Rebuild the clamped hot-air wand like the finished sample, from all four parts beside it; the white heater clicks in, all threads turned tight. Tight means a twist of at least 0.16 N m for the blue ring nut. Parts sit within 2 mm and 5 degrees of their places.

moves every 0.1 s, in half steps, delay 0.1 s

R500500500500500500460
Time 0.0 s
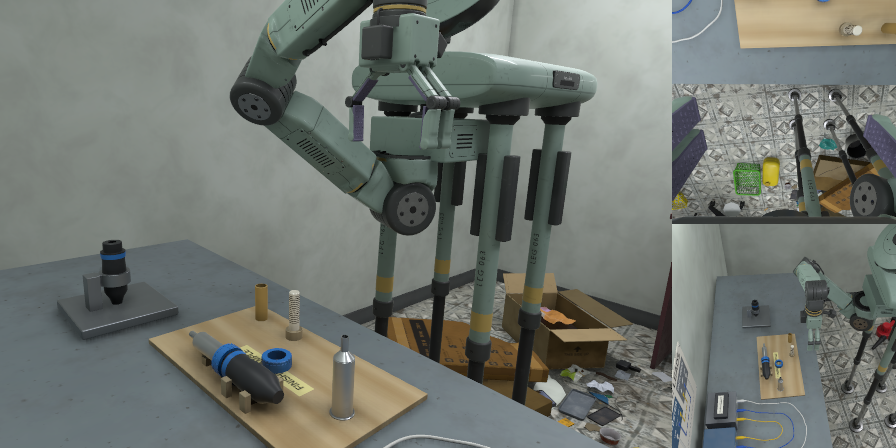C514 R519512400500600500434500575120e470494463

R495506503500502500460
R483514507500506500460
R465530516500510500460
R445548525500510500460
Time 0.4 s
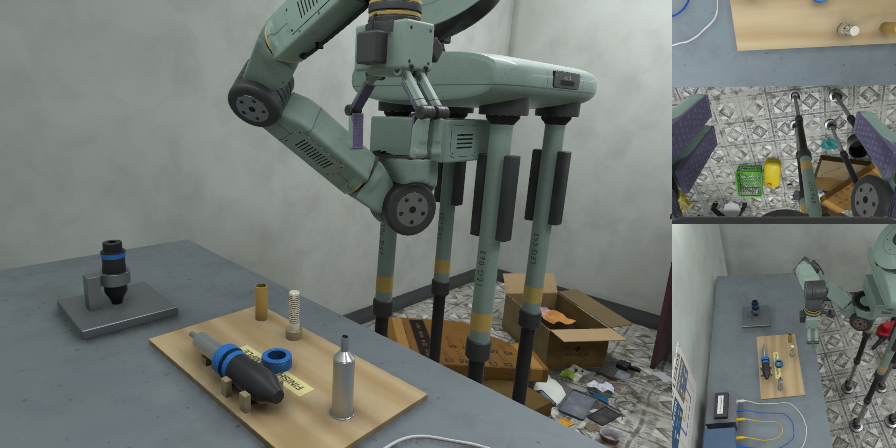C514 R517514401500600500436500577104e469495464

R429564533500510500460
R424570536500510500460
R424576536502512499460
R429580533503510501461e465550570
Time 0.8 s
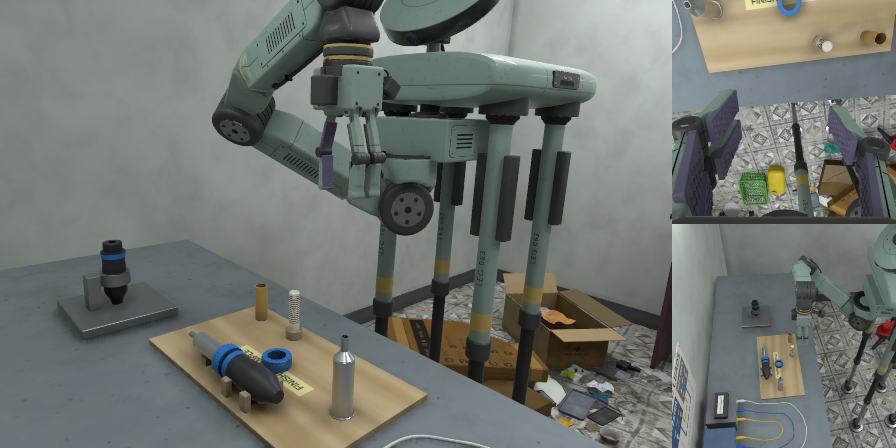C514 R503527408500600499442501582067e460505475

R437588528501510502500e480528579
R445598525501510502500e483530573
R461596521500510500500e483538554
R477586512500510500500
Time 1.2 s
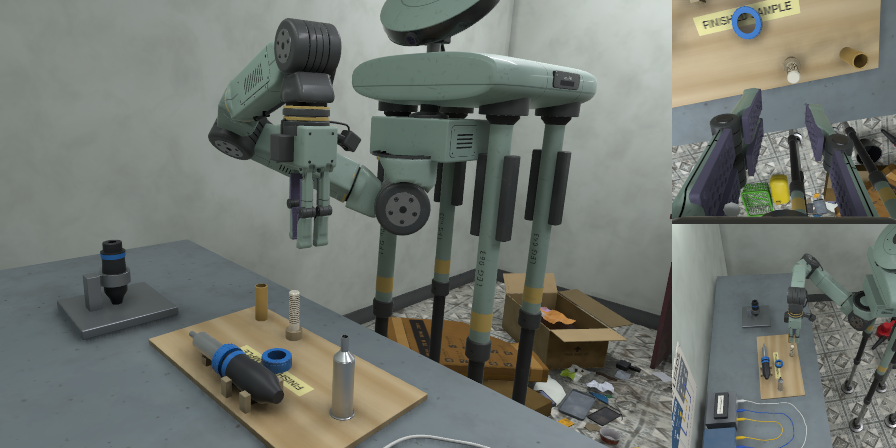C514 R490547414500600500448500586033e454513490

R487568505500510500500
R495544503500510500500
R498524501500508500500
R500508500
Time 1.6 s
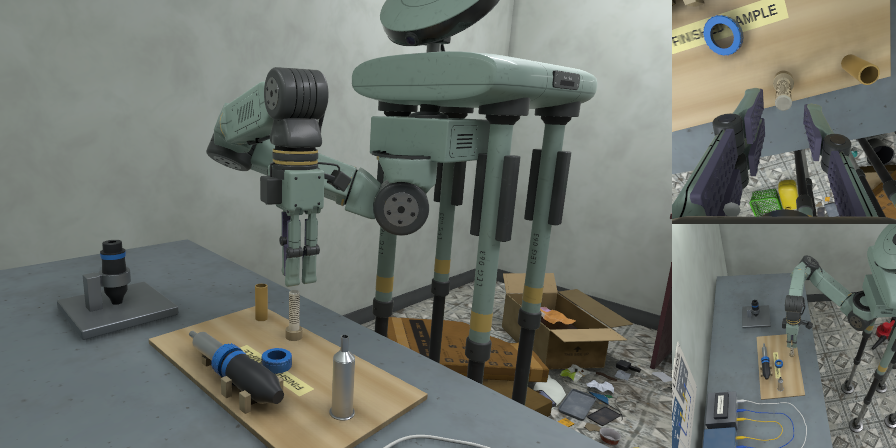C514 R488559415500600500455500589033e451520495

hold
hold
R500510500
R500524500
R500540500
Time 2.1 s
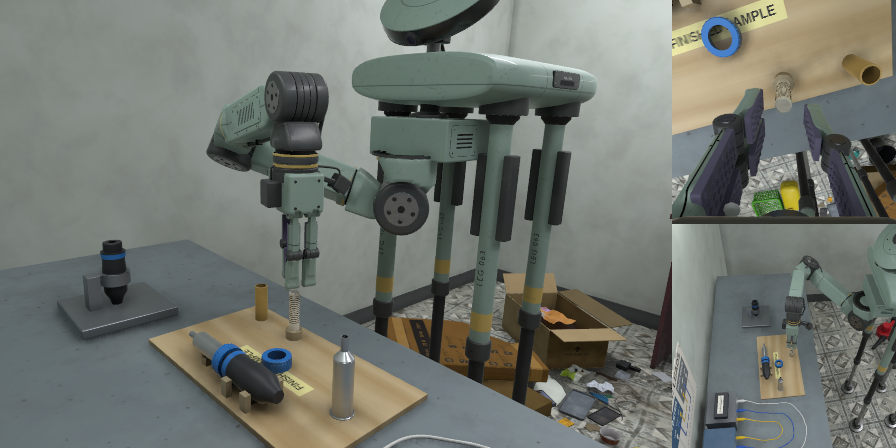C514 R488560415500600500455500590033e451521495

R500548500
R500542500
R500528500498500501467
R500516500
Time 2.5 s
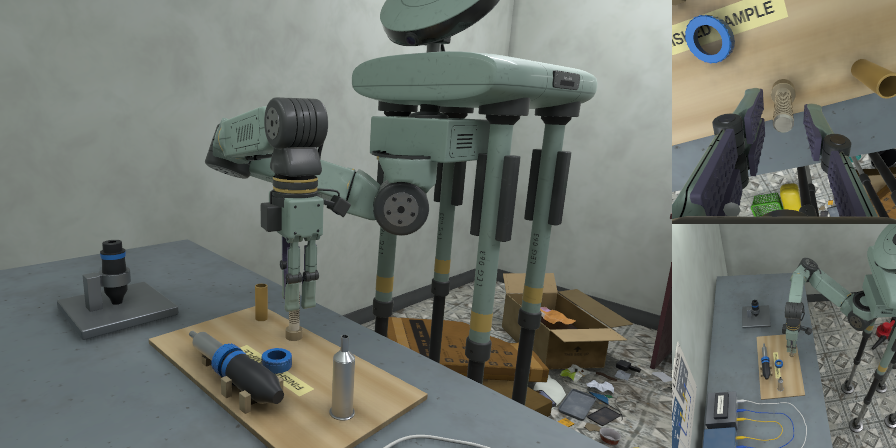C514 R488569415500600500455500590033e450525495

R500508500
hold
hold
hold
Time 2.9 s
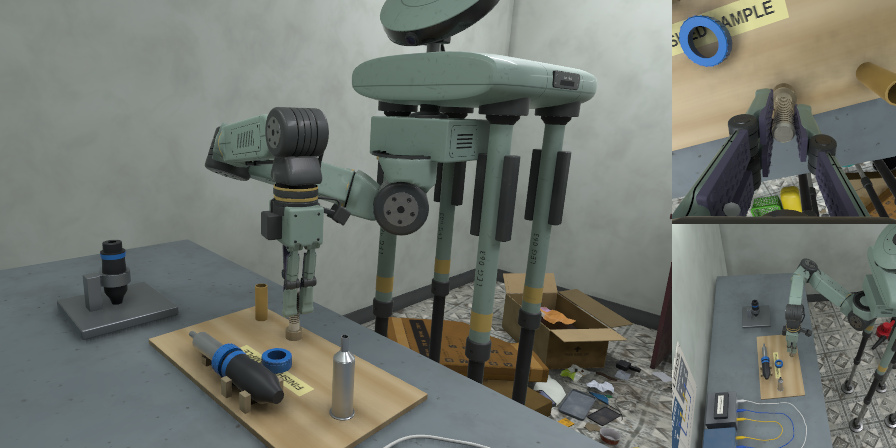C514 R488571415500600500455500590015e450526496

hold
hold
R500486500
R498470501
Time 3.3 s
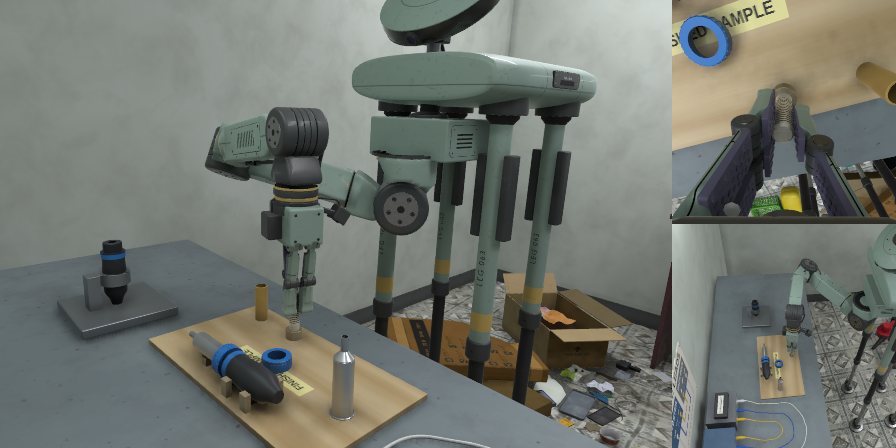C514 R488571415500600500455500590014e450526496

R490442503
R476422507
R450418513e513468525
R426430521e519456544
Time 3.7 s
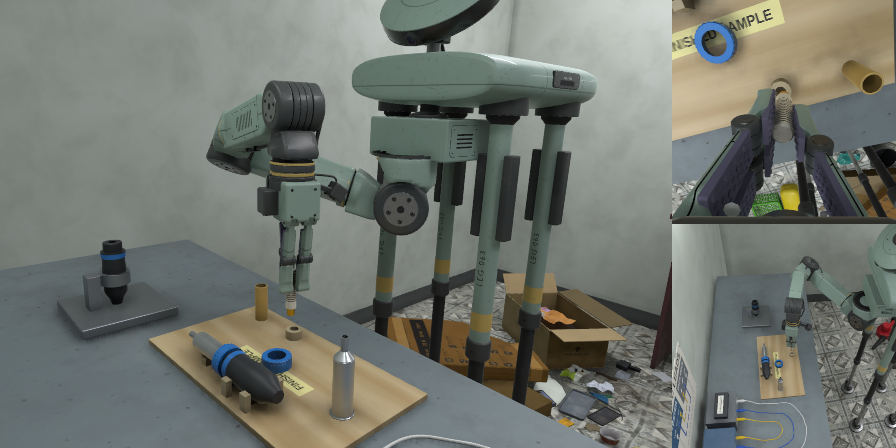C514 R486560416500600500455500590014e451522496

R407442527e519464552
R402456530e511486542
R397466531e508498533
R393472531e516480535
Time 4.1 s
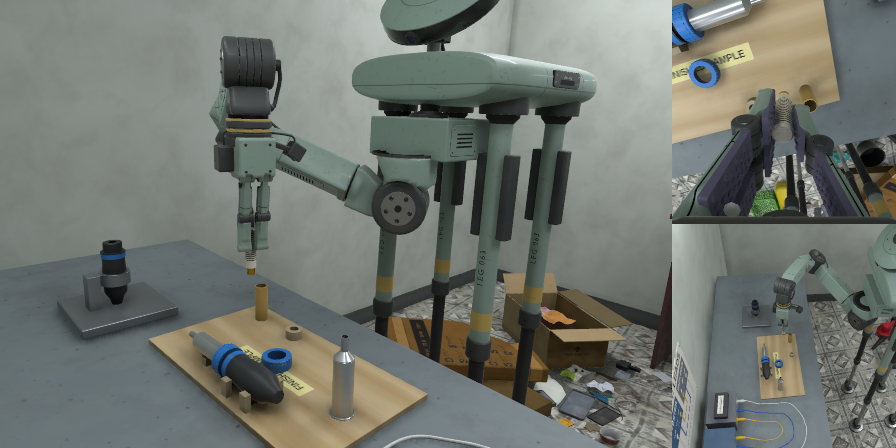C514 R468548421500600499455501589014e454516505

R391472532e517476529
R392472534e510486517
R396474532
R395474530
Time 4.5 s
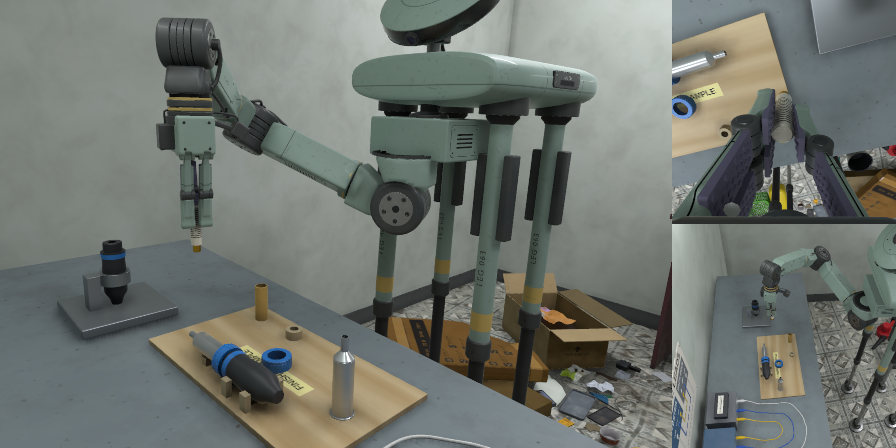C514 R446542427501600500455501589014e457513511

R393472531
R395474530
R406484526
R420492522
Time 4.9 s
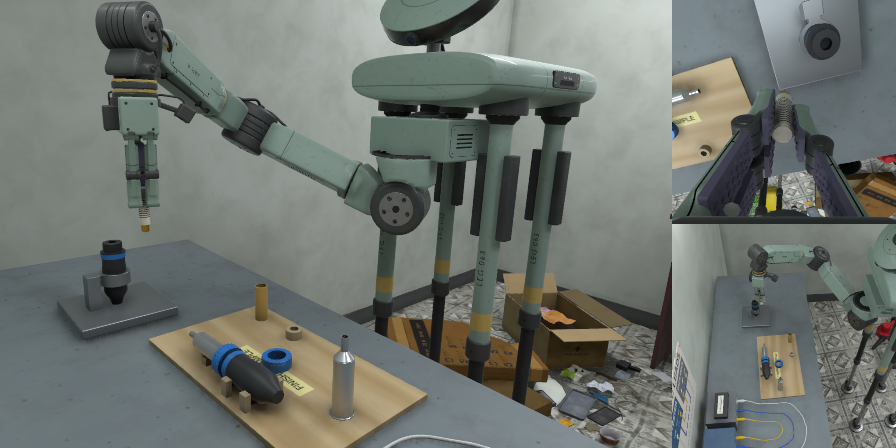C514 R424536434501600499455501590014e456513509

R445504514
R467510508
R488510503501500502500
hold
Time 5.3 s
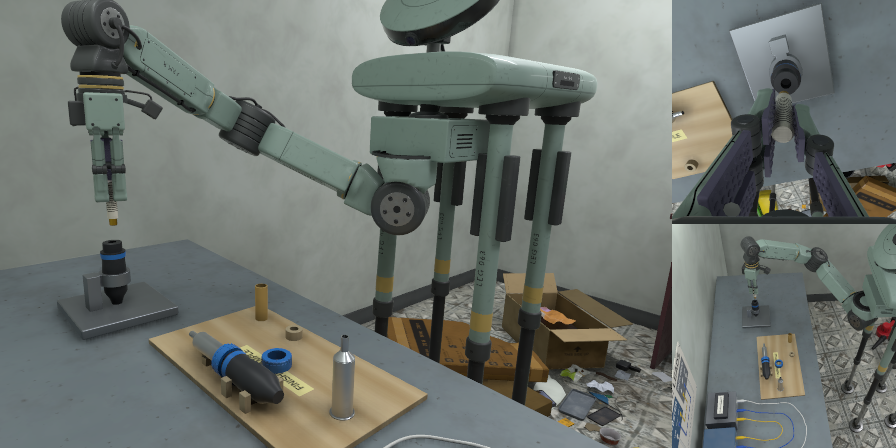C514 R412536437500600500455500590014e455513506

hold
hold
R499510498
R499520498497500499500
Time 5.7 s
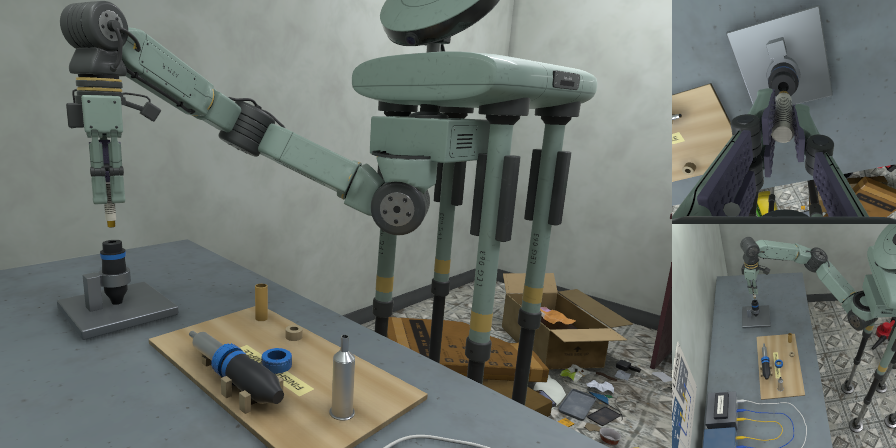C514 R412536437500600500456500590014e455514506

R499528498
R500530500
R498528501
R498522501
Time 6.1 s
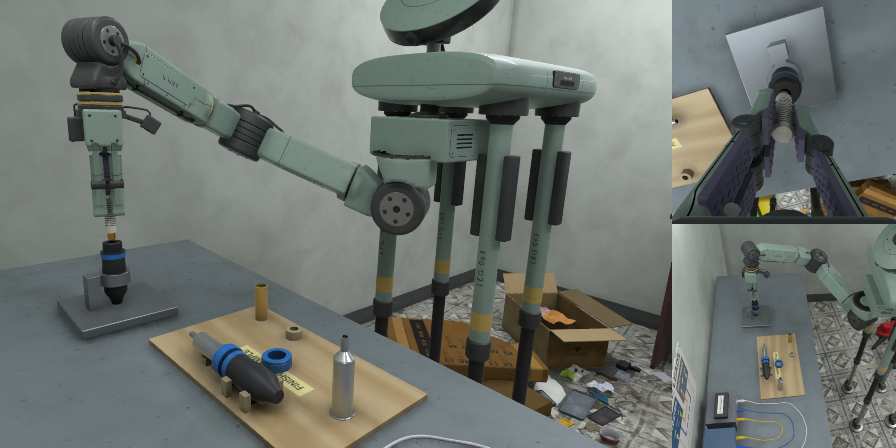C514 R411542437500600499456501590014e455517508

R500518500e502500508
R500520500e503496510
R499520498e505492509
R499522498e504494507
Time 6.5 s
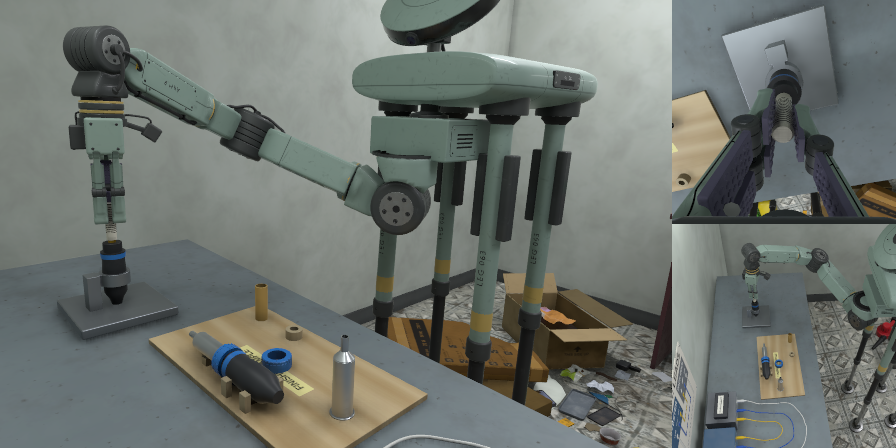C514 R411545437500600499456501590014e455517510

R499522498e503498505
Re499502503
hold
hold
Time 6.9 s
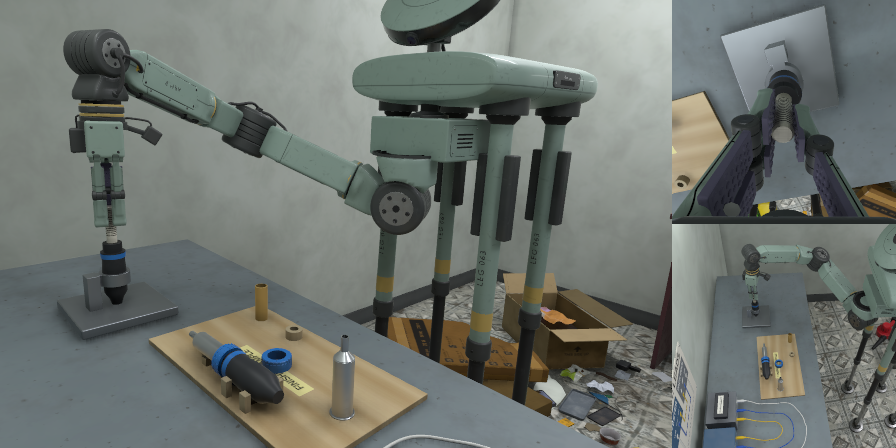C514 R411546437500600499456501590014e456515511

hold
R499506498
R499500498
R500498500
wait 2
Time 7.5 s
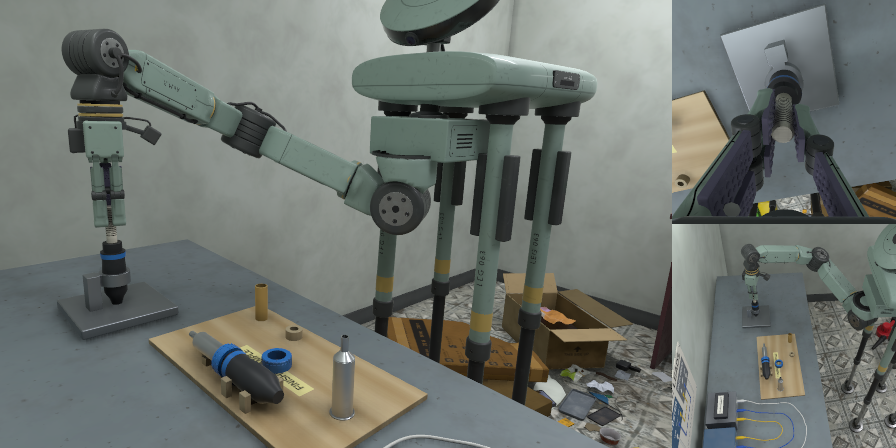C514 R411546437500600499456501590014e456515510

R500498500500500500512
hold
hold
hold
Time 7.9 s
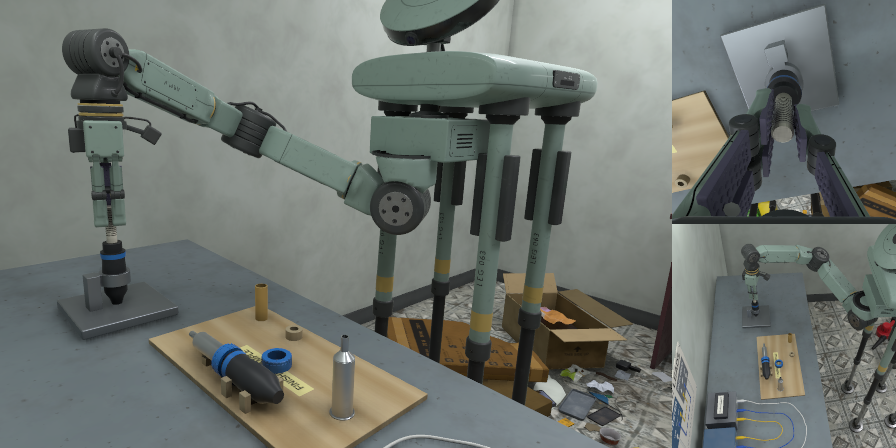C514 R411545437500600499456501590019e456515510

hold
hold
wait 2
R500486500501500502511
R502472499503500501500
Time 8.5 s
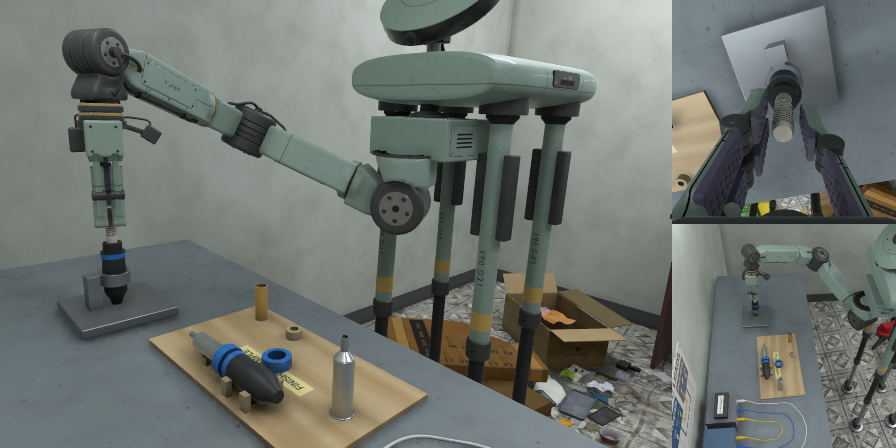C514 R411545437500600499456501590026e456515510

R512456497
R526454496
R554472493
R584498489
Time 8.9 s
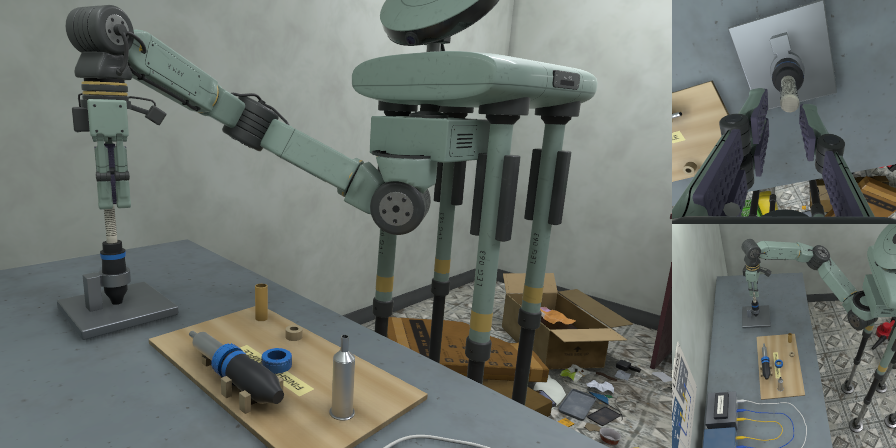C514 R415537437500600500456500590026e457511509

R601522489
R605532489
R609538489
R608538487
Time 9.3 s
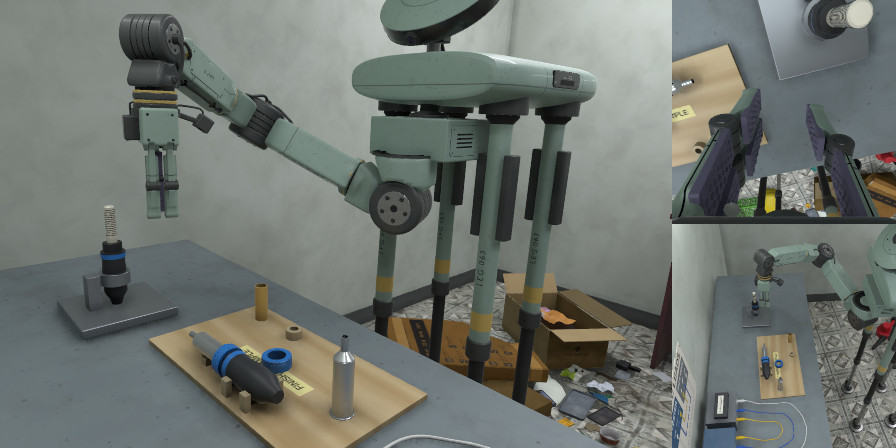C514 R436541435499600500456499590037e459510515

R607538488e507500519
R608538490e507496512
R605544489e504498507
R598552488
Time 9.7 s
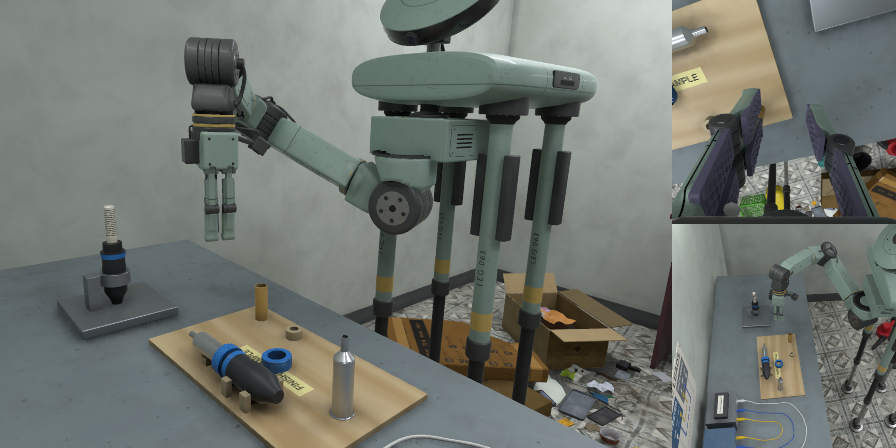C514 R458549432499600500456499590037e461510519

R578558491
R554560493
R532552495
R515536498
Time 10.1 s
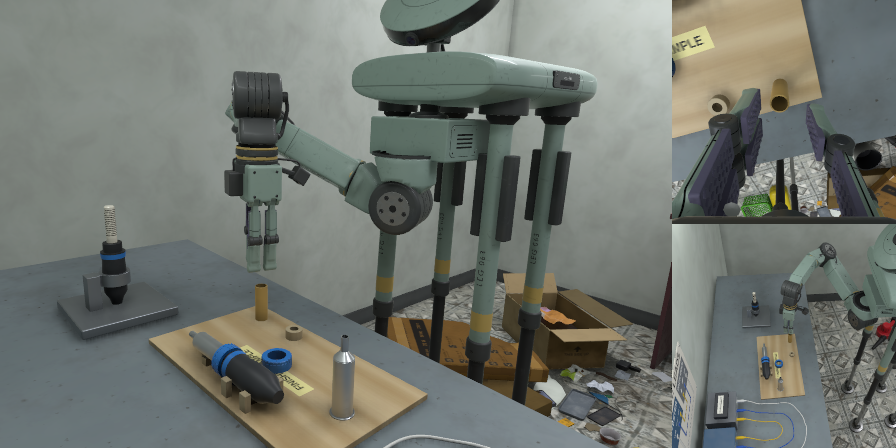C514 R472561431499600501456499590037e460512519

R504518500
hold
hold
hold
R499510498
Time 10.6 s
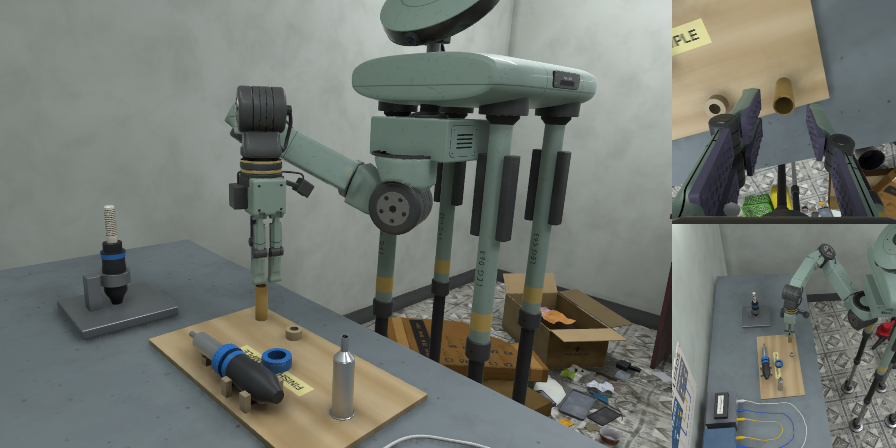C514 R473564431500600500456500590037e459514519

R497522499
R498538501
R500546500
R500542500
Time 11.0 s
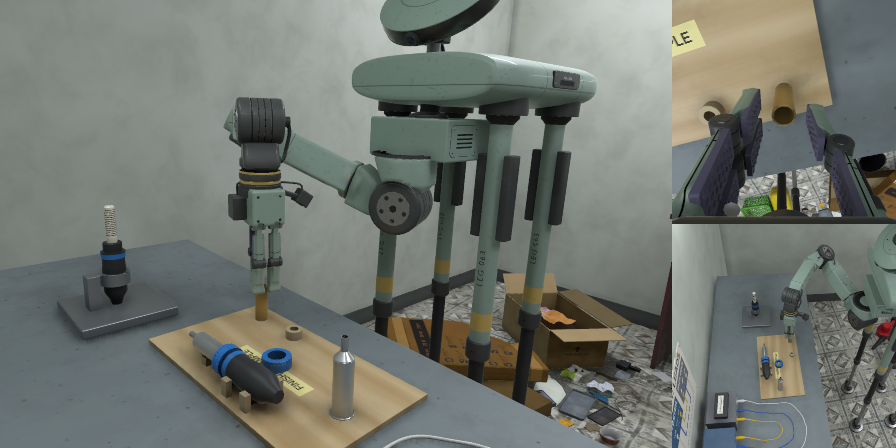C514 R473570431500600500456500590037e458515519

R500528500500500500477
R500514500
R500508500
hold
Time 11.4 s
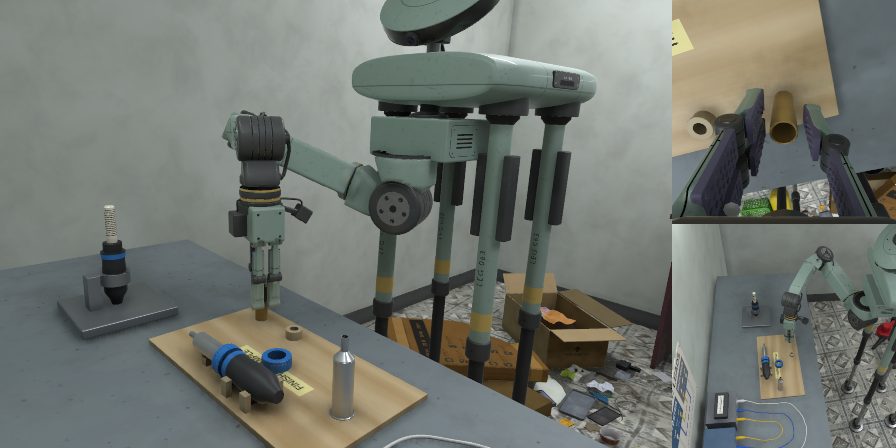C514 R473575430500600500456500590028e457518519

hold
hold
hold
R500500500500500500492
hold
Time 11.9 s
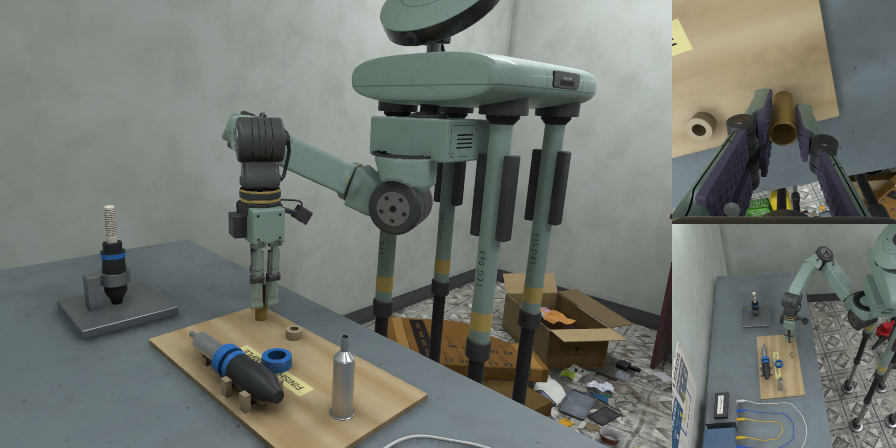C514 R473575430500600500456500590019e457518519

hold
R500486500
R498468501
R492438502e512472505
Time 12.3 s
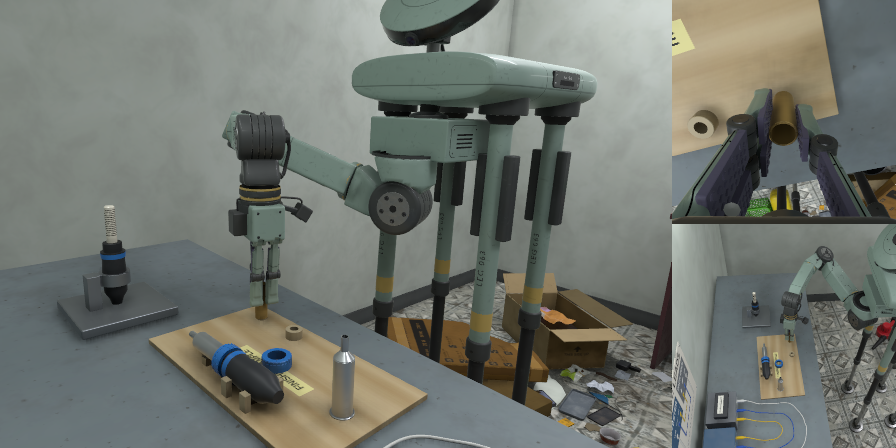C514 R473573430500600500456500590018e457518519

R482414501e516464504
R464404503500500500500e514468501
R443404506e512474500
R423410508e508480498
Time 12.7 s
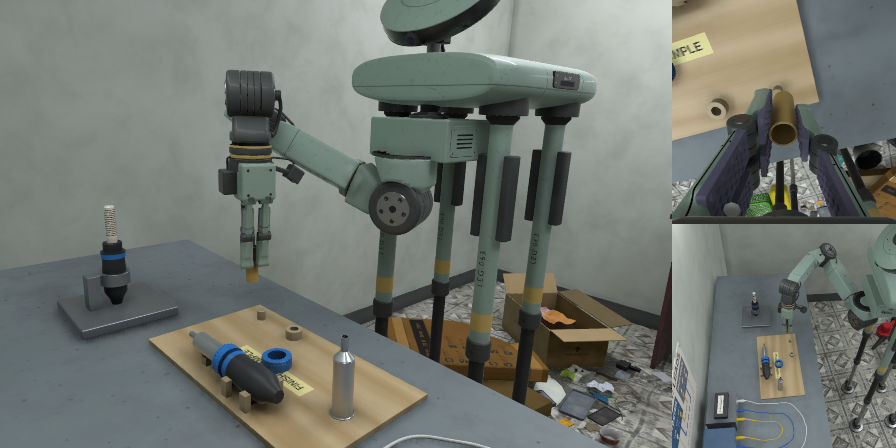C514 R468556431500600500456500590018e460512520

R416424511e505484492
R404434510e502486487
R398442512e501486483
R393448512
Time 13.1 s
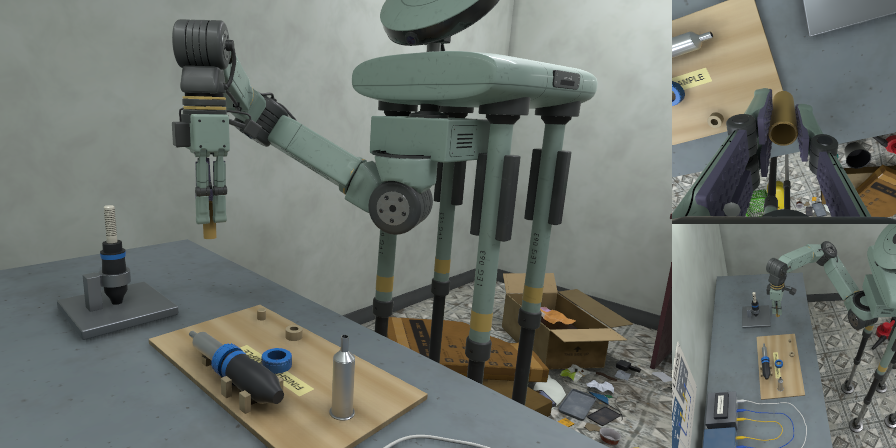C514 R450540433501600500456501590018e461509518

R395452511
R392452510
R393456512
R400462513
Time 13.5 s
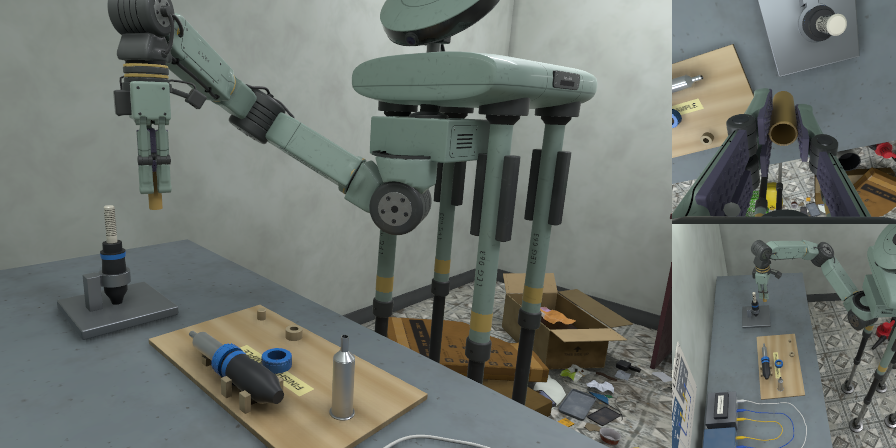C514 R428530435501600500456501590018e460507512

R413474510
R440492505
R464504503
R483508503
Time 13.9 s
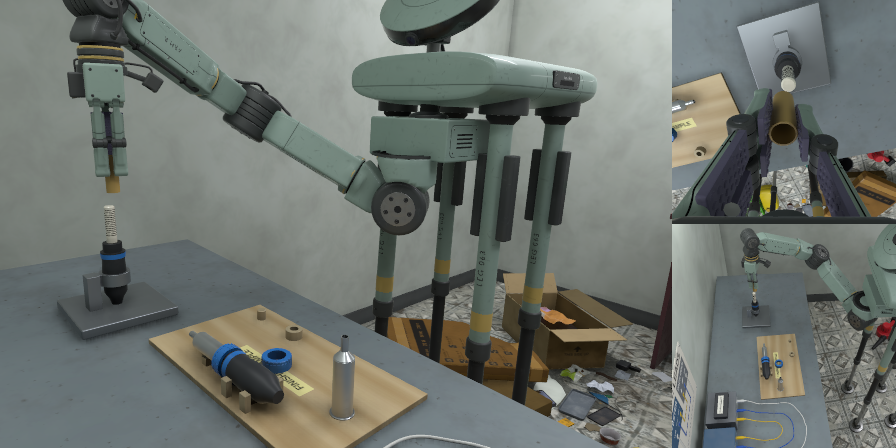C514 R413525437501600500456500590018e459506503

hold
hold
hold
R499510498
R499520498
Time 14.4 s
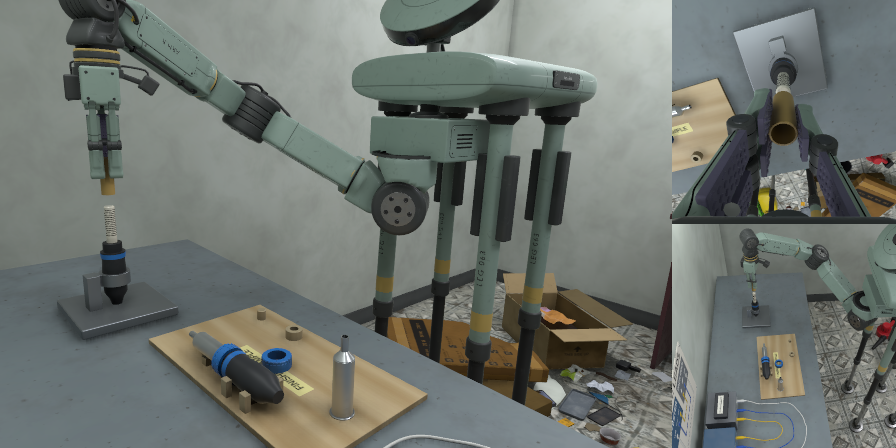C514 R411526438500600500456500590018e458506503

R499526498
R500526500
R500526500
R500530500
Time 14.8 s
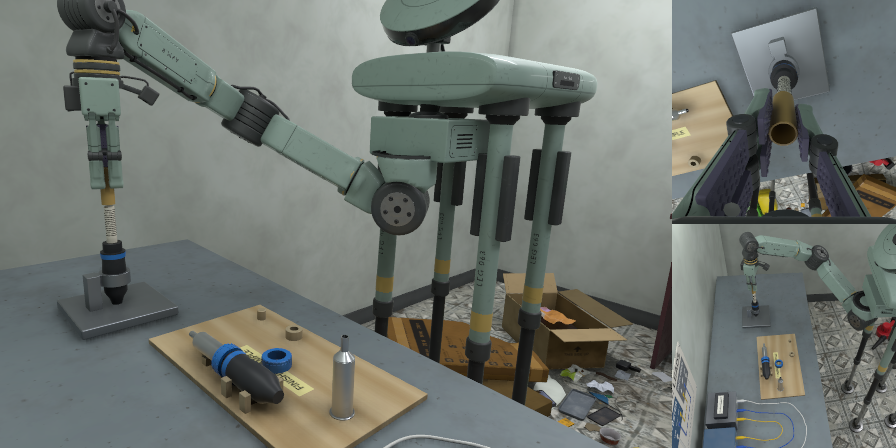C514 R411531437500600500456500590018e458508504

R500542500
R500552500
R500552500
R500542500
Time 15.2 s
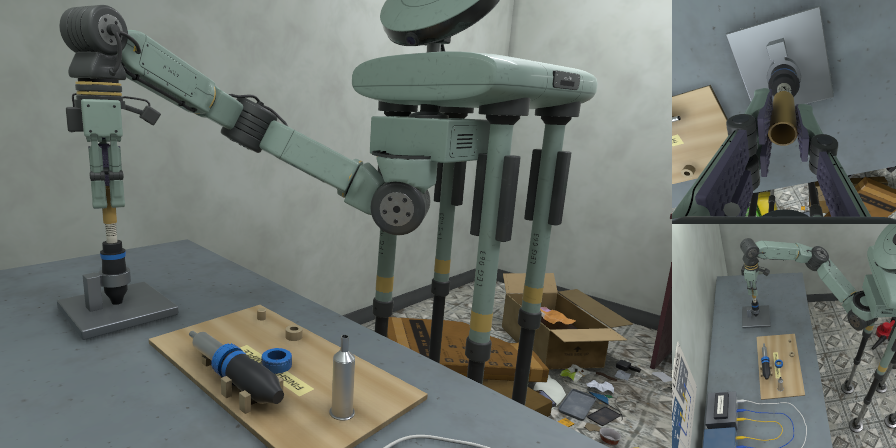C514 R411539437500600500456500590018e456512508

R500530500
R500520500
hold
hold
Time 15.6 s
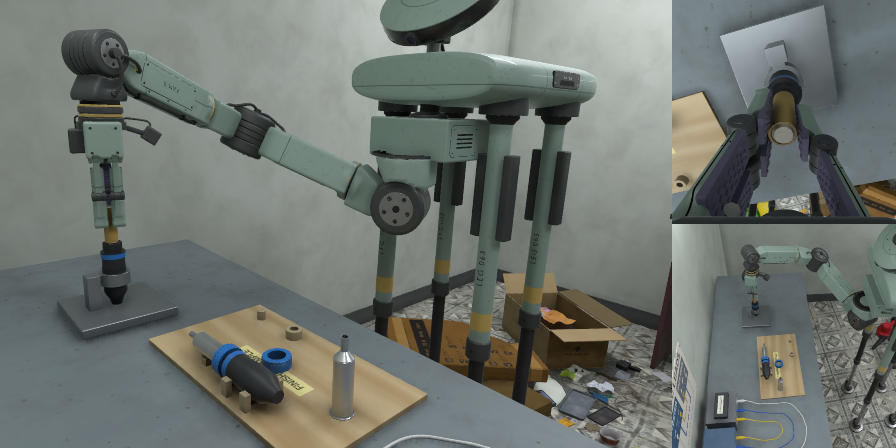C514 R411546437500600500456500590018e455516510

R498504501500500500512
hold
hold
hold
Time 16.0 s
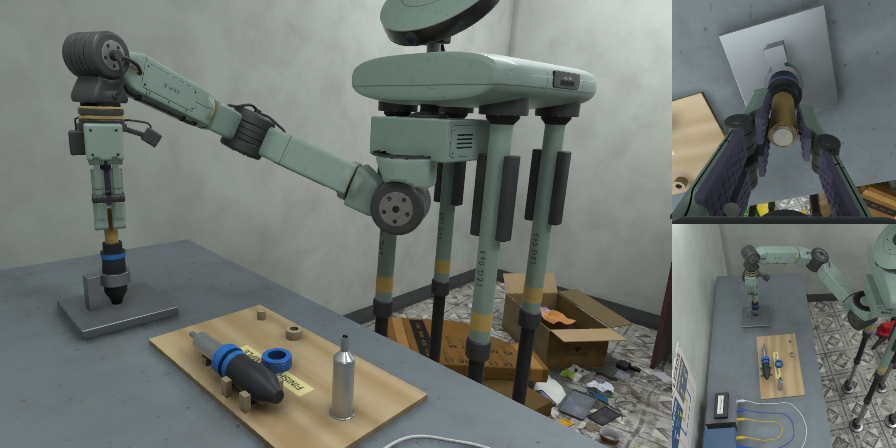C514 R411547437500600500456500590024e455516510

hold
hold
R500486500500500500511
R502470499e507478491
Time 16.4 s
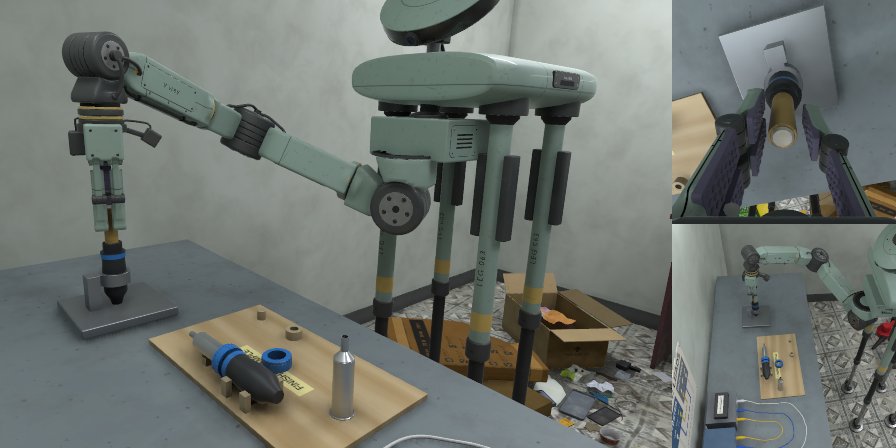C514 R411546437500600500456500590030e455516510

R511452491
R527446482
R552460462
R576482443
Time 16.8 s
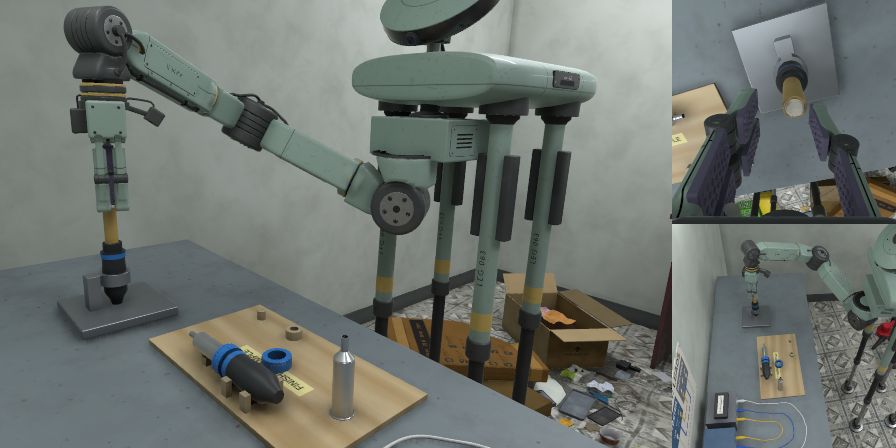C514 R415537435500600500456500590041e457511507

R588500436
R591508434
R590512433
R590514433
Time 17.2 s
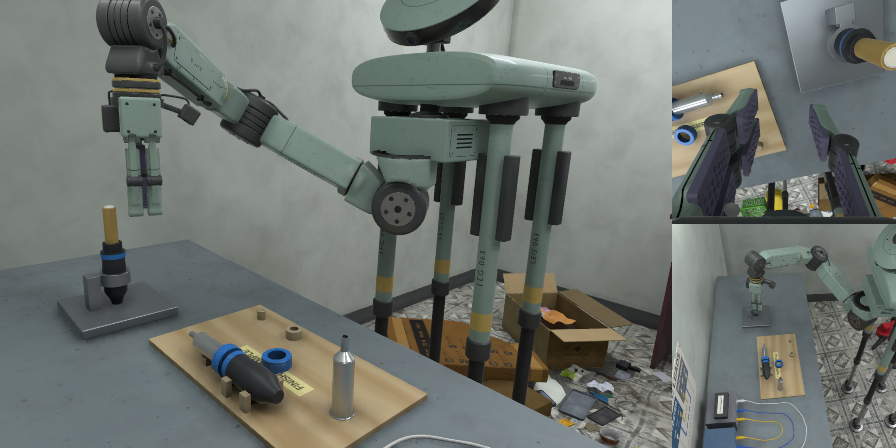C514 R433537422499600500456499590041e457508503

R592514432e503488461
R591512434
R591512434
R591512434499500498500
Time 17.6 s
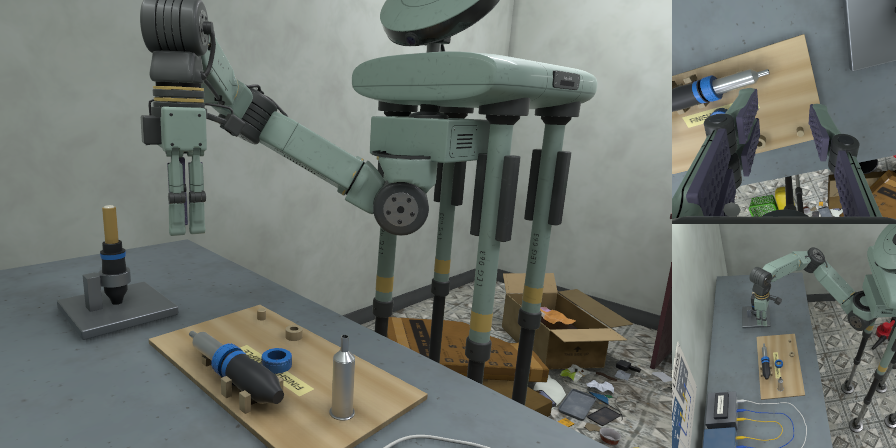C514 R452540408499600501456499590041e458506495

R590514433
R590512433e499512428
R590512433e501516423
R593512433
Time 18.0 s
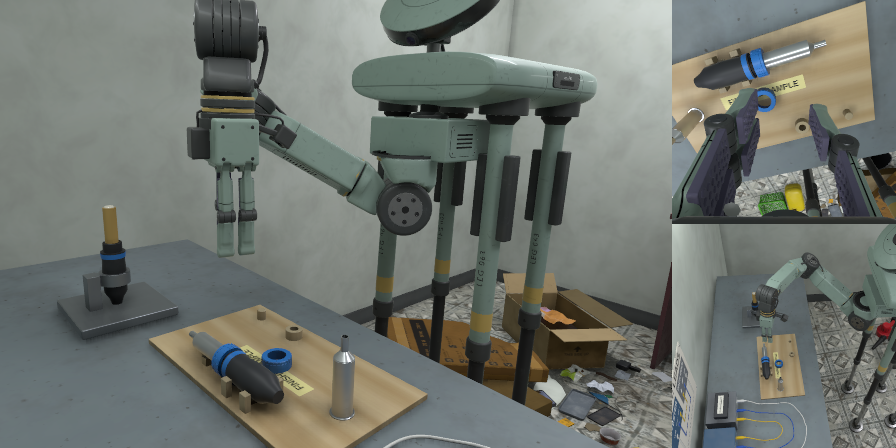C514 R471542394500600500456500590041e458505482

R593514433
R593512433
R590516433e523510417
R587520435e521526413
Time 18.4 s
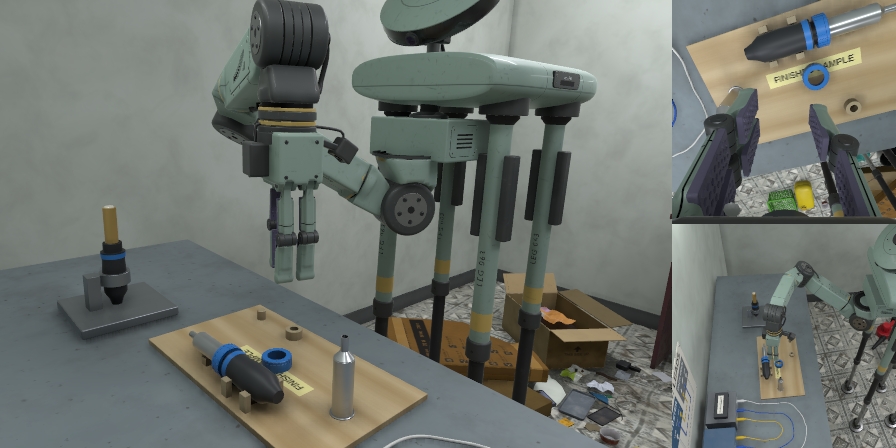C514 R490545380500600501456499590041e462506465

R574532444
R559540458
R534538475
R514528489
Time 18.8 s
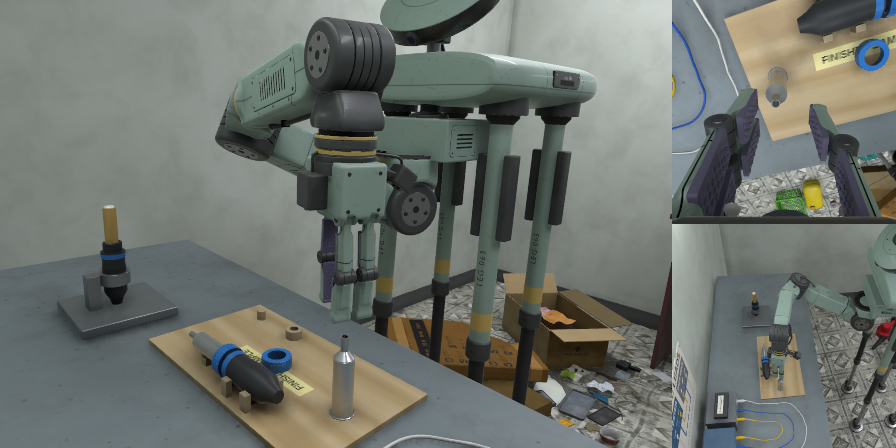C514 R504552370500600501456499590041e466510450

R503516498
hold
hold
hold
R498510501
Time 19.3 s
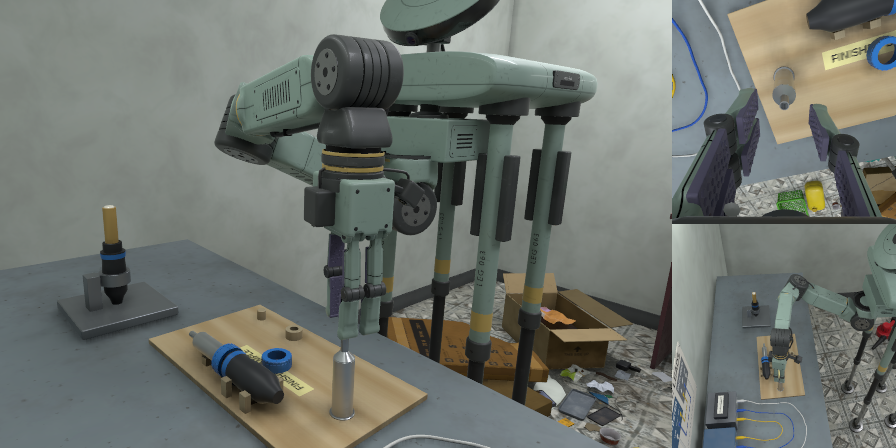C514 R505555369500600500456500590041e466511448

R498522501
R498540501
R498552501
R500558500
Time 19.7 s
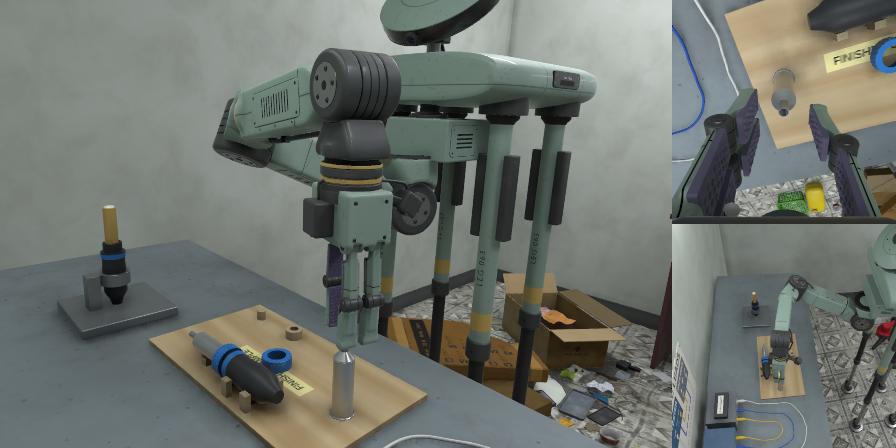C514 R505559369500600500456500590041e465513449

R499554498
R500542500
R498526501500500500460
R500512500
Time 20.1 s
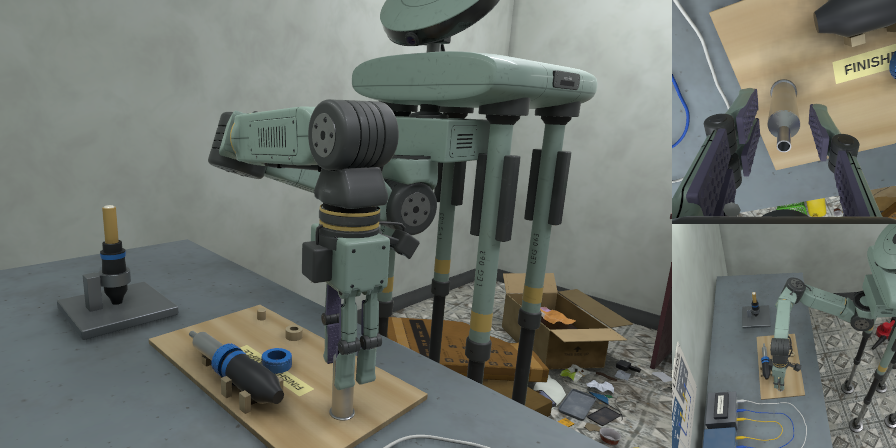C514 R505570369500600500456500590041e463518448

R500508500
hold
hold
hold
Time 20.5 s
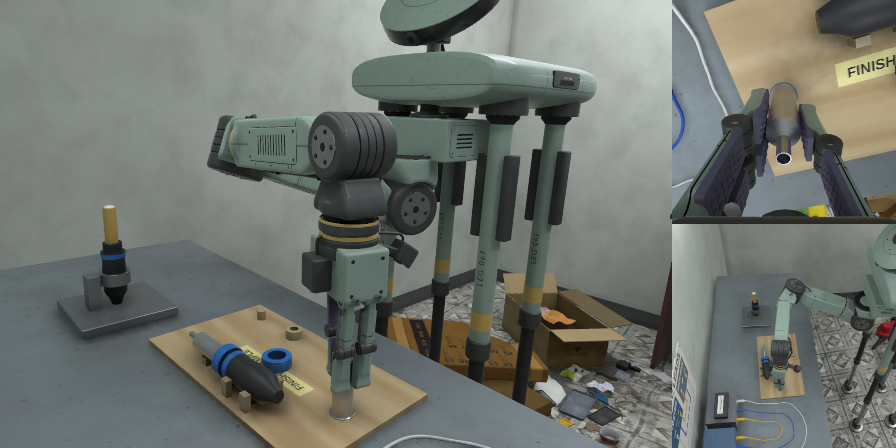C514 R505572369500600500456500590024e463519448

R500486500
R498468501
R491438508
R478416518
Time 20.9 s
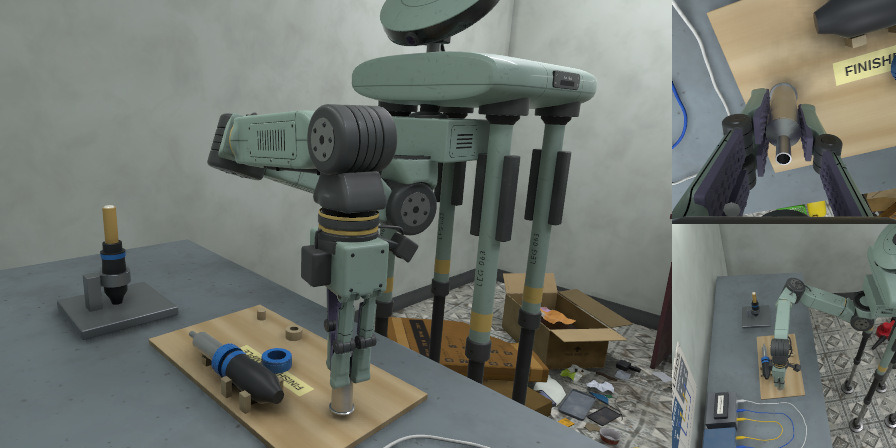C514 R505569369500600500456500590023e463518449

R457410530
R441414542
R427430553
R421442559
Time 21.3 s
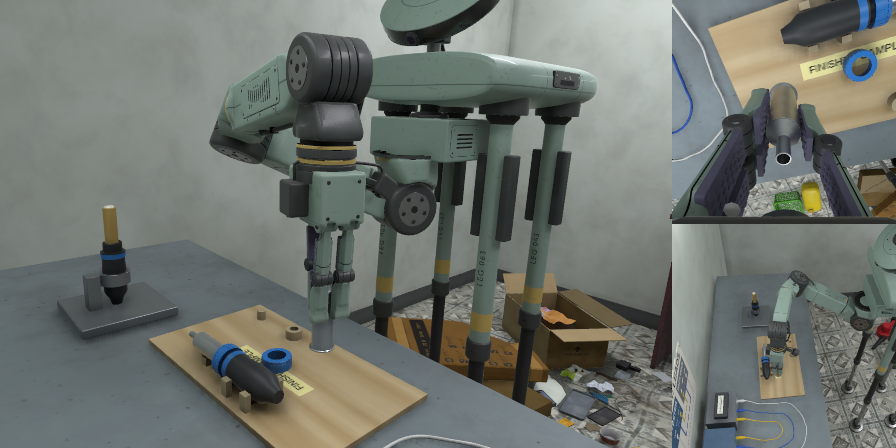C514 R497551375500600500456500590023e462511456

R416452562
R412460564
R410466565
R409470566
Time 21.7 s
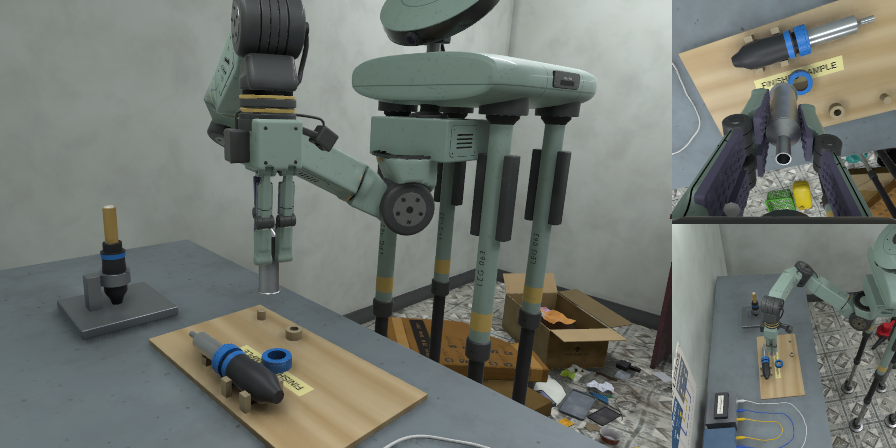C514 R479541388500600500456500590023e458509471

R408472568
R410472567
R407472567e497498558
R407472567e501496553
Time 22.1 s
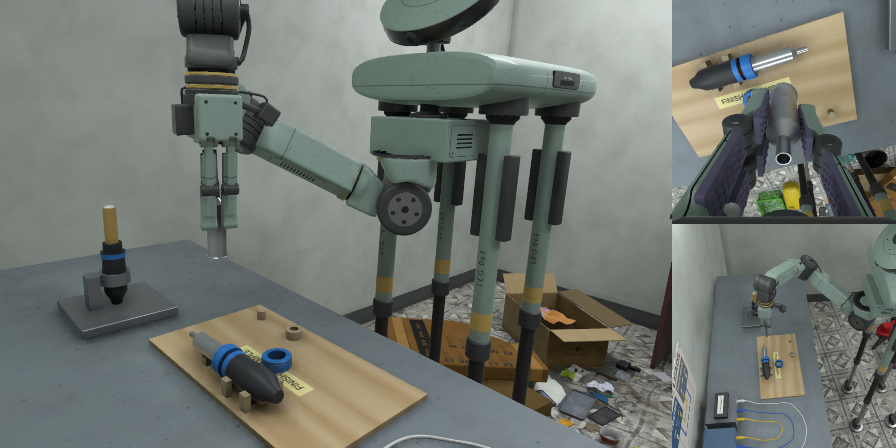C514 R461535401500600500456500590023e456510484

R409472566e503494547
R408470568e509486546
R412470566e515476540
R410472565e519470535
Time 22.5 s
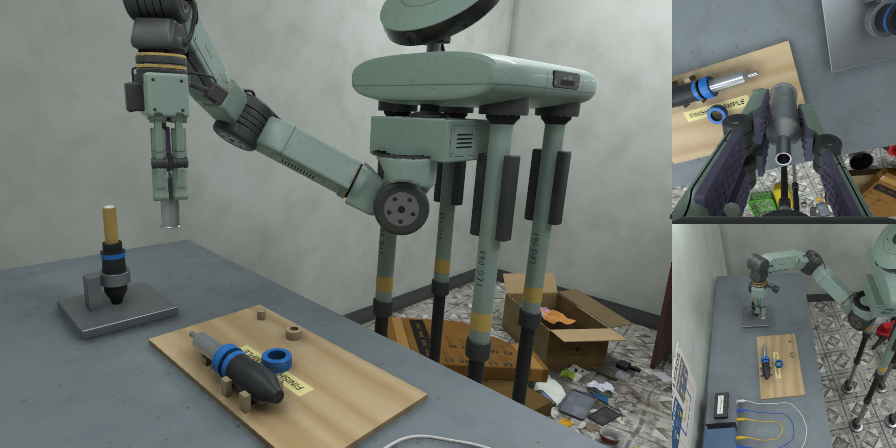C514 R441528416501600500456501590023e456509494

R410472565e518470527
R409474566e518472519
R417482561e515480510
R428488552e509486504
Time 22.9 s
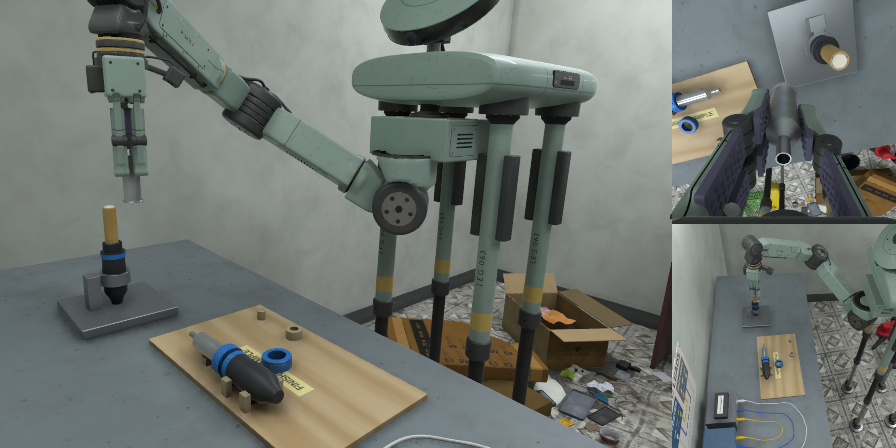C514 R423523429501600500456500590023e460503500

R452500533e503496505
R473508518e499502505
R490510506e499504505
R497506502
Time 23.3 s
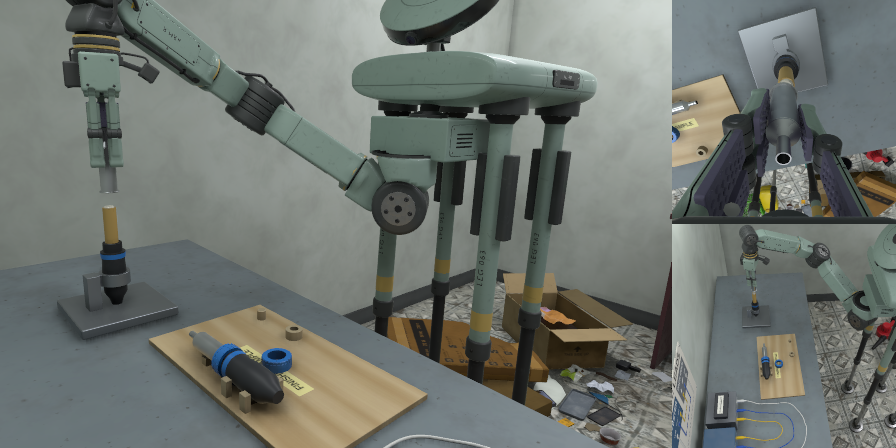C514 R412522437500600500456500590023e461502501

hold
hold
R501510497
R501520497
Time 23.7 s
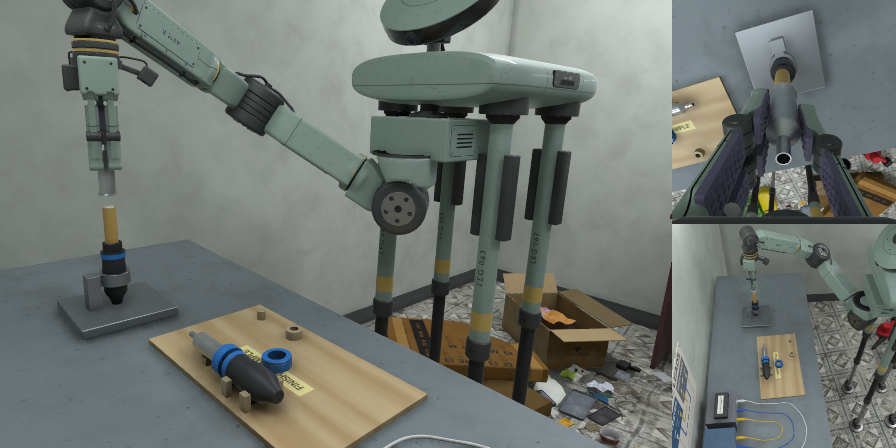C514 R411523437500600500456500590023e460502502

R499524498
R500524500
R500526500
R500530500
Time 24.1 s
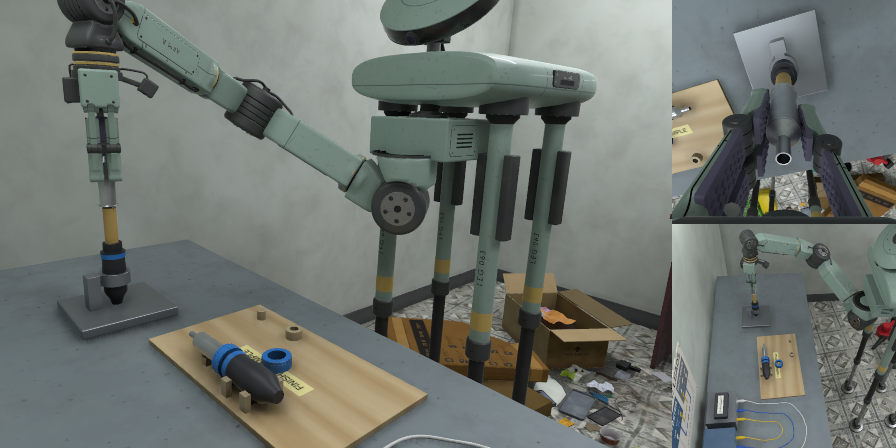C514 R411528437500600500456500590023e459504503

R500542500
R500552500
R501552502
R500542500
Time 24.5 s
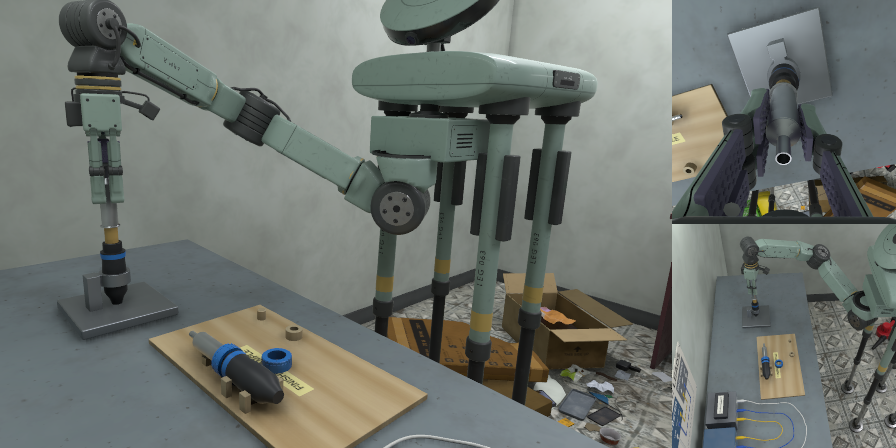C514 R411537437500600500456500590023e458508507

R500530500
R500520500
hold
hold
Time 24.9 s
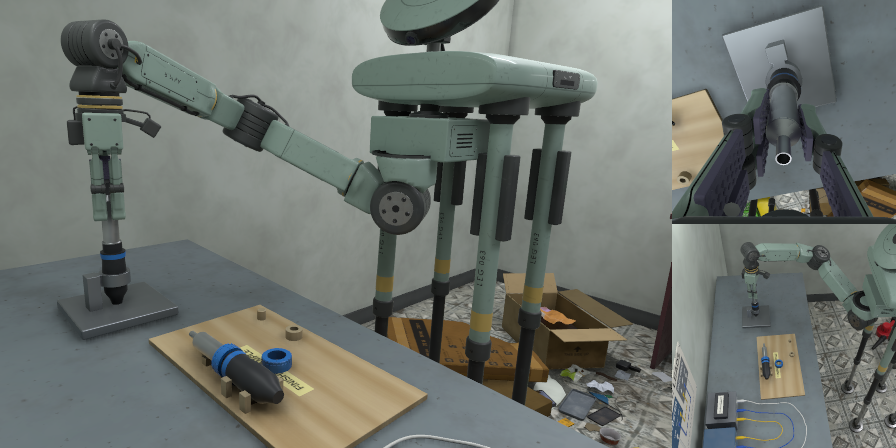C514 R411543437500600500456500590023e457511509

R498504501
hold
R500500500
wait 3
R500500500500500500512
hold
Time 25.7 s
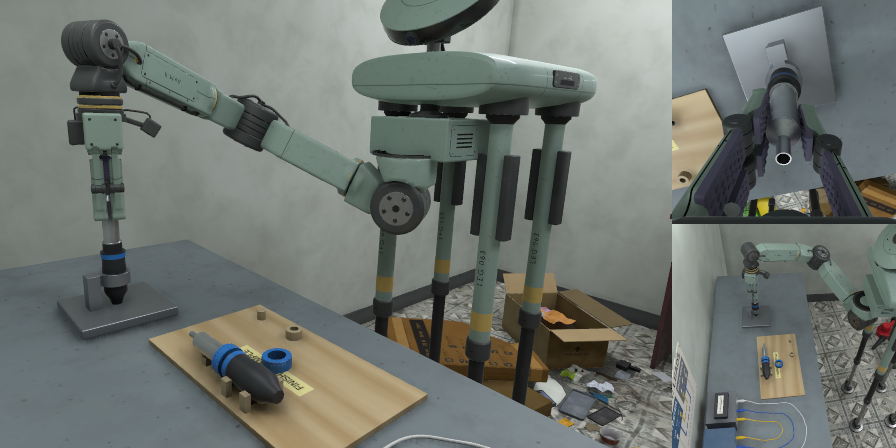C514 R411543437500600500456500590023e457511509

hold
hold
hold
hold
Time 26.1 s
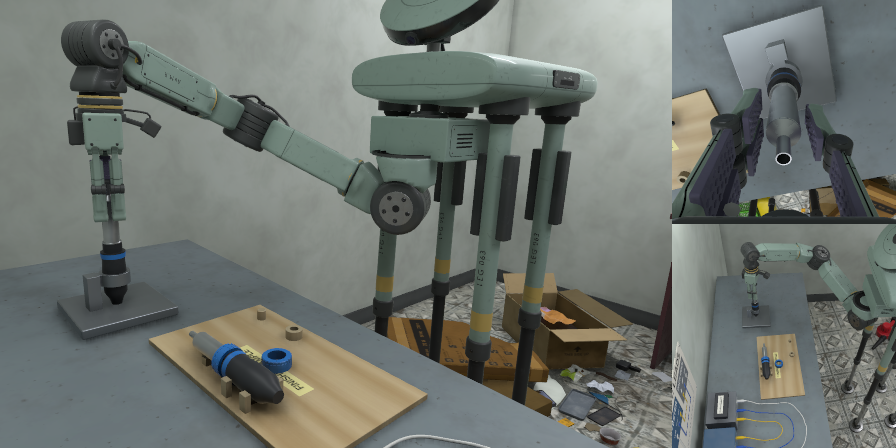C514 R411543437500600500456500590035e457511509

R500488500500500500522
R500472500
R503446498
R512428493
R538432478500494500500
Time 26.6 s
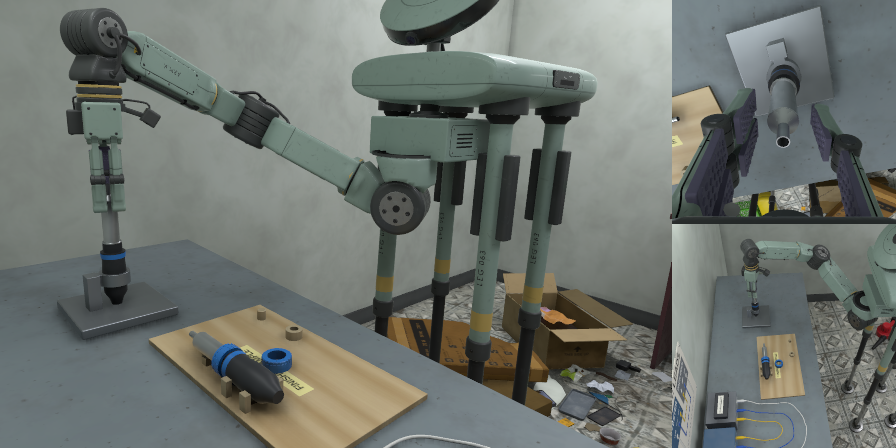C514 R411537437500600500456500590049e458509507

R564452462500490500500
R582484449500486500500
R590510444500486500500
R590530444500488500500
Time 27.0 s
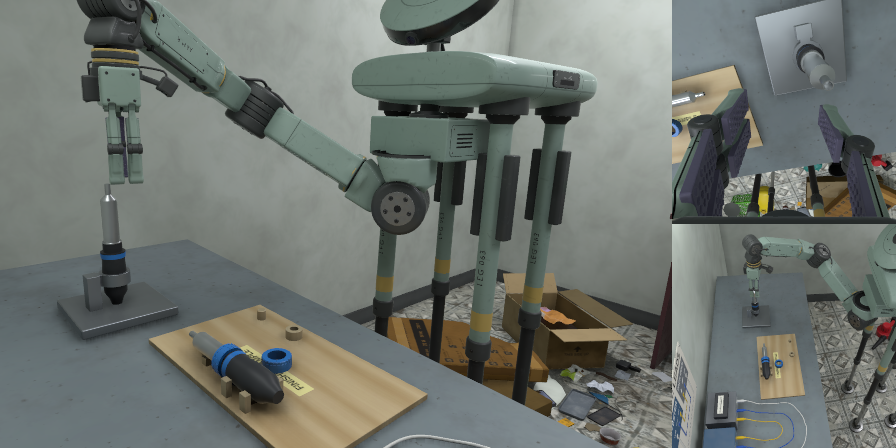C514 R423527430500600500450500587057e460503504

R591540446499488498500e496502489
R589544447501486497500
R589546447501486497500
R588548445499486498500
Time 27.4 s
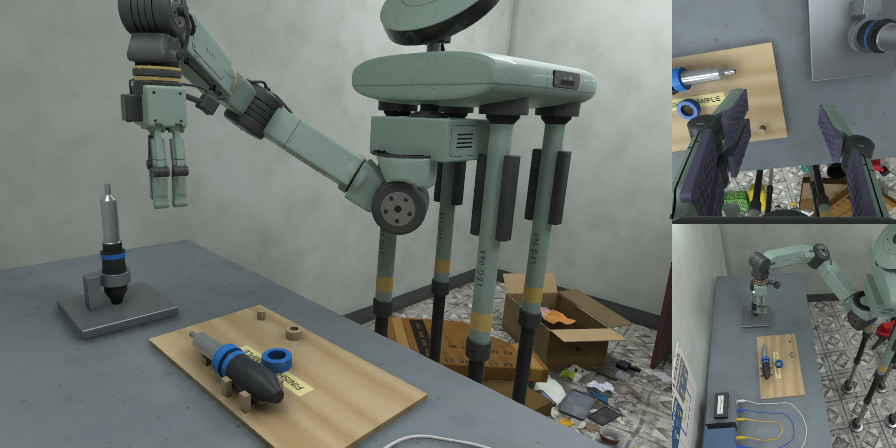C514 R441534419499600500442499582057e459504502

R588548448499486498500
R588548448499486498500
R587550446499486498500e494504459
R582554449499488498500e494510455
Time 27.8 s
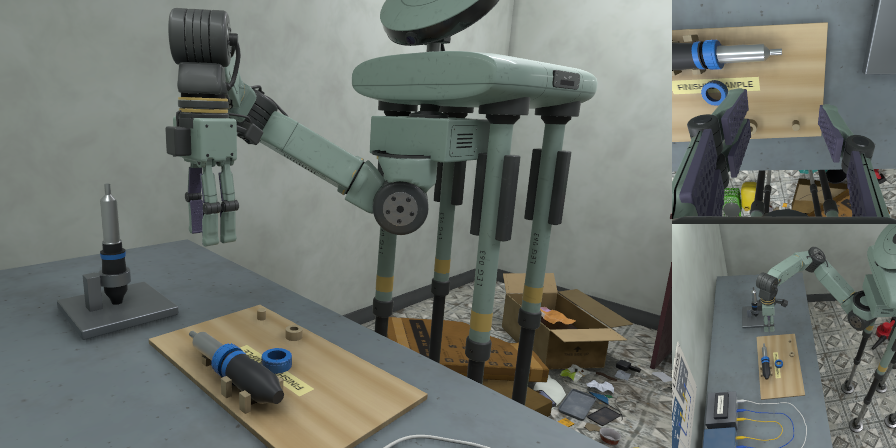C514 R460544408500600500434499575057e457506495

R579560453499488498500e482540446
R572572457499486498500e478554443
R561578462500486500500e483544452
R546578472498486501500
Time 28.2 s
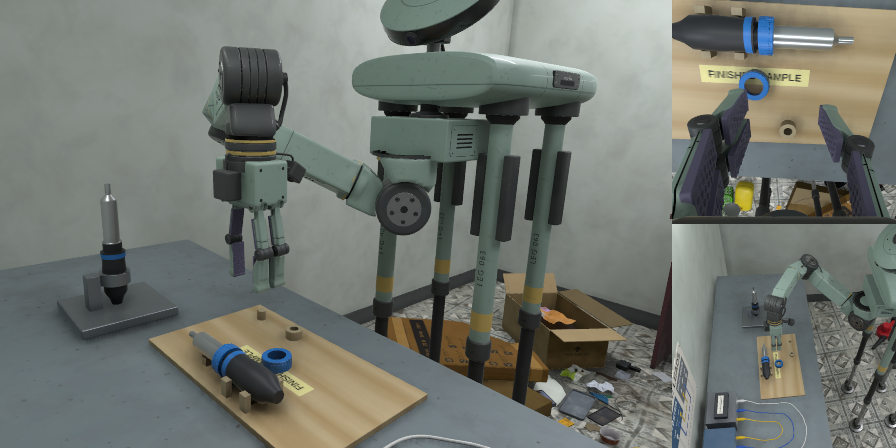C514 R476556398500600500428500569057e455512484

R529572483497488499500
R514554492499492498500
R505534497
R502514499
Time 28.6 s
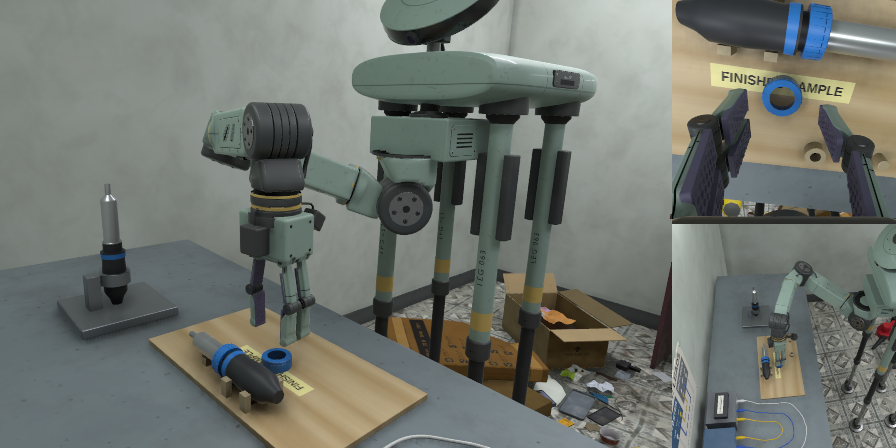C514 R483571394500600500422500563057e453519478

hold
hold
R498508501
R498516501
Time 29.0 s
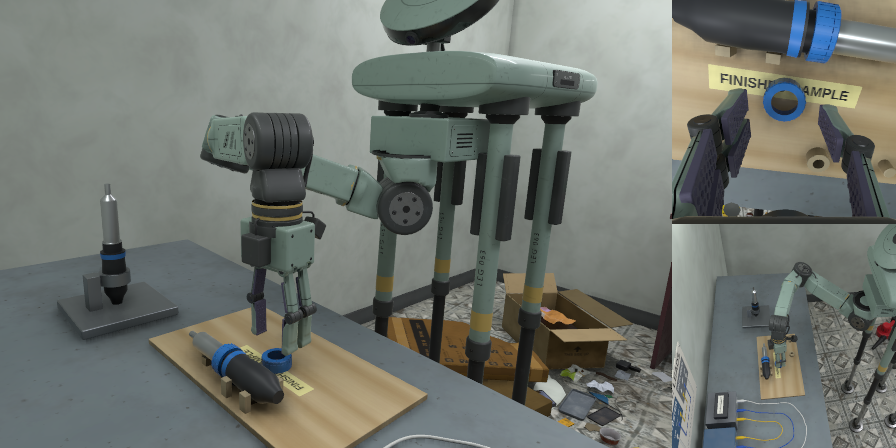C514 R484573394500600500422500562057e452520478

R498528501
R498532501
R500528500
R500520500500500500460
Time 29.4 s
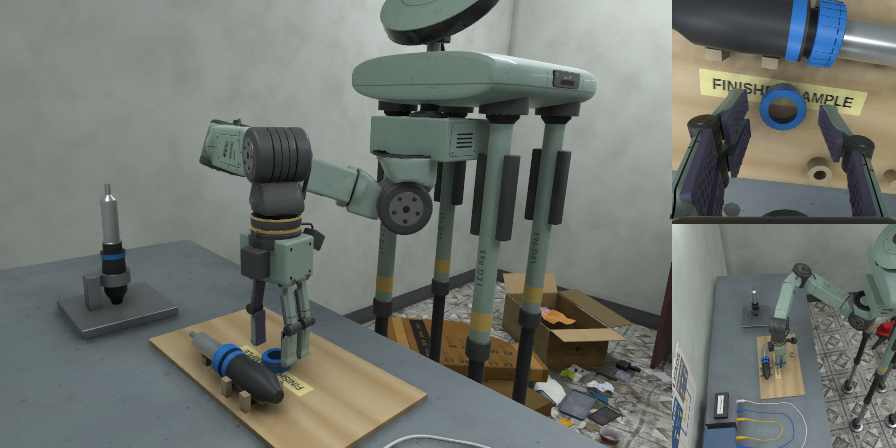C514 R483578394500600500422500563057e451522479

R500512500500500500460
R500506500500500500460
R500502500500500500460
R500500500500500500460
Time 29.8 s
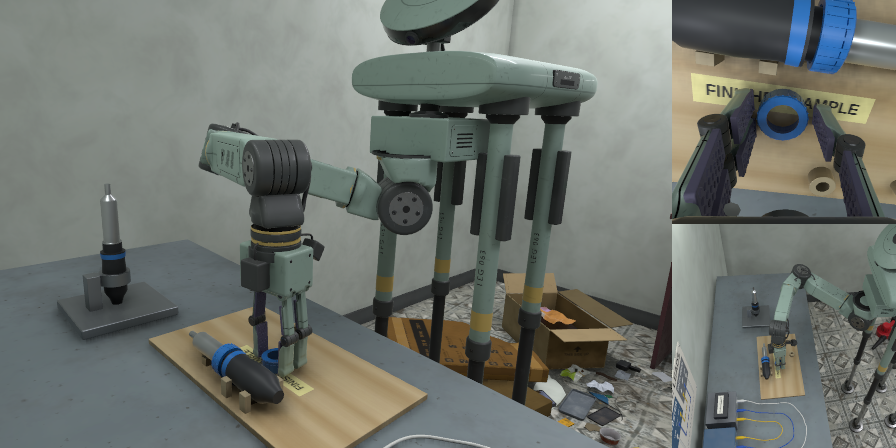C514 R483581394500600500422500563044e451524478

R499500498500500500490
R499500498500500500490
R500500500500500500490
hold
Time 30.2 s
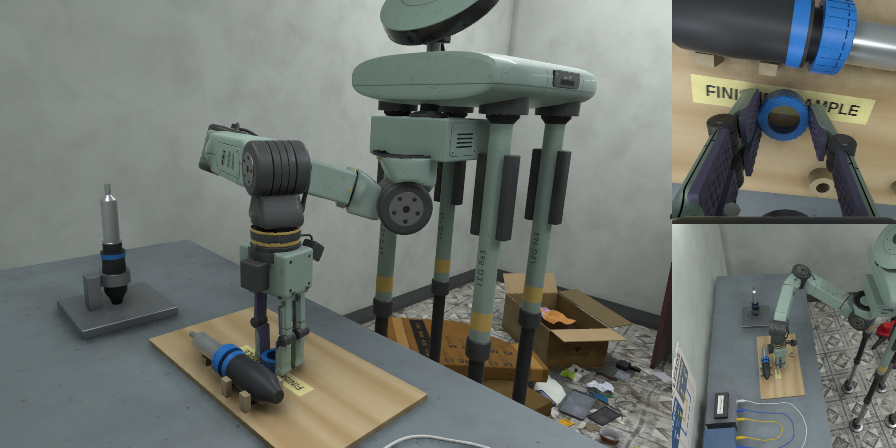C514 R483581394500600500422500563039e451524478

hold
hold
R500486500
R498468501
R493440504
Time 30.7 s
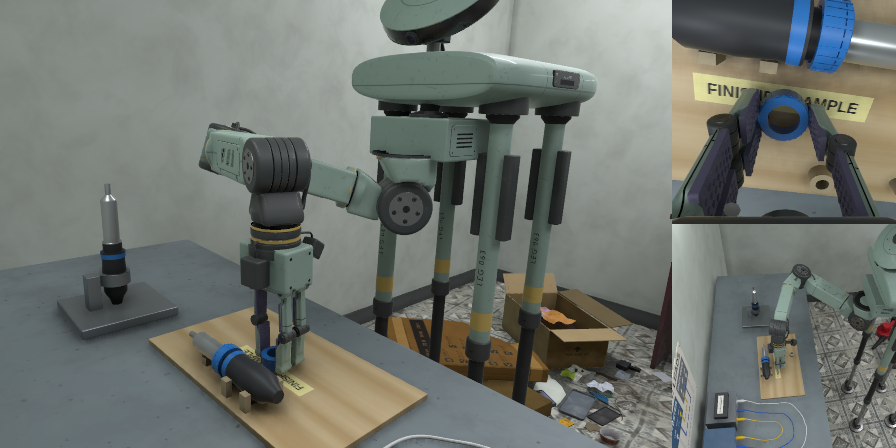C514 R483579394500600500422500563038e451523478

R488416507
R478402513500506500500
R467398519500510500500
R454402528500512500500
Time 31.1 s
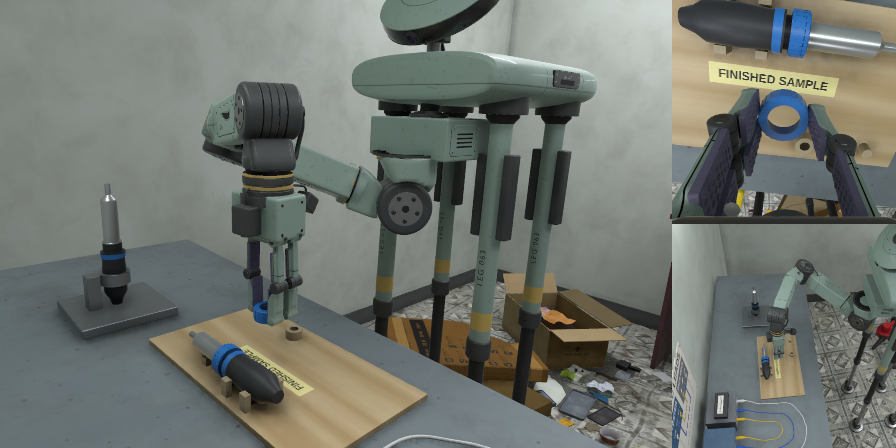C514 R480562396500600500424500565038e453517481

R443408534500514500500
R434416542501514502500e515466540
R429426545503514501500e515470540
R421434547503514501500e511478538
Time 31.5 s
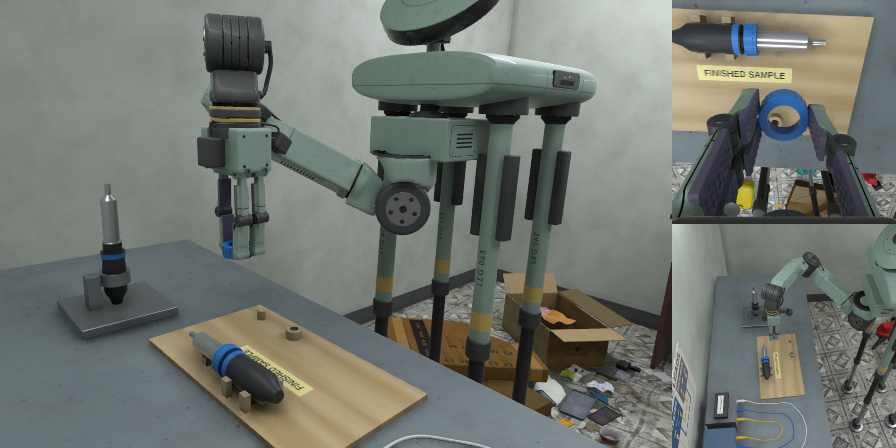C514 R468543404500600499430500571038e456510488

R416440550500514500500e509484539
R414448551500512500500
R411452553501512502500
R411456553501512502500
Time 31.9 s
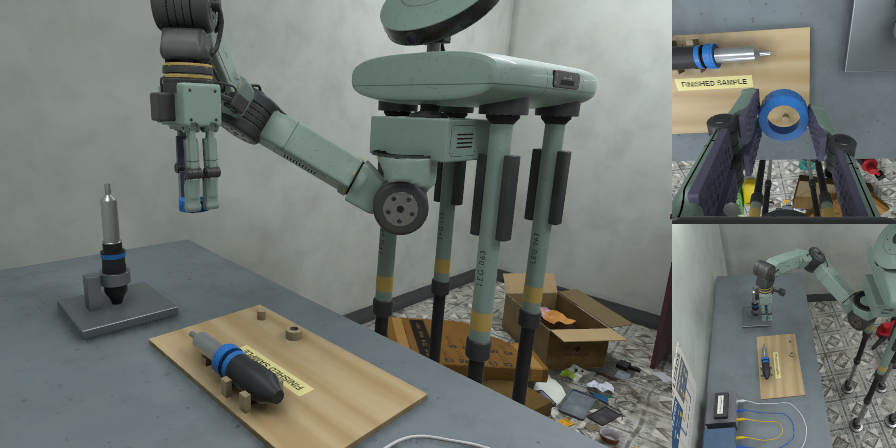C514 R450531414501600499437501578038e458506496

R410458556501514502500
R410458556501514502500e514480515
R407460555501514502500e522466510
R405468556501514502500e523464503
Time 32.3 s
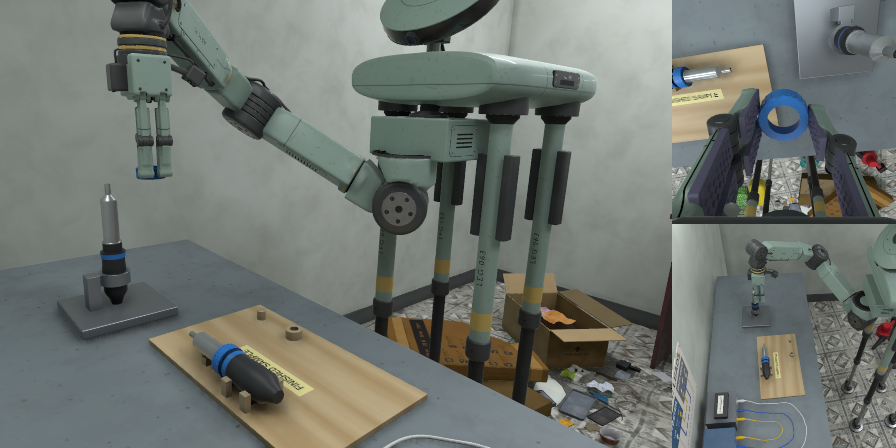C514 R432522425501600500445501583038e459504500

R407478555501512502500e518472499
R423506546501508502500e504494502
R440530533
R465540519
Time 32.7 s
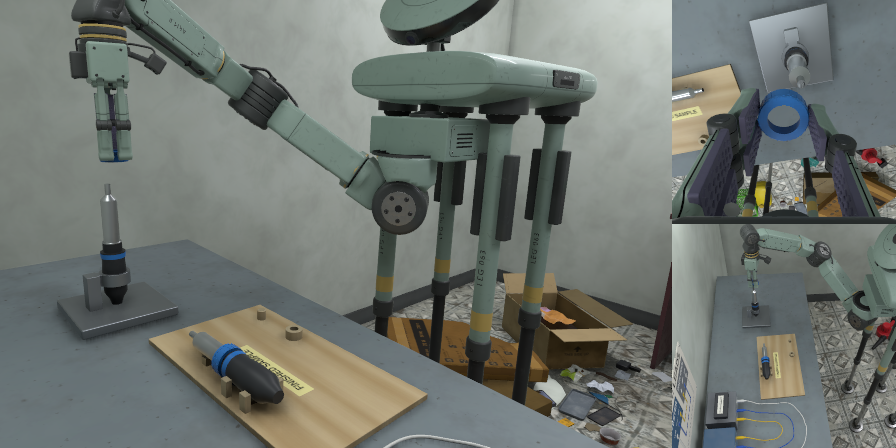C514 R414519436501600500451501587038e462499500

R486532508
R498516501
hold
hold
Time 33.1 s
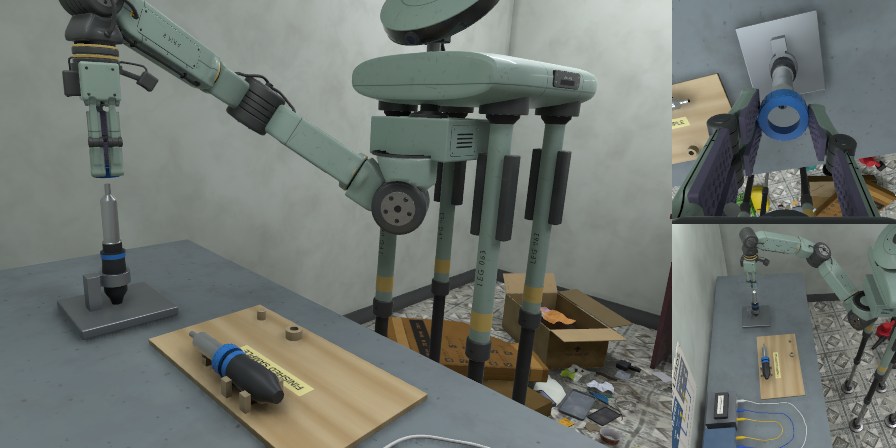C514 R411525438500600500451500587038e461502503

R502510499
R502522499
R499538498
R499548498
R500550500
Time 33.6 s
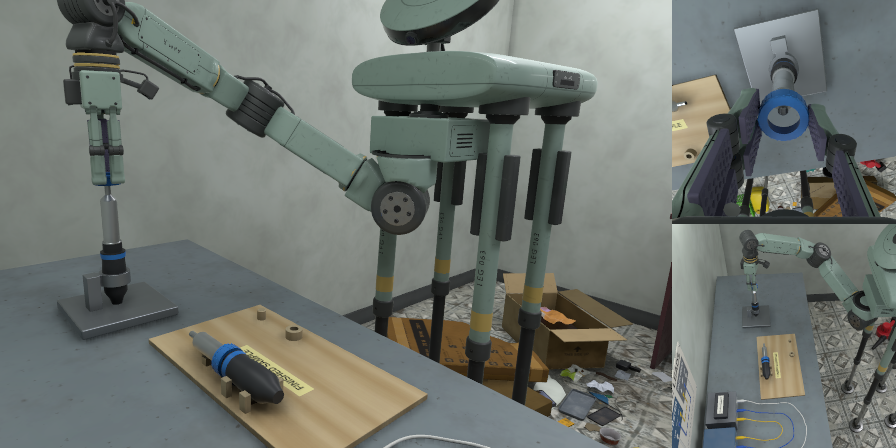C514 R411529437500600500451500587038e460504504

R500542500
R500542500
R500546500
R500552500
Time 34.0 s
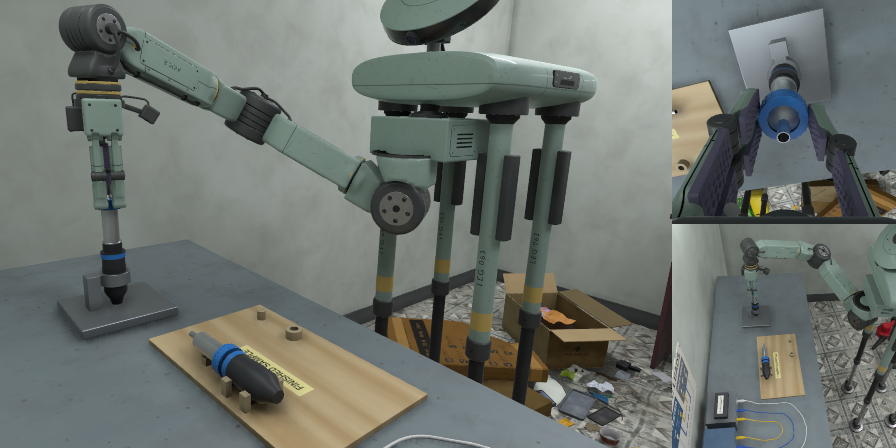C514 R411539437500600500451500587038e458508508

R498556501
R500550500
R500538500
R500526500
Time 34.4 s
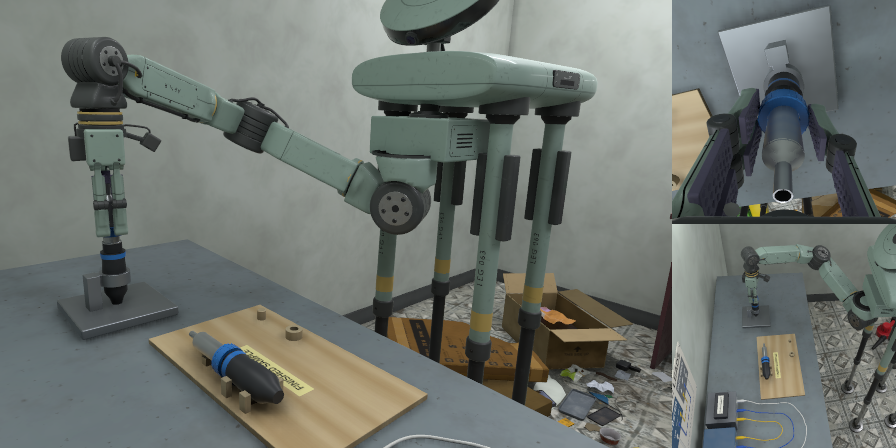C514 R411550437501600500451500587038e457513511

R498518501
hold
R500504500
hold
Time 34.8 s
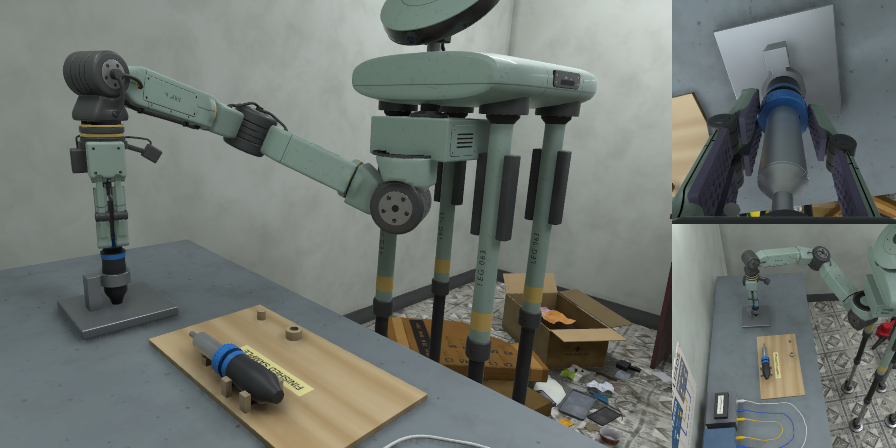C514 R411553437500600500451500587038e456515512

hold
R500504500500546500500
R500504500500590500500e511476503
R500504500500614500500
R500504500500614500500
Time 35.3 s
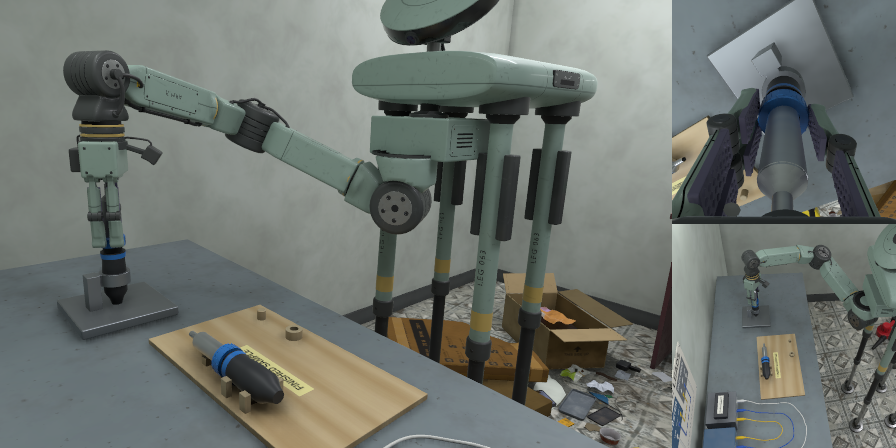C514 R411553437500600500488500599038e457512512

R500504500500618500500e503496501
R500504500500614500500
R499504498500614500500e503496501
R499504498500616500500e498504501
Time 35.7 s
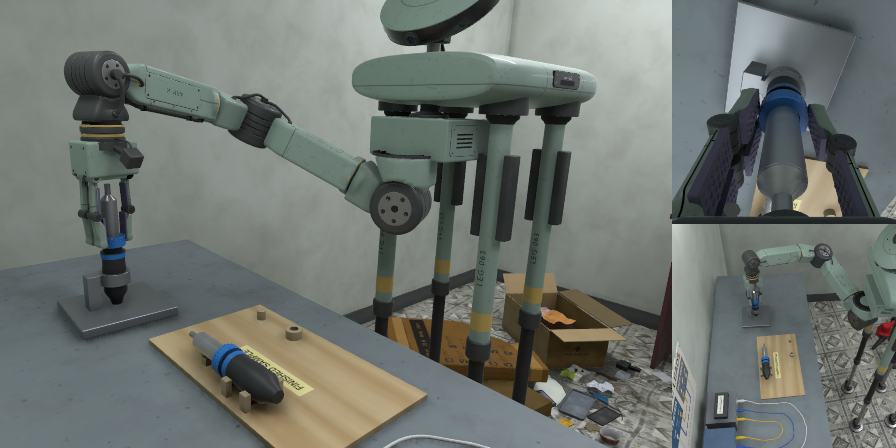C514 R411553437500600500565500576038e459510512

R499504498500616500500
R498504501500614500500e496506500
R498504501500616500500
R498504501502616499500e501498497
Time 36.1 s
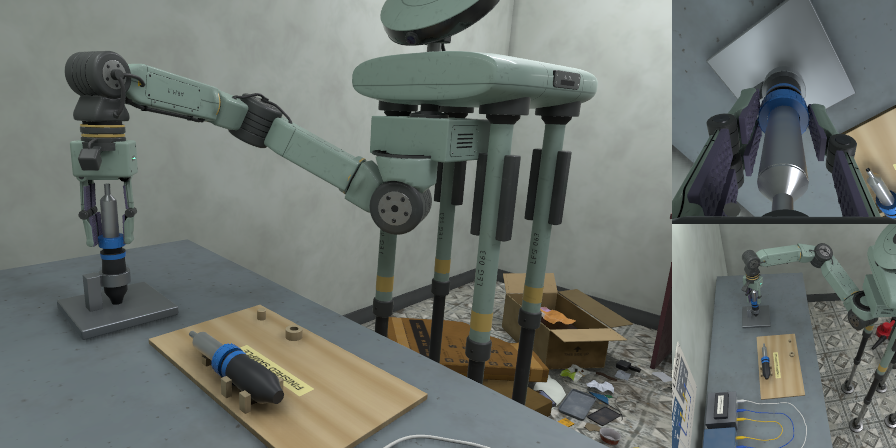C514 R411553437500600499600500505038e459510513

R500504500502616499500e498502497
R500504500500614500500
R500504500500616500500e498502501
R498504501500616500500e497506499
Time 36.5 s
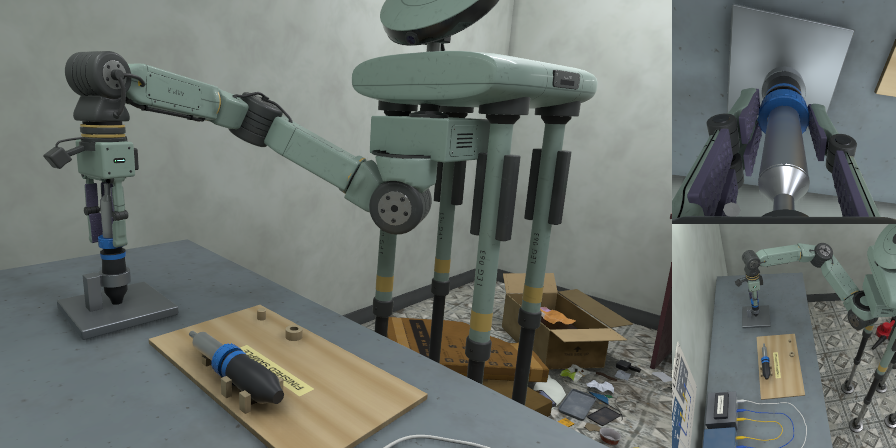C514 R411553437500600500572500430038e459509513

R498504501502616499500e499504498
R498502501500616500500e497506499
R498502501500616500500
R500502500499614498500e499500498
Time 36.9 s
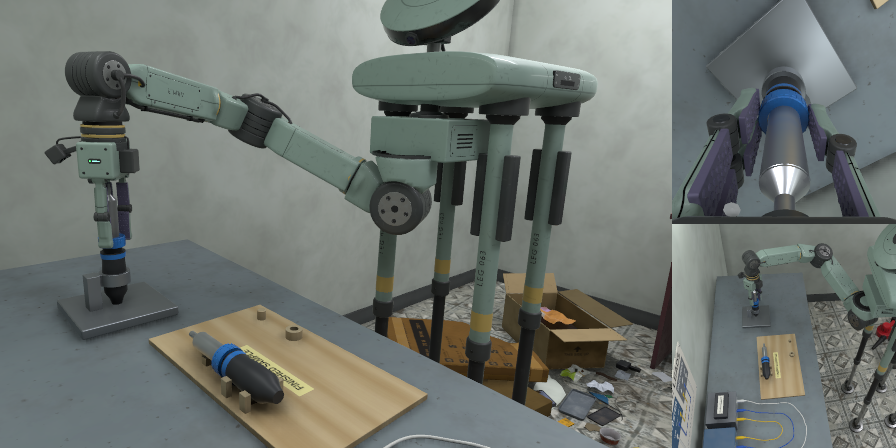C514 R411553437500600500498500400038e459510513

R500502500500618500500e498502501
R500502500500616500500e498502501
R500502500500614500500e496506500
R498502501500614500500
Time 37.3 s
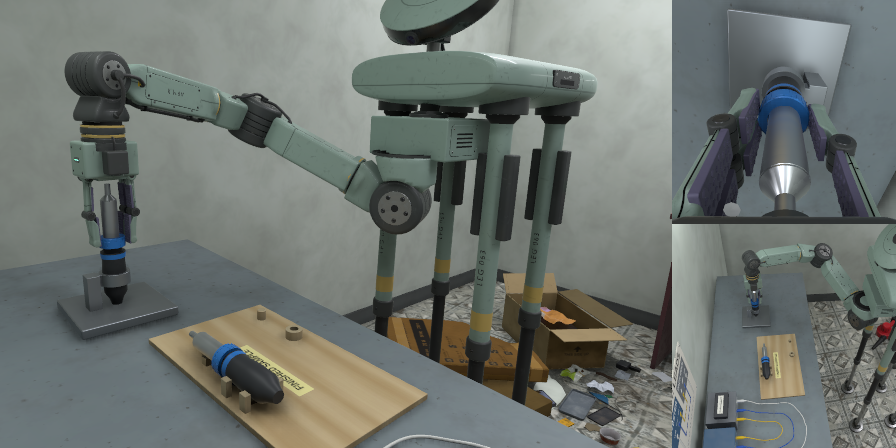C514 R411553437500600500426500433038e459509513

R500502500499616498500
R500502500500608500510
R500502500500576500500
R500502500500534500500
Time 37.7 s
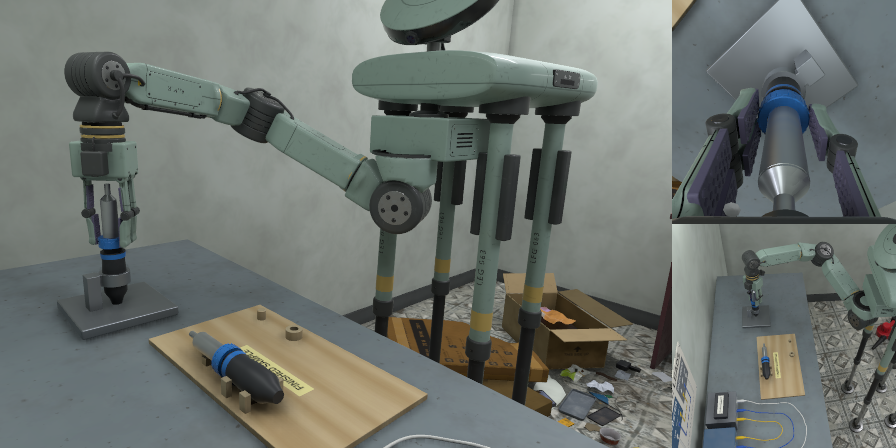C514 R411554437500600500400500506042e460507512

R500498500500470500500
R500498500500416500500
R499500498500390500500
R500502500500384500500
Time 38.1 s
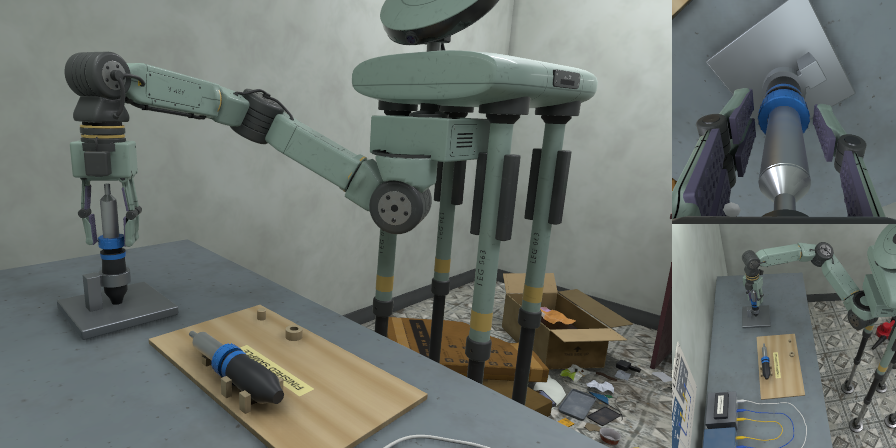C514 R411554437500600500403500476049e460507512

R500500500500382500500e484534500
R500500500500384500500
R500500500500386500500
R500500500500386500500
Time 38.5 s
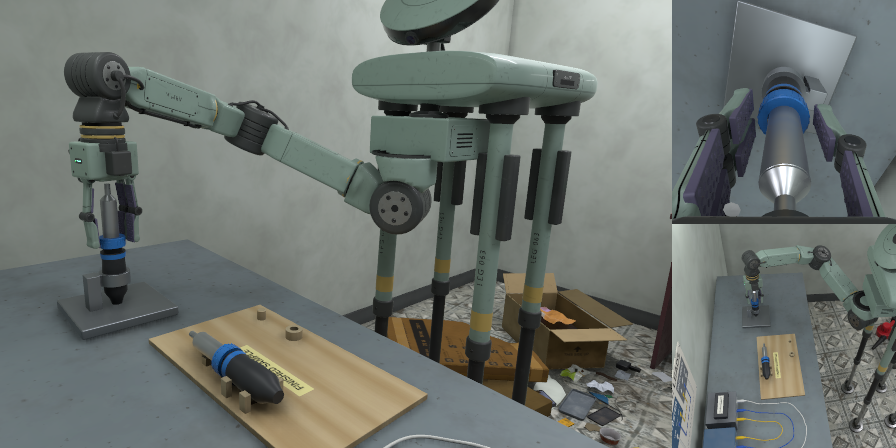C514 R411554437500600500452500412049e457514513

R500500500500384500500
R500500500500386500500
R500502500500384500500
R500500500500384500500
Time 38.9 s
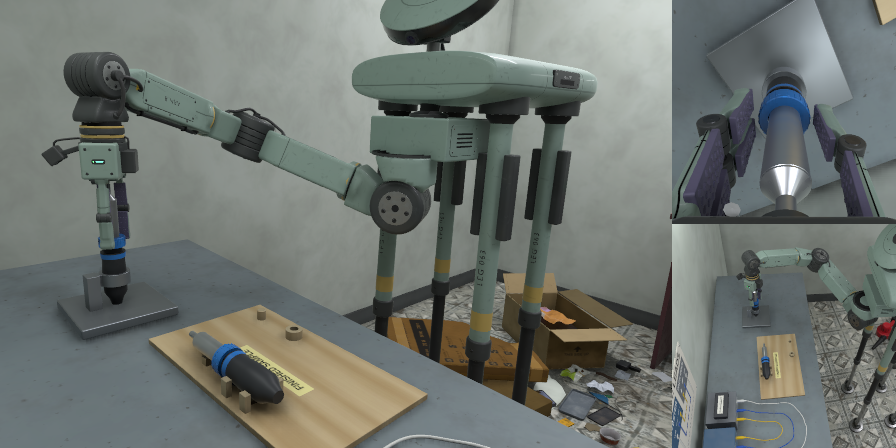C514 R411554437500600500532500405049e455518512

R500502500500384500500e502496499
R500500500501384502500
R500498500501384502500
R500500500500382500500e500498500
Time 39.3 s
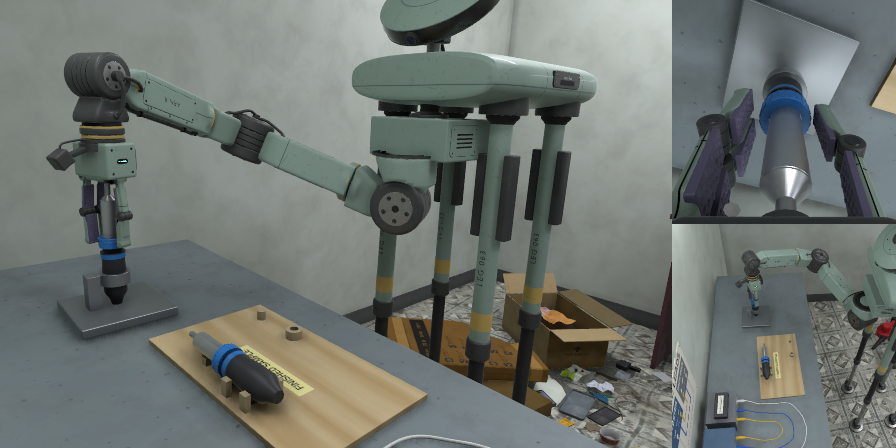C514 R411553437500600500591500459049e455519512

R500502500500384500500
R500498500500386500500
R500500500500384500500e496506498
R500500500500386500500e503490501
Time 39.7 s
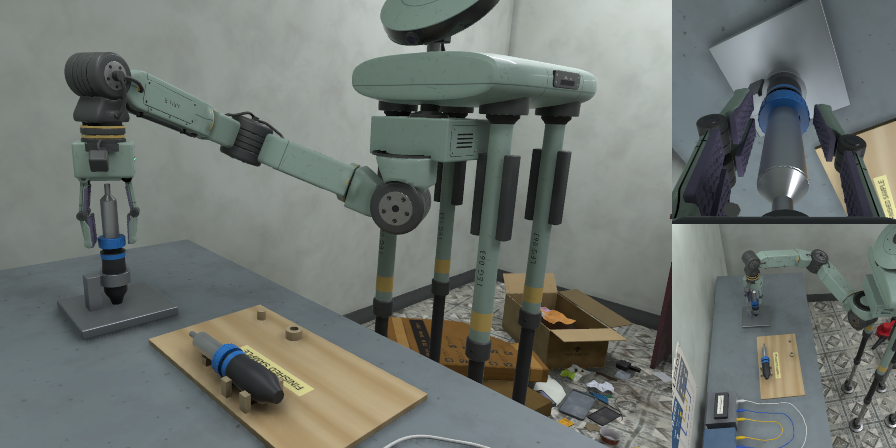C514 R411554437500600500591500541049e454520512

R500500500500386500500
R500500500500384500500
R500502500500386500500e503492501
R500500500500390500460
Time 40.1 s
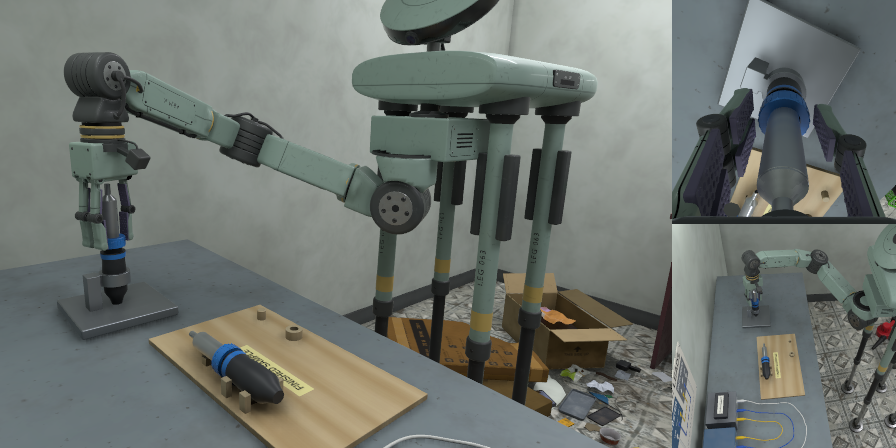C514 R411554437500600500533500594049e454521512

R500498500500422500460
R500502500500458500460
R500502500500484500460
hold
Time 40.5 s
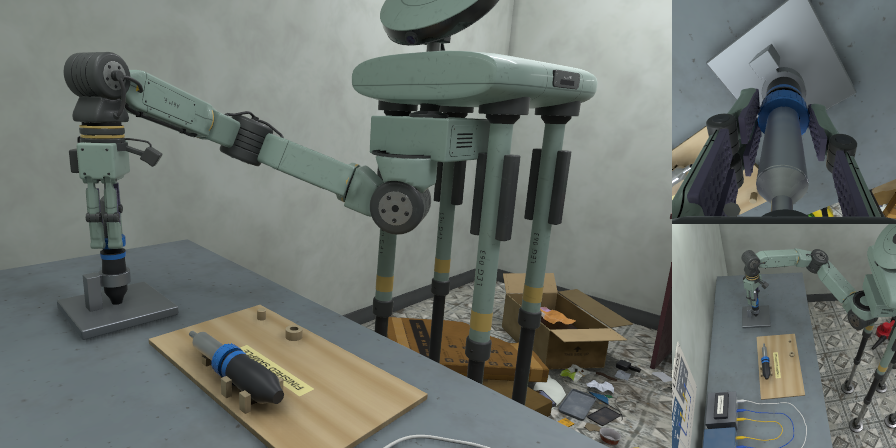C514 R411554437500600500486500599039e454520512

hold
R500500500500546500500
R500500500500592500500e508476502
R500500500500612500500
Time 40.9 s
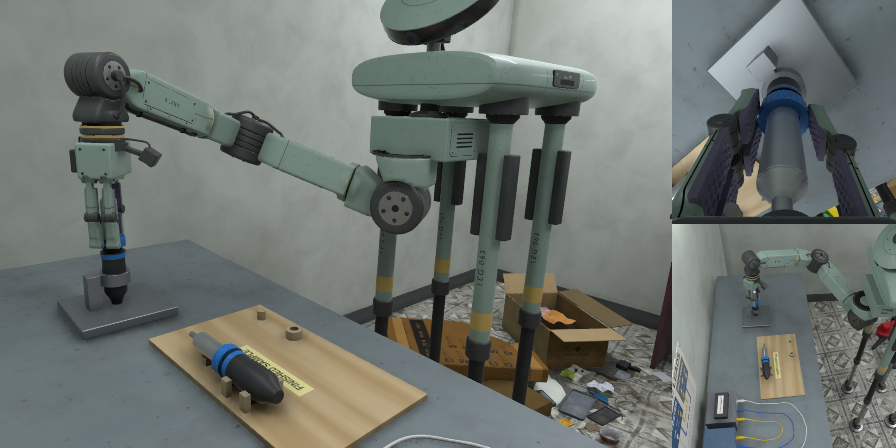C514 R411554437500600500506500600038e454520512

R500502500500612500500
R500500500500616500500
R500500500500616500500
R500500500500614500500
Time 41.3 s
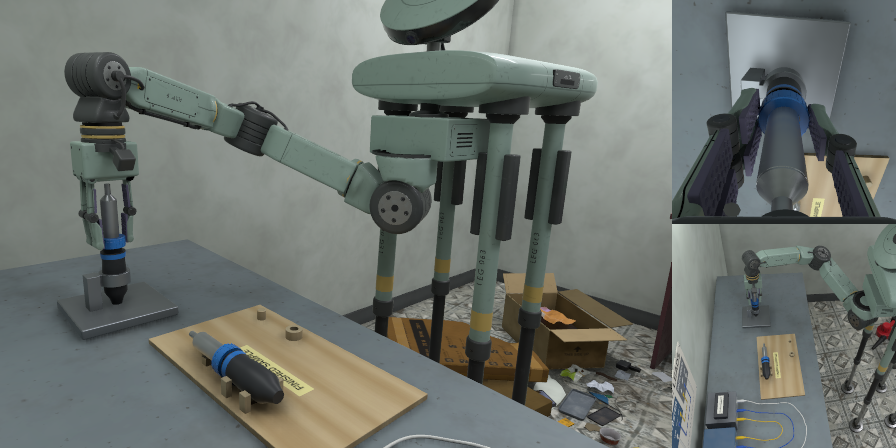C514 R411554437500600500577500564038e456514513

R499500498500616500500
R499500498500616500500
R499500498500616500500e503496498
R499500498500614500500
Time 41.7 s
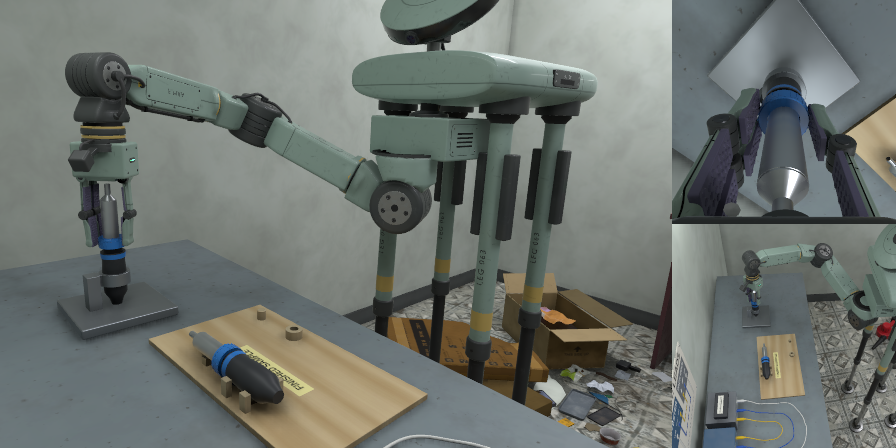C514 R411554437500600500599500488038e459509513

R499500498500616500500e497508499
R497502499500614500500
R497500499500614500500e500498500
R497502499500616500500e497504499
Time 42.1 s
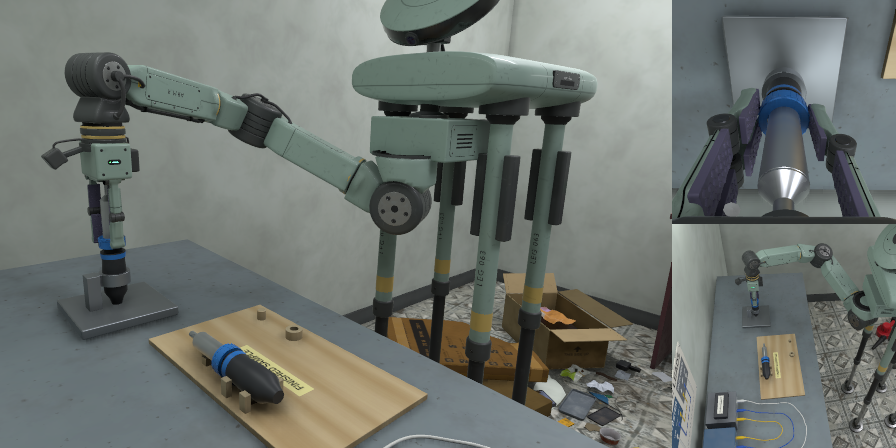C514 R412554437500600500558500419038e459510512

R497500499500614500500
R498500501500616500500e500502500
R498502501500614500500e499504503
R498500501500614500500e500500500
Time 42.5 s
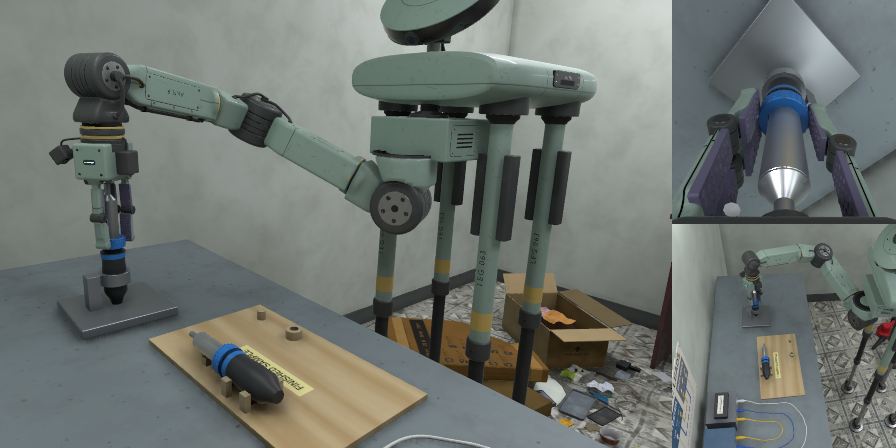C514 R411554437500600500479500402038e459509512

R498502501500614500500e498504501
R498502501500614500500
R498502501500614500500e499502503
R498502501500614500500e499504503
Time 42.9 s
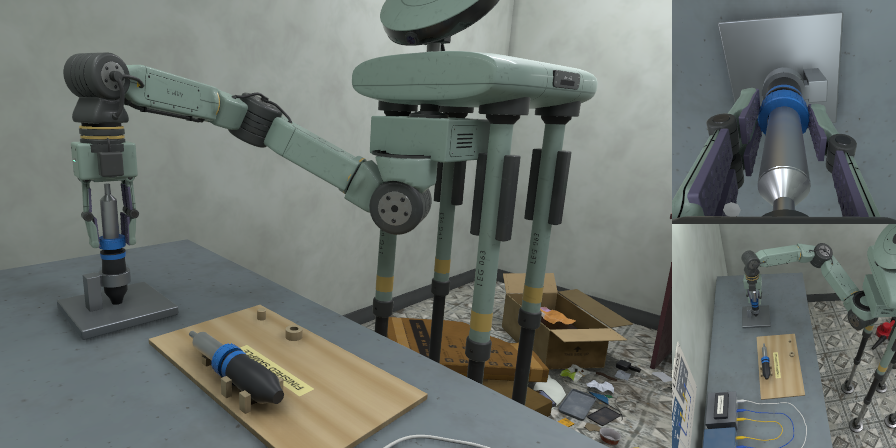C514 R411554437500600500414500449038e459509512

R498500501500608500510
R498500501501576502500
R500500500
R502500499500470500500
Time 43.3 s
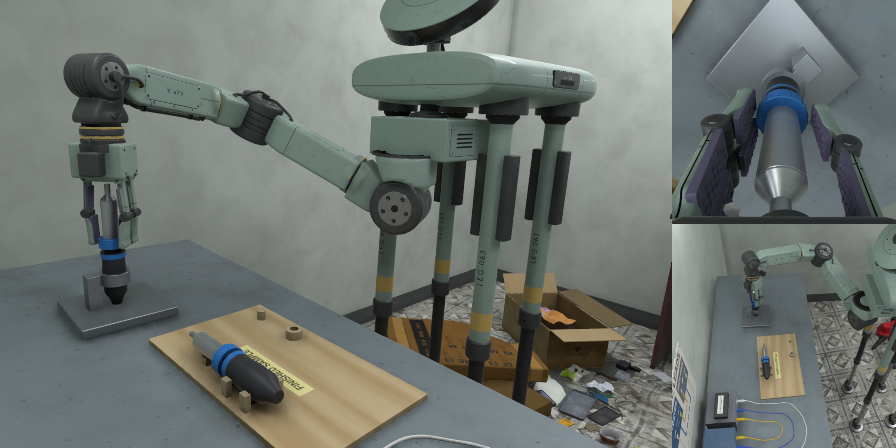C514 R411554437500600500401500510048e459508512

R500500500499416498500
R500502500500388500500
R500502500500384500500e485532502
R502500499500384500500
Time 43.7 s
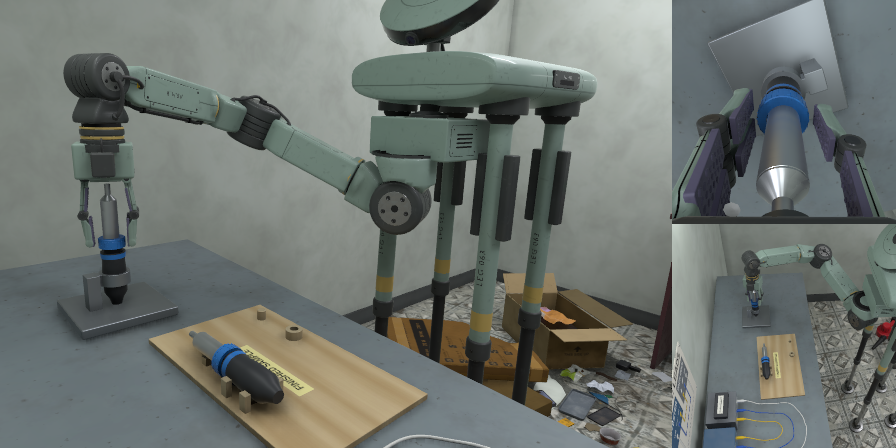C514 R411554437500600500411500454049e458511513

R500500500500384500500
R500500500500384500500
R500500500500384500500
R500500500500384500500
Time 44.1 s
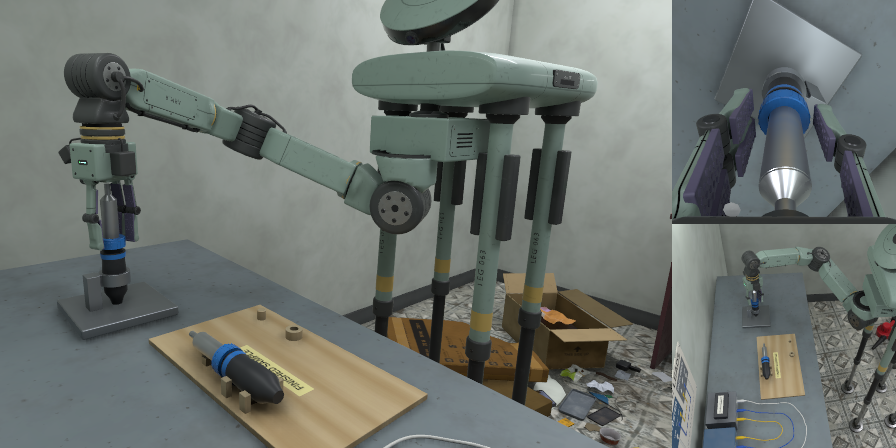C514 R411554437500600500473500404049e456516513

R500500500500384500500
R500500500500384500500e497508499
R500502500500384500500e500500500
R500500500500386500500
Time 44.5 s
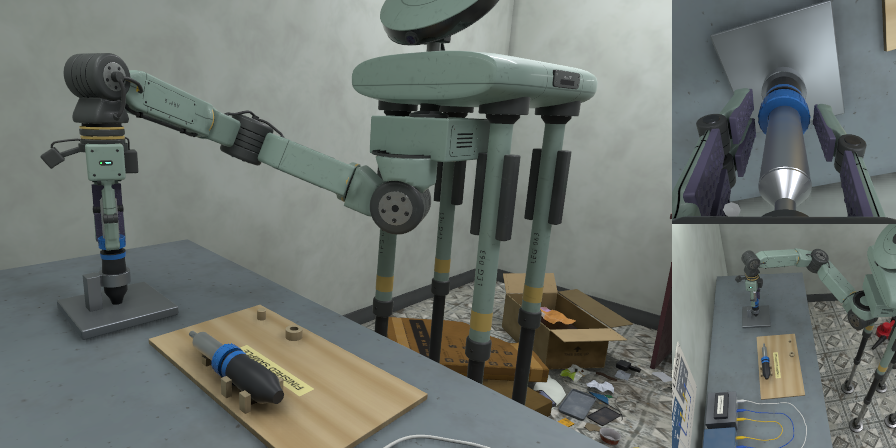C514 R411554437500600500553500415049e454520512

R500500500500382500500e499502498
R500500500500382500500e503492501
R500500500500386500500
R500500500500386500500
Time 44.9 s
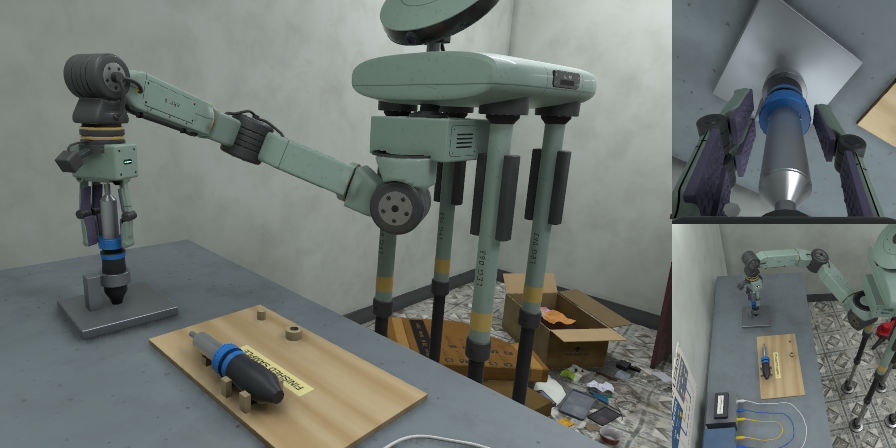C514 R411554437500600500598500482049e454519512

R500502500500384500500e500502500
R500500500500384500500e505488501
R500498500500386500500
R500498500500384500500
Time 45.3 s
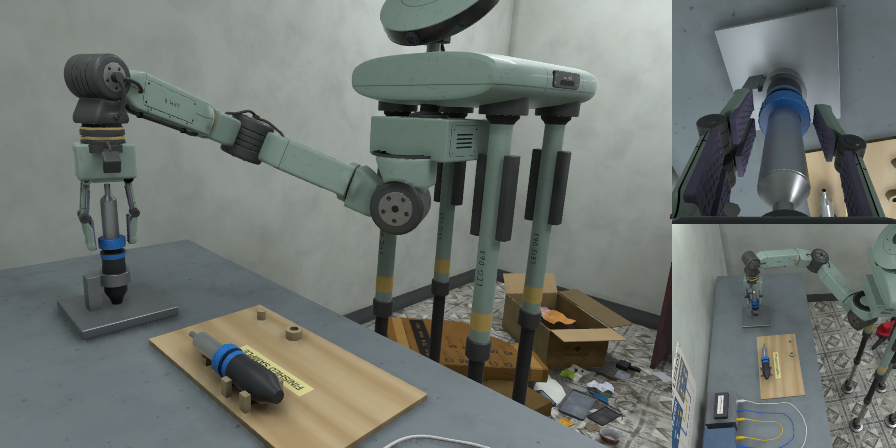C514 R411554437500600500580500560049e455519512

R500500500500382500500e501496502
R500500500500384500500
R500500500500392500460
R500502500500422500460
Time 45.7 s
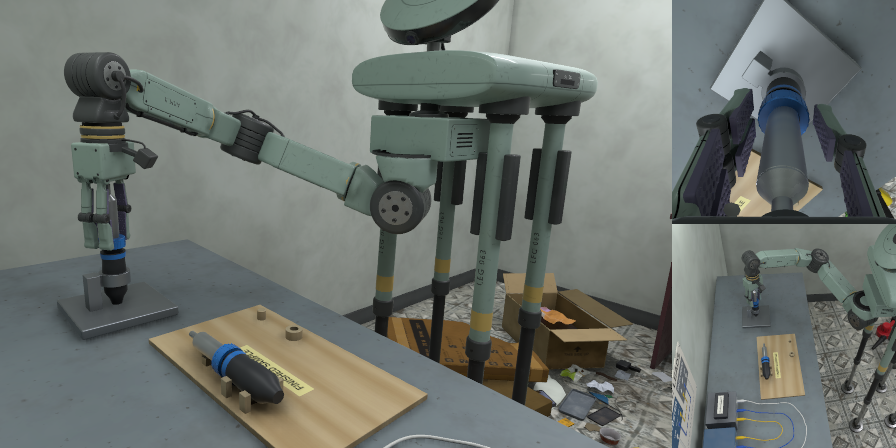C514 R411554437500600500510500599049e454519512

R500500500500458500460
R500498500500484500460
R500500500500496500490
R500500500500500500490
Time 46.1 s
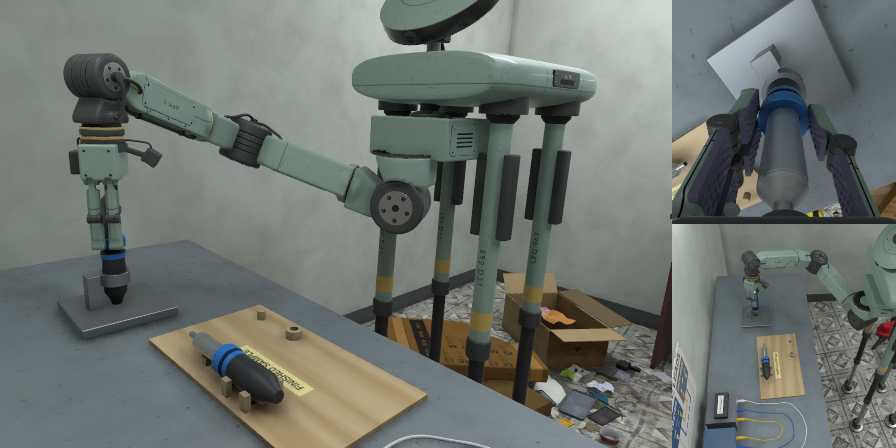C514 R411554437500600500482500598039e454521512

R500500500500500500490
hold
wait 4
R500500500500546500500
R500500500500592500500
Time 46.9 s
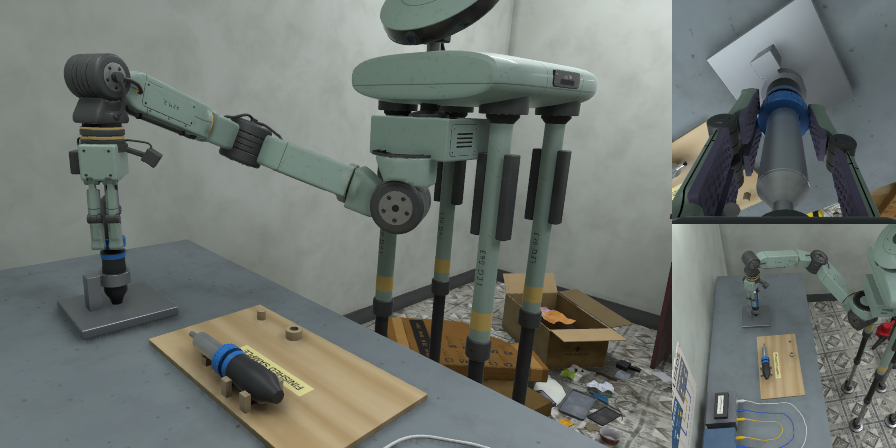C514 R411554437500600500484500599039e454521512

R500500500500616500500
R500500500500614500500
R500500500500614500500
R500500500500618500500e513470502
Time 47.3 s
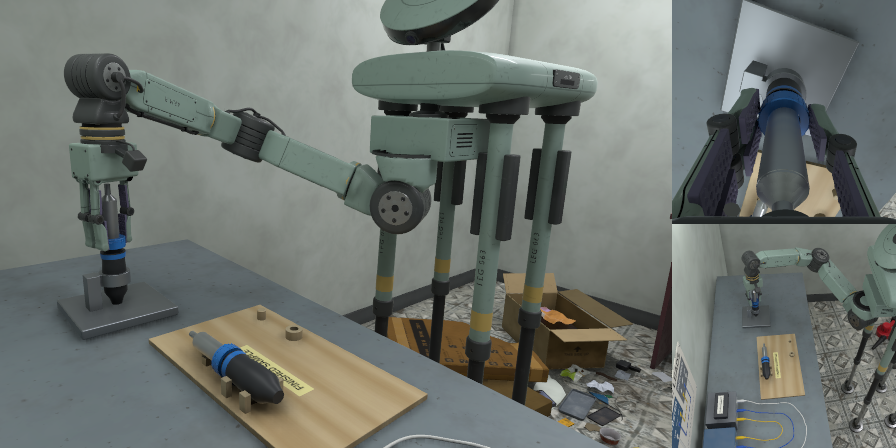C514 R411554437500600500560500580039e455518512

R500500500500616500500
R499500498500616500500
R499500498500616500500
R499500498500614500500
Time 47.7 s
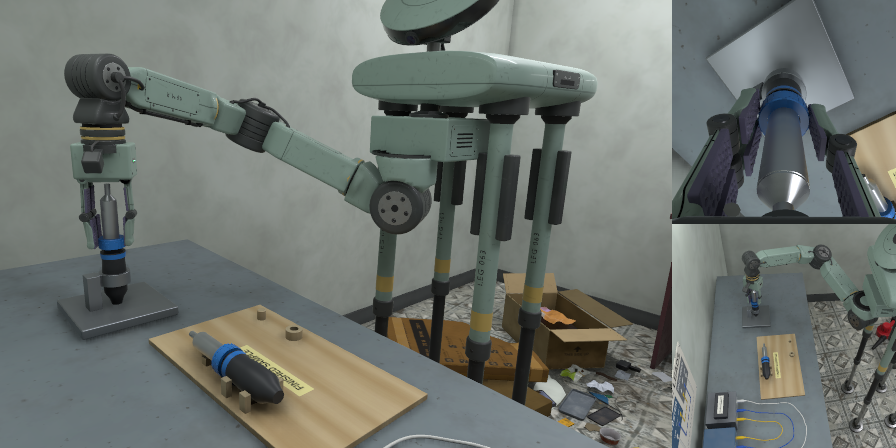C514 R411554437500600500599500510039e457512513

R499500498500618500500e503494498
R499500498500616500500
R499500498500616500500e497504499
R499500498500618500500e496506500
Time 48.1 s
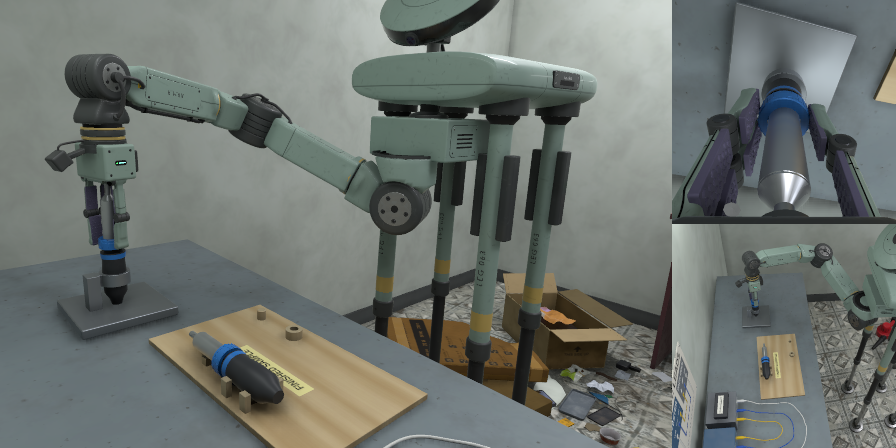C514 R412554437500600500575500434039e459510513

R497500499500614500500
R497500499500616500500e499502498
R497500499500614500500
R497500499500614500500e497506499
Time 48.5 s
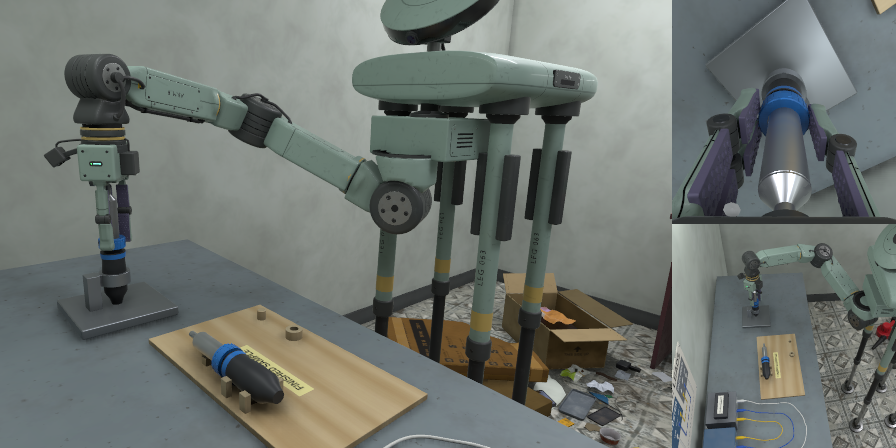C514 R412554437500600500501500400039e459510513

R497500499500614500500e497506499
R498500501500614500500
R498500501501616502500e500500500
R498500501501618502500e497502499
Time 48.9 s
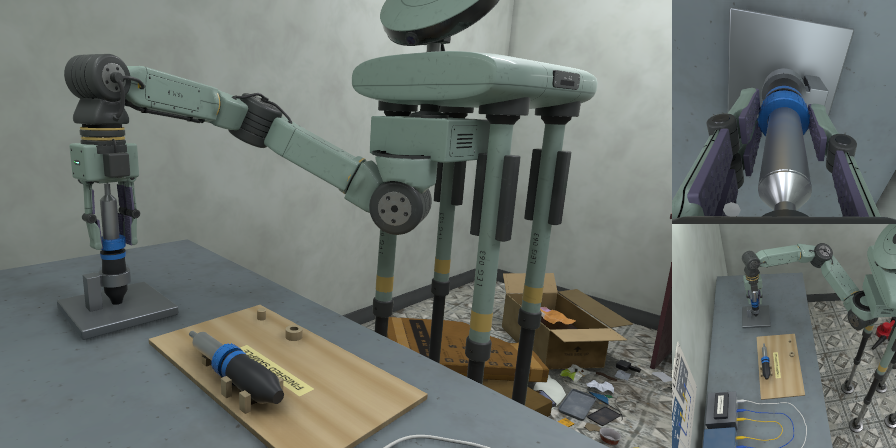C514 R412554437500600500427500431039e459509513

R498500501500614500500
R498500501500608500510
R498500501500576500500
hold
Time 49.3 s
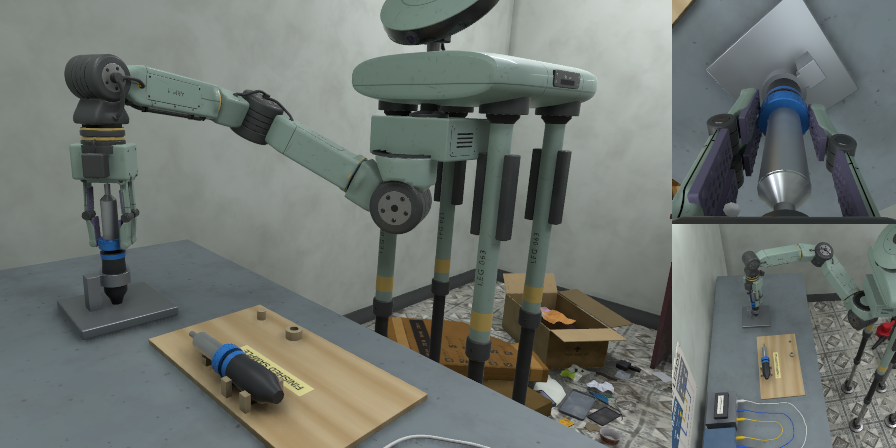C514 R411554437500600500400500503040e459508512

R500500500500470500500
R500500500500418500500
R500500500500390500500
R500500500500386500500
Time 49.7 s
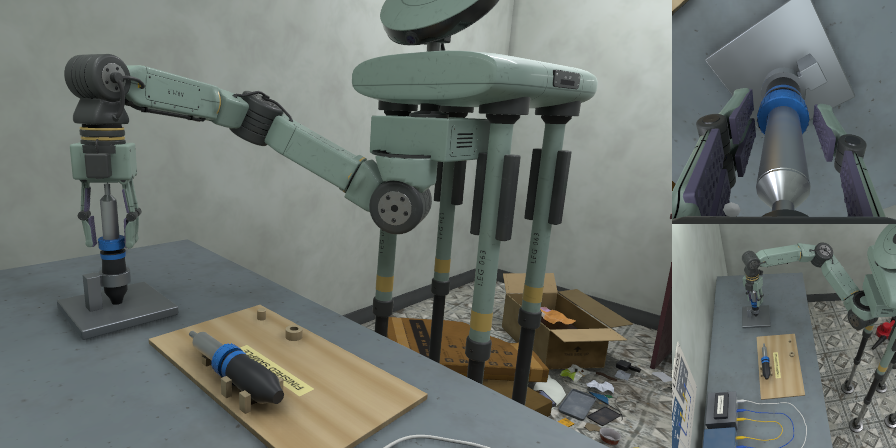C514 R411554437500600500404500473049e459508513

R500500500500384500500
R500500500500382500500
R500500500500384500500
R502500499500386500500
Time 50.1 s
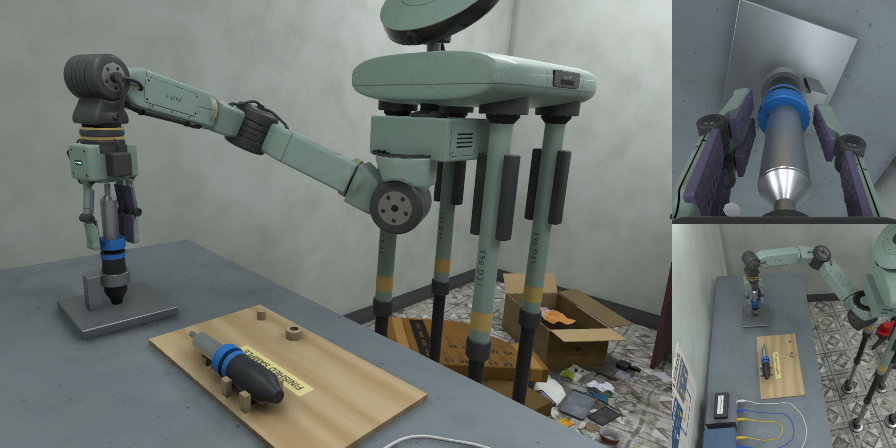C514 R411554437500600500456500410049e457514513

R500500500500386500500
R500500500501384502500
R500500500500382500500
R500500500500384500500e496510498
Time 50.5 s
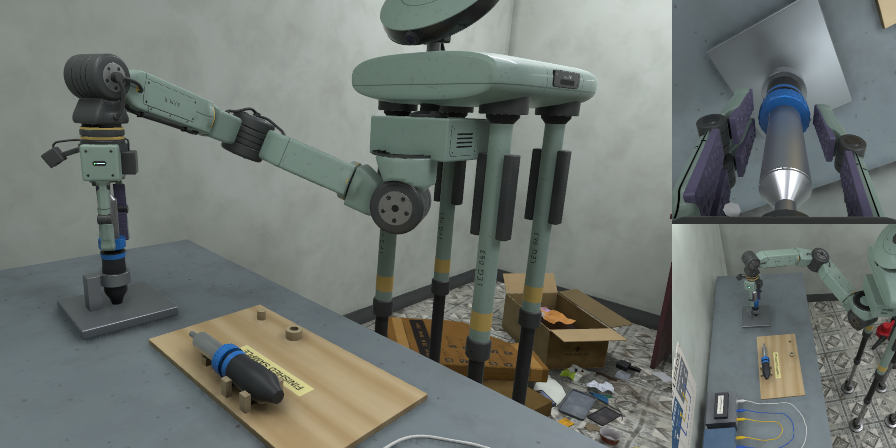C514 R411554437500600500536500407049e455518512

R500502500500386500500e500502500
R500500500500384500500
R500500500500386500500
R500500500500386500500e501496502
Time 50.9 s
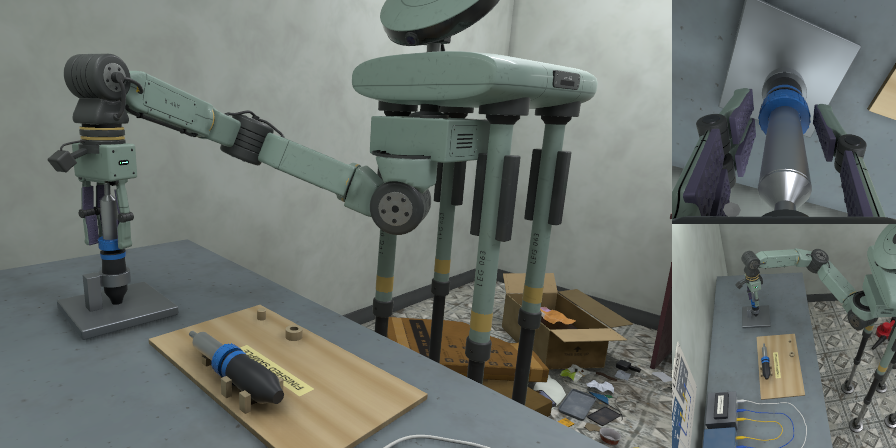C514 R411554437500600500593500463049e454520512

R500500500500386500500
R500498500500382500500
R500502500500384500500e503496501
R500502500500386500500e505486501
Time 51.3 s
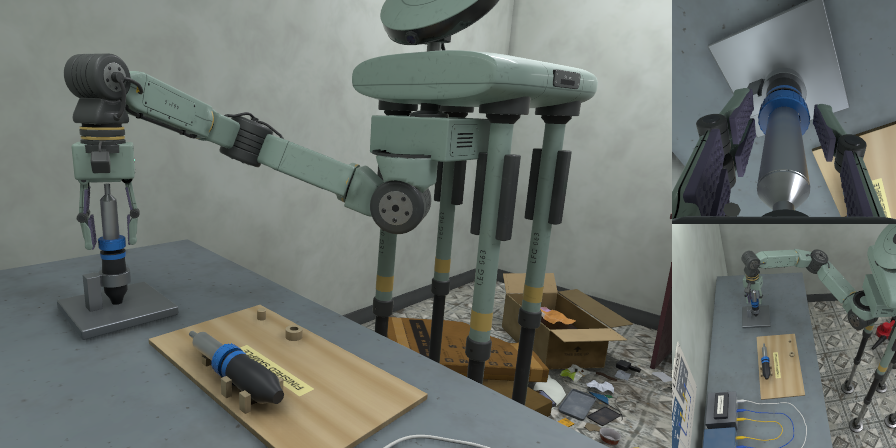C514 R411554437500600500590500543049e454521512

R500498500500382500500
R500500500500386500500
R500502500500386500500e501498502
R500500500500390500460
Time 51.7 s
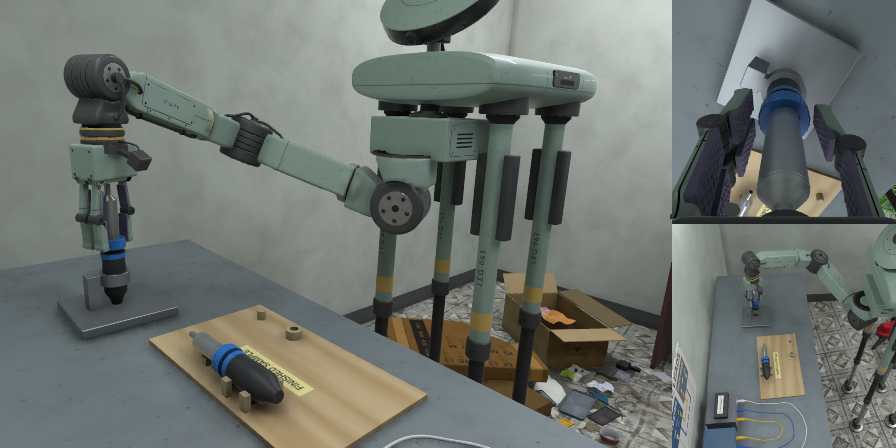C514 R411555437500600500530500596049e454520512

R500498500500422500460e502494499
R500502500500460500460
R500500500500484500460
R500500500500496500461
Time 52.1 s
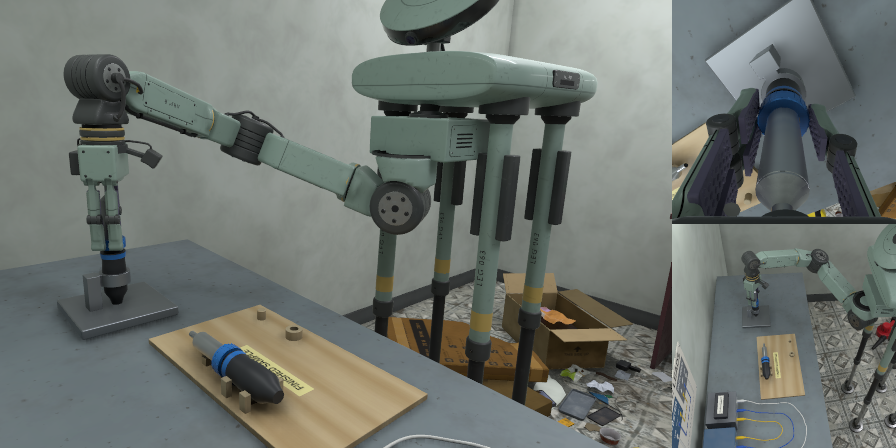C514 R411554437500600500482500598039e454520512

hold
hold
hold
hold
R500500500500546500500
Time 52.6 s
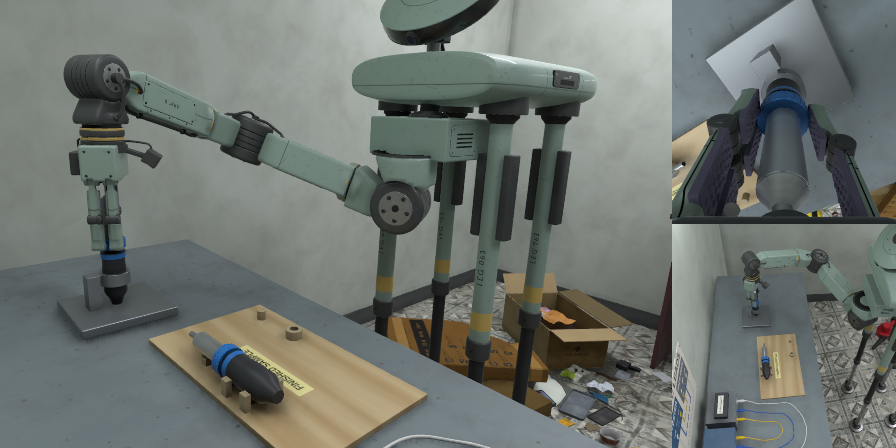C514 R411554437500600500481500598038e454520512

R500500500500592500500
R500500500500612500500
R500500500500616500500
R500500500500616500500
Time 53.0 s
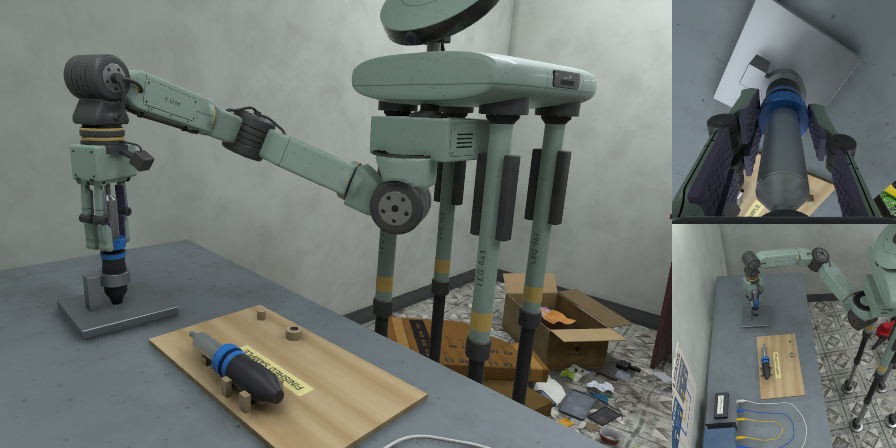C514 R411554437500600500542500591038e455517512

R499500498500616500500
R499500498500614500500
R499500498500614500500
R499500498500616500500
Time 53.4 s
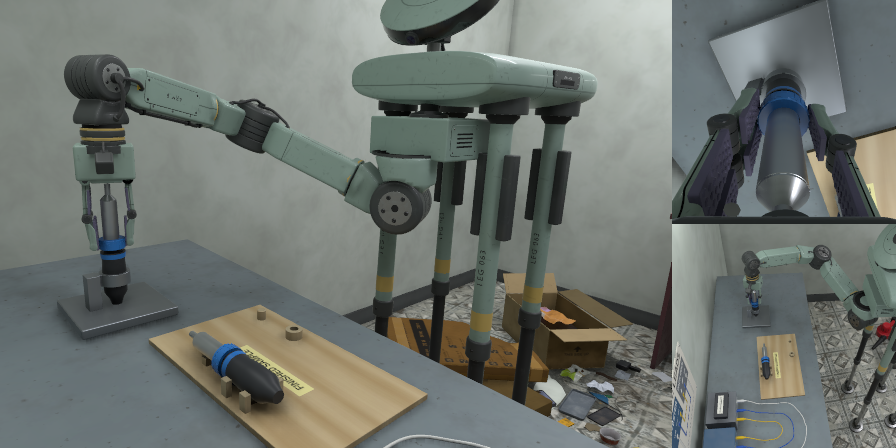C514 R411554437500600500595500531038e457513513

R499500498500618500500e504492500
R499500498500616500500
R499500498500616500500e499500498
R497500499500616500500e497502499
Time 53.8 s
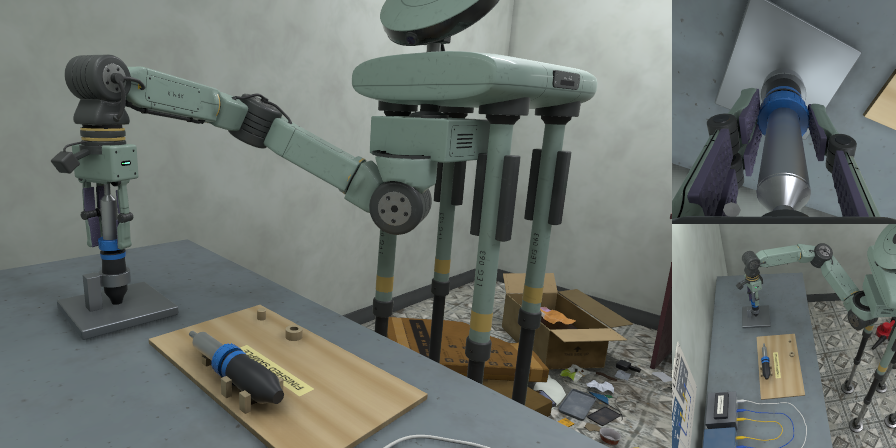C514 R412555437500600500587500451038e459510513

R497500499500616500500e499502498
R497500499500616500500e497506499
R497500499500610500500
R497500499500588500500
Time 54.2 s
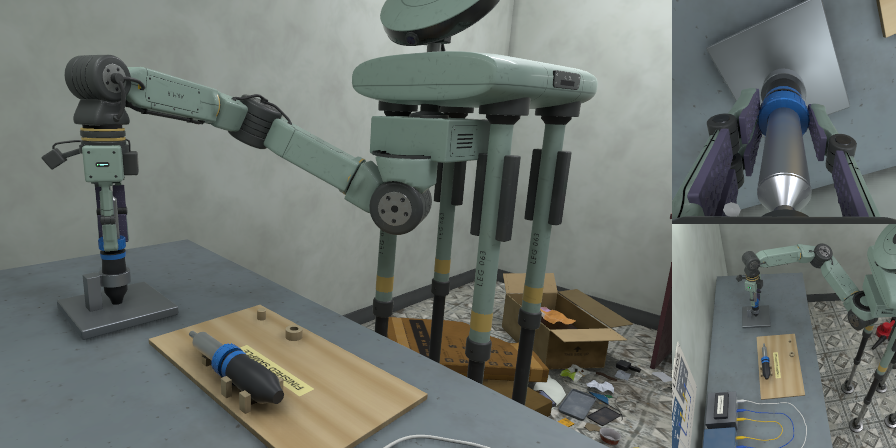C514 R412555437500600500522500403038e458510513

R497500499500564500500e499502498
R498500501500552500500e491516501
R498500501500548500500
R498498501500548500500
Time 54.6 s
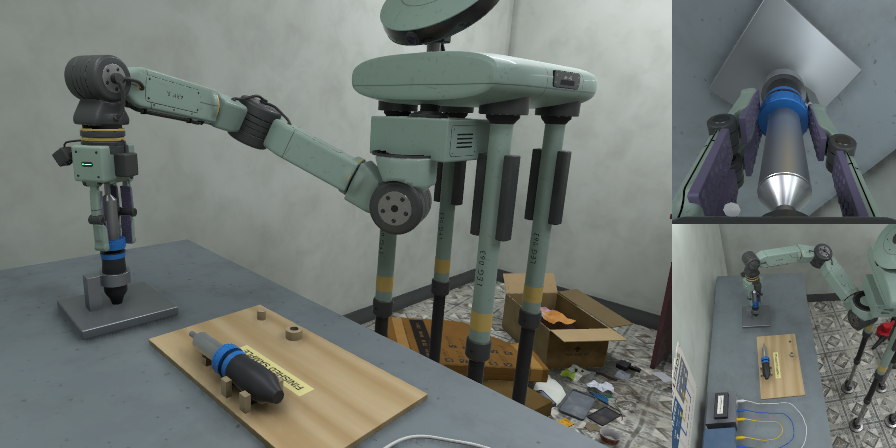C514 R412555437500600500476500403038e458510513

R498498501500548500500
R498498501500548500500
R498498501500548500500e497506499
R498498501500550500500e493516500
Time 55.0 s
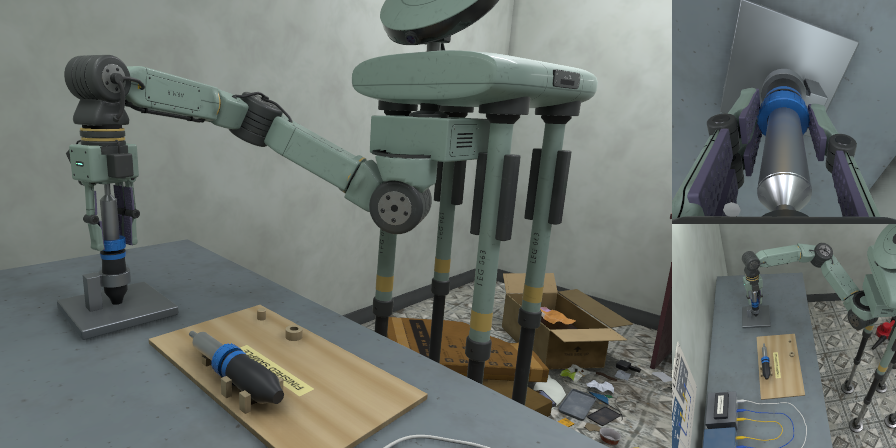C514 R412555437500600500445500416038e459509513

R498498501500548500500
R498498501500536500500
R500500500500490500500
hold
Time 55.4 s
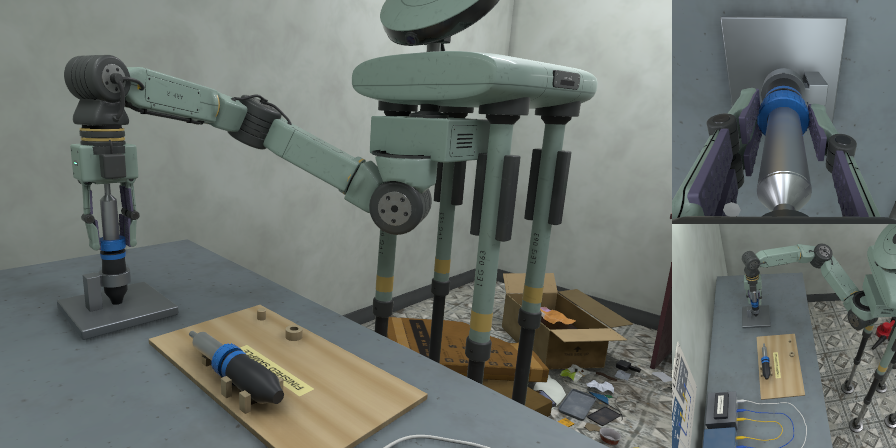C514 R411555437500600500425500434038e458510513

R500500500500486500500
hold
hold
R500500500500498500512
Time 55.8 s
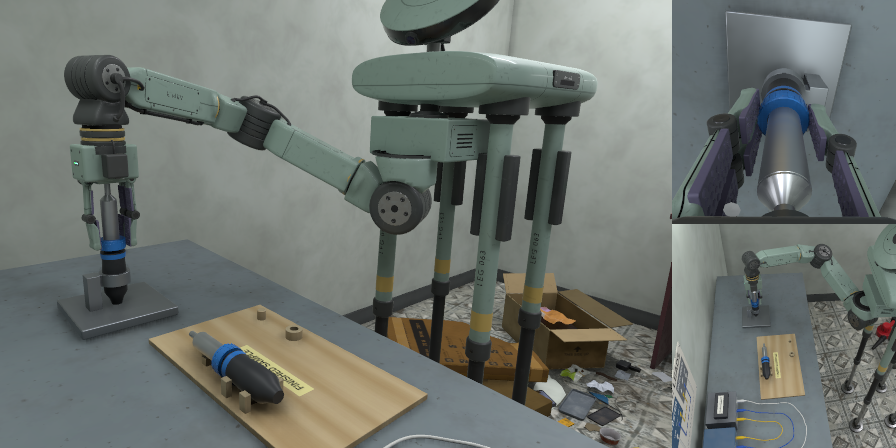C514 R411555437500600500431500427038e458511513

hold
hold
hold
hold
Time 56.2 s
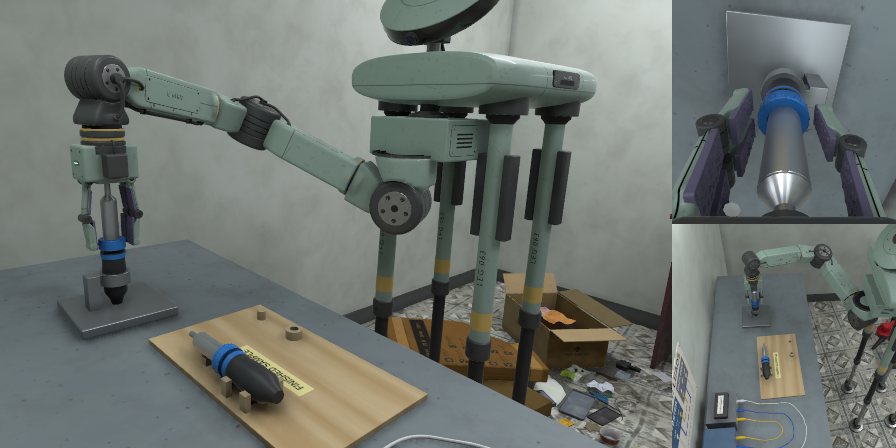C514 R411555437500600500432500427051e458511513

hold
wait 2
R500488500500500500520
R500472500
R502444499
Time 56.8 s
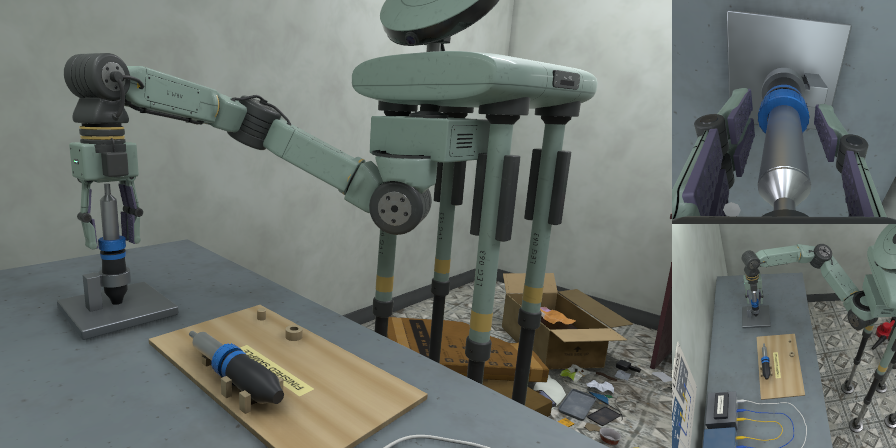C514 R411553437500600500432500427052e458511513

R500422500
R500404500
R503398501
R509400504
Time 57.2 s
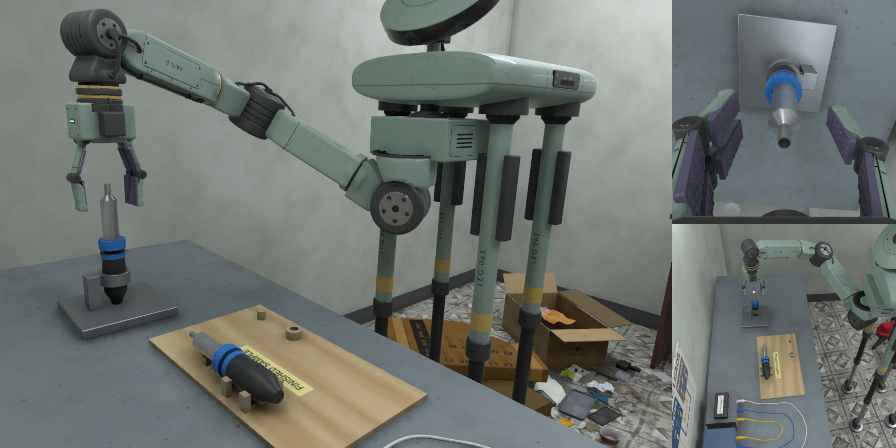C514 R411536437500600499432500427071e460504509

R522410510
R548430523e522474517
R570452533e521486548
R577474536e520494558
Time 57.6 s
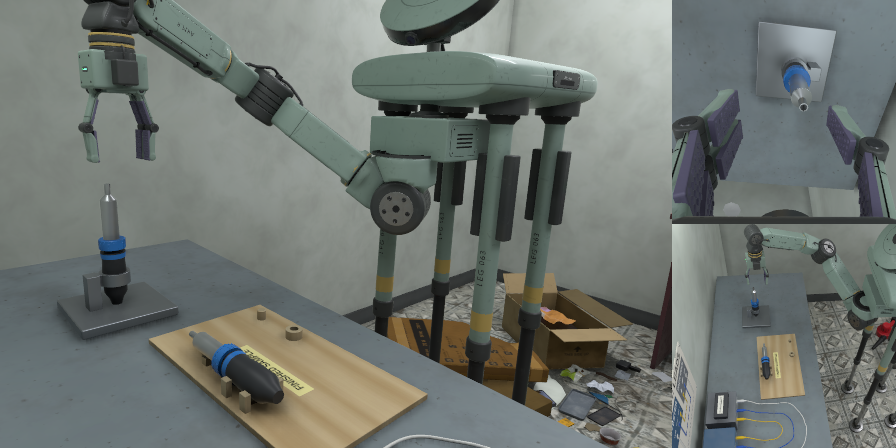C514 R419519440500600499432500427071e465497506

R569486531e512504551
R550496522e504512535
R529498513e500510519
R513502506
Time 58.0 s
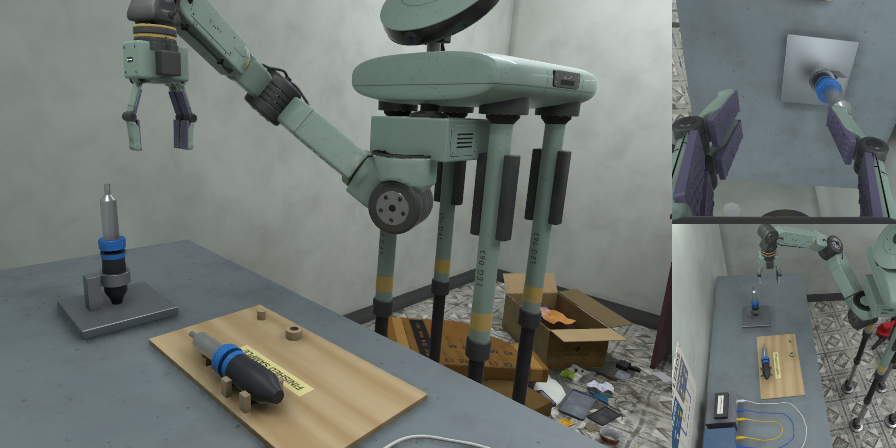C514 R431516446499600499432499427071e468497517

hold
hold
R500500500
hold
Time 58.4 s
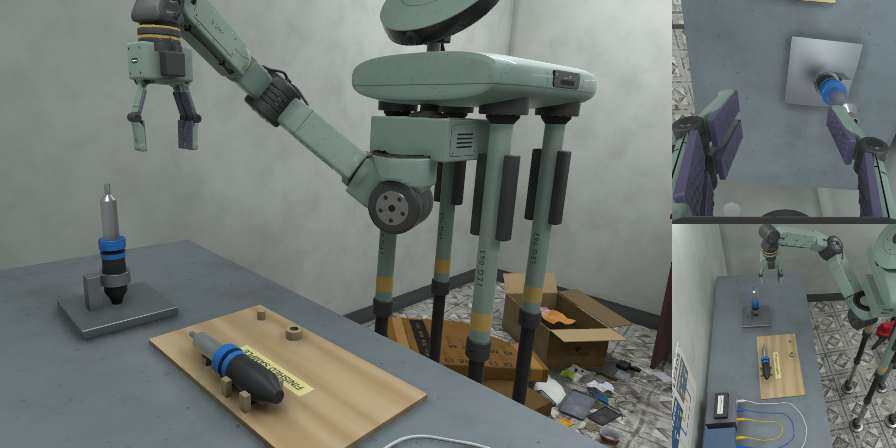C514 R432516446500600500432500427071e468498518

hold
hold
hold
hold
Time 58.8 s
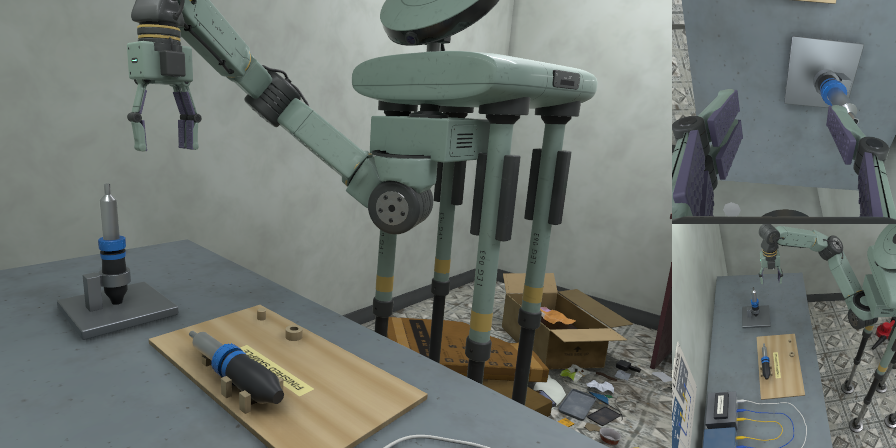C514 R432516446500600500432500427071e468498518

hold
hold
hold
hold
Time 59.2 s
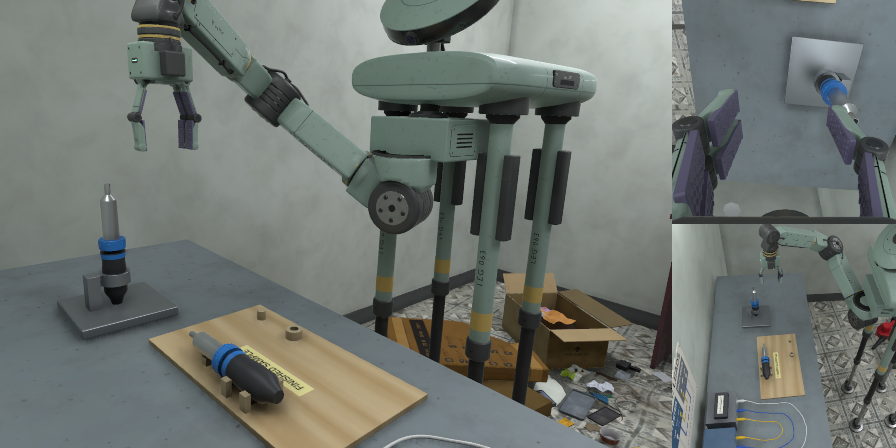C514 R432516446500600500432500427071e468498518

done
